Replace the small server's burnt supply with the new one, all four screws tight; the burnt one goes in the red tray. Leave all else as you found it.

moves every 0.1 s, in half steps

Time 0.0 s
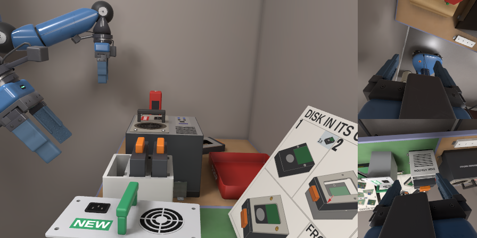C513 R447545372562577512480501598094e331508362 L432529506500600500519500402094e360496482

hold
R498496500494492500500 L510500492502502496500
R496492502484480498500 L526500478504504488472
R496486502472466496500 L542498460504506480500
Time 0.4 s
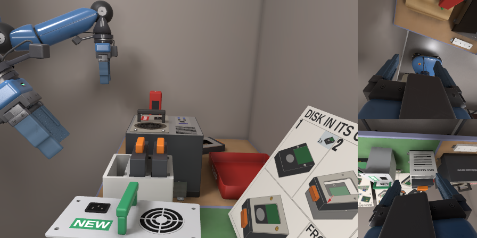C513 R447544372562578512470510595094e331508362 L436529503506600502517501402090e359496481

R494482502462452494500 L558498446506508474500
R492478502458446494500 L566496434506508470500
R490478502456444494500 L570494428504510466500
R492476502456442494500 L568492428504510466500
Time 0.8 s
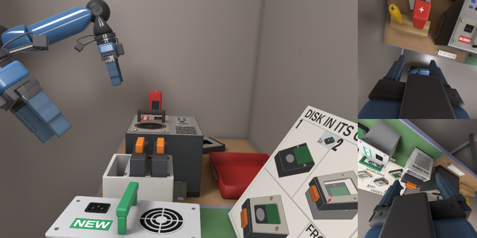C513 R445539373561579511440536572094e331508362 L449529490526596504512501401066e358497475

R492476504454440496500 L558490434502508468500
R492476504454440496500 L544490448500506476500
R490476502456440494500 L530494464498506482500
R490476502456442494500 L516496480
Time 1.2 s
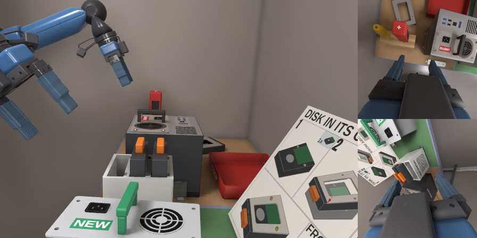C513 R443534373558580511419557515094e332508362 L459527478544590503506500400066e357498471

R490476502456442496500 L504498492500502496500
R490478504456440496500
R490478502456438496500
R488476502456440496500
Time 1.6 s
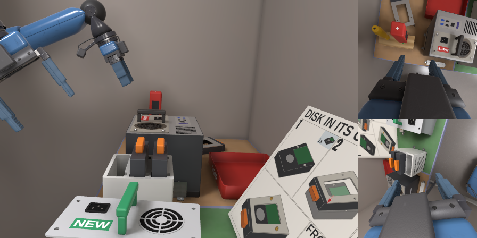C513 R441529374556582510425556465094e333508362 L459527477545589503506500400066e357499471

R490476502458440496500
R490478502458440496500
R488476502458438496500
R486476502458438496500
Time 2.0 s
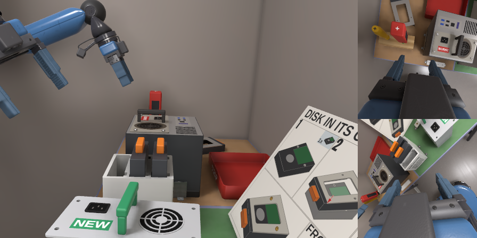C513 R438523374554583508459535416094e334508362 L459527477545589503506500400066e357499471

R488476502458438496500
R488478500460442498500
R488480500462446498500
R492484500470454498500
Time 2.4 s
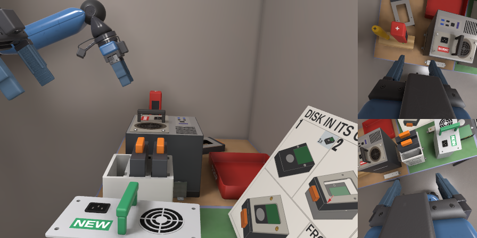C513 R435519375553585507501508400094e335508362 L459527477545589503506500400066e357499471

R494488502480468498500
R496492500488482500500
R498498500
hold
hold
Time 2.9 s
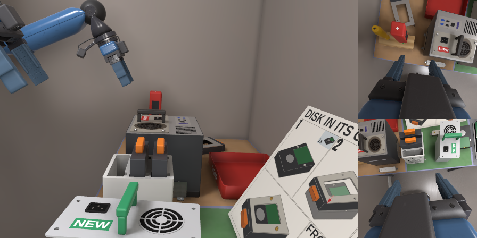C513 R435517375552585506512500401094e336508362 L459527477545589503506500400066e357499471

hold
B502501500
B508504501
B516508502
B523511503
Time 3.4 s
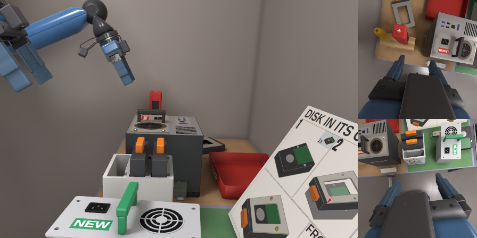C513 R437517377552585507512500401094e339508365 L461526479546589503506500400066e360499473

B528513504
B530514504
L504502502 B529514504
B526512504
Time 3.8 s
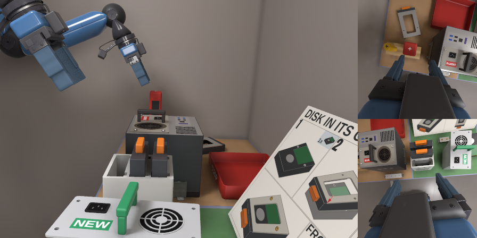C513 R451518388552585507514500401094e351508374 L474527491545589503507500400066e370499482

B522510503
B516507502
B508504501
hold
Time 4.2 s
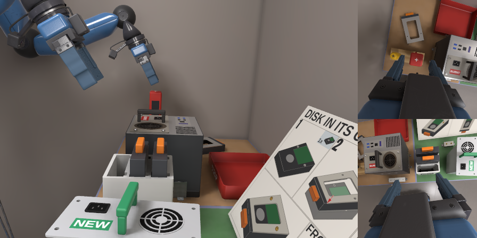C513 R457518394552585508514500401094e358508379 L479527497545589503508500400066e376499487

hold
hold
hold
hold
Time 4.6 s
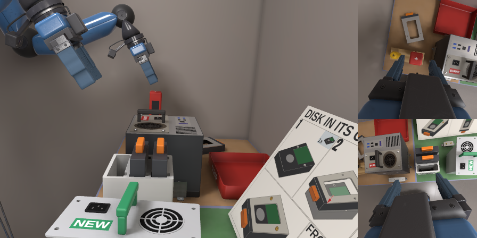C513 R456517393552585508514500401094e358508379 L478527496545589504508500400066e376499487

hold
hold
hold
hold
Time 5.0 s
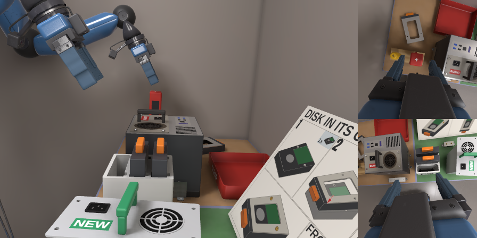C513 R457518393552585508514500401094e358508379 L479527496545589504508500400066e376499487

hold
hold
hold
hold
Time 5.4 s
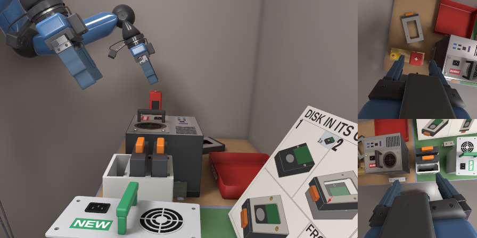C513 R456517393552585508514500401094e358508379 L479527496545589504508500400066e376499487

L516516502
L528534503
L522552502500498500500
L510568502
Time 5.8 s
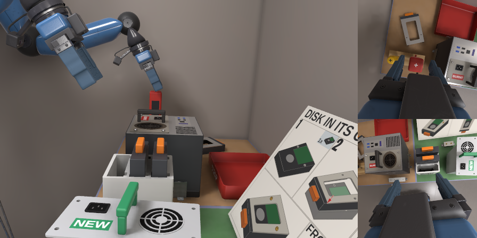C513 R457517393552585508514500401094e358508379 L483534497545589504509500400066e379497488

L502574500
L498572500
L498558500
L498538500
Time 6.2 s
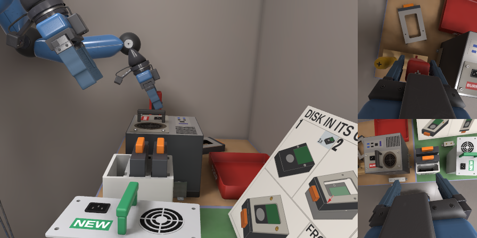C513 R457517393552585508514500401094e358508379 L483548497545589504509500400066e377498488

L500518500
hold
hold
L498500500500500500460
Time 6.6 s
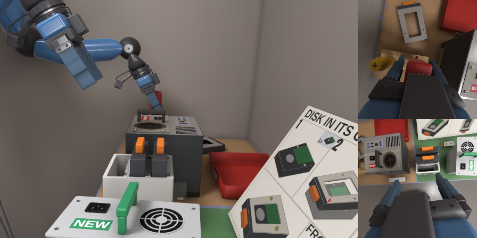C513 R457517393552585508514500401094e358508379 L483552497545589504509500400066e377498488

L498500500500500500460
L500498500500500500460
L500498500
L500500500500500500460
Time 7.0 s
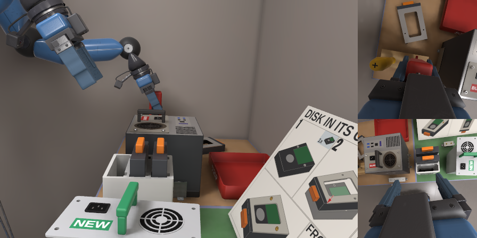C513 R457517393552585508514500401094e358508379 L483552497545589504509500400046e377498488

L500500500500500500490
L500500500500500500490
L500500500500500500490
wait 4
L500488500
R498498504500498498500 L500474500
R492496520504490494500 L500452500
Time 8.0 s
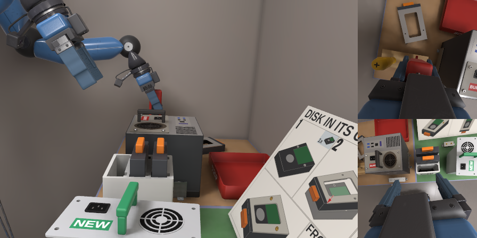C513 R457517394552585508515500401094e358508378 L483549497545589504509500400046e377498488

R483494538508478488500 L498432500
R475490555512466480500 L498414500500500498500
R470486569515460474500 L496406498
R466484577517456472500 L490402490500504498500
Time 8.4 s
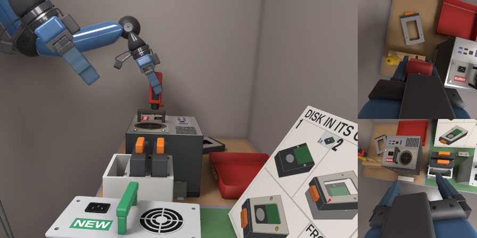C513 R452516405559576528538504407094e347508377 L483533497545589504509500400046e378497488

R464484579517454472500 L479404478500508498500
R464486579517454472500 L457424457500516498500
R464486579517454472500 L435446439500524496500
R462484577517454472500 L426460430498526496500
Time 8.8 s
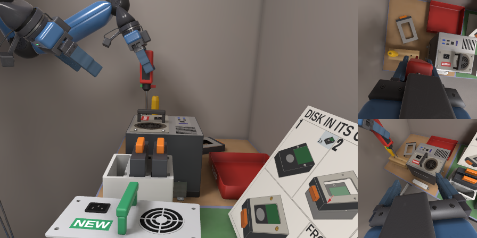C513 R445512423558558557568503427094e337506374 L474516488547588499497500400046e374500486

R458482577517454472500 L422462426498528496500
R460484573517456474500 L422464426500528496500
R464486567517458476500 L422464426498528496500
R473490553512468482500 L426466430498526496500
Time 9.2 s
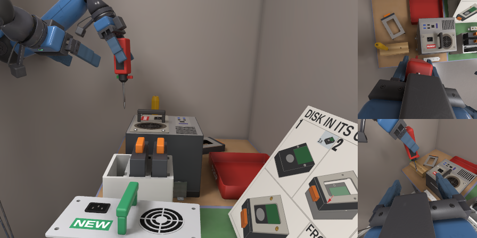C513 R436509439545540580588495453094e335505372 L456508472549586488477500403046e363504483

R481494536508478488500 L431468434498524496500
R490496518504488492500 L445474449500520496500
R496498506 L461482465500514498500
L480490480498508500500
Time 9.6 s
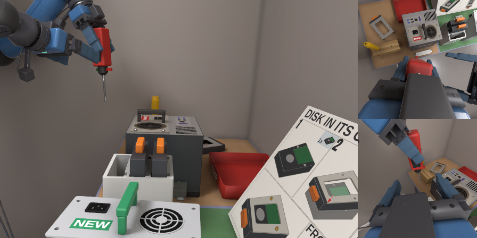C513 R434508444539534585592490462094e336505372 L444503461549585481463500407046e356506481

L494496494
hold
hold
hold
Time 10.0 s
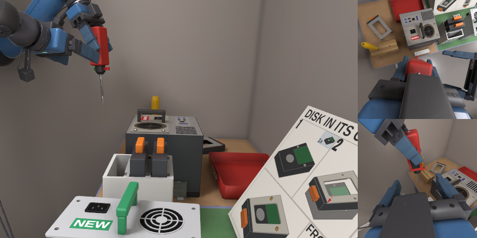C513 R434508444539534585592491462094e336505372 L444502461549585479462499408046e356506481

hold
hold
hold
R506506520
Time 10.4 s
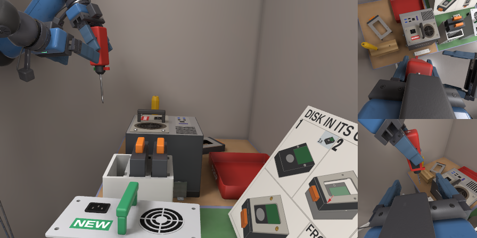C513 R434508445539534585592491462094e336505372 L444502461549585479462500408046e356506481

R513516542500500502500
R521524560
R524528571
R522526569
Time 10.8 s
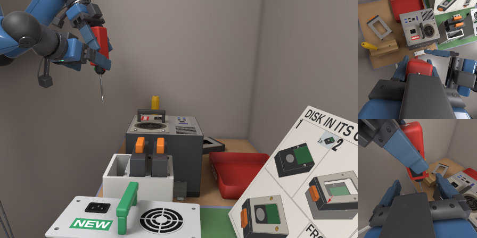C513 R439514459539534586592491462094e345507372 L444502461549585480462500408046e356506481

R517522558500500502500
R503516540
R489508524
R482502514
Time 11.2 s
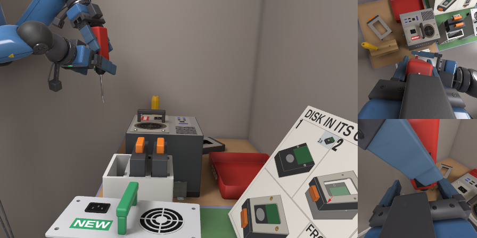C513 R439517467539535585592492462094e351508373 L444502461549585479462499408046e356506481

R480502508
hold
R496500500
hold
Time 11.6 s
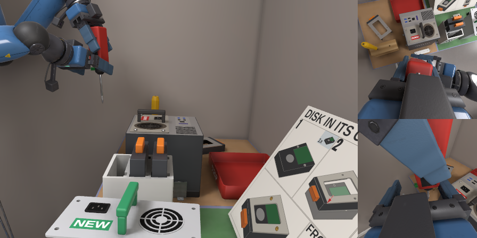C513 R437517468539535585592492462094e350508372 L444502461549585479462500408046e356506481

hold
R508494484
R517486462
R501476440
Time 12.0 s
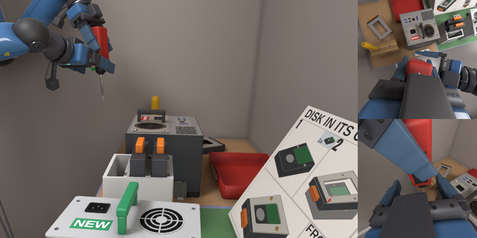C513 R439515462538535586592492462094e349508373 L444502461549585479462499408046e356506481

R480470424
R474470413498504502500
R480474408496512504500 L500498496
R498486404492524508500 L512498480502498500500
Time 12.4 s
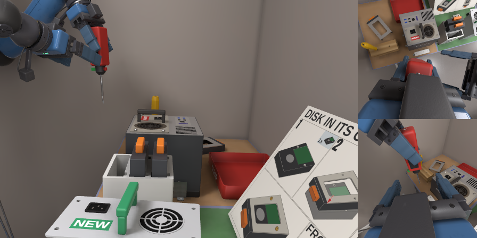C513 R435509442543538582590493456094e337505371 L444503460549585480462500407046e356506481

R516498400486534512500 L529500461502498502500
R528506401484542514500 L547500441500498502500
R536512403484548516500 L560502427500496504500
R538514403486548518500 L562502419502494504500
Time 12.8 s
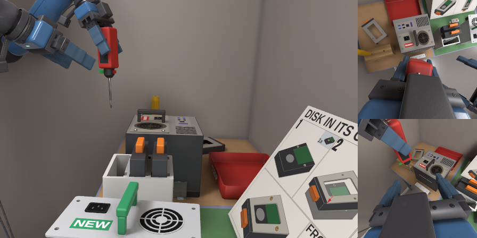C513 R440510423559550563575496434094e329503374 L453503448547586482464500407046e366503476

R534512403486548520500 L562502417502494504500
R532512403488548520500 L560502419502494502500
R532512403490548520500 L560500421500496502500
R530510403492548522500 L558500423500496504500
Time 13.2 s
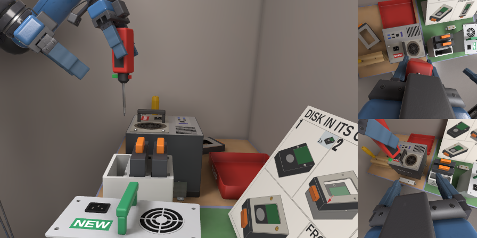C513 R447513402568564536548498412094e333505377 L467505430545588485468500405046e378496466

R530510403491550524500 L554500429502496504500
R528512403493550524500 L543500447500496502500
R526512405497548524500 L529498465
R524510409498546522500 L512496482
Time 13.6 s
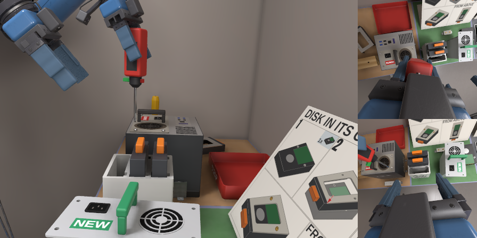C513 R454516378562579507509501400094e345507379 L477505417544589487471500404046e387488458

R522506418498542520500
R515504438500532516500 L498496502
R509502458500522512500
R504502478498512506500
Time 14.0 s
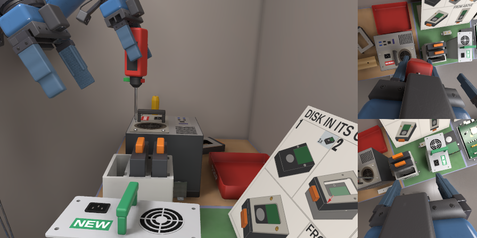C513 R457517366553585494488501401094e357508379 L477505417544589486471500404046e387488458

hold
hold
hold
R500498500
hold
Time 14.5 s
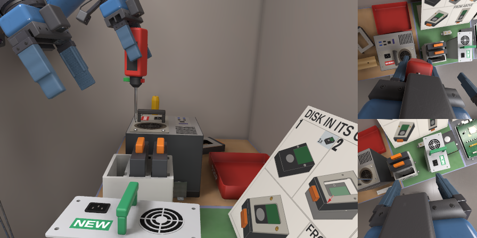C513 R457517366553585493487500401094e358508379 L477505417544589486471500404046e387488458

R500498500 L498496500
hold
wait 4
L500506502
L500514502
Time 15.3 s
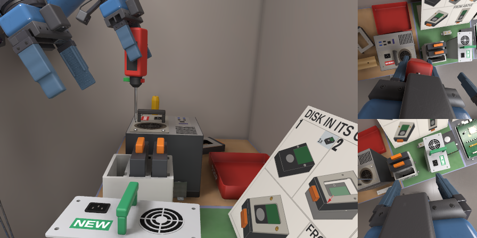C513 R457517366553585493487500401094e358508379 L477506417544589486471500404046e387488458

L498514502
L498510502
L498512500
L498512500
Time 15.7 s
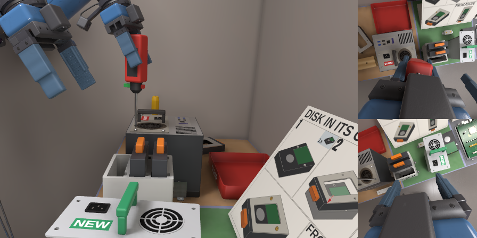C513 R457517366553585493487500401094e358508379 L477509417544589486471500404046e386489458

L496510500
L496508500
L496512500
L496518502
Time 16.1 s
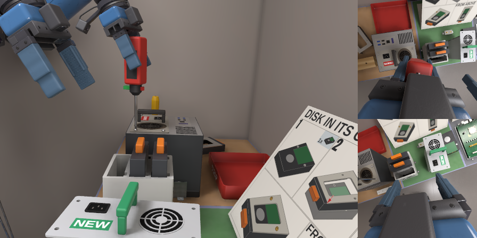C513 R456517366553585493487500401094e358508379 L477510417545588486471500404046e385489459

hold
hold
hold
hold
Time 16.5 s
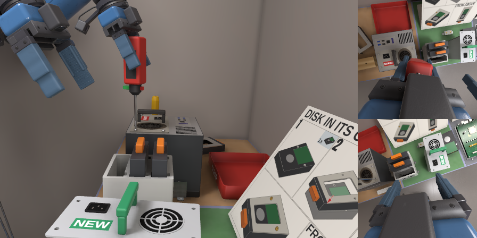C513 R456517366553585493487500401094e358508379 L477510418546588486471500404046e385490459

hold
hold
hold
L500518500
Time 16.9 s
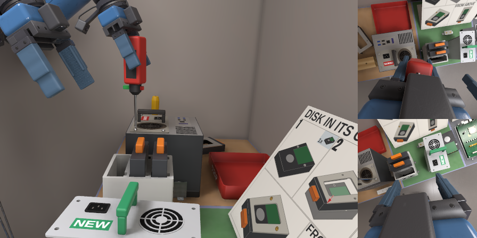C513 R456517366553585493487500401094e358508379 L477510418546588486471500404046e385490459

hold
hold
hold
hold
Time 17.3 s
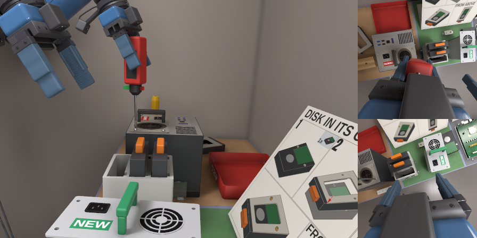C513 R456517366553585493487500401094e358508379 L477510418545588486471500404046e385489459

L498516502
hold
hold
hold
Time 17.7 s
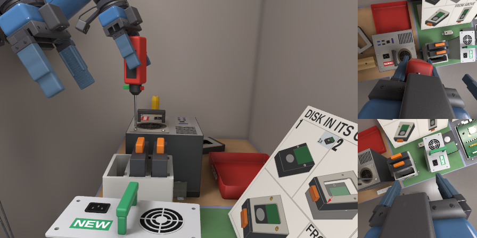C513 R456517366553585493487500401094e358508379 L477510418546588486471500404046e385490459

hold
hold
hold
hold
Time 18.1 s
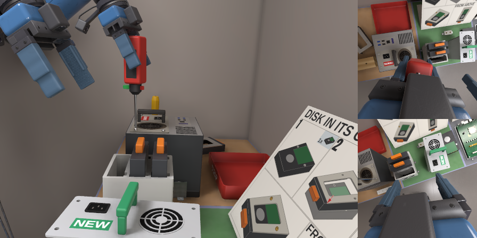C513 R456517366553585493487500401094e358508379 L477510418546588486471500404046e385489459

hold
hold
hold
hold
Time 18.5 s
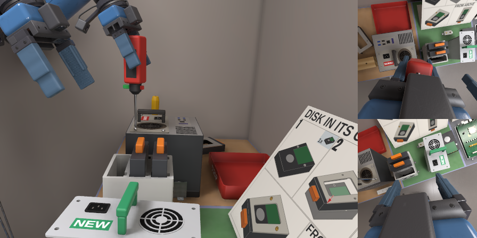C513 R456517366553585493487500401094e358508379 L477509418546588486471500404046e385489459

hold
hold
L498518500
hold
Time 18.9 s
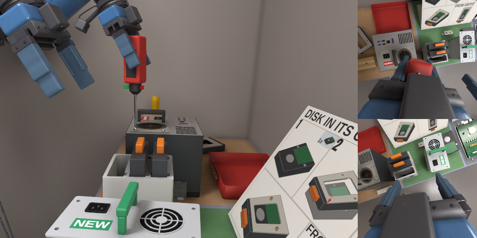C513 R456517366553585493487500401094e358508379 L477509418546588486471500404046e385489459

hold
hold
hold
hold
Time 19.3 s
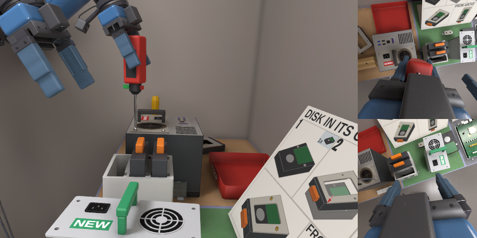C513 R456517366553585493487500401094e358508379 L477509418546588486471500404046e385489459

L500504500
L500490500
L500476500
L500470502
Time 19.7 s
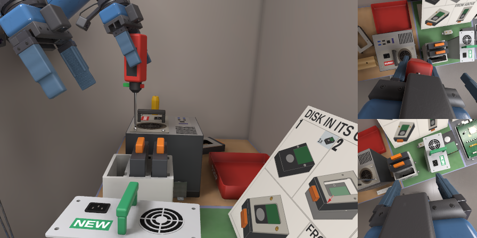C513 R457518366553585493487500401094e358508379 L477508417544589486471500404046e386489458

L518478502
L538490501
L558496501502498500500
L568498502
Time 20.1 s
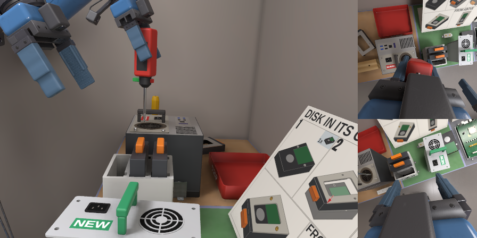C513 R456517366553585493487500401094e358508379 L485505418544589487471500404046e392483457

L558498501
L540498501
L518496502
hold
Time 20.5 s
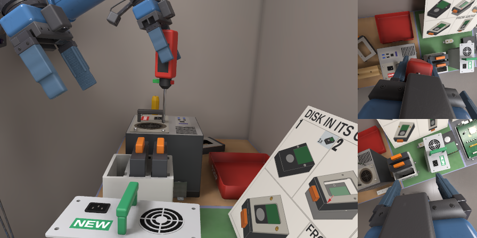C513 R457518366553585493487500401094e358508379 L495505418544589488472501404046e399476456

hold
hold
hold
hold
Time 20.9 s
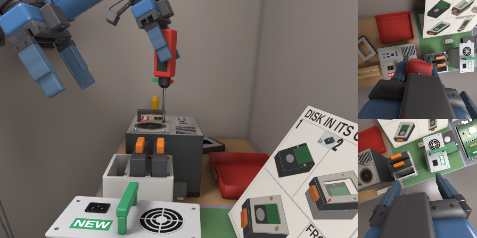C513 R457517366553585493487500401094e358508379 L494505418544589488472501404046e399477456

hold
hold
hold
L498504500
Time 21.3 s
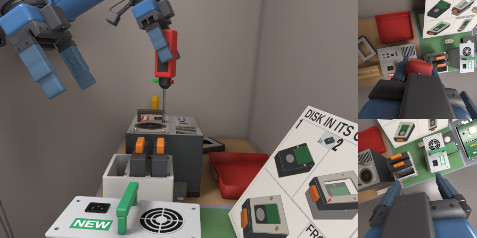C513 R457517366553585493487500401094e358508379 L495505418544589488472501404046e399477456

L498512500
L498516500
L500512500
L500510500
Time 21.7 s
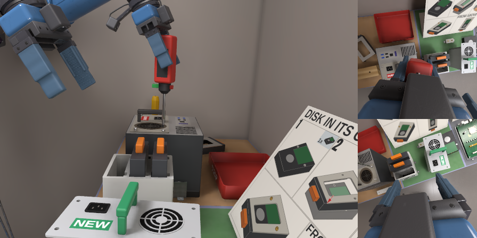C513 R457517366553585493487500401094e358508379 L494508418544589488472501404046e398477456

L498510500
L496508500
L496508500
L496512500
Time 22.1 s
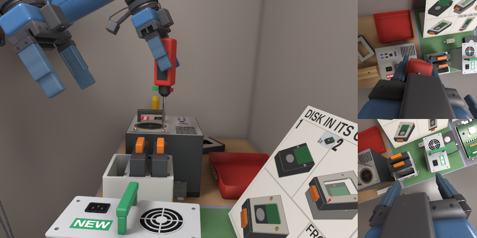C513 R457517366553585493487500401094e358508379 L494510418545589488472501404046e397478456

L496518500
hold
L498520502
hold
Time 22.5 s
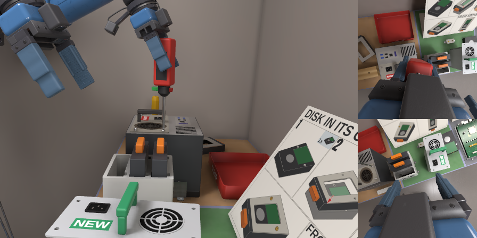C513 R456517366553585493487500401094e358508379 L494510418545588488472501404046e397478456

hold
hold
hold
L500520500
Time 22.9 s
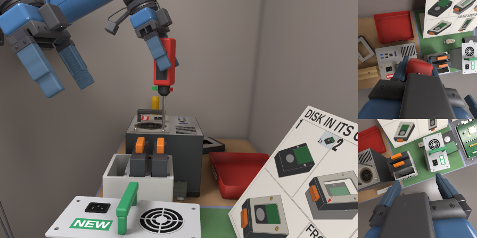C513 R456517366553585493487500401094e358508379 L494510418545588488472501404046e397478456

hold
hold
L498520502
hold
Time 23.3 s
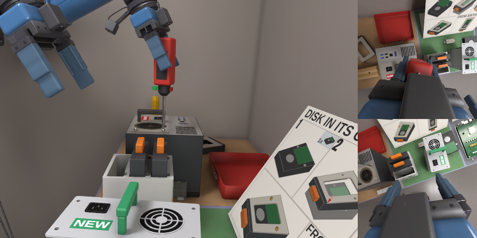C513 R456517366553585493487500401094e358508379 L494510418545588488472501404046e397478456

hold
hold
hold
L500520500
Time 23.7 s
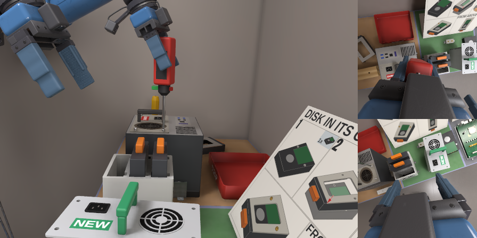C513 R456517366553585493487500401094e358508379 L494509418545588488472501404046e397478456

hold
hold
hold
hold
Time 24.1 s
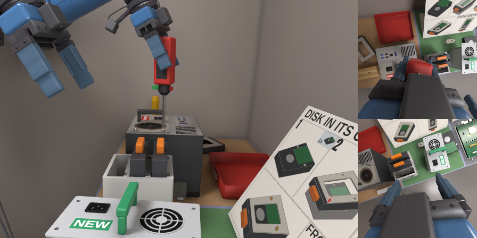C513 R456517366553585493487500401094e358508379 L494509418545588488472501404046e397478456

hold
hold
L498520500
hold
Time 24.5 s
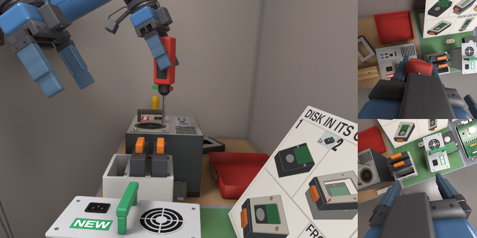C513 R456517366553585493487500401094e358508379 L494509418545588488472501404046e397478456

hold
hold
hold
hold
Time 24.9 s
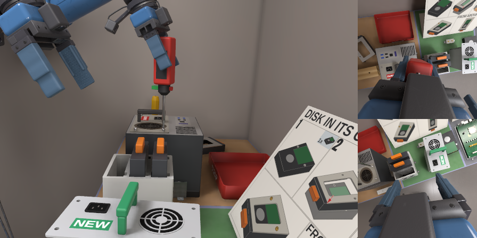C513 R456517366553585493487500401094e358508379 L494509418545588488472501404046e397478456

hold
L500504502
L498490500
L500478500
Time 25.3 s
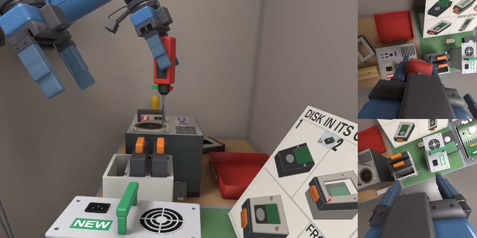C513 R457517366553585493487500401094e358508379 L494509418544589488472501404046e397478456

L498468504
L497466524
L497468546498500500500
L496468570498502500500
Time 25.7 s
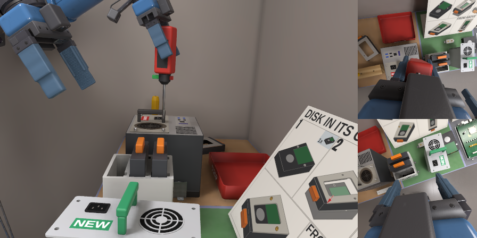C513 R457517365553585493487500401094e358508379 L494503421544589488472501404046e398478459

L496472592
L496486602
L496500606
L494514598
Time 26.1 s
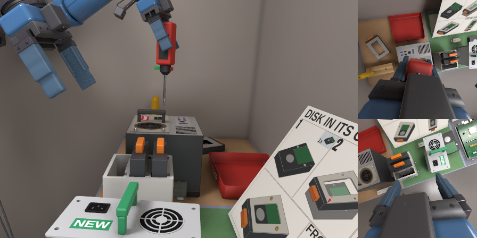C513 R457517366553585493487500401094e358508379 L493499445544589486471500404046e397482469

L494524586
L495524564
L497518544
L498512522
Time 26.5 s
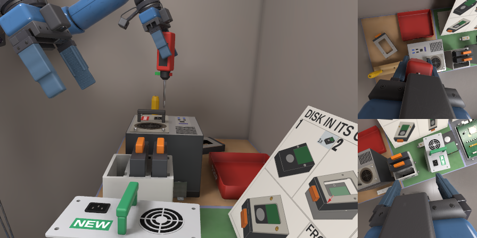C513 R457517366553585493487500401094e358508379 L493505460544589486471500404046e395486476

hold
hold
L498496498
hold
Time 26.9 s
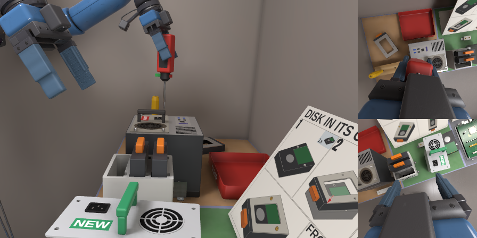C513 R457517366553585493487500401094e358508379 L493505460544589487471500404046e394486477

hold
hold
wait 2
L498506502
L498514502
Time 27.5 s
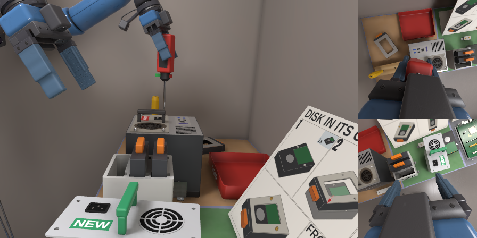C513 R457517366553585493487500401094e358508379 L493506460544589487471500404046e394486477

L500514502
L500510502
L498510500
L498512500
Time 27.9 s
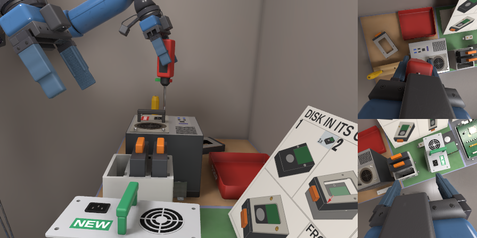C513 R457517366553585493487500401094e358508379 L493509461544589487471500404046e393487477

L498510500
L496508500
L496514500
L498516502
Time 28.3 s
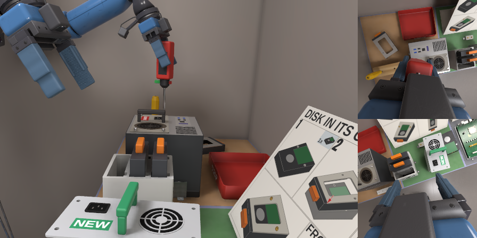C513 R457517366553585493487500401094e358508379 L492510461544589487471500404046e392488477

L498518502
hold
hold
hold
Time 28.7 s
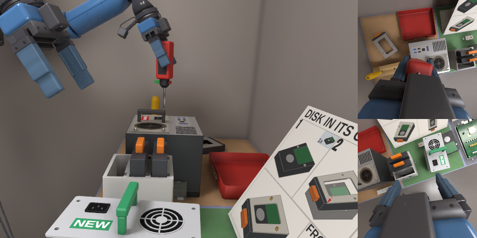C513 R456517366553585493487500401094e358508379 L492510461545588486471500404046e392488477

hold
hold
hold
L500518502
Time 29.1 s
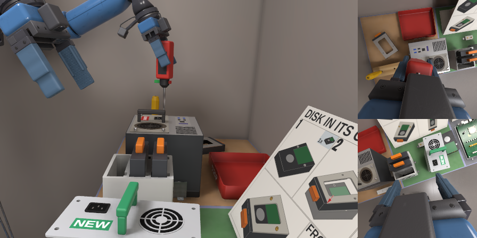C513 R456517366553585493487500401094e358508379 L492510461545588486471500404046e392488477

hold
hold
hold
hold
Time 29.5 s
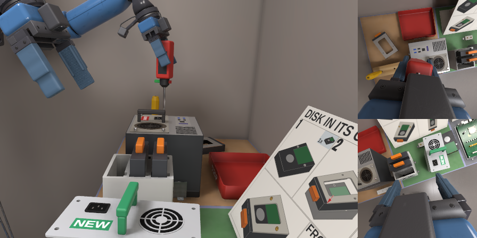C513 R456517366553585493487500401094e358508379 L492510461545588486471500404046e392488477

hold
hold
L500518500
hold
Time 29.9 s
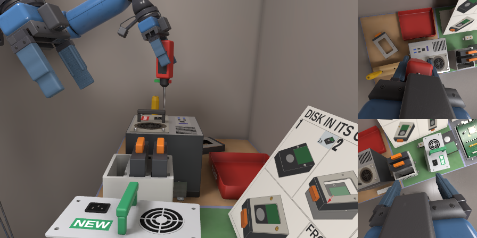C513 R456517366553585493487500401094e358508379 L492510461545588486471500404046e392488477

hold
hold
hold
hold
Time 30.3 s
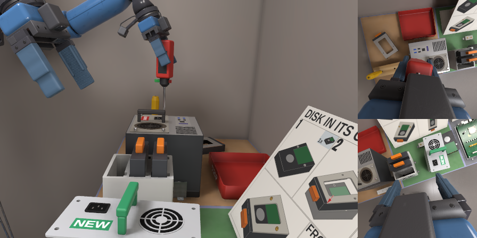C513 R456517366553585493487500401094e358508379 L492509461545588487471500404046e393488477

hold
L500518502
hold
hold
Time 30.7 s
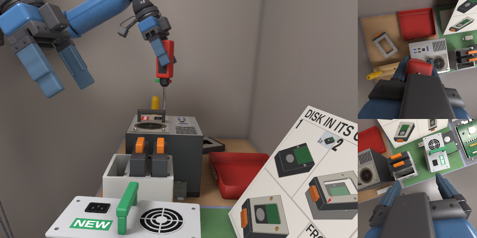C513 R456517366553585493487500401094e358508379 L492509461545588487471500404046e393488477

hold
hold
hold
L498504500
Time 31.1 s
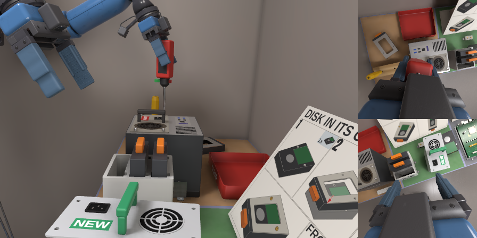C513 R456517366553585493487500401094e358508379 L492509461545588486471500404046e393488477

L498490500
L500478500
L496470500
L476478499
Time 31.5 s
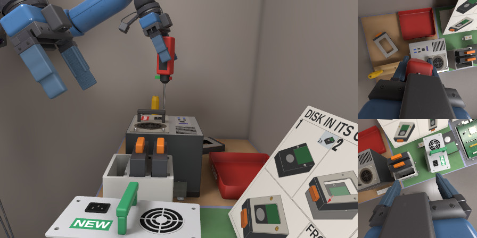C513 R457517366552585493487500401094e358508379 L492506461543589487471500404046e394487477

L456490497
L440496495
L434498494
L446500495
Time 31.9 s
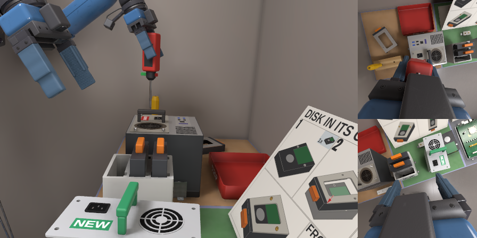C513 R457517366553585493487500401094e358508379 L482505460544589487471500404046e386493477

L464500497
L482498498
hold
L500498500
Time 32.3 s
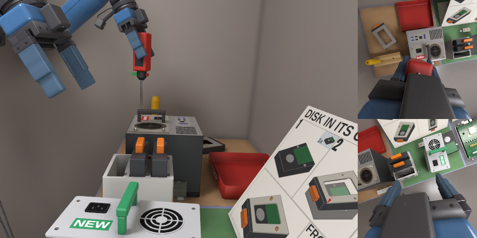C513 R457517366553585493487500401094e358508379 L476505459544589487471500404046e382495477

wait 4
L498498500
hold
hold
L498506500
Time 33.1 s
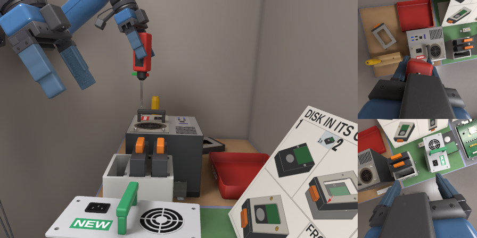C513 R457517366553585493487500401094e358508379 L476505460544589487471500404046e382495477

L498514502
L498514502
L498512502
L500512500
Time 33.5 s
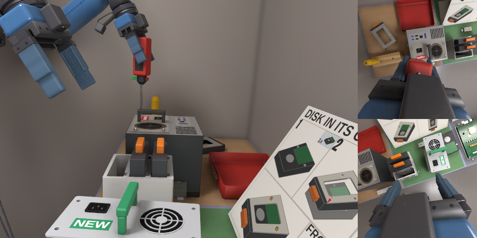C513 R457517366553585493487500401094e358508379 L475509460544589487471500404046e381496477

L500510500
L498508500
L496508500
L496514500
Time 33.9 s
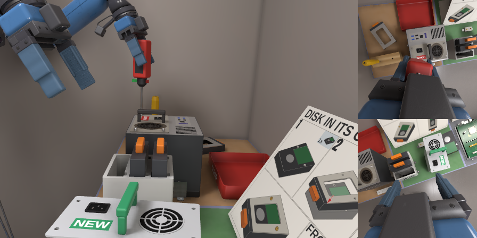C513 R457517366553585493487500401094e358508379 L475510460544589487471500404046e380496478

L496518502
L498520502
hold
hold
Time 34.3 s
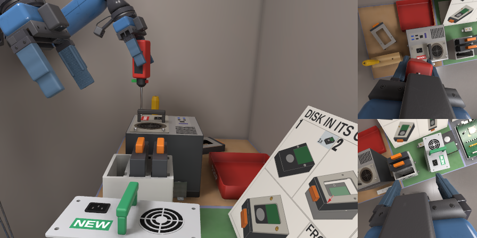C513 R456517366553585493487500401094e358508379 L475510460545588486471500404046e379497478

hold
L500518500
hold
hold
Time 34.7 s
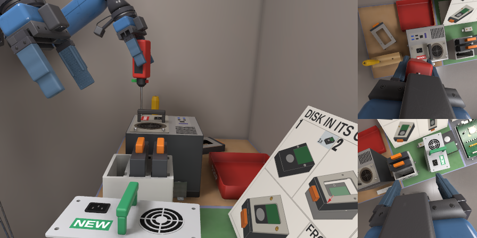C513 R456517366553585493487500401094e358508379 L475510460545588487471500404046e380497478

hold
L498518502
hold
hold
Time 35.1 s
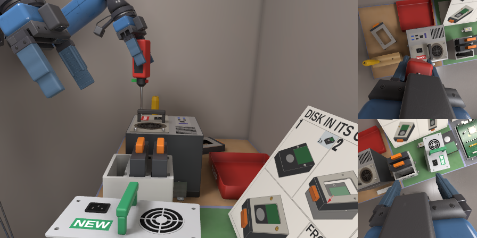C513 R456517366553585493487500401094e358508379 L475510460545588486471500404046e379497478

L500518500
hold
hold
hold
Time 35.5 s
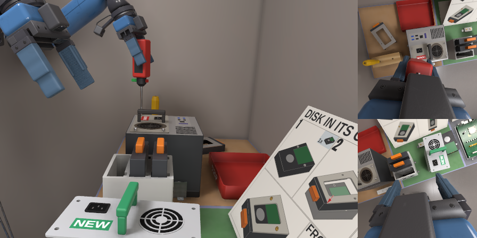C513 R456517366553585493487500401094e358508379 L475510460545588487471500404046e380497478

hold
hold
L500518502
hold
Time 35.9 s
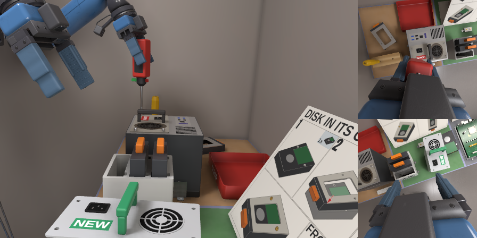C513 R456517366553585493487500401094e358508379 L475510460545588487471500404046e380497478

hold
hold
L498518500
hold
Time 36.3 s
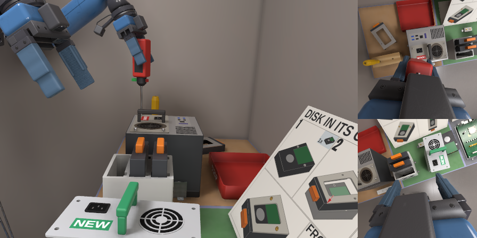C513 R456517366553585493487500401094e358508379 L475509460545588487471500404046e380496478

hold
hold
hold
hold
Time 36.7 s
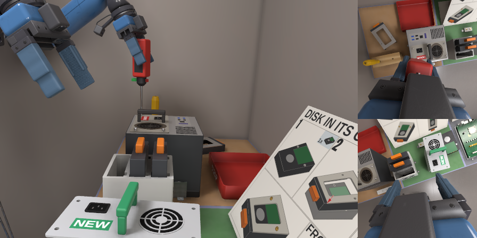C513 R456517366553585493487500401094e358508379 L475509460545588487471501404046e380497478

hold
hold
hold
hold
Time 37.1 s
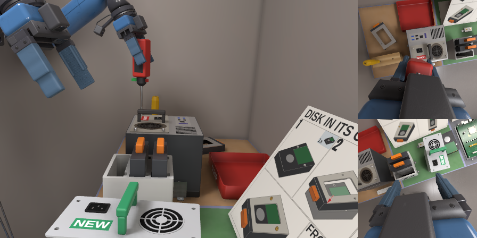C513 R456517366553585493487500401094e358508379 L475509460545588487471501404046e380497478

hold
hold
R510508522500498502460 L500504500
R517516548502496504460 L500490500
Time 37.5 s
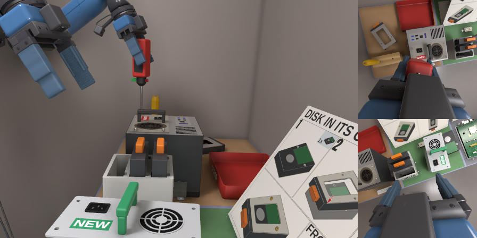C513 R457518367552585494488500401094e358508379 L475509460545588487471500404046e380497478

R522524569502494508460 L500478502
R524528583500492508460 L498468502
R524530591500492508460 L496454506500498500500
R524530593502492508461 L490446514500494498500
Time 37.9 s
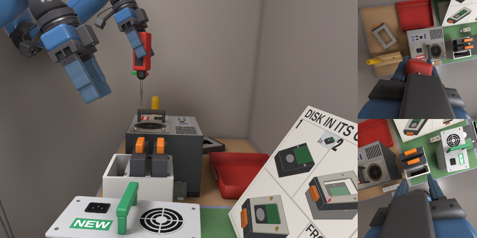C513 R463524385547588496493500400045e364508379 L475503461544589487471500404046e383495477

R526530593502490508500 L475458543500486494500
R526532593502490510500 L458474573500478490500
R526532593502490510500 L448486589498474490500
R526532591500490508500 L444492595500472490500
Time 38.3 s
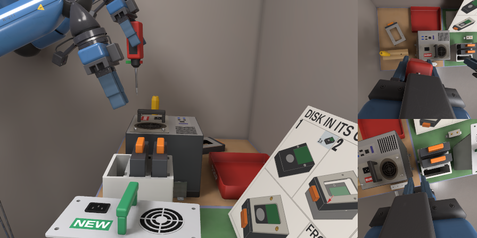C513 R469531405541591500500500400021e374507383 L467497474551586493486501401046e377498482

R528542577500492506500 L442494595500472490500
R529552555502496504500 L444494593500472490500
R523550529502498502500 L444494593500472492500
R518538508 L444492591502472492500
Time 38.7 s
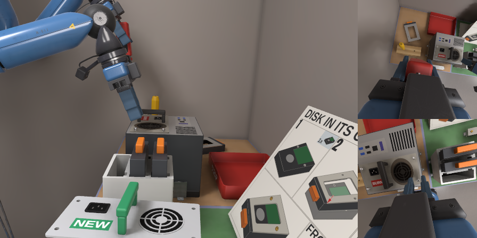C513 R475542418538593501504500400021e381505388 L455496496557582504507500400046e365503487

R508520498 L446492587502472490500
L448494581500474490500
L459496565500480494500
R500498500 L473496543500486496500
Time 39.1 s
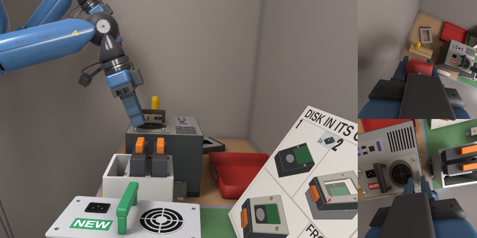C513 R476544418538593501504500400021e382505388 L444494513560578516525500403046e356506489

L488498522
hold
L500498498
hold
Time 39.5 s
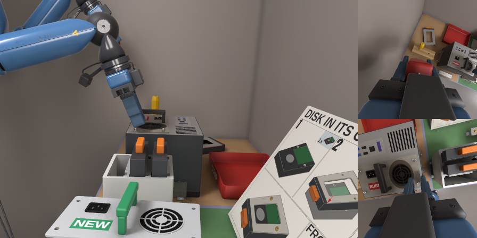C513 R477544418538593502504500400021e382505388 L443495516560578517528500404046e354506490

hold
hold
hold
R498500500
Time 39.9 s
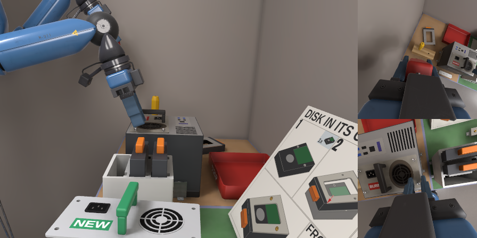C513 R477544418538593502504500400021e382505388 L443494516560578517528499404046e354506490

hold
hold
hold
R498498500
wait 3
R500510500500498502500
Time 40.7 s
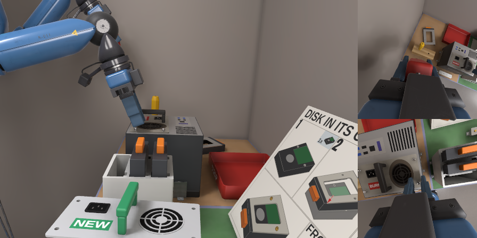C513 R476544418538593502504500400021e381505388 L443494516560578517528500404046e354506490

R502518500500498502479
R502512500
hold
hold
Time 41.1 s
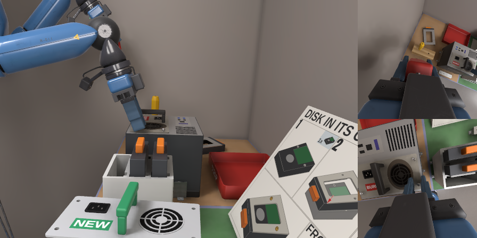C513 R477547419537593502505500400020e382505388 L443495516560578517528500404046e354506490

hold
hold
hold
hold
R500496498
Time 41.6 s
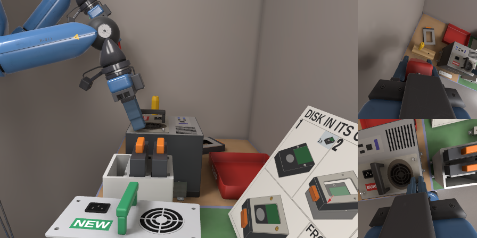C513 R477547419537593502505500400008e382505388 L443494516560578517528500404046e354506490

R500490498
R498484500
R494482500
R478484501
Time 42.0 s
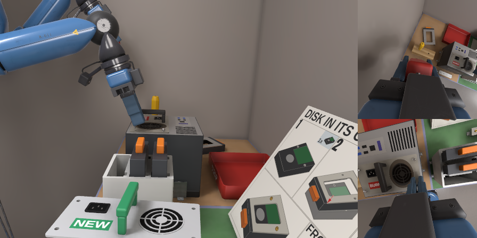C513 R476543419537593502505500400008e382505388 L443495516560578517528500404046e354506490

R456490503
R440514509
R436540515
R450566519
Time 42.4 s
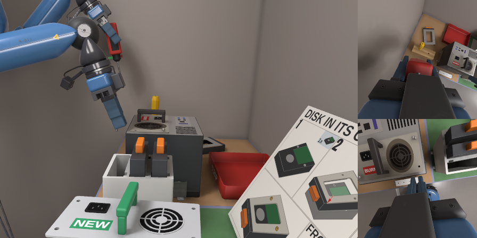C513 R465547421537593502505500400008e372507385 L443495516560578517528500404046e354506490

R467584523
R477594523
R484596520
R492592514
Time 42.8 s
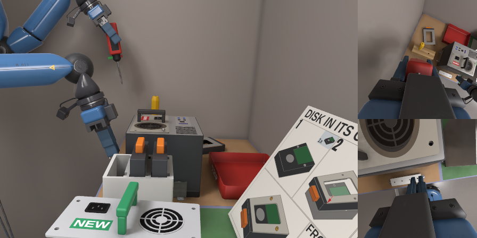C513 R459570426537593501504500400008e368508384 L443495516560578517528500404046e354506490

R502584510
R506564506
R506540502
R504518498
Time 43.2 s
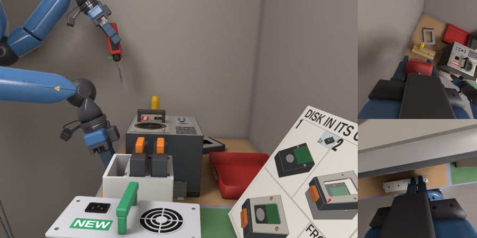C513 R460582427537593502505500400008e372507386 L443494516560578517528500404046e354506490

hold
R500500500
hold
hold
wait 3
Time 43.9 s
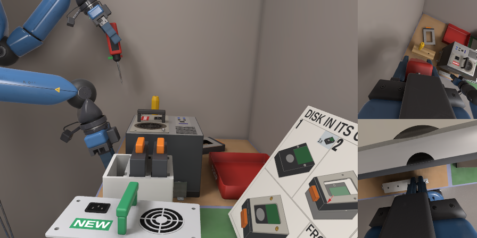C513 R460583427537593502505500400008e372507387 L443495516560578517528500404046e354506490

R500498500500500490500
R500498500500500482500
R500498500503500472500
R500498498503500466500
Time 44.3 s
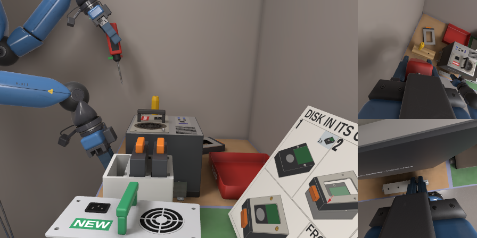C513 R461583427548587502505500400008e368508384 L443495516560578517528500404046e354506490

R498500498501500462500
R500498500501500462500
R500498500503500464500
R500498500503500468500
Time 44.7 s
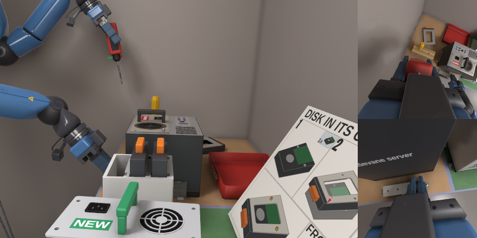C513 R461582427571571503504500400008e361508381 L443494516560578517528500404046e354506490

R498500500501500476500
R500500500500500482500
hold
hold
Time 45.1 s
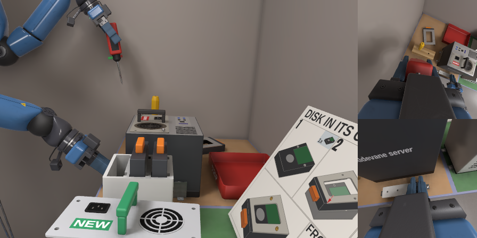C513 R461583427580560503504500400008e360508380 L443494516560578517528500404046e354506490

hold
hold
hold
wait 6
R498502498
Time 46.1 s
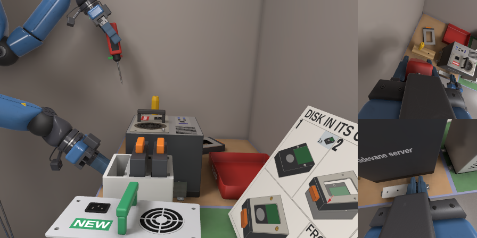C513 R461583427580560503504500400008e360508380 L443494516560578517528500404046e354506490

R496506498
R496506500
R498506500
R500506500
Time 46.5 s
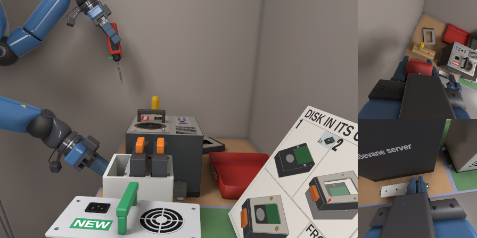C513 R460584427580560503504500400008e361508380 L443494516560578517528500404046e354506490

R500504500
hold
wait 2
R498502500
R498498500
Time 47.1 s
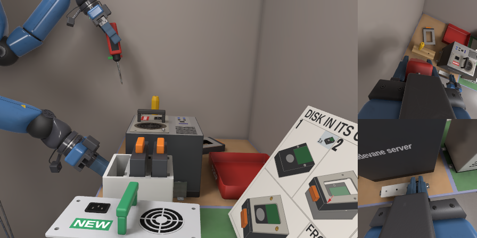C513 R460584427580560503504500400008e361508380 L443495516560578517528500404046e354506490

R496498500
R496498500
R496500500
R498502500
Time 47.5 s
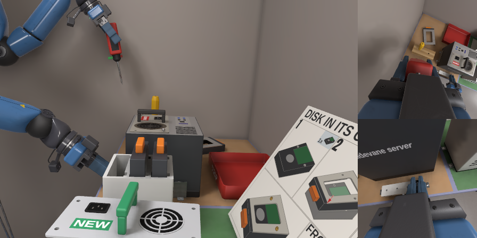C513 R460584427580560503504500400008e360508380 L443494516560578517528500404046e354506490

hold
R500502500
hold
hold
hold
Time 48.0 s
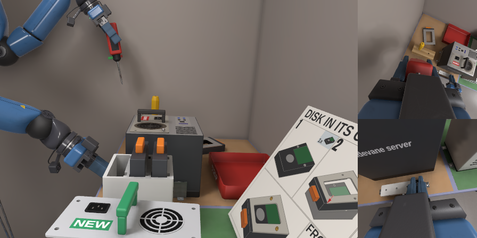C513 R460585427580560503504500400008e361508380 L443494516560578517528500404046e354506490

R500502500
R500502500502500500513
hold
hold
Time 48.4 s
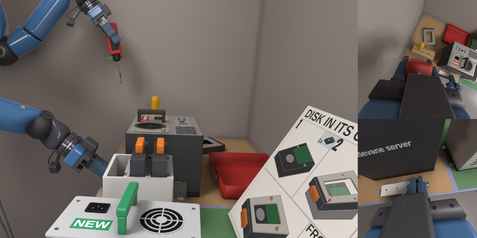C513 R460585427580560504504500400008e361508380 L443494516560578517528500404046e354506490

hold
hold
hold
hold
hold
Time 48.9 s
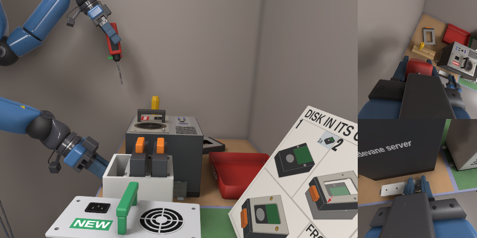C513 R460585427580560504504500400020e361508380 L443494516560578517528499404046e354506490

R500492498
R500482498
R500480498500500508500
R498486498498500518500
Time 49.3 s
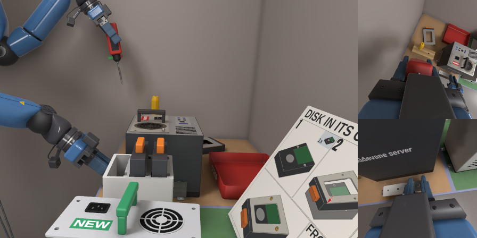C513 R460582427577564503504500400021e359508379 L443494516560578517528500404046e354506490

R496486500497500526500
R496482500499500532500
R496480500499500536500
R494480502497500536500
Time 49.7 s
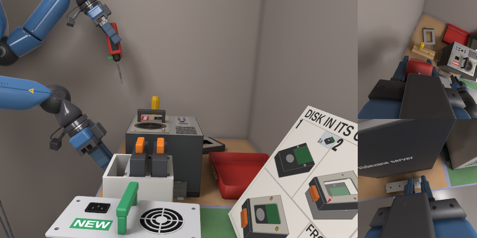C513 R459579427561579503504500400021e361508380 L443494516560578517528500404046e354506490

R496472500497500536500
R498460494499500534500
R508434488499500526500
R516410480498500516500
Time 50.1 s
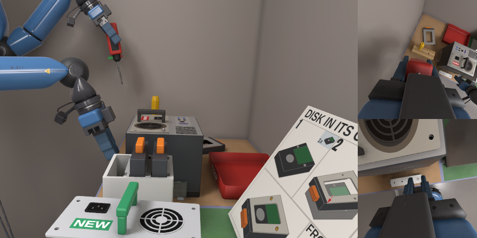C513 R459566425540592502505501400021e366508383 L443495516560578517528500404046e354506490

R523400475498500508500
R529402475
R547414477500502500500
R568434482
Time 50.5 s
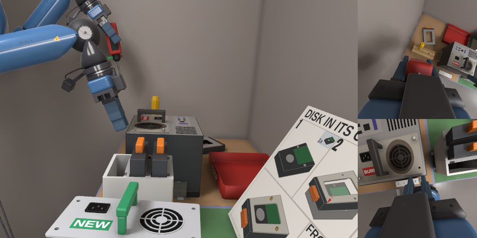C513 R466548421537593503505501400021e372507385 L443494516560578517528500404046e354506490

R590464490
R600492496
R594504498
R582506500
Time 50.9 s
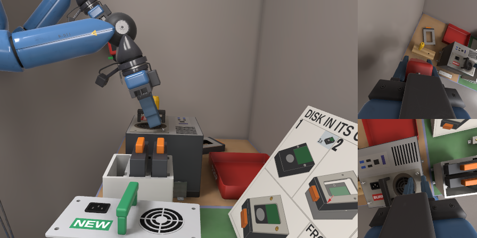C513 R486544419537593502505501400021e390502390 L443495516560578517528500404046e354506490

R552510499
R522514499
R506510498
hold
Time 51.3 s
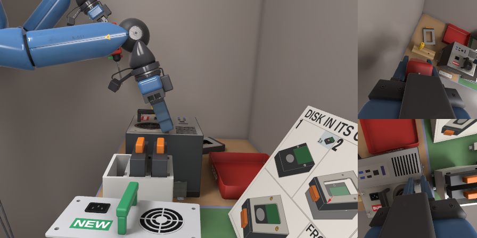C513 R494547419537593502504500400021e397499392 L443494516560578517528500404046e354506490

hold
R498500500500500500479
hold
hold
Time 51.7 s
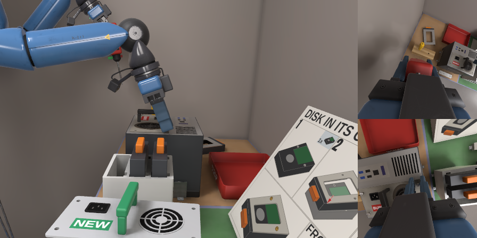C513 R494547419537593502504500400010e396499392 L443495516560578517528500404046e354506490

hold
hold
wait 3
R500496500
R500490500
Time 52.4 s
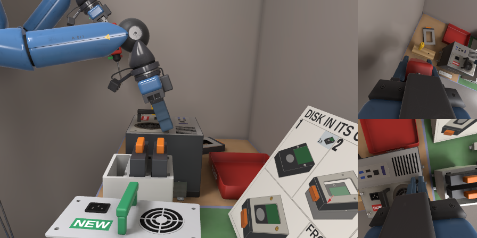C513 R494547419537593502504500400008e396499392 L443495516560578517528500404046e354506490

R500484500
R496480500
R474482499
R446488501
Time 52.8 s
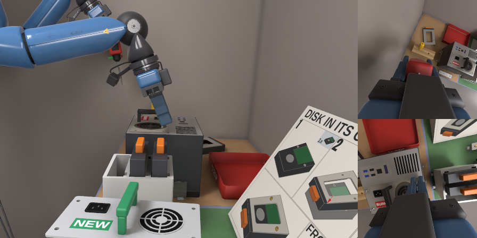C513 R492543419537593502504500400008e395500391 L443495516560578517528500404046e354506490

R418494502
R400498504
R396512510
R404530520
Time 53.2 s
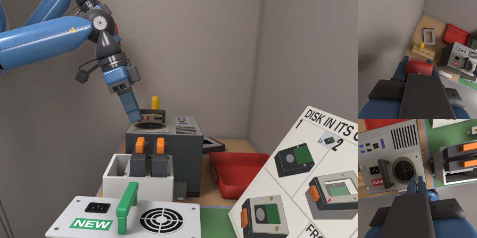C513 R471543421538593502504500400008e378506387 L443494516560578517528500404046e354506490

R431558532
R459584543
R473596545
R479598544
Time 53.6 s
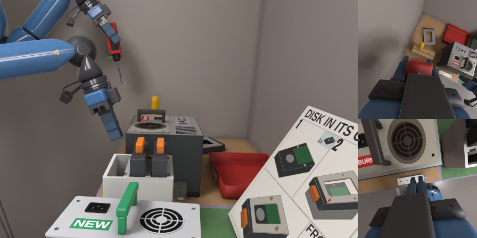C513 R461557428537593501504500400008e370507386 L443494516560578517528500404046e354506490

R489598534
R498592522 L498496500500500498500
R504572510
R508548502 L498498498
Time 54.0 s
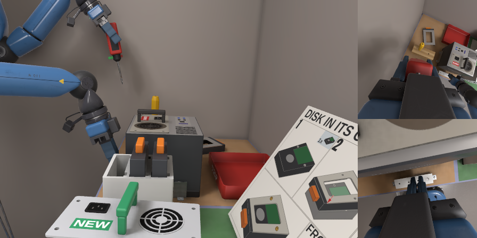C513 R459580435537593502504500400008e374506389 L443494516561578517528499404046e354506490

R506524500
R502506500
hold
hold
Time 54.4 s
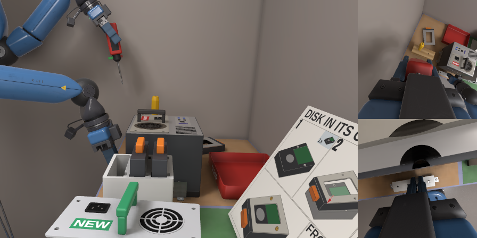C513 R460583435537593502504500400008e375506390 L443495516561578517528499404046e354506489

R500498500
hold
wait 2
R500502500
R500504500
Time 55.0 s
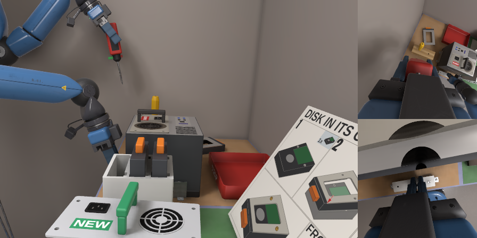C513 R460583435537593502504500400008e375506390 L443495516561578517528499404046e354506489

R500504500
R500506500
R498506500
R498506500
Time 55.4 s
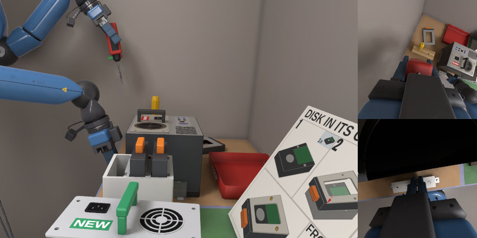C513 R460584435537593502504500400008e375506390 L443494516561578517528499404046e354506489

R498506500
R500506500
hold
hold
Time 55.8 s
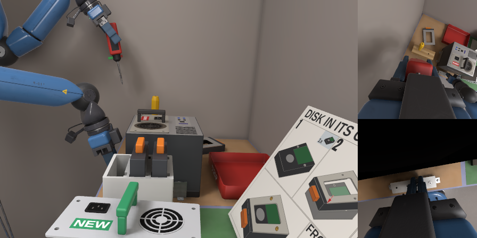C513 R460586435537593502504500400008e376506391 L443494516561578517528499404046e354506489

R500500500
hold
R500498500500500500513
hold
hold
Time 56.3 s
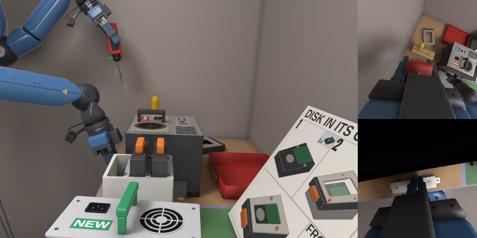C513 R460586435537593502504500400008e376506391 L443494516561578517528499404046e354506489

hold
hold
hold
hold
R498490498
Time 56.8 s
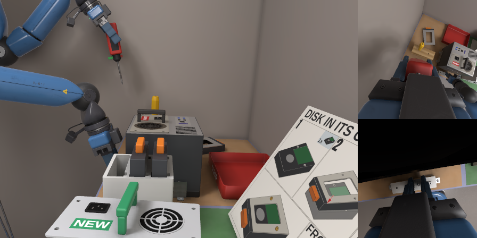C513 R460586435537593502504500400021e376506391 L443495516561578517528499404046e354506489

R498478498
R492464500
R486448504
R488428518
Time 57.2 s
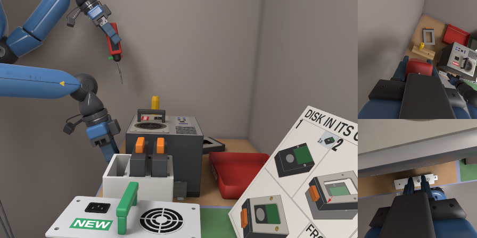C513 R459578435537593502504500400021e373507389 L443495516561578517528499404046e354506489

R495414534
R507412548498500500500
R515414558
R519416560
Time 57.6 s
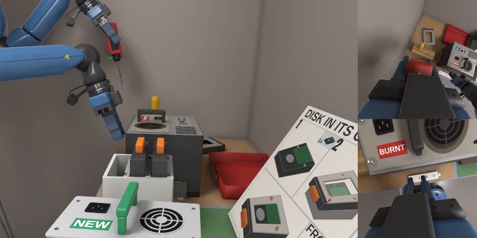C513 R460559445538593501504500400021e376505393 L443494516561578517528499404046e354506489

R523420559
R543432553
R565452545
R583476534
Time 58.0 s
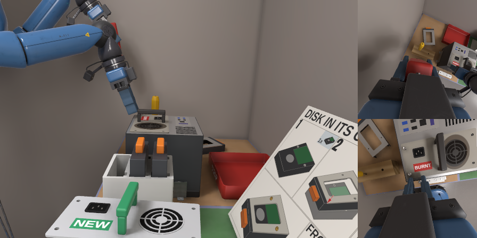C513 R467545456538593501504500400021e388500404 L443494516561578517528499404046e354506489

R596496522
R592504516
R578504514
R548510507
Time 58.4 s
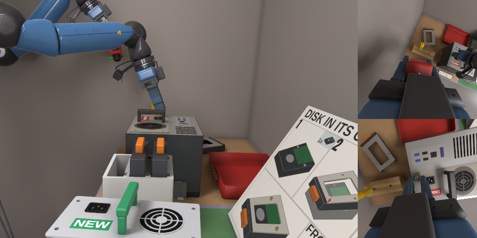C513 R489545461537593501504499400021e403489412 L443495516561578517528499404046e354506489

R520514502
R504510500
hold
hold
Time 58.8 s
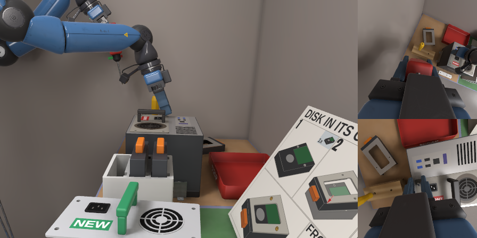C513 R492547462537593501504500400021e406487413 L443494516561578517528499404046e354506489

R500502498500500500479
hold
hold
R498498500
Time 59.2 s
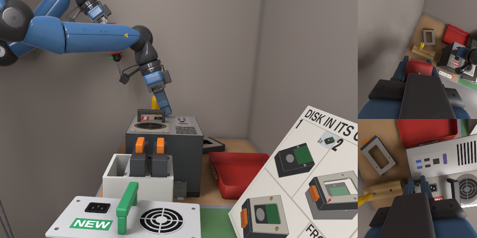C513 R492547462537593501504500400012e406487413 L443495516561578517528499404046e354506489

hold
hold
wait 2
R500496500
R500490500
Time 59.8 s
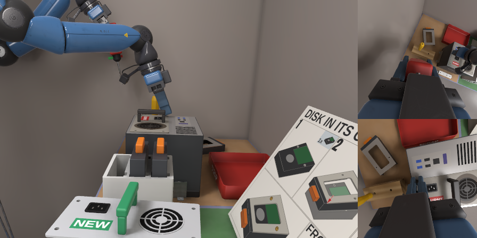C513 R492547462537593501504499400008e406487413 L443495516561578517528499404046e354506489

R500484500
R494482498
R474482495
R446486493
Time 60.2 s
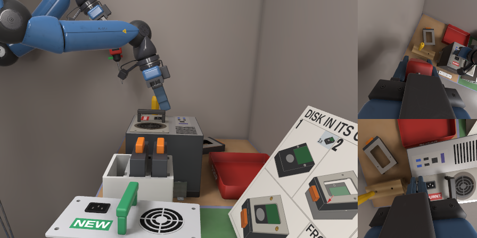C513 R490543461537593501504500400008e404489412 L443495516561578517528499404046e354506489

R420492488
R400498484
R396512478
R407530470500500500500
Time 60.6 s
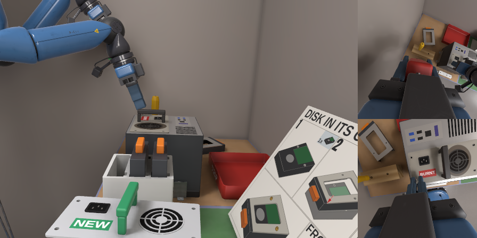C513 R470543458538593501504500400008e388499405 L443495516561578517528499404046e354506489

R435558461
R463584453
R477596451
R483598454
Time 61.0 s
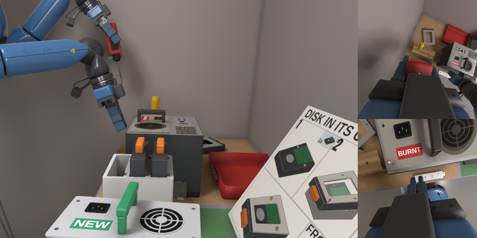C513 R459560449537593501504500400008e377505395 L443494516561578517528499404046e354506489

R493598464
R501592476
R506570488
R508548498
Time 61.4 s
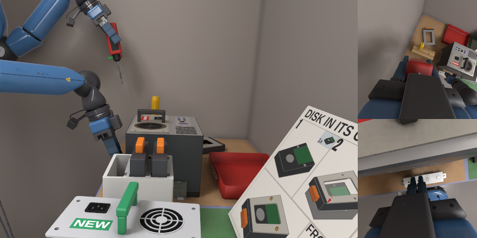C513 R459580443537593501504500400008e377505393 L443494516561578517528499404046e354506489

R504524500
hold
hold
hold
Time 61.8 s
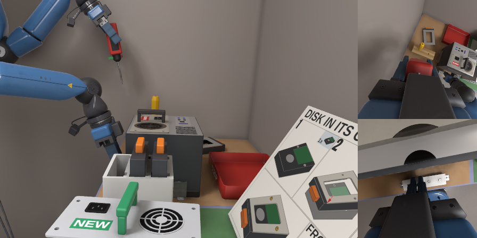C513 R460583443537593502504500400008e378505394 L443495516561578517528499404046e354506489

R500498500
hold
hold
hold
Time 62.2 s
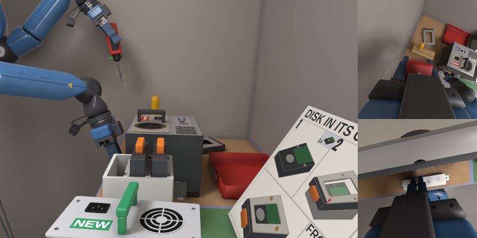C513 R460583443537593501504500400008e378505394 L443495516561578517528499404046e354506489

hold
hold
R498502500
R498504502
R498506502
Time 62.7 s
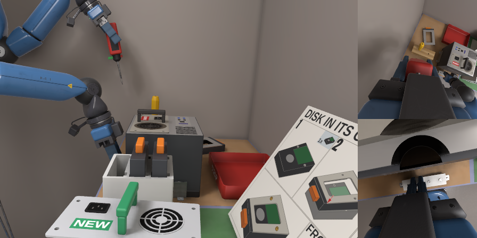C513 R460583443537593501504500400008e378505394 L443494516561578517528499404046e354506489

R500504500
R500504500
R500506500
R498508500
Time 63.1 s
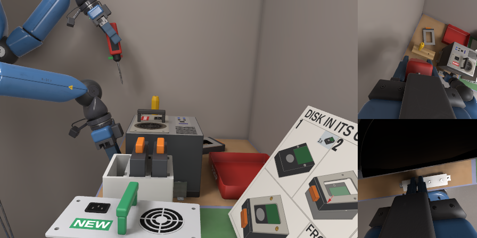C513 R460585443537593502504500400008e379505395 L443495516561578517528499404046e354506489

R498508498
hold
hold
hold
R498500500500500500513
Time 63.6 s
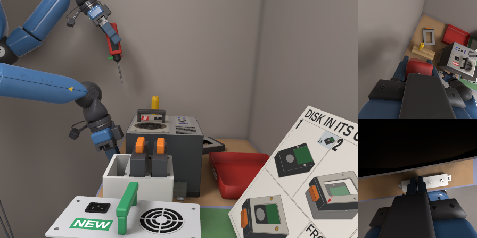C513 R460586443538593501504500400008e379505395 L443495516561578517528499404046e354506489

hold
hold
hold
R500498500
hold
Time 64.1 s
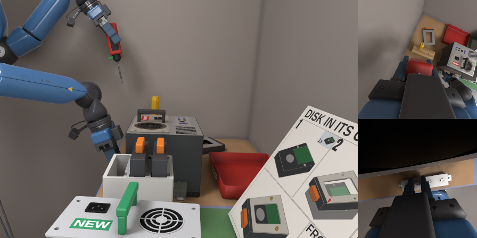C513 R459586443537593501504500400021e379505395 L443494516561578517528499404046e354506489

R500494500
R500484500
R496470500
R488452500
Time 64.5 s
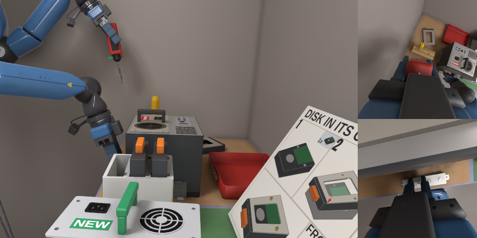C513 R459583443538593502504500400021e378505394 L443495516561578517528499404046e354506489

R488432508
R494414522
R505402534
R517400542
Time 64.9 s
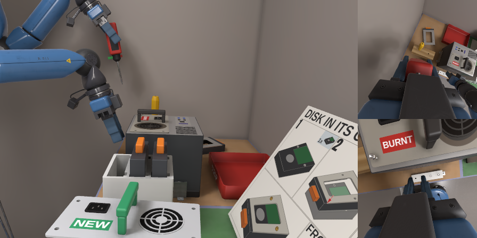C513 R459562448538593502504500400021e376505394 L443494516561578517528499404046e354506489

R525404549
R531408551
R545428545
R563466533
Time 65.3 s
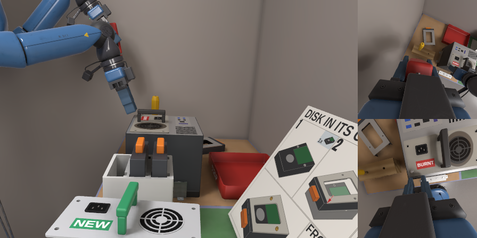C513 R466545458538593501504500400021e385501403 L443495516561578517528499404046e354506489

R560496521
R538512511
R516514504
R504506500
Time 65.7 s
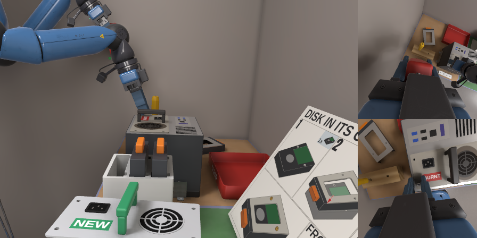C513 R475547461537593501504500400021e392497408 L443495516561578517528499404046e354506489

hold
hold
R498500500500500500479
hold
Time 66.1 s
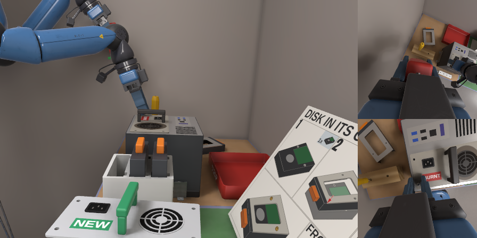C513 R475547461537593501504500400021e392497408 L443494516561578517528499404046e354506489

hold
hold
hold
hold
hold
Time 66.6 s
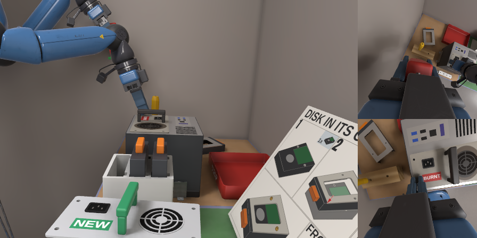C513 R475547461537593501504500400008e393497408 L443495516561578517528499404046e354506489

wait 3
R498498502
hold
hold
R498494502
R498490502
R498484502
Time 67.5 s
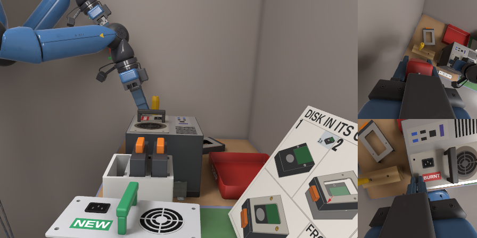C513 R475546461537593501504499400008e393496408 L443495516561578517528499404046e354506489

R496480500
R476482495
R456490491
R442514483
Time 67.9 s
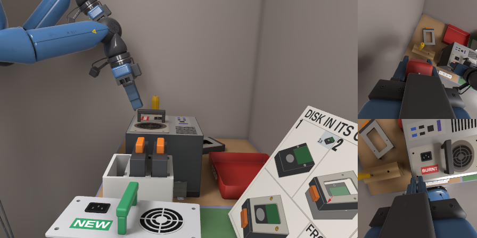C513 R468543460538593502504500400008e389499406 L443495516561578517528499404046e354506489

R439540477
R451568473
R469586471
R481594474
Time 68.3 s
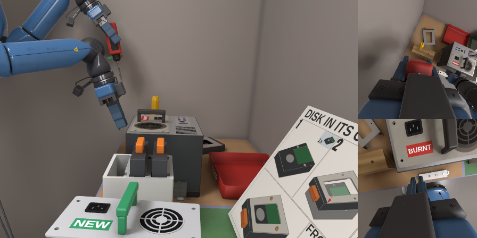C513 R459559454537593501504500400008e380504399 L443494516561578517528499404046e354506489

R489594478
R494592484
R502584490
R506564496
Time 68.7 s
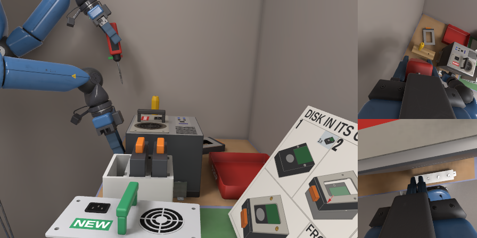C513 R458579451537593501504499400008e379504398 L443494516561578517528499404046e354506489

R508542498
R504520500
hold
hold
hold
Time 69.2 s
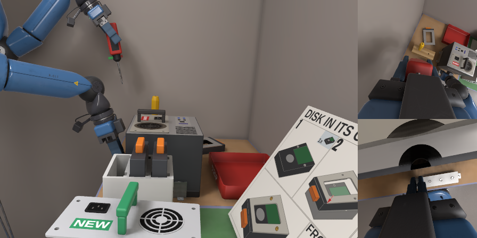C513 R459583451537593501504500400008e381503399 L443495516561578517528499404046e354506489

hold
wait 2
R498502498
R498504496
hold
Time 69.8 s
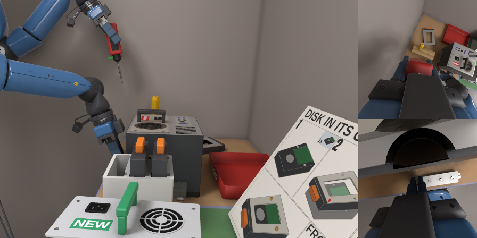C513 R459584451537593501504500400008e381503399 L443495516561578517528499404046e354506489

hold
hold
R500502500
R498504500
R498504500
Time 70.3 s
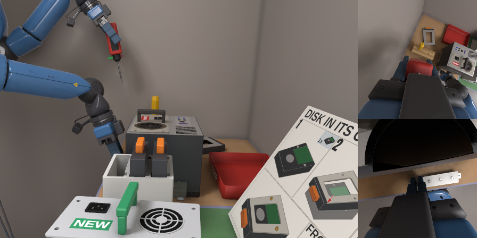C513 R459584451537593501504500400008e381503399 L443494516561578517528499404046e354506489

R498506498
R500506500
R500506500
hold
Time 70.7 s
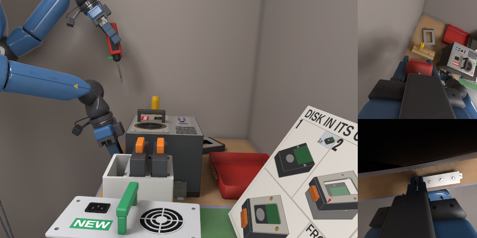C513 R459586451537593501504500400008e382503400 L443494516561578517528499404046e354506489

hold
hold
R498500498500500500513
hold
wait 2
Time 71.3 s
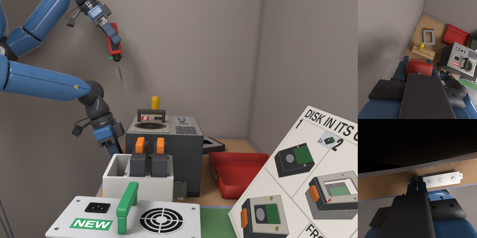C513 R459586451537593501504500400014e382503400 L443495516561578517528499404046e354506489

hold
hold
R500492500
R500484500
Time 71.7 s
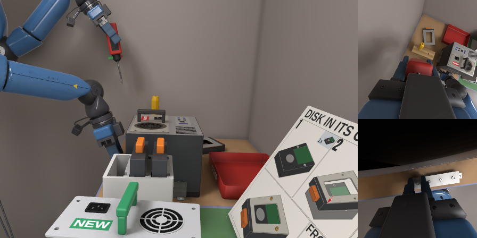C513 R459585451537593501504500400021e381503399 L443494516561578517528499404046e354506489

R496472500
R492456500
R492436496500500498521
R494418490
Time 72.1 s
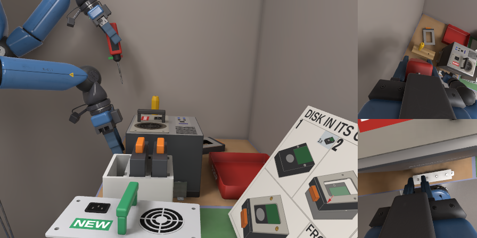C513 R458573450538592502504500400023e378504396 L443495516561578517528499404046e354506489

R500406482500500496500
R511404474500500496500
R519406468500500496500
R523406469500500494500
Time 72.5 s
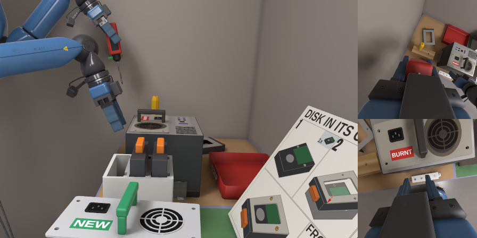C513 R460552444541591502505501400042e375506392 L443494516561578517528499404046e354506489

R537416471500500494500
R561436477498500496500
R576464488498500496500
R578492496
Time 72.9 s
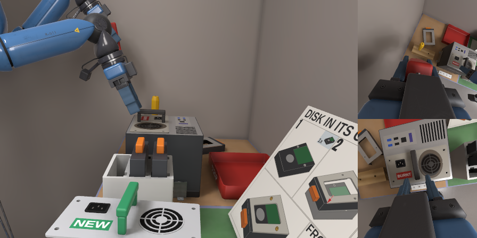C513 R473541440544590502505500400042e381504394 L443494516561578517528499404046e354506489

R566508501
R548510503
R526506501
R508500498
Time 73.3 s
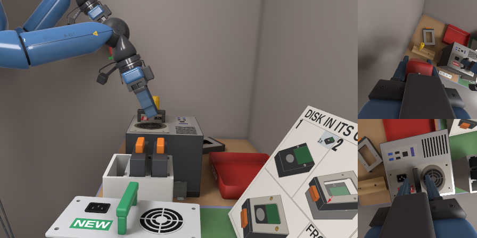C513 R483543441544590502505500400042e389501398 L443495516561578517528499404046e354506489

hold
R498498500
R498500500500500500460
R500500500500500500460
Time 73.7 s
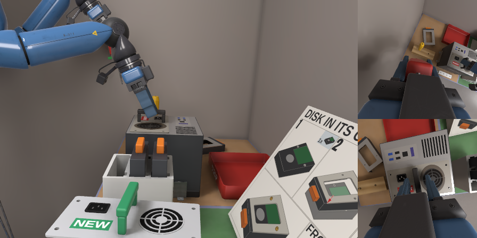C513 R483543441544590502505500400042e389501398 L443494516561578517528499404046e354506489

R500500500500500500460
hold
hold
R498498500500500500471
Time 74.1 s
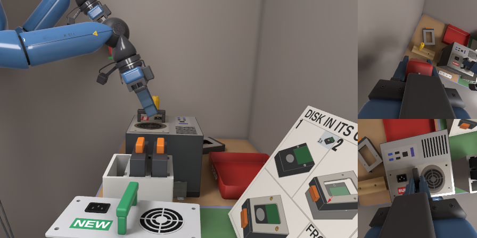C513 R483543441544590502505500400015e389501398 L443495516561578517528499404046e354506489

hold
hold
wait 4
R498488500 L503496476502506500500
R498476500 L507496450502512500500
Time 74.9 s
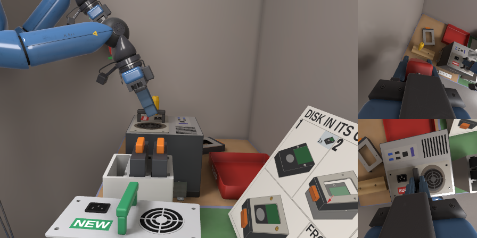C513 R483543441544590502505500400014e389501398 L443495515561578517528500404046e354506489

R500454500 L510496426500518500500
R500434500 L508496410500524500500
R496424500502500498500 L506496406500524498500
R494412500 L506496412500522498500
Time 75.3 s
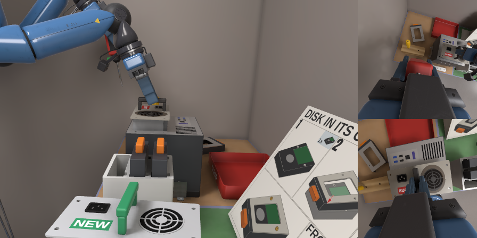C513 R483533441543590502505500400014e391500399 L447495496563578507511500401046e354506486

R496410500 L504496432500518500500
R498416500 L503496456498512500500
R498420502 L500498480498506500500
R498418502 L498498494
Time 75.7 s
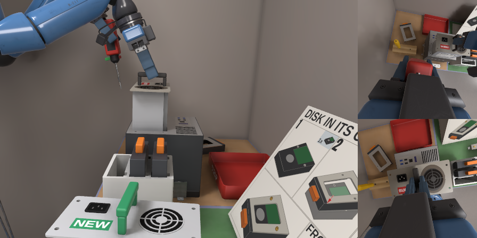C513 R483516441543590502505500400014e396497402 L448495485563578501502500400046e355506484

R498422502
R500432496
R520454478500504496500
R543478461500508498500
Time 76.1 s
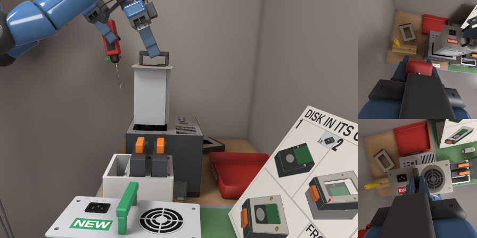C513 R485503439543590501504500400014e401494404 L448495485563578501501500400046e355506484

R563488445500510498500
R571488438500510498500 L498496498
R576486434500510498500
R571486438500512500500
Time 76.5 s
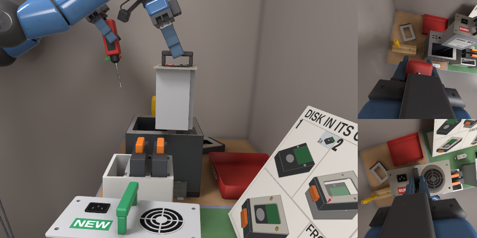C513 R501503426544590498496500400014e410489400 L448495485563578501501500400046e355506484

R567484440500512498500
R559482445500510498500
R543484459500506498500
R529486473500504498500
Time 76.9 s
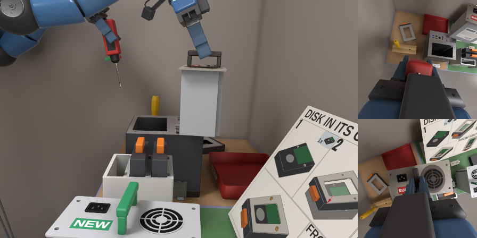C513 R515502414544590495489500401014e419483396 L448494485563578501501500400046e355506484

R510488486
R498486498
hold
hold
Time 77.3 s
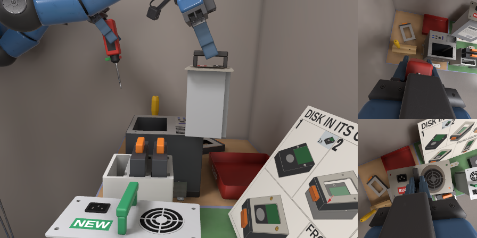C513 R517502412544590495488500401014e421482396 L448495485563578501501500400046e355506484

hold
hold
L494496500
R494488500 L492496500
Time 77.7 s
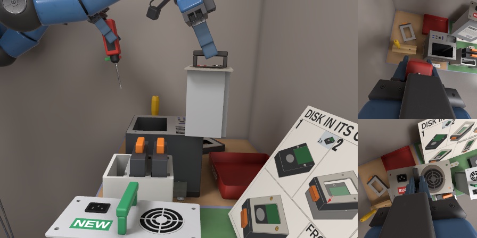C513 R517502412544590495488500401014e420482396 L448495485563578501501500400046e355506484

hold
R492488500
hold
hold
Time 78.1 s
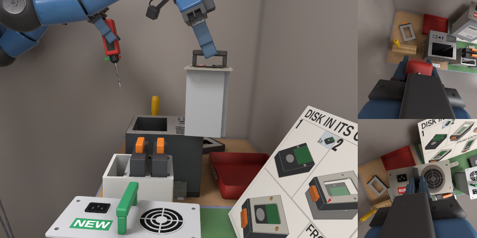C513 R517502412544590495488500401014e420482396 L448495485563578501501500400046e355506484

B501500501
B505499504
B511497508
B517495511
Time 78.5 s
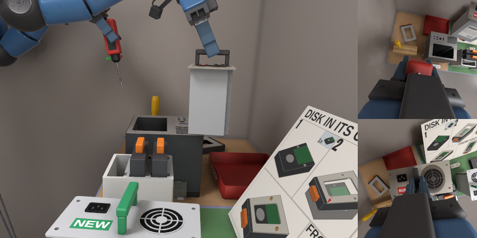C513 R519501415544590495490500401014e423482397 L449494487563577502503500400046e356506484

L502498500 B522495515
B525494518
B528493520
B530492521
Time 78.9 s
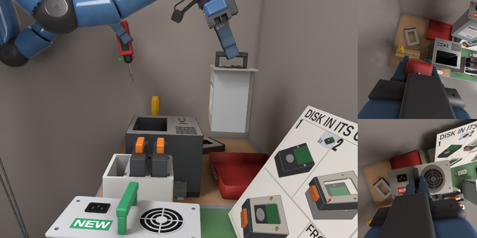C513 R533502426544590498495500400014e436482402 L459494493563578505509500400046e364506485

B531493522
B530493521
B529493520
B527493519
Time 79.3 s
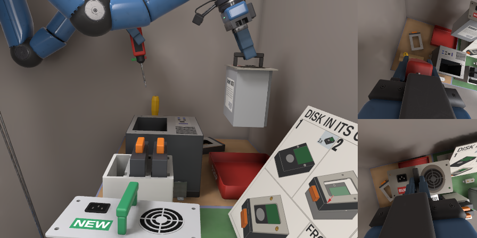C513 R546502440544590501502500400014e451482409 L468494502562578509515500401046e375506488

R494488499 B523494517
B519495514
B514497510
B509498506
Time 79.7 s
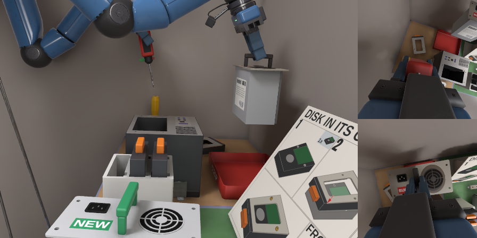C513 R554502448544590503505500400014e461482414 L473495507562578512519500402046e381506490

hold
hold
hold
hold
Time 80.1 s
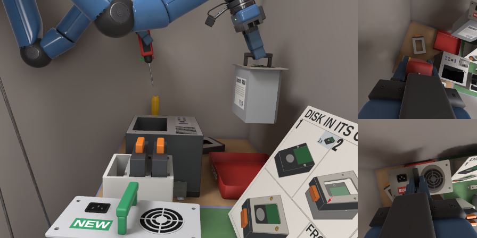C513 R553502448544590503506500400014e462482415 L472494507562578512519500402046e381506490

hold
hold
R496516499
R494542499
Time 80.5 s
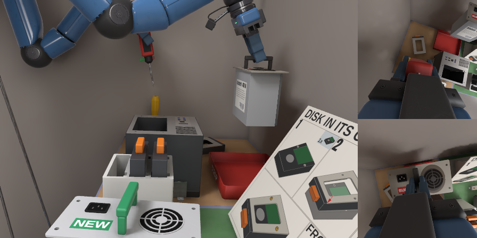C513 R554506448545589503506500400014e461483414 L473495507562578512519500402046e381506490

R493568496
R493578494
R493584494498502502500
R495580497
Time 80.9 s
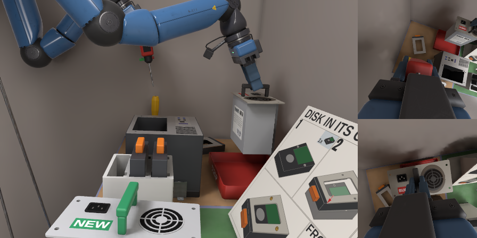C513 R554525447545590502505499400014e457487412 L473494507562578512519500402046e381506490

R494560499
R492536498
R494508499
R494494499
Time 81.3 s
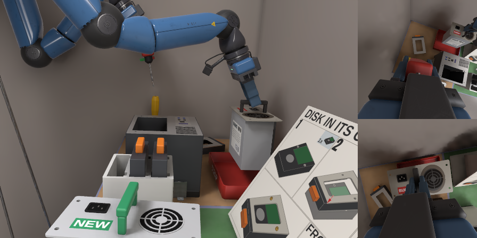C513 R554534447544590501505499400014e456488412 L473494507562578512519500402046e381506490

hold
hold
R496508499
R496528499
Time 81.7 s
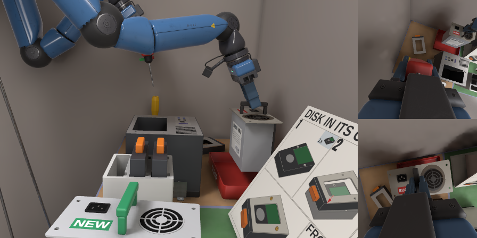C513 R554535447544590502505500400014e456488412 L473494507562578512519500402046e381506490

R494542499
R494540499
R494530499
R494518501
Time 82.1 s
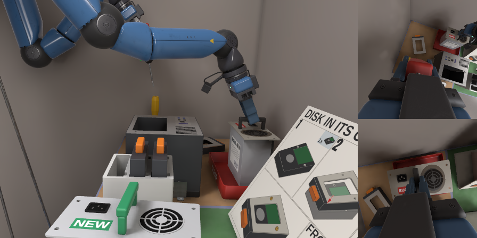C513 R554547447544590502505499400014e456488412 L473494507562578512519500402046e381506490

R494508501
R494504499
R494498499
R494498499
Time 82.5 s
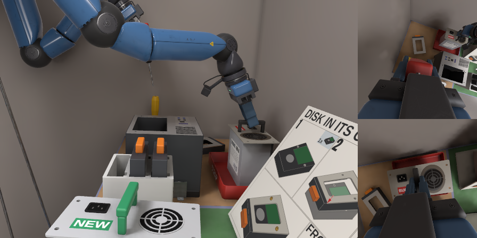C513 R554549447544590502505500400014e456488412 L473494507562578512519500402046e381506490

hold
hold
R496492499
hold
hold
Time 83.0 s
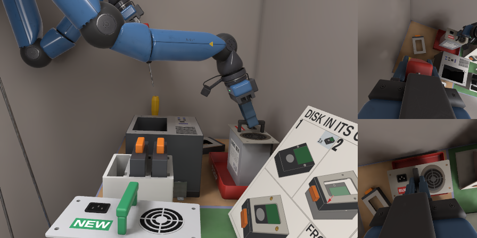C513 R554549447544590502505500400014e456488412 L473494507562578512519500402046e381506490

hold
R494490499
hold
hold
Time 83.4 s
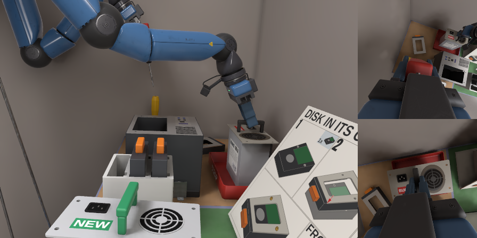C513 R553549447544590502505500400014e455488412 L473494507562578512519500402046e381506490

hold
R496490499
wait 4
R498496500500500500530
hold
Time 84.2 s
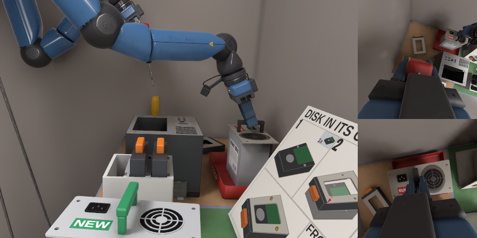C513 R554549447543590502505500400014e456488412 L473494507562578512519500402046e381506490

R496496499
hold
hold
hold
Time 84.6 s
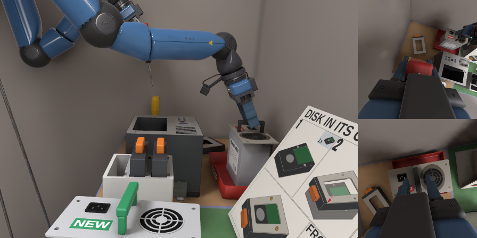C513 R553548447544590502505500400044e456488412 L472494507562578512519500402046e381506490

R500492500
R502472500
R500452490500494500500
R495438466500482500500
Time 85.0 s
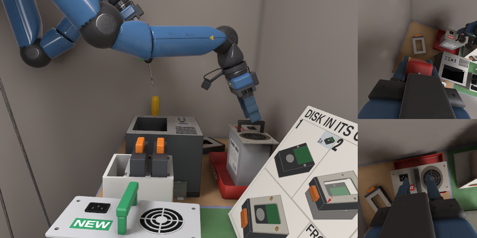C513 R554543447544590503507500400044e455489411 L472494507562578512519500402046e381506490

R488444440500468500500
R484468419500454500500
R482490407500448500500
R483496403500446500500
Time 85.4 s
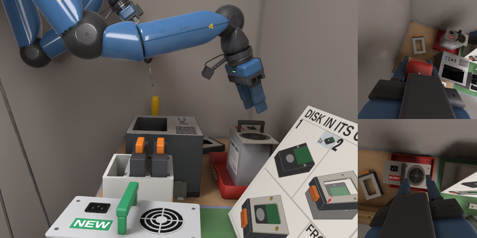C513 R550535430541590516538500407044e450495400 L472494507562578512519500402046e381506490

R483494405500446500500
R480494406500446500500
R480494406500446500500
R479494404500446502500
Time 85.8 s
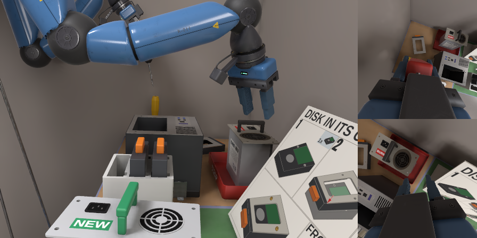C513 R546533409531590532572500431044e449496388 L472494507562578512519500402046e381506490

R479494404500446502500
R479492402500446500500
R479494402500446500500
R479494402498446500500
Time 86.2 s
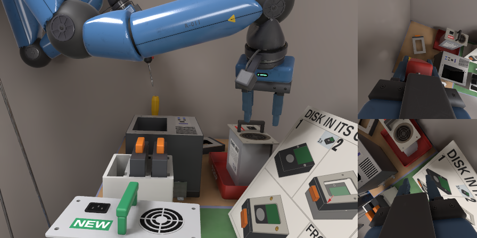C513 R541532388515590542594500466044e455492377 L472494507562578512519500402046e381506490

R479492404498448500500
R478492408500450502500
R482494421500456500500
R485496442498468500500
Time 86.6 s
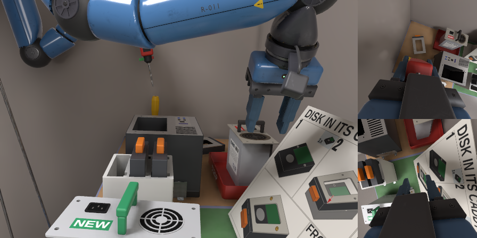C513 R537531368499589545600500503044e462485367 L472494507562578512519500402046e381506490

R491496463498480500500
R497496485
hold
hold
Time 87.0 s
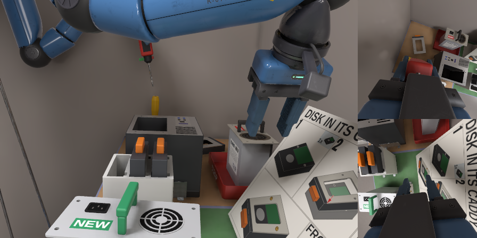C513 R536530363495590544599500512044e464482365 L472494507562578512519500402046e381506490

hold
hold
hold
R502502498
hold
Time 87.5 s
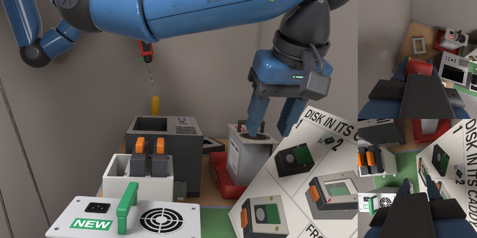C513 R536531363495590544599500511044e464482365 L472494507562578512519500402046e381506490

hold
R500500500
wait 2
B495501496
B483505488
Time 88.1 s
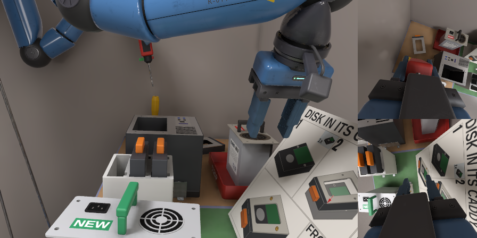C513 R536531363495590544599500511044e463482364 L472494507562578512519500402046e381506490

B468509478
B456512469
R481486495500500498500 B450514464
R484490496 B448515464
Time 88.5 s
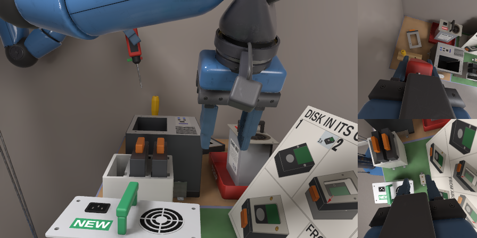C513 R511531345499590544600500502044e439482354 L461494495563578506510500401046e368506486

B452514466
B461512472
B475508481
B490503491
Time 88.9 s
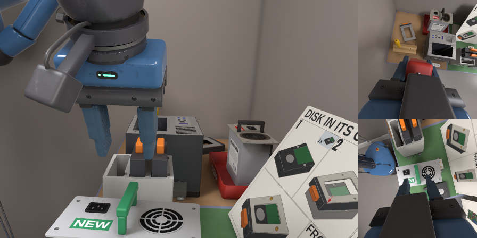C513 R484530332503590544600499494044e414482346 L446493485564577501502500400046e355506484

hold
R510506498
hold
hold
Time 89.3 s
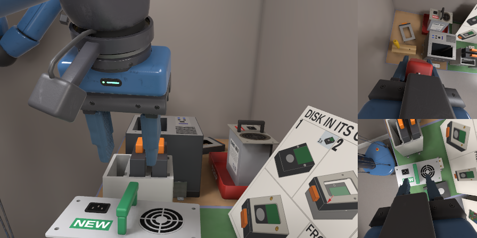C513 R485532331502590544600501493044e414482346 L449495484563578501501500400046e355506484

hold
hold
hold
hold
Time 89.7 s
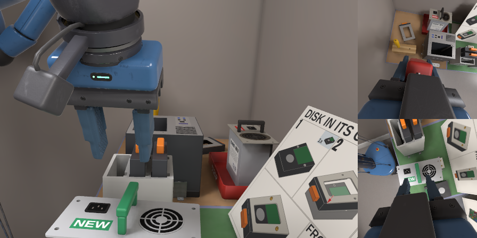C513 R483530331503590544600500493044e413482346 L446494484563577501501500400046e355506484

hold
hold
hold
hold
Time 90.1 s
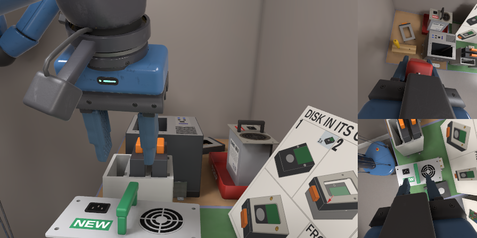C513 R484531331503590544600500493044e413482346 L448494484563578501501500400046e355506484

hold
hold
hold
R500522512
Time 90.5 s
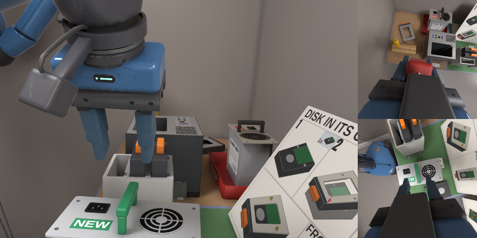C513 R484531331503590544600500493044e413482346 L447494484563578501501500400046e355506484

R498546524500498500500
R495562526
R498566524500498500500
R498558516
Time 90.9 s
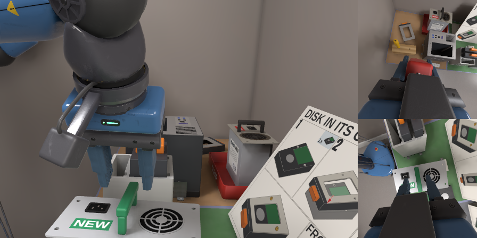C513 R484544336502590544600501495044e413484349 L447494484563578501501500400046e355506484

R500542504
R500522498
hold
hold
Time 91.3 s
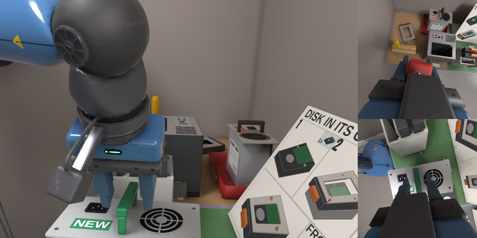C513 R484550337502590544600500495044e413484349 L447494484563578501501500400046e355506484

R498498500500500500460
R498498502500500500460
R498498500500500498460
R500500500500500500460
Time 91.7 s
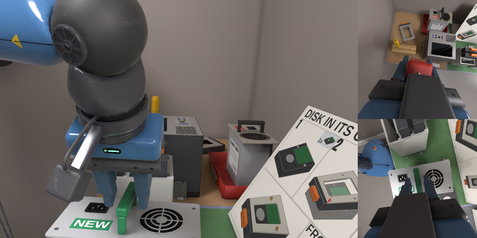C513 R483549337502590544600500495034e413484349 L447494484563578501501500400046e355506484

R500500500500500500500
hold
hold
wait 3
R500490500
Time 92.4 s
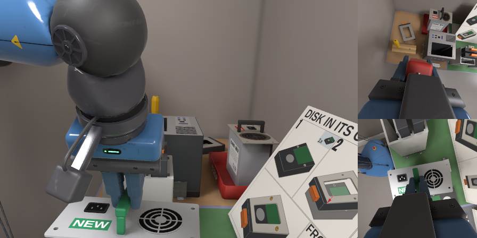C513 R484550337502590544600500495014e413484349 L447494484563578501501500400046e355506484

R500480500
R500462500
R500444498
R498424498
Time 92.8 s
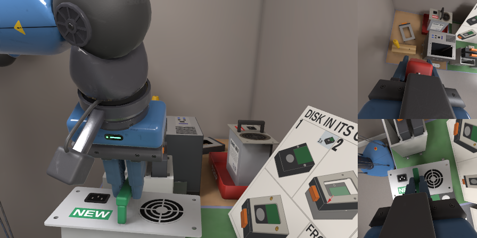C513 R484544337502590544600501495014e412485349 L448494484563578501501500400046e355506484

R496416500500502498500
R498424500500512498500
R500438502500524500500
R502450502502532500500
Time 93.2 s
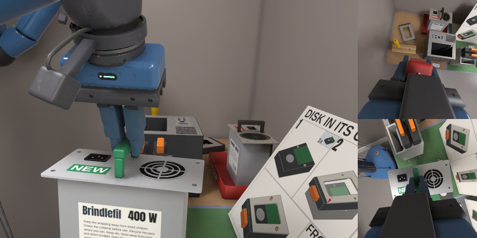C513 R484530337506590543599501485014e410486350 L447494484563578501501500400046e355506484

R502458502502534498500
R500464500500536498500
R498462502500536498500
R498462502500536498500
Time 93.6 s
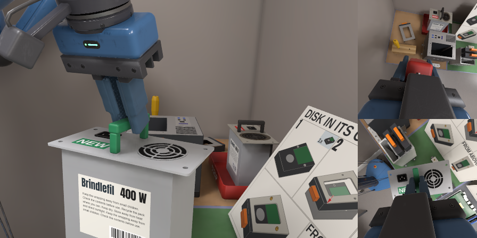C513 R485523337518590540591500458014e406490352 L448494484563578501501500400046e355506484

R498462502500536500500
R498464500500534500500
R500464500500534498500
R500464500500536498500
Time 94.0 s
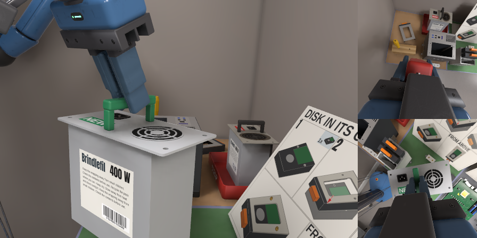C513 R485517337527590534578500437014e403493354 L448494484563578501501500400046e355506484

R498464502502536498500
R498462500502536498500
R496462500500536500500
R496462500500536500500
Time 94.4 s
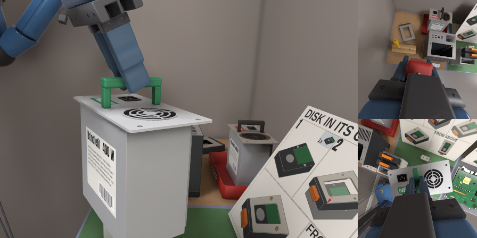C513 R486510337536590524554500416014e401494356 L448494484563578501501500400046e355506484

R496462500500536498500
R498462500500536498500
R496464500500536498500
R496464500500534498500
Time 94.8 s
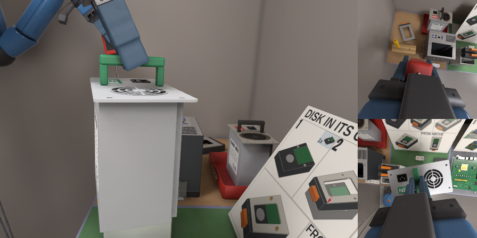C513 R486504337542590512527500404014e401495358 L448494484563578501501500400046e355506484

R494464506500534498500
R493466530500528498500
R493474560500520498500
R494482588502510498500
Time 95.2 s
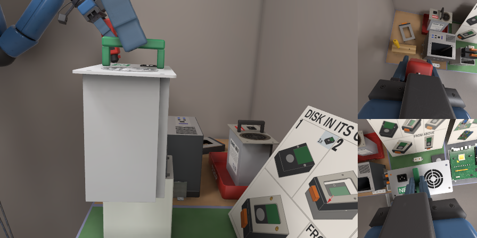C513 R485499343543590502505500400014e401496363 L448494484563578501501500400046e355506484

R492488606
R492490612
R492490610
R492490610
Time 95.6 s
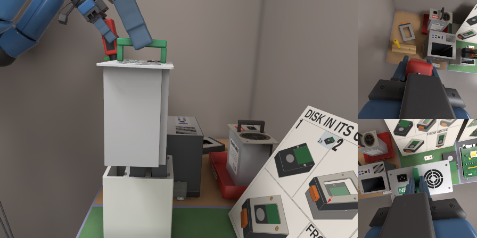C513 R485499367544590502504500400014e399498373 L448494484563578501501500400046e355506484

R490492610
R492490608
R492490610
R492490610
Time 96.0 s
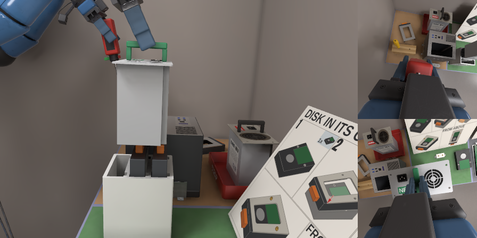C513 R484499391544590502504500400014e398499383 L448494484563578501501500400046e355506484

R492490610
R492488608
R490490610
R490490608500500500500
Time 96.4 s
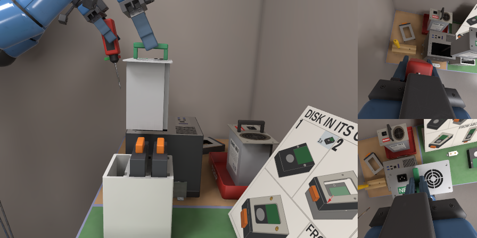C513 R484499416544590502504500400014e399497393 L448494484563578501501500400046e355506484

R492490608
R492496602
R490506590
R491518554
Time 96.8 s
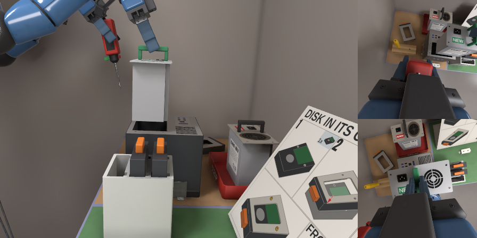C513 R483501438544590502504500400014e401494404 L448494484563578501501500400046e355506484

R494526520
R494516498
hold
R496488496
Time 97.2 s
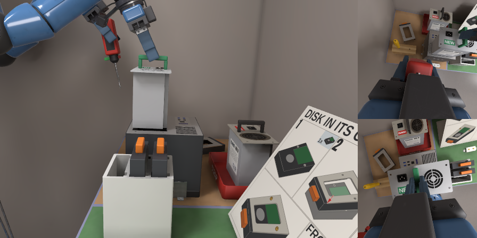C513 R483506441543590502504500400014e399495404 L448494484563578501501500400046e355506484

hold
hold
hold
R494490500
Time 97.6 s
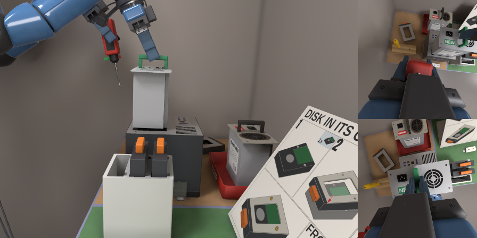C513 R483506441543590502504500400014e399495404 L448494484563578501501500400046e355506484

R492488500
hold
hold
R494490500
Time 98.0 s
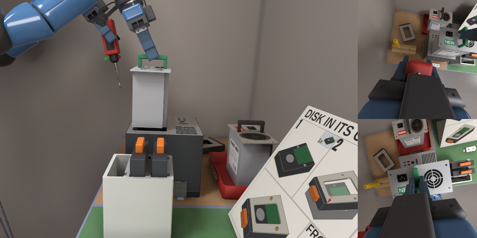C513 R483506441543590502504500400014e399495404 L448494484563578501501500400046e355506484

R494490500500500498500
hold
hold
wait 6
R496490496
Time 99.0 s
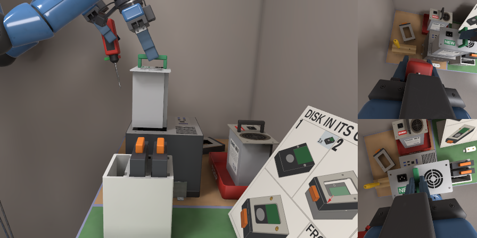C513 R482506441544590502504500400014e399495404 L448494484563578501501500400046e355506484

R496492494500500498500
R496496494
R496498498
R496504500
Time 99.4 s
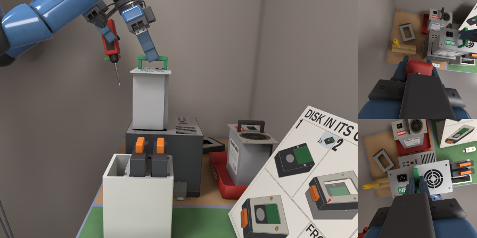C513 R483507440544590502504500400014e398495403 L448494484563578501501500400046e355506484

R494508500
R494504500
hold
R496490498
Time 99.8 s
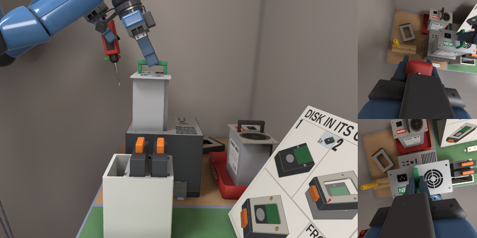C513 R483509440544590502504500400014e397496402 L448494484563578501501500400046e355506484

hold
R494494498
R494512498
R494534500
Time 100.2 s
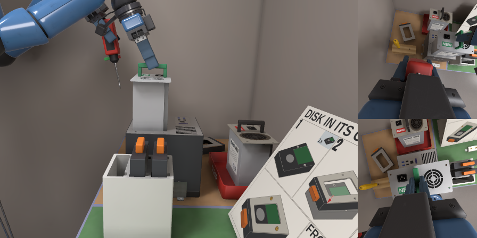C513 R483511440544590502505500400014e396497402 L448494484563578501501500400046e355506484

R496550500
R496556498
R496556498
R496558498
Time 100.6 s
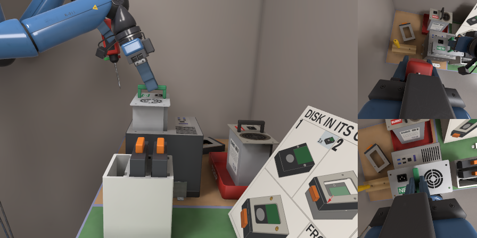C513 R483527440544590502505500400014e392499399 L447494484563578501501500400046e355506484

R496556498
R494554498
R494540498
R496526498
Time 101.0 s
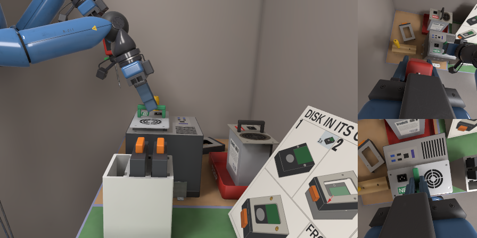C513 R483539440545590502505500400014e389501397 L447494484563578501501500400046e355506484

R496516498
R494510498
R494500498
hold
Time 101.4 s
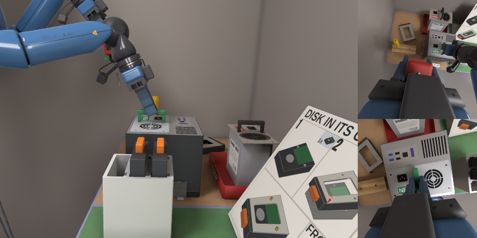C513 R483542441544590502505500400014e389501397 L447494484563578501501500400046e355506484

hold
R496492500
hold
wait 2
R496490500
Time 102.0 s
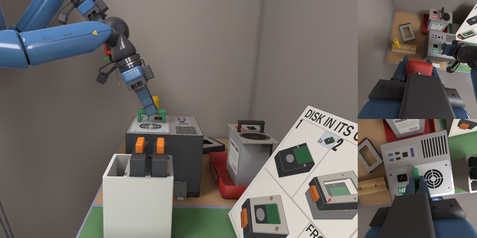C513 R483542441544590502504500400014e389501398 L447494484563578501501500400046e355506484

hold
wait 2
R496490500500500498522 L494496504
R498498500 L492496524500494500500
R494498500500500500500 L489496546500488500500
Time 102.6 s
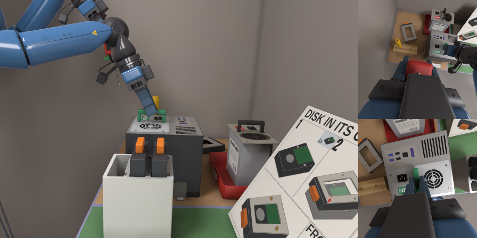C513 R483542441545589502504500400015e389501398 L447494486563578502503500400046e354506484

R474496495 L487498572500482500500
R450500495 L486498590500476500500
R430500497 L486498594500476500500
R418504500500500502485 L486498586502478500500
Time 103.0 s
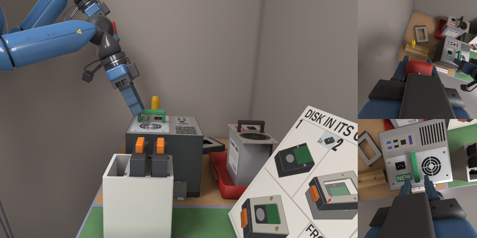C513 R473542440545589502504500400036e382504395 L444494505562578511518499402046e354506487

R430532511500500504500 L487496564502482500500
R450564521500500506500 L491496544500488500500
R465584525500500506500 L498498522500494500500
R473590527500500506500
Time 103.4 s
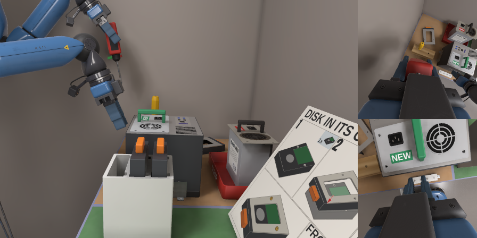C513 R460557445541591501504500400021e375506392 L443494515560578517528500404046e354506489

R479590528500500506500
R483588526
R490586520502498504500
R500578512
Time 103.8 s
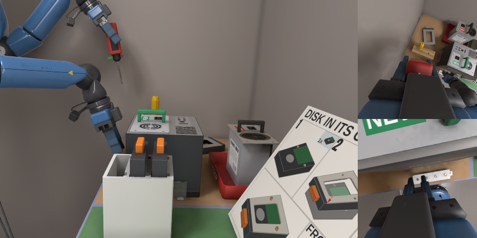C513 R458576450538593502505500400021e377505396 L443494515560578517528500404046e354506489

R508558506
R508538502
R504518500
R502504498
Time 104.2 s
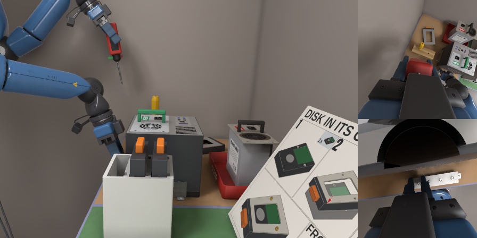C513 R459584451538593502505500400021e381503399 L443495515560578517528500404046e354506489

hold
hold
hold
hold
R502500500
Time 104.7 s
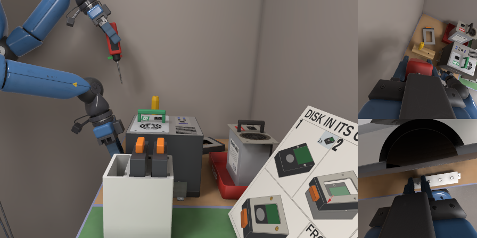C513 R459584451538593502505500400021e381503399 L443494515560578517528500404046e354506489

R504500500 L502498498
hold
R500500500
hold
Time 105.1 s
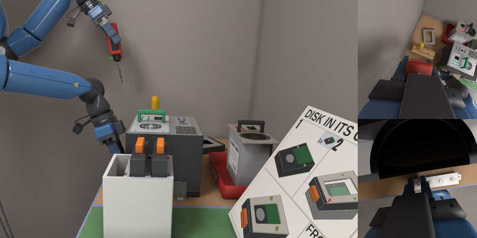C513 R460584451538593502505500400021e381503399 L443495515560578517528500404046e354506489

hold
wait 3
R498508500
R496516500500502500479
R498510500
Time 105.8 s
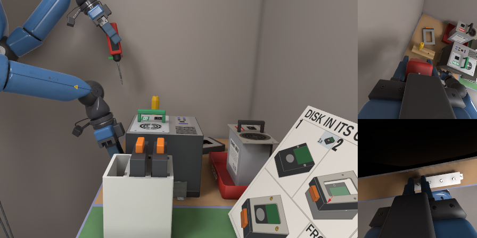C513 R459586451538593502504500400021e382503400 L443495515560578517528500404046e354506489

hold
hold
hold
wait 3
R498496500
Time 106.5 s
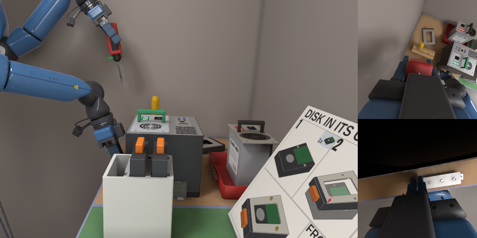C513 R459586451538593502504500400007e382503400 L443495515560578517528500404046e354506489

R500492500
R500486500
R498478498
R492464498
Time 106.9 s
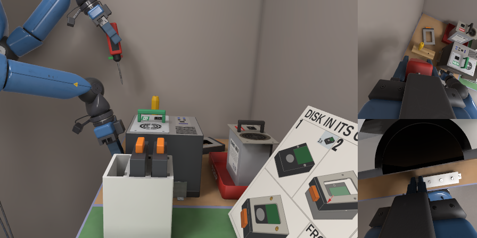C513 R459583451538593502504500400007e381503399 L443495515560578517528500404046e354506489

R486450502
R490428508
R498412512
R510406520498500502500
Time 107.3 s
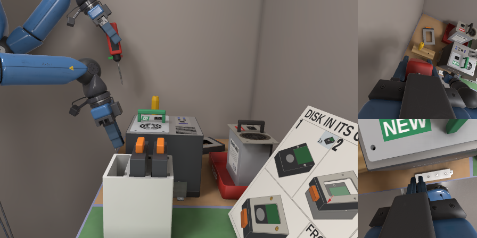C513 R457568452538593502504501400007e377504396 L443494515560578517528500404046e354506489

R520404524
R525402527
R528410525500500500500
R546434523
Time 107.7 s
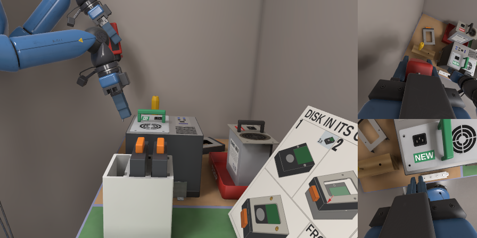C513 R462547458537593502504500400007e383502402 L443495515560578517528500404046e354506489

R564462519
R560486513
R542502507 L500498500
R520504502
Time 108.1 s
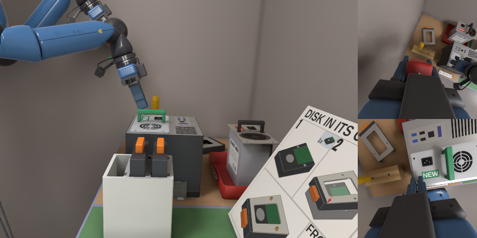C513 R474543461537593501504500400008e393496408 L443495515560578517528500404046e354506489

R504500500
hold
hold
hold
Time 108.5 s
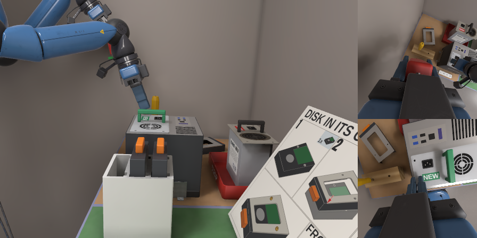C513 R475543461537593502504500400008e393496408 L443494515560578517528500404046e354506489

hold
hold
hold
hold
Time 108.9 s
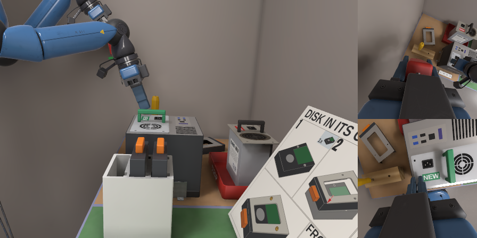C513 R475543461537593502504500400008e393496408 L443495515560578517528500404046e354506489

hold
hold
hold
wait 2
R498502500
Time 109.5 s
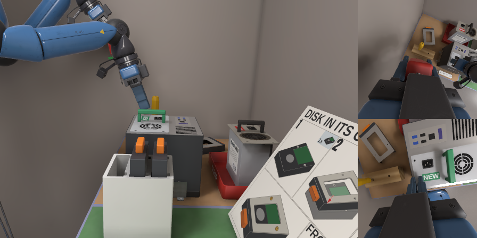C513 R475543461537593502504500400008e393496408 L443495515560578517528500404046e354506489

R498504500
R498504500
R498504500
R498506498
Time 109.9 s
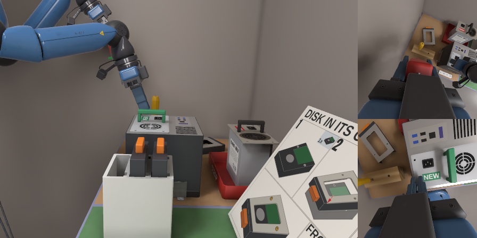C513 R475545461537593502504500400008e393496408 L443495515560578517528500404046e354506489

R498506498
R500506500
R500506500
hold
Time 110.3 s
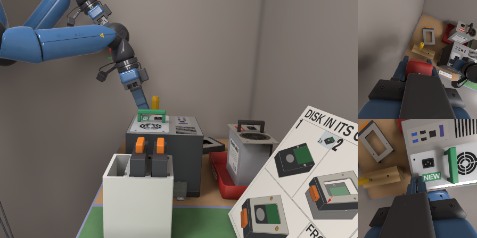C513 R475546461537593501504500400008e393496408 L443495515560578517528500404046e354506489

hold
hold
R500498500500500500514
hold
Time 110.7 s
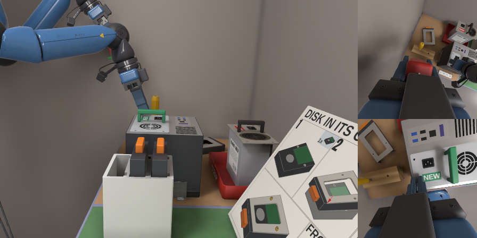C513 R475546461537593501504500400007e393496408 L443494515560578517528500404046e354506489

hold
hold
hold
hold
R498494498
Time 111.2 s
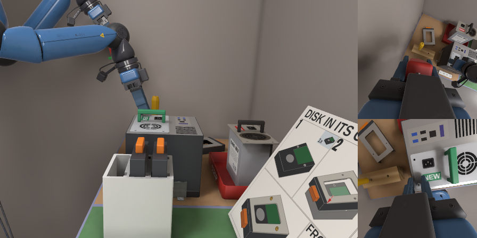C513 R475546461537593501504500400021e393496408 L443495515560578517528500404046e354506489

R498486498
R488482496
R466488491
R448504483
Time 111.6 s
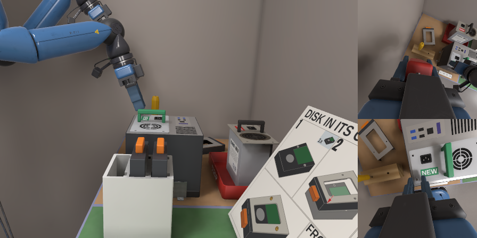C513 R470543460537593502504500400021e390498407 L443495515560578517528500404046e354506489

R439524471
R447546463500500498500
R465568459
R479582458
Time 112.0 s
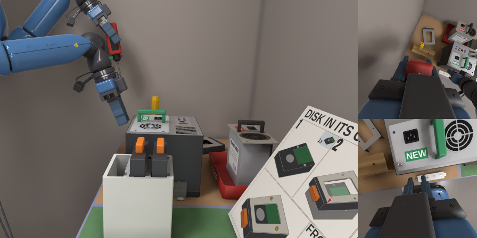C513 R460555452538593502504500400021e380504398 L443494515560578517528500404046e354506489

R483586456
R485586460
R491586468
R498580478
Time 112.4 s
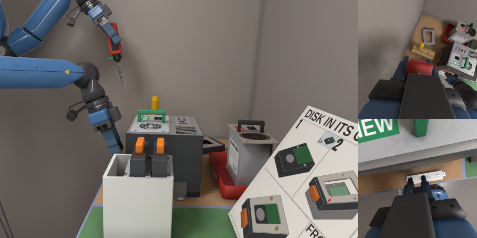C513 R458575444538593501504500400021e375506393 L443495515560578517528500404046e354506489

R508568490
R510552498
R506538500
R502520500 L500498500
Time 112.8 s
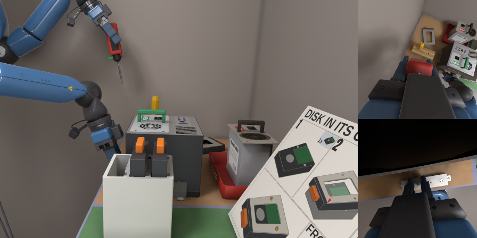C513 R460586443538593501504500400021e379505395 L443495515560578517528500404046e354506489

R500506498
R498500498
hold
R498500500500500500479
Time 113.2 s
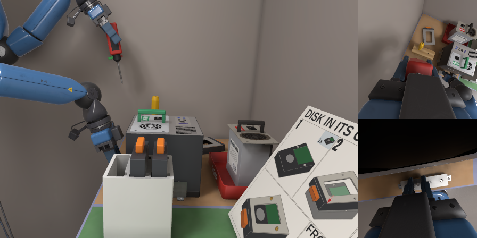C513 R460586443538593502504500400021e379504395 L443494515560578517528500404046e355506489

hold
hold
hold
hold
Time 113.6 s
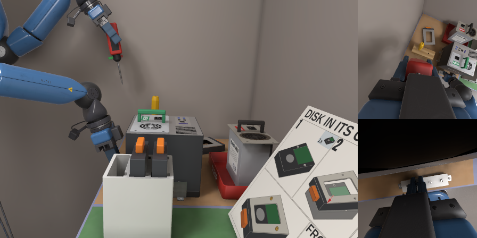C513 R459586443538593502504500400007e379504395 L443495515560578517528500404046e355506489

hold
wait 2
R500496500
R500492500
R500484500
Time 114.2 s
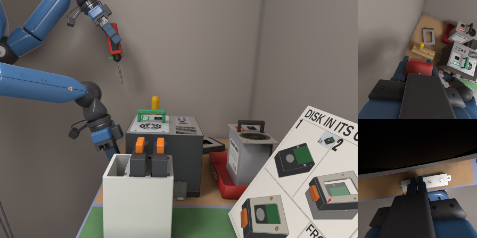C513 R460586443538593502504500400007e379505395 L443495515560578517528500404046e355506489

R498478500
R492466500
R488452502
R490434510
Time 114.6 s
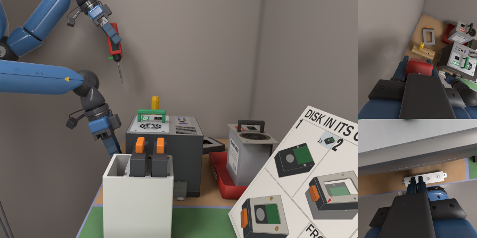C513 R458576443538593502504500400007e376506393 L443495515560578517528500404046e355506489

R496420520
R507414532
R515414538
R519414540
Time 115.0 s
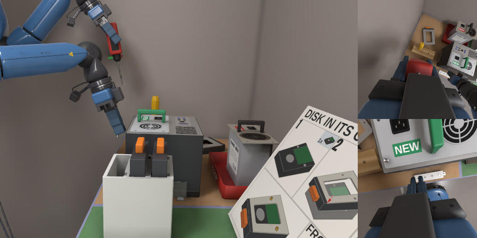C513 R460557451538593502504500400007e377505395 L443494515560578517528500404046e355506489

R523416540
R537426539
R553440535
R574466525
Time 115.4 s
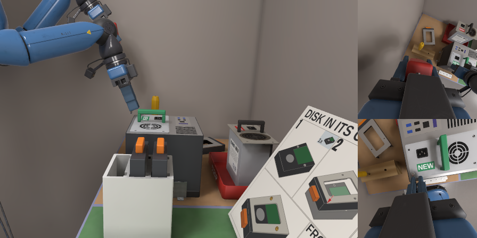C513 R470543459538593502504500400007e387500404 L443494515560578517528500404046e355506489

R590490516
R590500512
R582500510
R560502507
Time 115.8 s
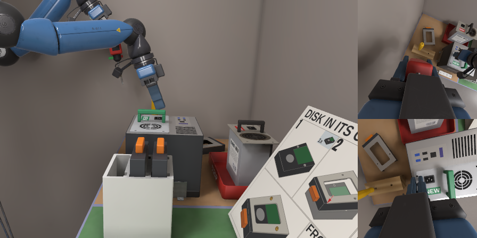C513 R489543461537593501504500400007e401490411 L444495515560578517528500404046e354506489

R536504505
R516504502
hold
hold
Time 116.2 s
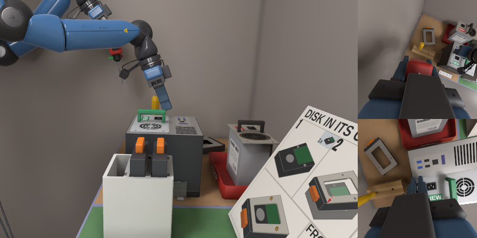C513 R492543462538593502504500400007e405487413 L443494515560578517528500404046e355506489

hold
hold
hold
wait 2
R498500500
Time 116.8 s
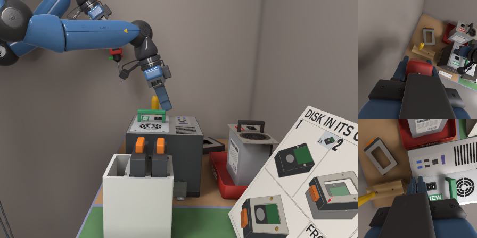C513 R492543462538593502504500400007e405487413 L443495515560578517528500404046e355506489

R498504500
R498506498
R498504498
R498504500
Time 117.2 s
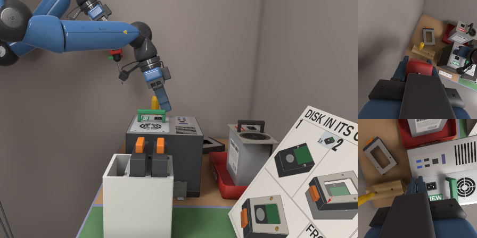C513 R492544462538593502504500400007e405487413 L443495515560578517528500404046e355506489

R500506500
R500506500
R500506500
hold
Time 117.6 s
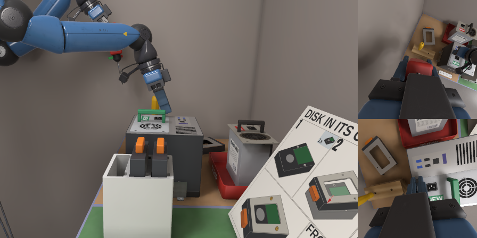C513 R492546462538593502504500400007e405487413 L443495515560578517528500404046e355506489

hold
hold
R500498500500500500514
hold
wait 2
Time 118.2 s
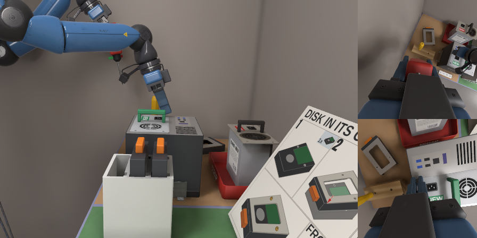C513 R492546462537593502504500400007e405487413 L443494515560578517528500404046e355506489

hold
hold
R498494498
R498484498
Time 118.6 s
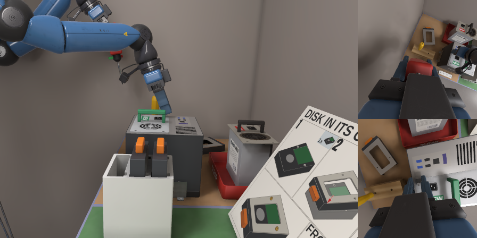C513 R492546462538593502504500400021e405487413 L443495515560578517528500404046e355506489

R484484498
R460490493
R434496487
R412496484
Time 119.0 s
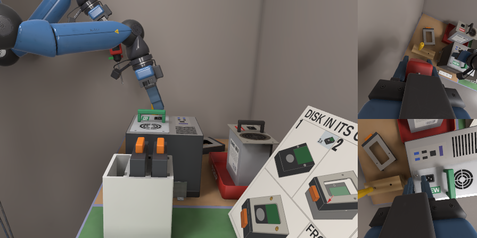C513 R486543461538593502504500400021e398493410 L444495515560578517528500404046e355506489

R402504478
R403514470
R423536458
R453562447
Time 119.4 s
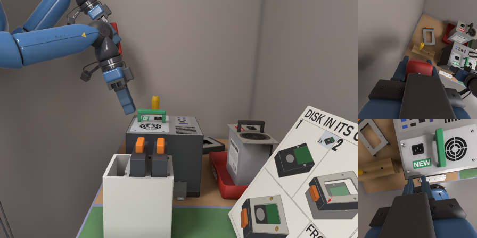C513 R465545455538593502504500400021e382502400 L443494515560578517528500404046e355506489

R473580437
R481584436
R485586440
R487588446
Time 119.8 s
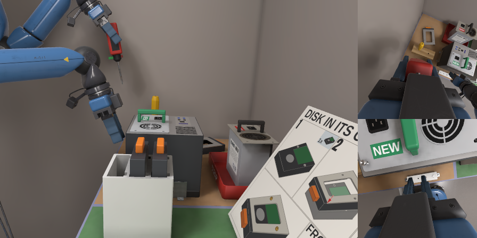C513 R459566440537593502504500400021e374506390 L443495515560578517528500404046e355506489

R495584460
R506578480500500500500
R512566494
R508546500
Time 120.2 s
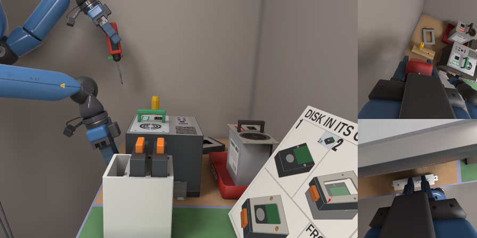C513 R460583435537593501504500400021e375506390 L443494515560578517528500404046e354506489

R502524500
hold
R500500500
hold
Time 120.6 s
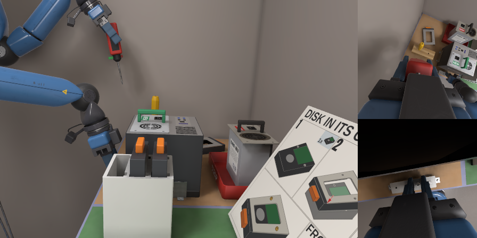C513 R460586435537593501504500400021e376506391 L443494515560578517528500404046e355506489

R500500500500500500479
hold
hold
hold
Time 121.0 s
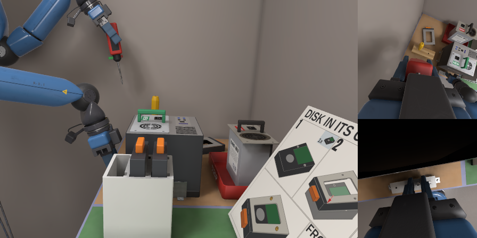C513 R460586435537593501504500400021e376506391 L443495515560578517528500404046e354506489

hold
R500500498
hold
hold
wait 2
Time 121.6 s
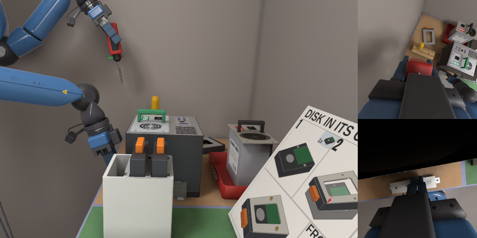C513 R460586435537593502504500400008e376506391 L443494515560578517528500404046e355506489

R500496500
R500492500
R500486500
R498478498
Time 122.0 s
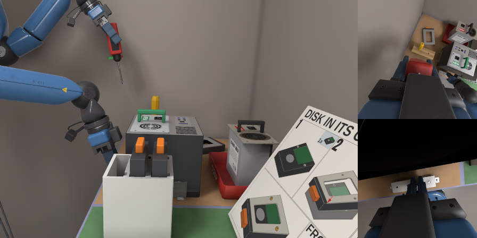C513 R460585435537593501504500400008e376506390 L443495515560578517528500404046e355506489

R492466498
R486452496
R490434488
R498420480
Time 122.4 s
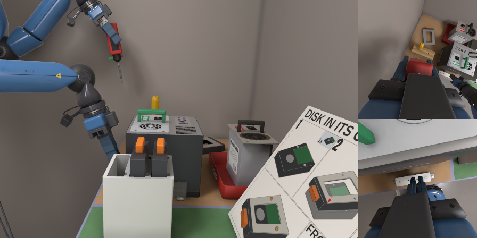C513 R458572433537593502504500400008e371507387 L443495515560578517528500404046e355506489

R509414470
R519414462
R523414462
R527416463
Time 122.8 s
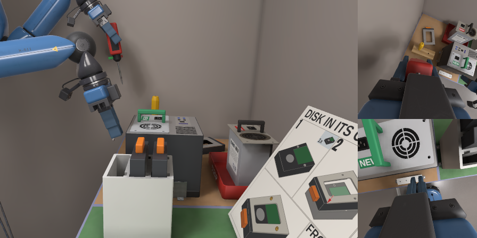C513 R462553425537593502504500400008e370507385 L443494515560578517528500404046e354506489

R543426465
R561440471
R578466484
R590490492
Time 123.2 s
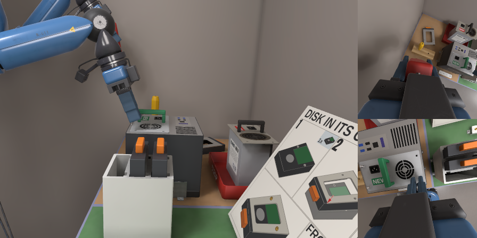C513 R476542420537593501504500400008e381505388 L443494515560578517528500404046e354506489

R592500496
R582500496
R560502497
R538504499
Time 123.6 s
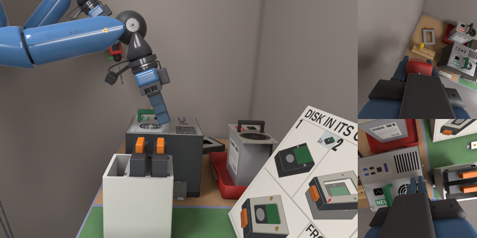C513 R492543419537593501504500400008e395499392 L444495515560578517528500404046e355506489

R516502498
hold
R498500500
hold
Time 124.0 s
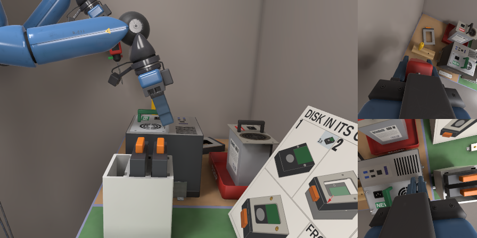C513 R494543419537593501504500400008e397499392 L443494515560578517528500404046e355506489

R500500500
hold
hold
hold
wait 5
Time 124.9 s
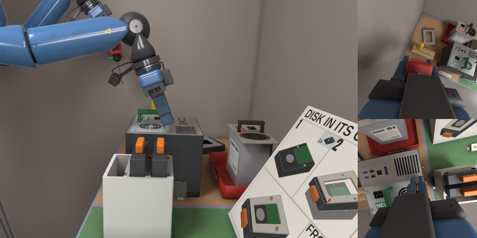C513 R494543419537593501504500400008e397498392 L443495515560578517528500404046e355506489

R498502500
R496504500
hold
hold
hold
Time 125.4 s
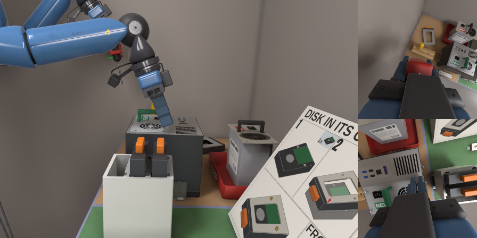C513 R494544419537593501504500400008e397499392 L443494515560578517528500404046e355506489

R500500500
R500502500
R498504500
R498506500
R498508500
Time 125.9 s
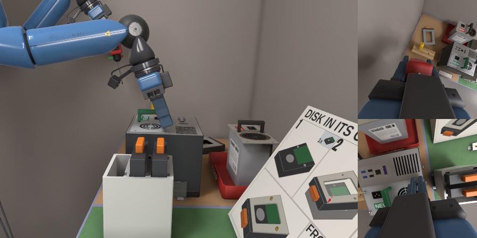C513 R494545419537593501504500400008e397499392 L443495515560578517528500404046e355506489

R500506500
R500502500
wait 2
R498498500500500500513
hold
R500500500
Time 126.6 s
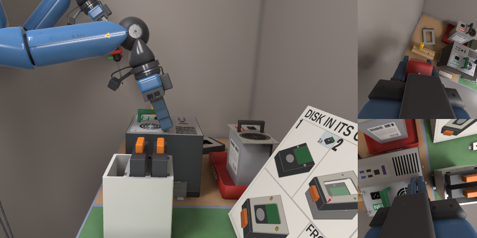C513 R494546419537593501504500400008e397499392 L443495515560578517528500404046e355506489

hold
hold
hold
R498492500
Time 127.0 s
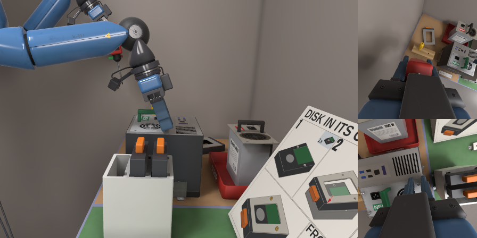C513 R494546419537593501504500400021e397499392 L443495515560578517528500404046e355506489

R498484500
R486484500
R464490497
R440496497
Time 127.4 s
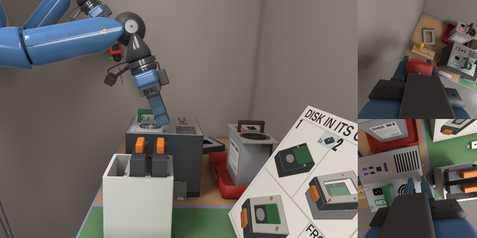C513 R490543419537593501504500400021e394500391 L444495515560578517528500404046e355506489

R418498498
R406500500
R402508502
R416532508
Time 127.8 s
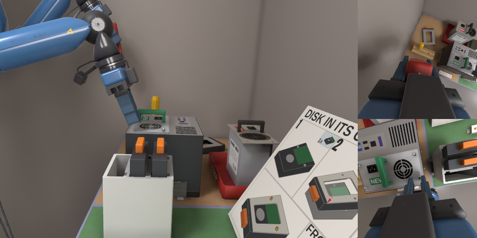C513 R470544420538593501504500400021e377506387 L443494515560578517528500404046e355506489

R442564515
R462584519
R472592523
R480594522
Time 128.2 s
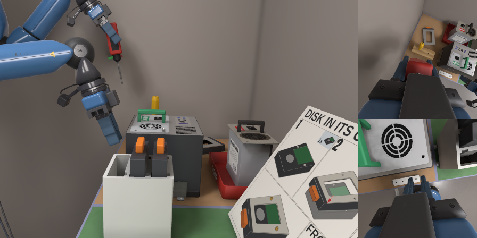C513 R460561424537593501504500400021e369508384 L443494515560578517528500404046e355506489

R486594518
R494588514
R506574506
R510556502
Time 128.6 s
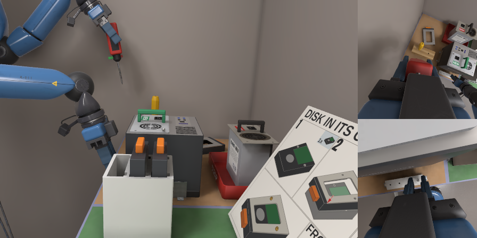C513 R459580427537593501504499400021e371507386 L443494515560578517528500404046e355506489

R506540500
R502522498
R500506498
R500500500
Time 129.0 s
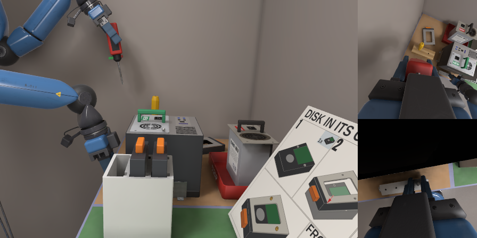C513 R460586427537593501504500400021e373507387 L443495515560578517528500404046e355506489

R500500500500500500479
hold
hold
hold
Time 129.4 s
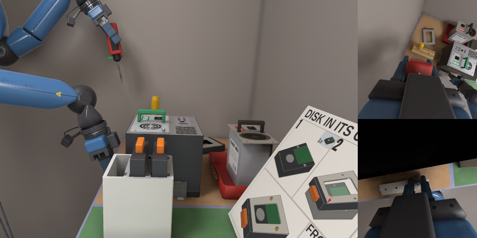C513 R460586427537593501504500400021e373507387 L443494515560578517528500404046e354506489

hold
hold
hold
hold
R498496500
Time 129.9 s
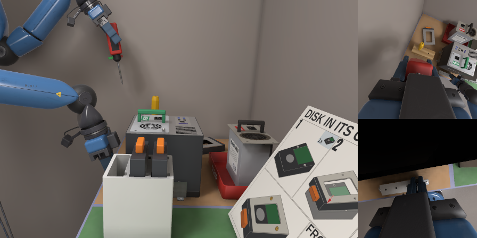C513 R460586427537593501504500400008e373507387 L443495515560578517528500404046e355506489

R498492500
R500484500
R500478500
R492464498
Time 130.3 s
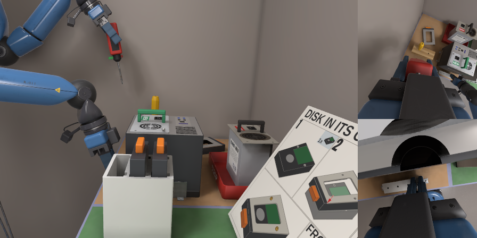C513 R460583427537593501504500400008e372507387 L443495515560578517528500404046e355506489

R488448496
R492428492
R498414488
R510406482
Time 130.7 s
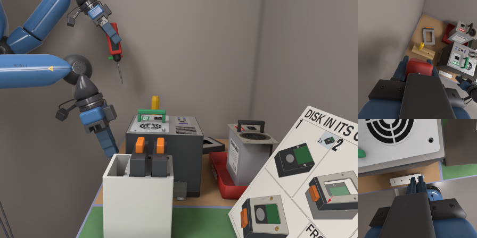C513 R459568425537593502504500400008e368508384 L443494515560578517528500404046e355506489

R520404478
R526404479500500500500
R532410479
R550434481
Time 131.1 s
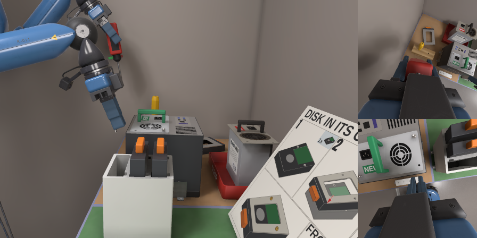C513 R466545420538593502504500400008e371507385 L443494515560578517528500404046e354506489

R566462487
R560488493
R542502497
R520504498
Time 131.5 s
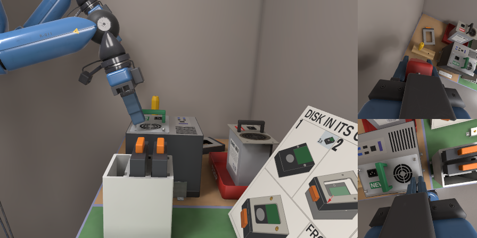C513 R477543419537593501504500400008e382505388 L444495515560578517528500404046e354506489

hold
R498498498
hold
hold
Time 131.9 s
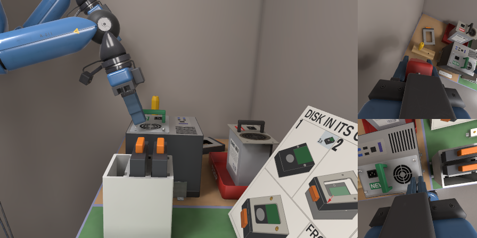C513 R477543418537593502504500400008e382505388 L443494515560578517528500404046e355506489

hold
hold
hold
R498498500
hold
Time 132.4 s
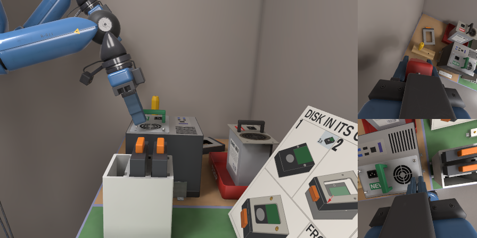C513 R477543419537593502504500400008e382505388 L443495515560578517528500404046e355506489

hold
hold
R498502500
R498506500
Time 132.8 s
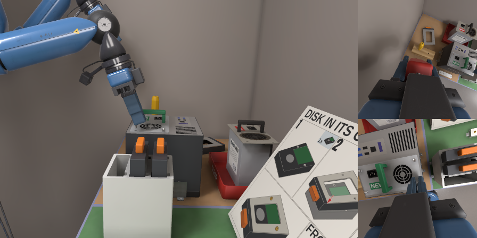C513 R477543419537593502504500400008e382505388 L443495515560578517528500404046e355506489

R498506498
R498504498
R500506500
R500506500
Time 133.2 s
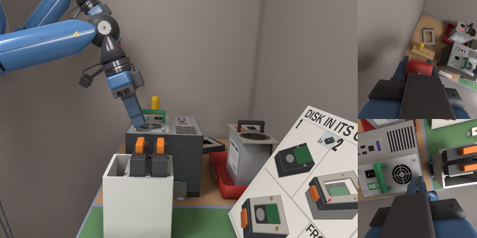C513 R477545418537593502504500400008e382505388 L443494515560578517528500404046e355506489

R500506500
R498506500
hold
hold
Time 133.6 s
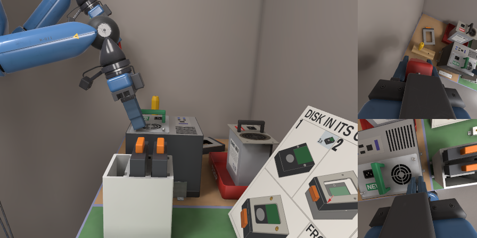C513 R477546418537593501504500400008e382505388 L443495515560578517528500404046e355506489

hold
hold
hold
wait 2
R498498500500500500513 L499502474500508500500
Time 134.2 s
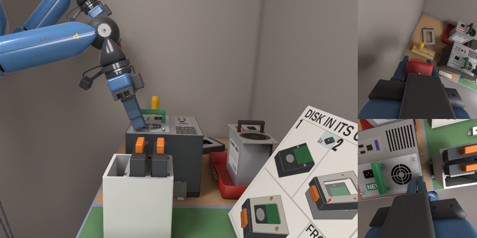C513 R477546418537593501504500400008e382505388 L443495515560578517528500404046e355506489

R498496500 L499506446500518502500
R498488500 L501508424500526504500
R496476500 L502510408500532506500
R486466498 L500512400500536506500
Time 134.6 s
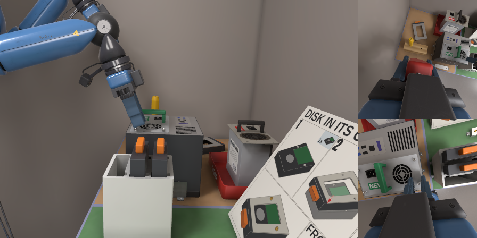C513 R476544419537593501504500400021e382505388 L444497499560580506510501400046e353507486

R476454500502498498540 L500512398500538506500
R462442507504488492540 L500512398500536508500
R450438517508476484540 L498512398500536508500
R447448525512468478540 L498510402500536506500
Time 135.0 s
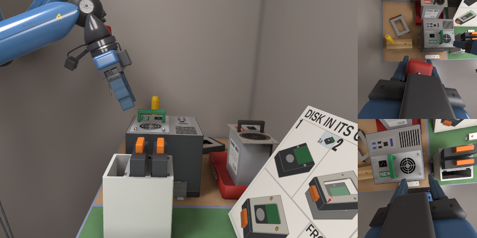C513 R469532420543590508514503401061e375507385 L444500477555583491482501402046e354506483

R451462531517462474533 L498510410500532504500
R455468533517460472500 L499506430500526504500
R455470533517458470500 L501504452500518504500
R453470535519458470500 L500500476498508502500
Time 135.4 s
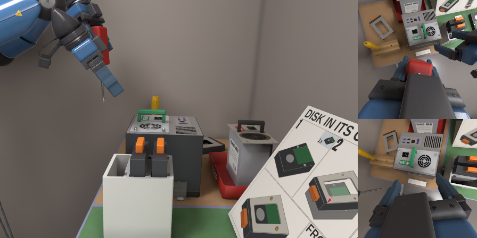C513 R460525427553579530540508409094e358508378 L444502462550585481464501407046e356506481

R453468535519460472500
R451466535517460472500 L498498502
R449466533517458470500
R447468531519458470500
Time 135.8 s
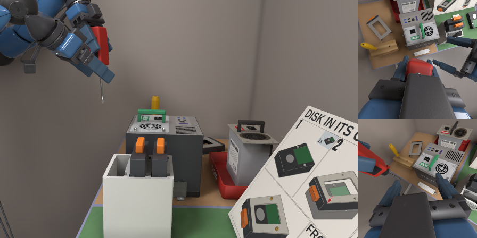C513 R448517435554559560571505430094e345507373 L444502460549585479462500408046e356506481

R447468531519460472500
R451468529517462472500
R455470527515464474500
R464478521512472480500
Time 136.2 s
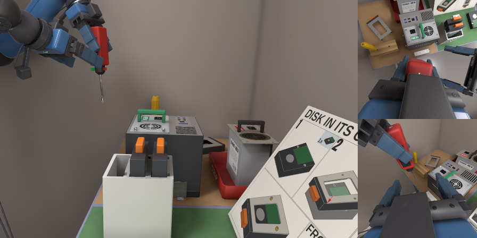C513 R437510442544540580589496454094e337506372 L444502460549585479462500408046e356506481

R474486515508480486500
R488492508
hold
hold
hold
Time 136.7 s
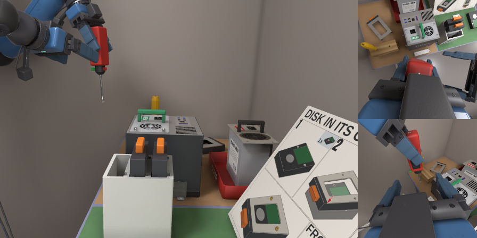C513 R433508444539534585592492461094e336505372 L444502460549585479462500408046e356506481

hold
hold
R500502500
hold
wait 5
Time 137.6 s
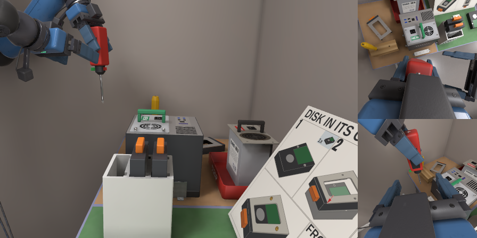C513 R434508444539534585592492461094e336505372 L444502460549585479462500408046e356506481

R508506518
R519514538500498500500
R531522557
R539526567
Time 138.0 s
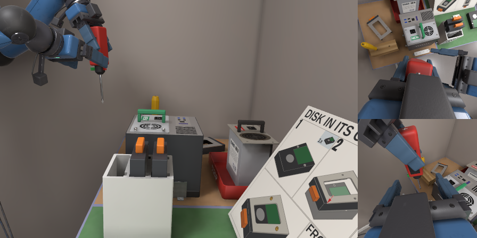C513 R438511452538534586592492462094e343507372 L444502460549585480462500407046e356506481

R537526565
R531522555
R525512533
R522504510
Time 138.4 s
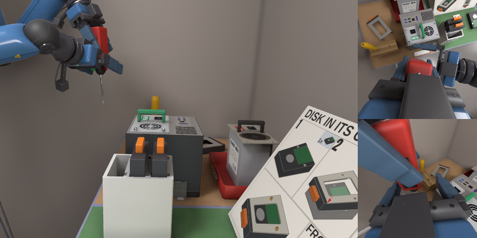C513 R446516463538534586592492462094e353508376 L444503460549585479462500408046e356506481

R520500496
R518498492
R512498494
R504498498
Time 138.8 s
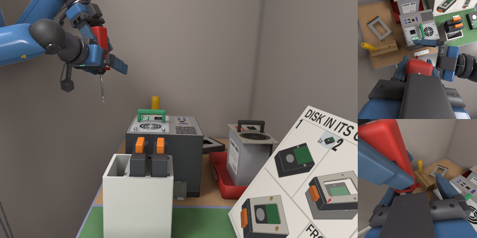C513 R449516463538534586592492462094e356508377 L444502460550584479462500407046e356506481

hold
hold
R478496494
R458492485
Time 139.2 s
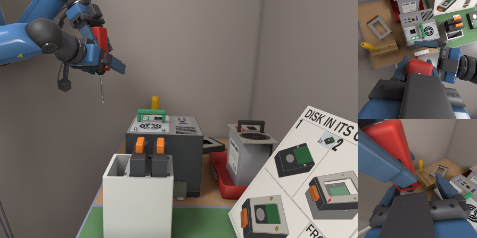C513 R446515462538534586592492462094e354508376 L444503460549585479462499408046e356506481

R455482461
R459472433
R464470415498504502500
R474474407496512504500 L500498496
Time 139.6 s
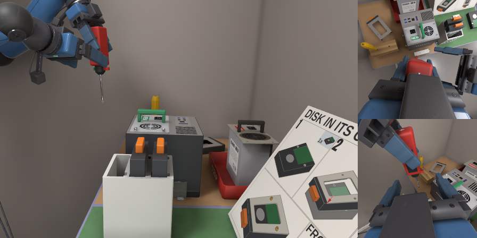C513 R438510446540536584591492460094e342507372 L444502460549585479462500408046e356506481

R494486404492524508500 L514500480
R512498402488534512500 L531500463502498502500
R526508402484542516500 L547500443502496504500
R532512403484546518500 L557502427502496504500
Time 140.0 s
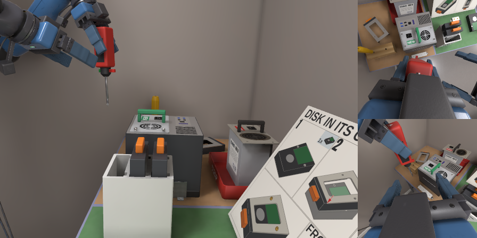C513 R440510425557548567578495437094e332504374 L452503450547586482464500407046e362504477

R534514403486548518500 L562502421502496502500
R532514403486548518500 L564502419500494502500
R530512403486548520500 L562502421500494504500
R528512403488550522500 L562500421500494504500
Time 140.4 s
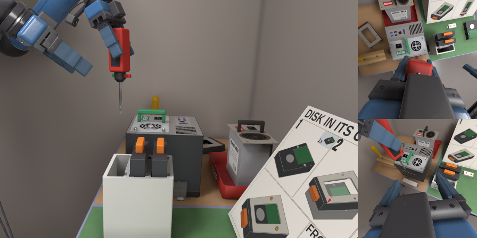C513 R447513404568563539551498414094e332504377 L466505432545588485468500405046e375498468

R528512403492550522500 L559500425502494502500
R526512402494548522500 L555500431502496502500
R526512404496548524500 L541500447500498502500
R524512406498548524500 L527498463
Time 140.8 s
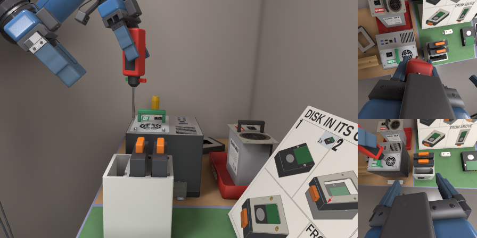C513 R453515382565575512518500402094e341507379 L476505418544589487470500404046e386489459

R522510410498546524500 L512498482500498500500
R518508418498542522500
R513506438500532516500 L498496502
R509504458500522510500
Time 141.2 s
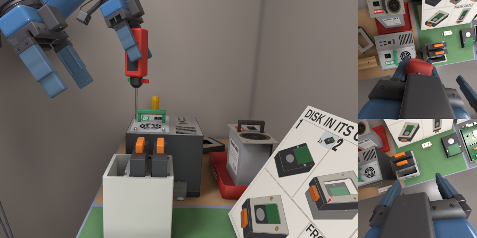C513 R456517368555583497492501400094e354508379 L478505417544589487471500404046e387487457

R504500478498512506500
R500500494
hold
hold
hold
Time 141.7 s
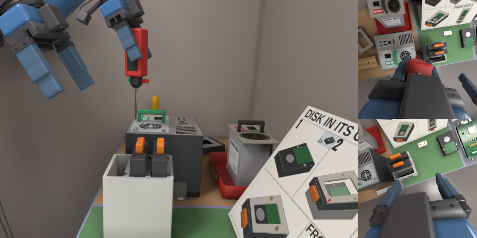C513 R456518365553585493487500401094e357508378 L478505417544589487471500404046e387487457

hold
hold
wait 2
L500502500
L500508500
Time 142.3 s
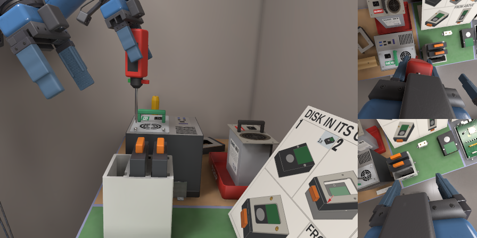C513 R456518365553585493487500401094e357508378 L478506417544589487471500404046e387488457

L498510502
L498508502
L500510500
L498512500
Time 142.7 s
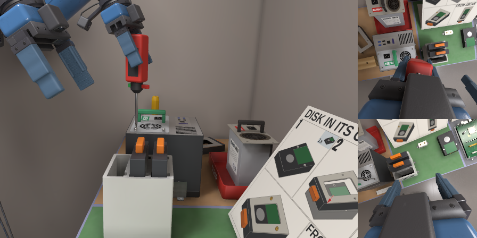C513 R456517365553585493487500401094e357508378 L478509417544589487471500404046e386488458

L496508500
L498508502
L498514502
L498518502
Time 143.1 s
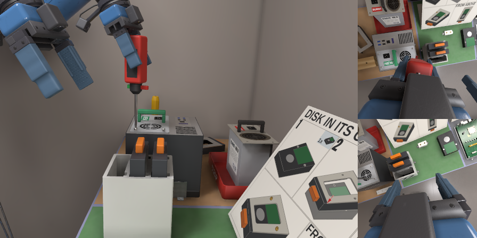C513 R456517365553585493487500401094e357508378 L477509417545588487471500404046e386489458

hold
L500520500
hold
hold
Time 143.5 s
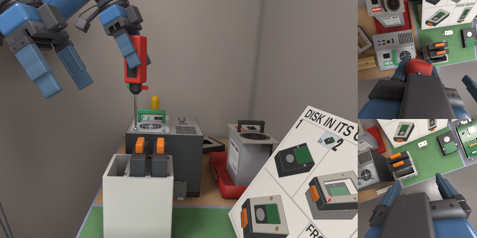C513 R456517365553585493487500401094e357508378 L477509417545588487471500404046e385489458

L500518502
hold
hold
hold
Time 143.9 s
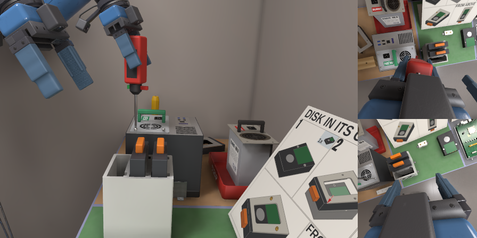C513 R456517365553585493487500401094e357508378 L477510417545588487471500404046e385489458

hold
hold
hold
L500518500
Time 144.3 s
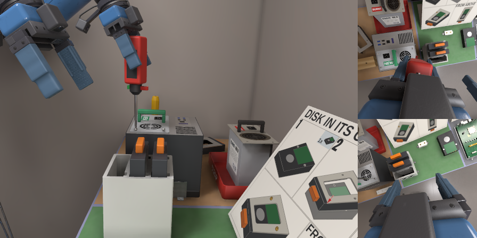C513 R456517365553585493487500401094e357508378 L477510417545588487471500404046e385489458

hold
hold
hold
hold
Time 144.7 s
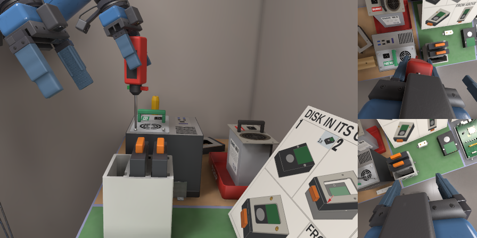C513 R456517365553585493487500401094e357508378 L477510417545588487471500404046e385489458

hold
L500518502
hold
hold
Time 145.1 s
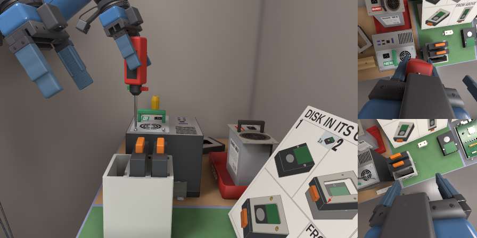C513 R456517365553585493487500401094e357508378 L477510417545588487471500404046e385489458

L500516500
hold
hold
hold
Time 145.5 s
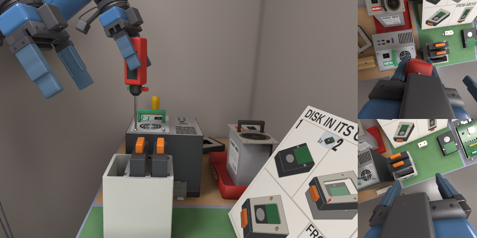C513 R456517365553585493487500401094e357508378 L477510417545588487472500404046e385489458

hold
hold
hold
L498516500
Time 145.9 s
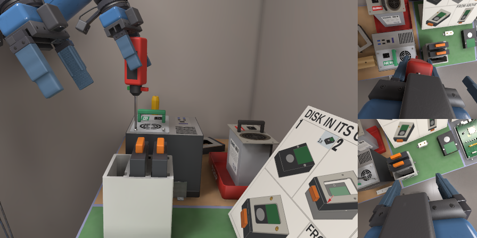C513 R456517365553585493487500401094e357508378 L477510418545588487473500404046e385489458

R502500498
hold
hold
hold
L498500500
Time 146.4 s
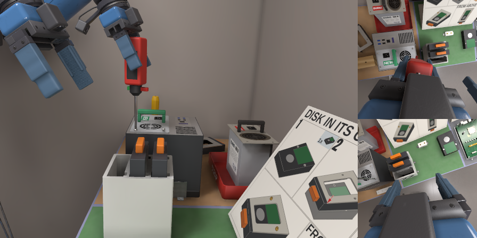C513 R456517365553585493487500401094e357508378 L477510418545588487473500404046e385489458

L498484500
L498470500
L502460500
L518458500
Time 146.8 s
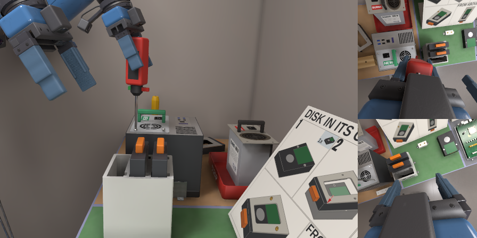C513 R457518365552585493487500401094e357509378 L478510417542590488473500404046e386489458

L536458503
L560456503
L562490505
L556504503498500500500
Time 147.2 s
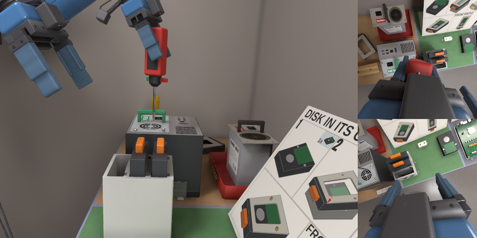C513 R456517365553584493487500401094e357508378 L490504418544589487471500404046e395480456

L542504503
L522502502
hold
hold
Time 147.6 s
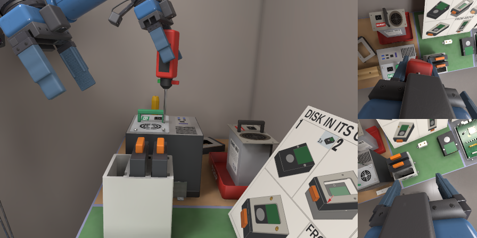C513 R457518365553585493487500401094e357508378 L495505418544589486471499404046e399477456

hold
hold
hold
L502502500
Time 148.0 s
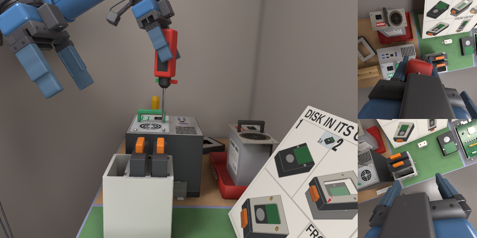C513 R456517365553585493487500401094e357508378 L495505418544589486471499404046e399477456

hold
hold
hold
hold
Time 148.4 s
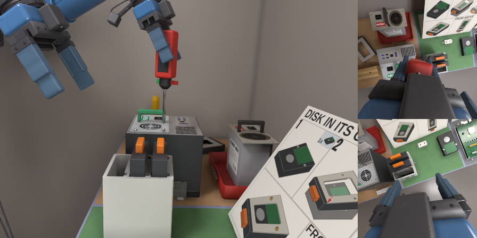C513 R456517365553585493487500401094e357508378 L495506418544589486471499404046e399477456

hold
hold
hold
hold
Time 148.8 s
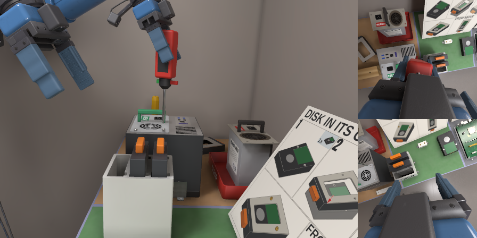C513 R456517365553585493487500401094e357508378 L495506418544589486471499404046e399477456

hold
L496496502
hold
L498496500
hold
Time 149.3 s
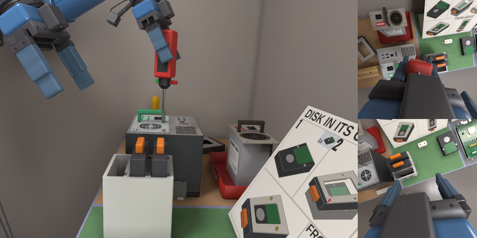C513 R456517365553585493487500401094e357508378 L495505418544589486471499404046e398477456

hold
hold
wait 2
L500504502
L502510502
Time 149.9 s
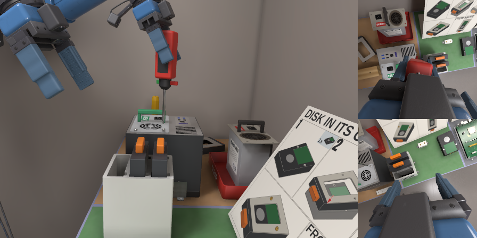C513 R456517365553585493487500401094e357508378 L495506418544589486471499404046e399477456

L500510502
L500508500
L498510500
L498510500
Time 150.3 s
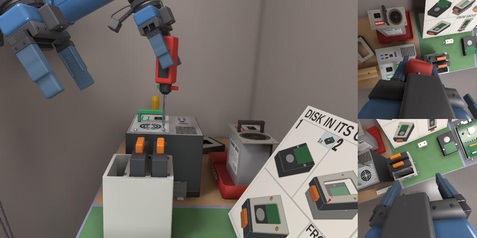C513 R456517365553585493487500401094e357508378 L495509418544589486471499404046e398477457

L498508500
L498508500
L496514502
L496520502
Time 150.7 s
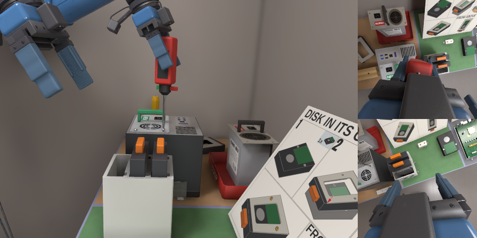C513 R456517365553585493487500401094e357508378 L495509418545588486471500404046e398478457

hold
hold
hold
hold
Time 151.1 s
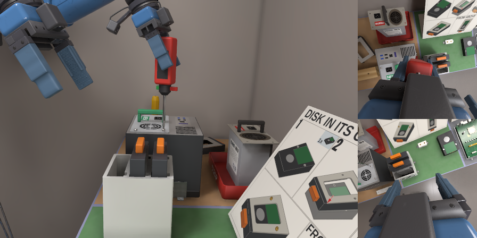C513 R456517365553585493487500401094e357508378 L495509418545588486471500404046e397478457

hold
hold
hold
L498520500
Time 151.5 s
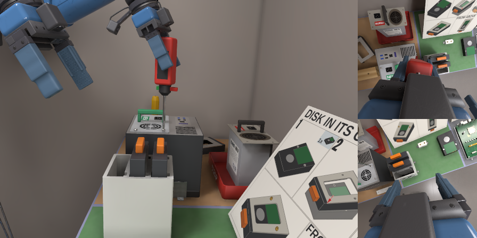C513 R456517365553585493487500401094e357508378 L495509418545588486471500404046e397478457

hold
hold
hold
L498520502
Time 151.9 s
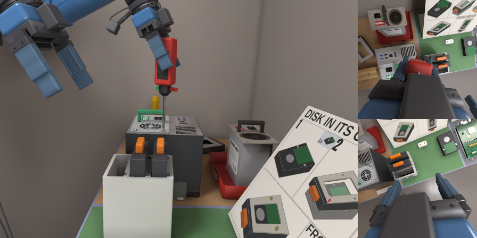C513 R456517365553585493487500401094e357508378 L495510418545588486471500404046e397478457

hold
hold
L500520500
hold
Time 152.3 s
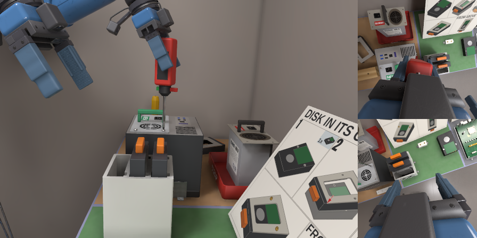C513 R456517365553585493487500401094e357508378 L495510418545588486471500404046e397478457

L498520500
hold
hold
hold
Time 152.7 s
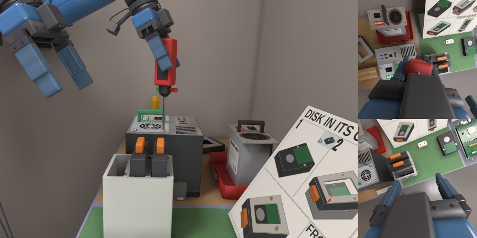C513 R456517365553585493487500401094e357508378 L495510418545588486471500404046e397478457

hold
hold
hold
hold
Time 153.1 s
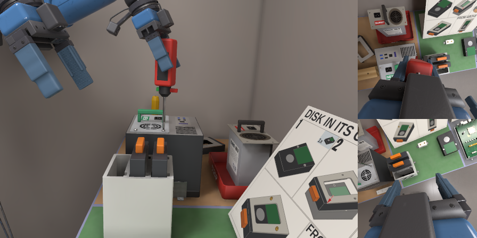C513 R456517365553585493487500401094e357508378 L495510418545588486472500404046e397478457

hold
hold
hold
L498518500
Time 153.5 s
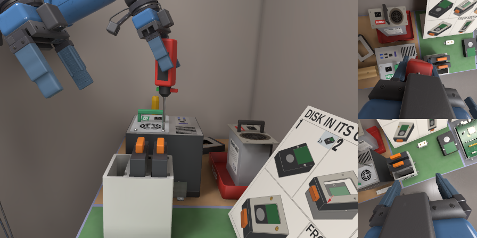C513 R456517365553585493487500401094e357508378 L495510418545588487474500404046e397478457

hold
hold
L498500500
L498484500
L498472500
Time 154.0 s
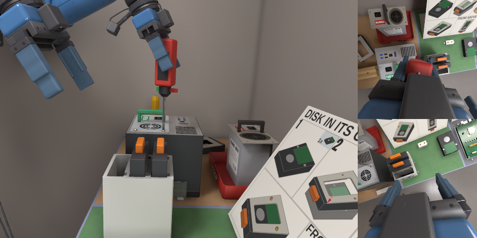C513 R457518365553585493487500401094e357508378 L495510418545588487473499404046e397479457

L496458504
L494446522
L491432548502504498500
L489420580504504494500
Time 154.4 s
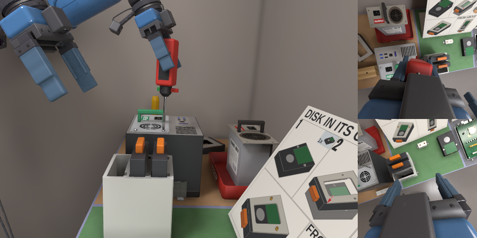C513 R458518364552585493487500401094e357509378 L496509421544589484472496404046e397480459

L484420608
L482482610
L496504606
L502524598
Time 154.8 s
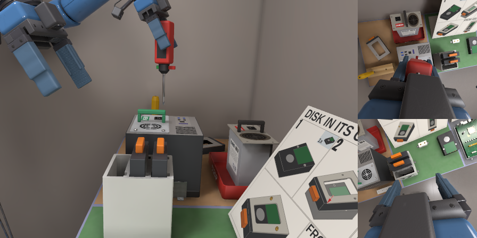C513 R455517366553584493487500401094e357508379 L492499445546588486471500404046e396483469

L502530586
L497526564
L491518542
L490506524
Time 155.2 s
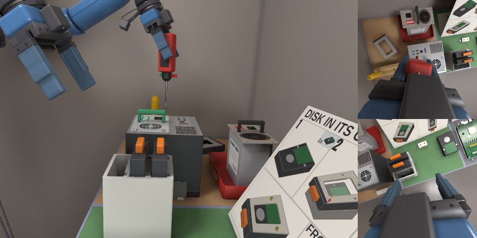C513 R457518365553585493487500401094e357508378 L494505460545588486471500404046e394487476

hold
hold
hold
hold
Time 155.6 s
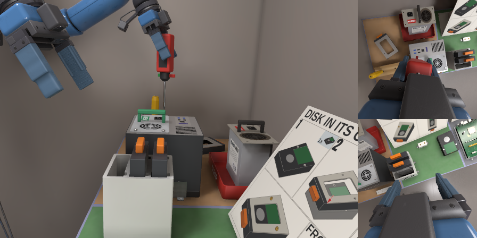C513 R456517365553585493487500401094e357508378 L492505461546588486471500404046e394487477

hold
hold
hold
hold
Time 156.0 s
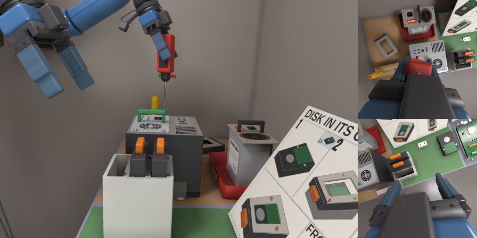C513 R456517365553585493487500401094e357508378 L493505461546588486471500404046e394487477

hold
R500500500
hold
L500498500
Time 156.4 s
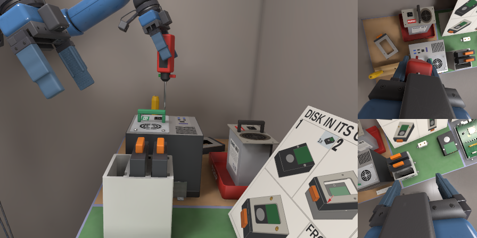C513 R456517365553585493487500401094e357508378 L493505461546588486471500404046e394487477

L498504502
L496510504
L496510504
L498508502
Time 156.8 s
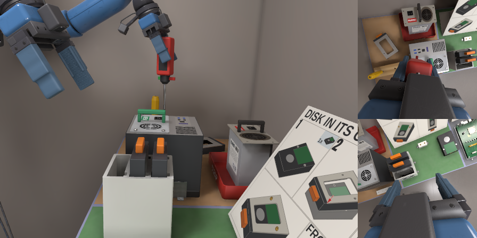C513 R456517365553585493487500401094e357508378 L492507461546588486471500404046e393488477

L500510500
L498510500
L498508500
L498510500
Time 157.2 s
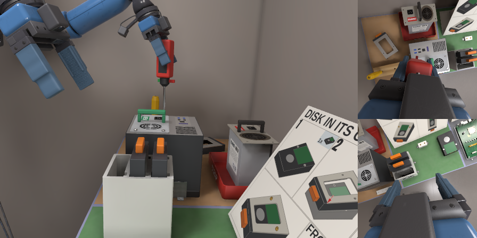C513 R456517365553585493487500401094e357508378 L492509461545588486471500404046e392488477

L498516502
L498522502
hold
hold
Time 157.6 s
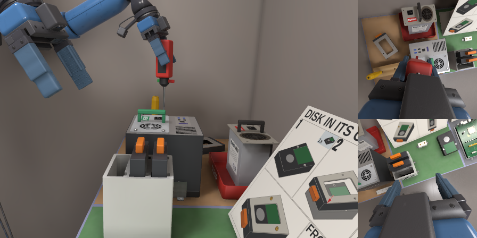C513 R456517365553584493487500401094e357508378 L492509461547587486471500404046e392489478

hold
hold
L500520500
hold
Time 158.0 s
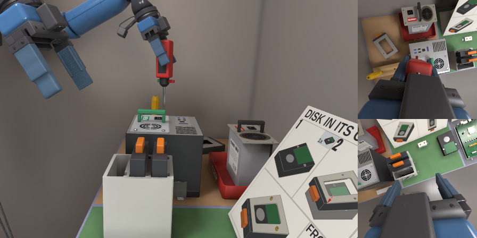C513 R456517365553585493487500401094e357508378 L492509461546587486471500404046e392489477

hold
hold
L500520502
hold
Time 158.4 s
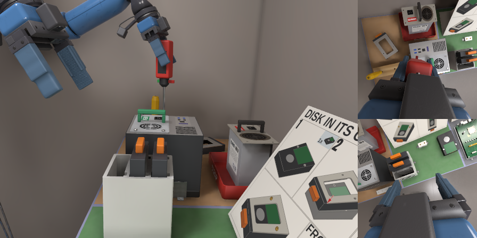C513 R456517365553585493487500401094e357508378 L492509461546587486471500404046e392489477

hold
L500520500
hold
hold
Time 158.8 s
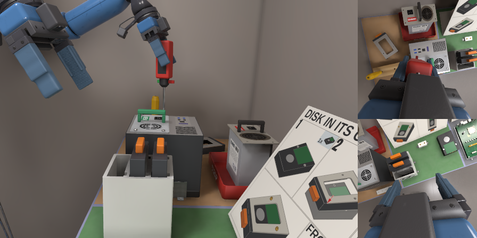C513 R456517365553584493487500401094e357508378 L492510461546587486471500404046e391489477

hold
L500520502
hold
hold
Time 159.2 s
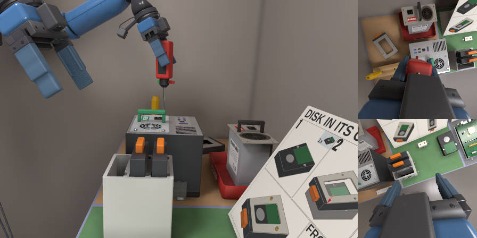C513 R456517365553585493487500401094e357508378 L492510461546587486471500404046e391489478

hold
hold
hold
hold
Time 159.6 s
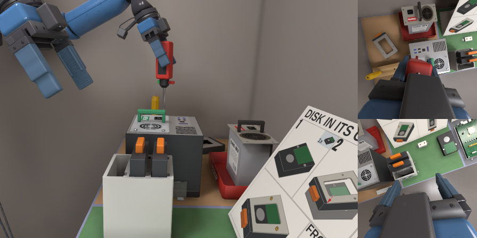C513 R456517365553585493487500401094e357508378 L492510461546587486472500404046e391489478

L500518500
hold
hold
hold
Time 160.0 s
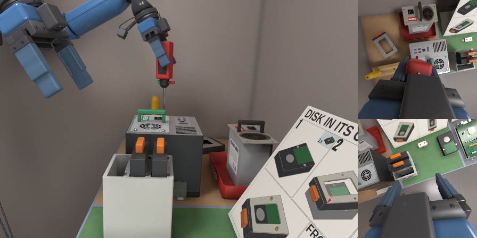C513 R456517365553585493487500401094e357508378 L492510461546588486473499404046e391489478

hold
hold
hold
L498500500
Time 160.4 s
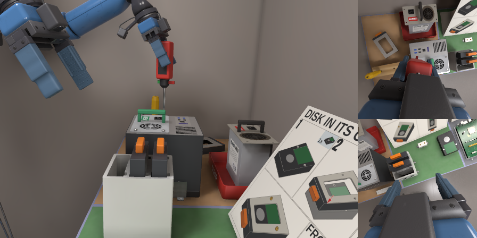C513 R456517365553585493487500401094e357508378 L492510461546588487473499404046e392489477

L498484500
L498472500
L494462500
L476460498
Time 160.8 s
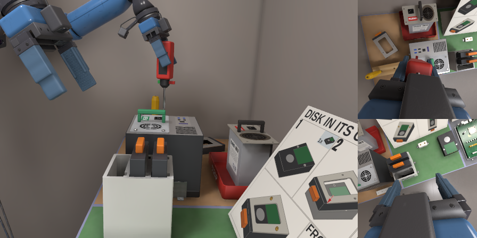C513 R457518365552585493487500401094e357509378 L492510461545588487473499404046e391489477

L454458497
L432460495502502502500
L420468492
L438494495
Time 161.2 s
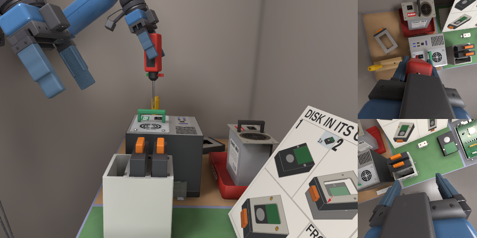C513 R456517365553585493487500401094e357508378 L481505461546588487472500404046e385493477

L464502497
L488504498
hold
L500500500
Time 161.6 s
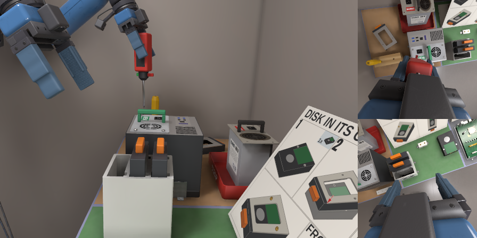C513 R457518365553585493487500401094e357508378 L476505460545588487472500404046e382495477

hold
L494494500500500500500
hold
L498498500
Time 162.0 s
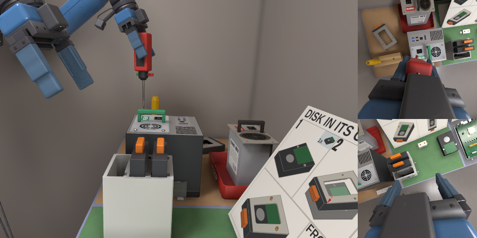C513 R456517365553585493487500401094e357508378 L476505460545588487472500404046e382495477

hold
hold
L500498500
hold
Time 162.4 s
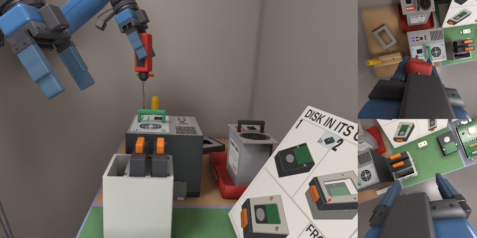C513 R457518365553585493487500401094e357508378 L476505460545588487472500404046e382495477

hold
hold
hold
hold
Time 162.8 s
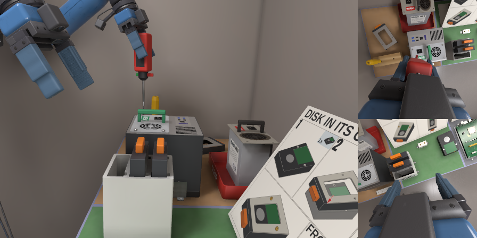C513 R456517365553585493487500401094e357508378 L476505460545588487472500404046e382495477

hold
hold
hold
L496498498502500504500
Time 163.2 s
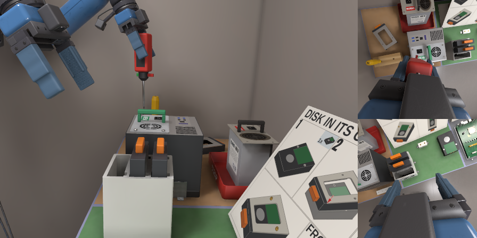C513 R456517365553585493487500401094e357508378 L476505460544589487472500404046e382495477

L496498498502502506500
L498496498
hold
hold
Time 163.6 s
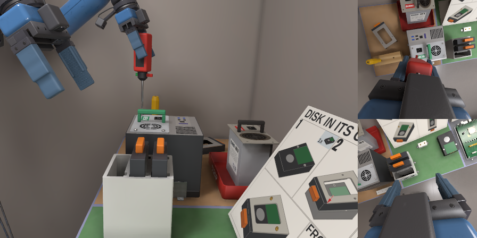C513 R456517365553585493487500401094e357508378 L476505460542590487471500404046e383494477

L498498500
hold
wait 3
L496504500
L496508500
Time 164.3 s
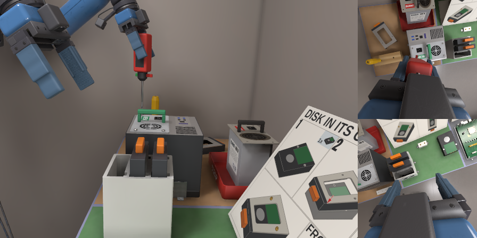C513 R456517365553585493487500401094e357508378 L476506460542590487471500404046e383495477

L496510500
L498508500
L498510500
L498510500
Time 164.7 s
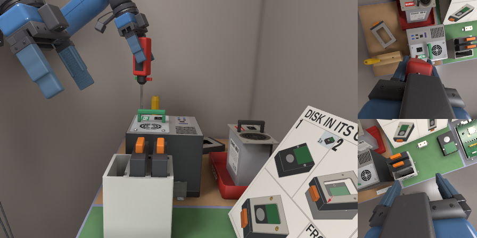C513 R456517365553585493487500401094e357508378 L475509460542590487471500404046e381495477

L498508500
L498510500
L496514502
L496520502
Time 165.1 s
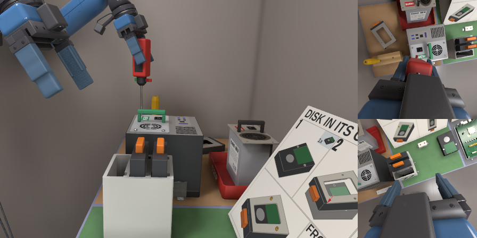C513 R456517365553585493487500401094e357508378 L475509460544589487471500404046e381496477

hold
hold
hold
hold
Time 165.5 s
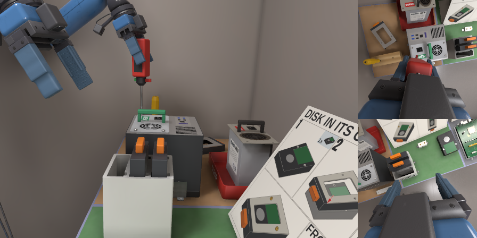C513 R456517365553585493487500401094e357508378 L475509460544589487471500404046e380496477

hold
hold
hold
hold
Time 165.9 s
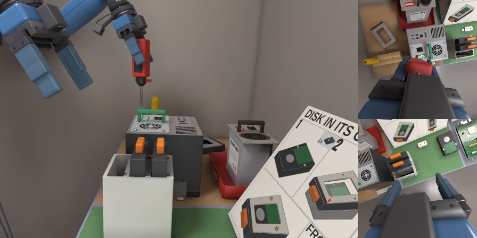C513 R456517365553585493487500401094e357508378 L475510460544589487471500404046e380496477

hold
L500518500
hold
hold
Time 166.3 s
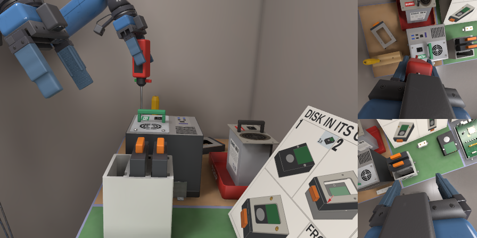C513 R456517365553585493487500401094e357508378 L475510460544589487471501404046e380496477

hold
L498518502
hold
hold
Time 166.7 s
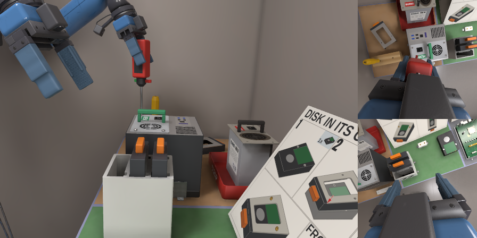C513 R456517365553585493487500401094e357508378 L475510460544589487471500404046e380496477

L500520500
hold
hold
hold
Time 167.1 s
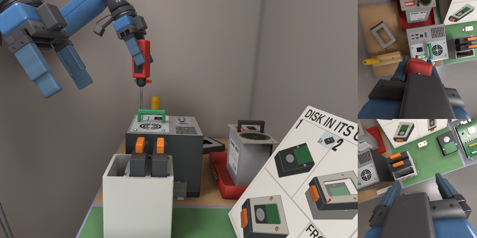C513 R456517365553584493487500401094e357508378 L475510460544589487471501404046e380496477

hold
L498516502
hold
hold
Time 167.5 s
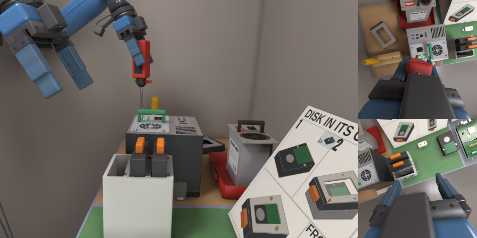C513 R456517365553585493487500401094e357508378 L475510460544589487472500404046e380496477

hold
L498516500
hold
hold
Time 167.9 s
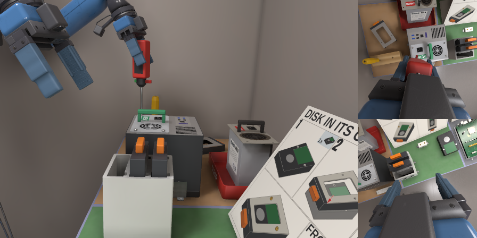C513 R456517365553585493487500401094e357508378 L475510460544589487473500404046e380496477

hold
L498518498502504504500
hold
hold
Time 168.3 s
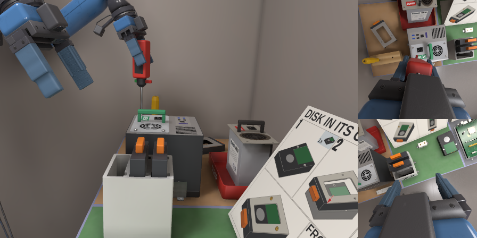C513 R456517365553585493487500401094e357508378 L475510460544589488473500404046e380496477

hold
L498500500
L498484500
L498472500
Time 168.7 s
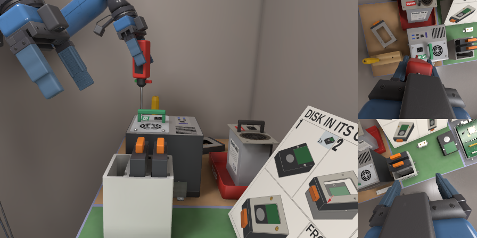C513 R457518365553585493487500401094e357509378 L475510460544589488473500404046e380497477

L498458500
L500440508
L506422522502500498500
L511412552502490496500
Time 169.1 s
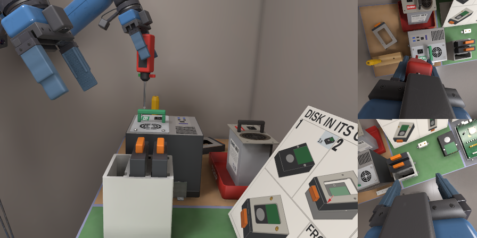C513 R458517365553585493487500401094e357508378 L478502462543589487473500404046e385493478

L507472576502480502500
L516500594500472500500
L522512600500468500500
L522514596500470500500
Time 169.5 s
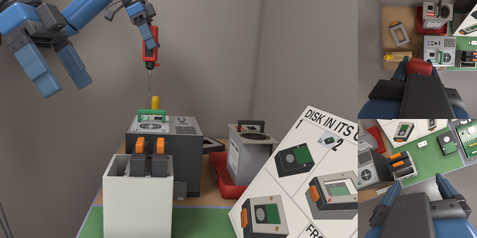C513 R456517365553585493487500401094e357508378 L480499482544590496492500400046e388491484

L516508584500474500500
L507504562502480500500
L499500540502486500500
L498498520500492500500
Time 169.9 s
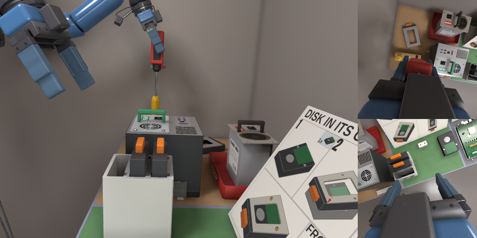C513 R456517365553585493487500401094e357508378 L484501496544590503508500400046e390490488

hold
hold
hold
hold
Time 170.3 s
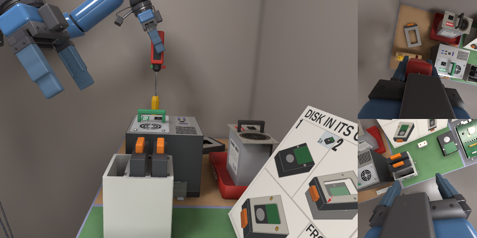C513 R456517365553585493487500401094e357508378 L484501497544590504509500400046e390490489

hold
hold
hold
hold
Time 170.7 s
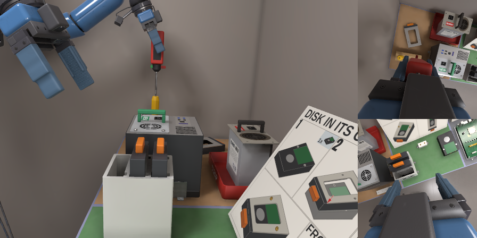C513 R456517365553585493487500401094e357508378 L483501497544590504509500400046e390490489

hold
L498520500
L498546500
L496572498
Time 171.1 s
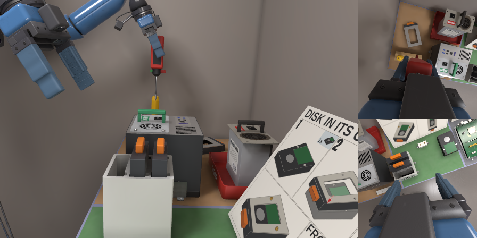C513 R456517365553585493487500401094e357508378 L484507497543590504509500400046e388492488

L496584498
L496592500
L496590500
L496576500
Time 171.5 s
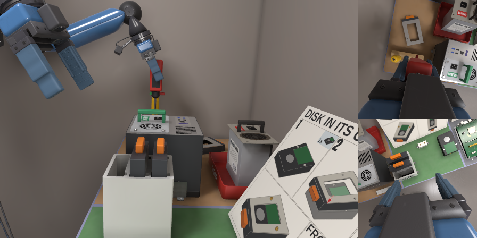C513 R456517365553585493487500401094e357508378 L483524497544590504509500400046e381496488

L498558500
L498540500
L498528498
L498514498
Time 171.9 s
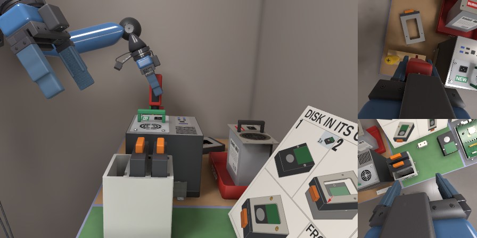C513 R456517365553585493487500401094e357508378 L483537497544590504509500400046e379497488

hold
hold
hold
L500514500
L500532500
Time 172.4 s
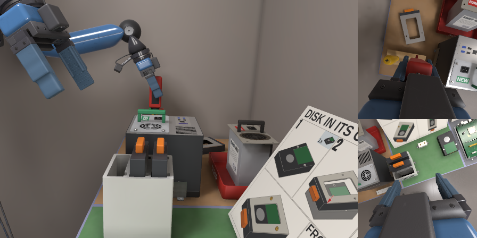C513 R456517365553585493487500401094e357508378 L483538497544590504509500400046e378497487

L498544500
L498544500
L498538500
L498528500
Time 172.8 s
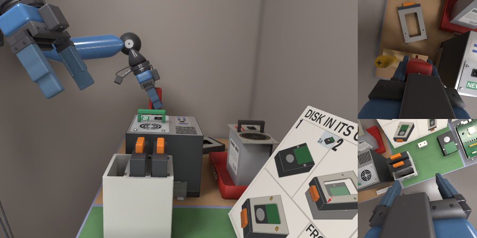C513 R456517365553585493487500401094e357508378 L483549497544590504509500400046e378498487

L498514500
hold
hold
L500498500500500500522
hold
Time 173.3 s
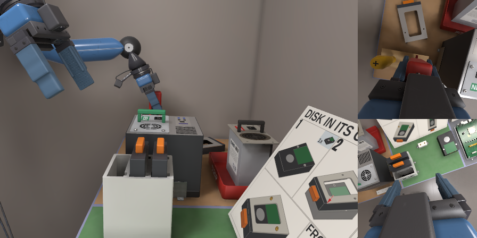C513 R456517365553585493487500401094e357508378 L483551497544590504509500400046e378498487

hold
hold
L498500500
hold
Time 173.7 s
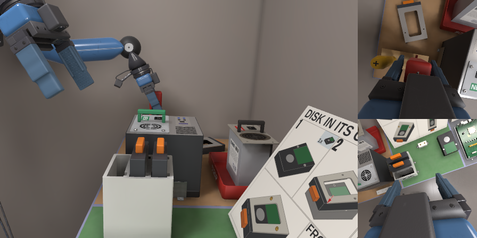C513 R456517365553585493487500401094e357508378 L483551497544590504509500400068e378498487

L498486500
L500460500
L500432500
L500408500
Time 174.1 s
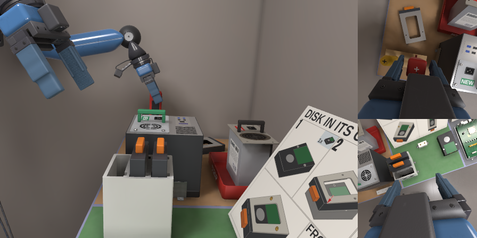C513 R456517365553585493487500401094e357508378 L483540497544590504509500400068e378498488

L482404498500500498500
L452414495500500494500
L428430493502500490500
L418442492502500490500
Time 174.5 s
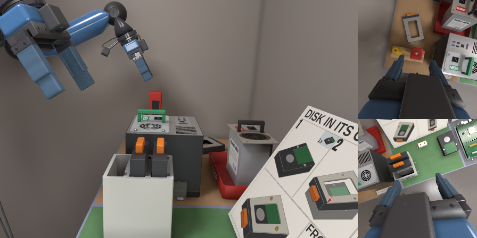C513 R457518365553585493487500401094e357508378 L474524496548588504509500400068e371501487

L426454493500500492500
L446466495500500494500
L468482497500500496500
hold
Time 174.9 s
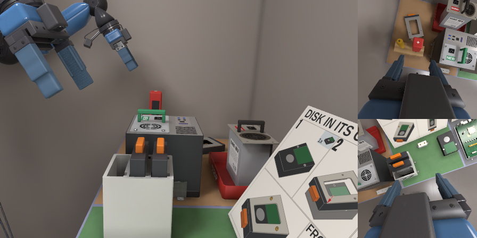C513 R456517365553585493487500401094e357508378 L461516495553585505509500400068e361505486

hold
hold
L498498500
L498498500
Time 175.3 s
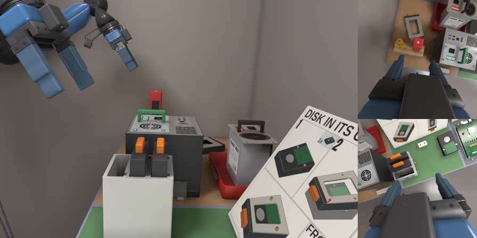C513 R456517365553585493487500401094e357508378 L461516495553585505509500400068e360505486

hold
hold
hold
hold
hold
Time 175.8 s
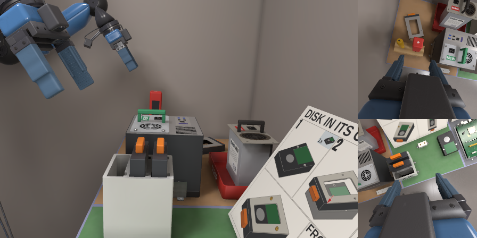C513 R456517365553585493487500401094e357508378 L461516495553585505509500400068e360505486

hold
hold
hold
hold
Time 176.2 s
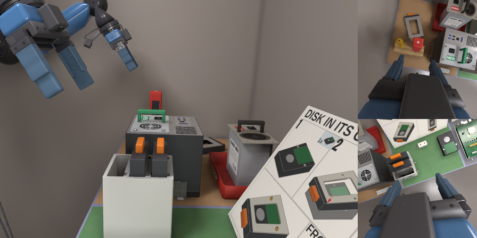C513 R456517365553585493487500401094e357508378 L461516495553585505509500400068e361505486

hold
hold
hold
hold
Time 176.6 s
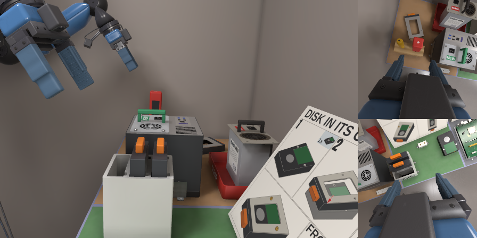C513 R456517365553585493487500401094e357508378 L461516495553585505509500400068e361505486

done
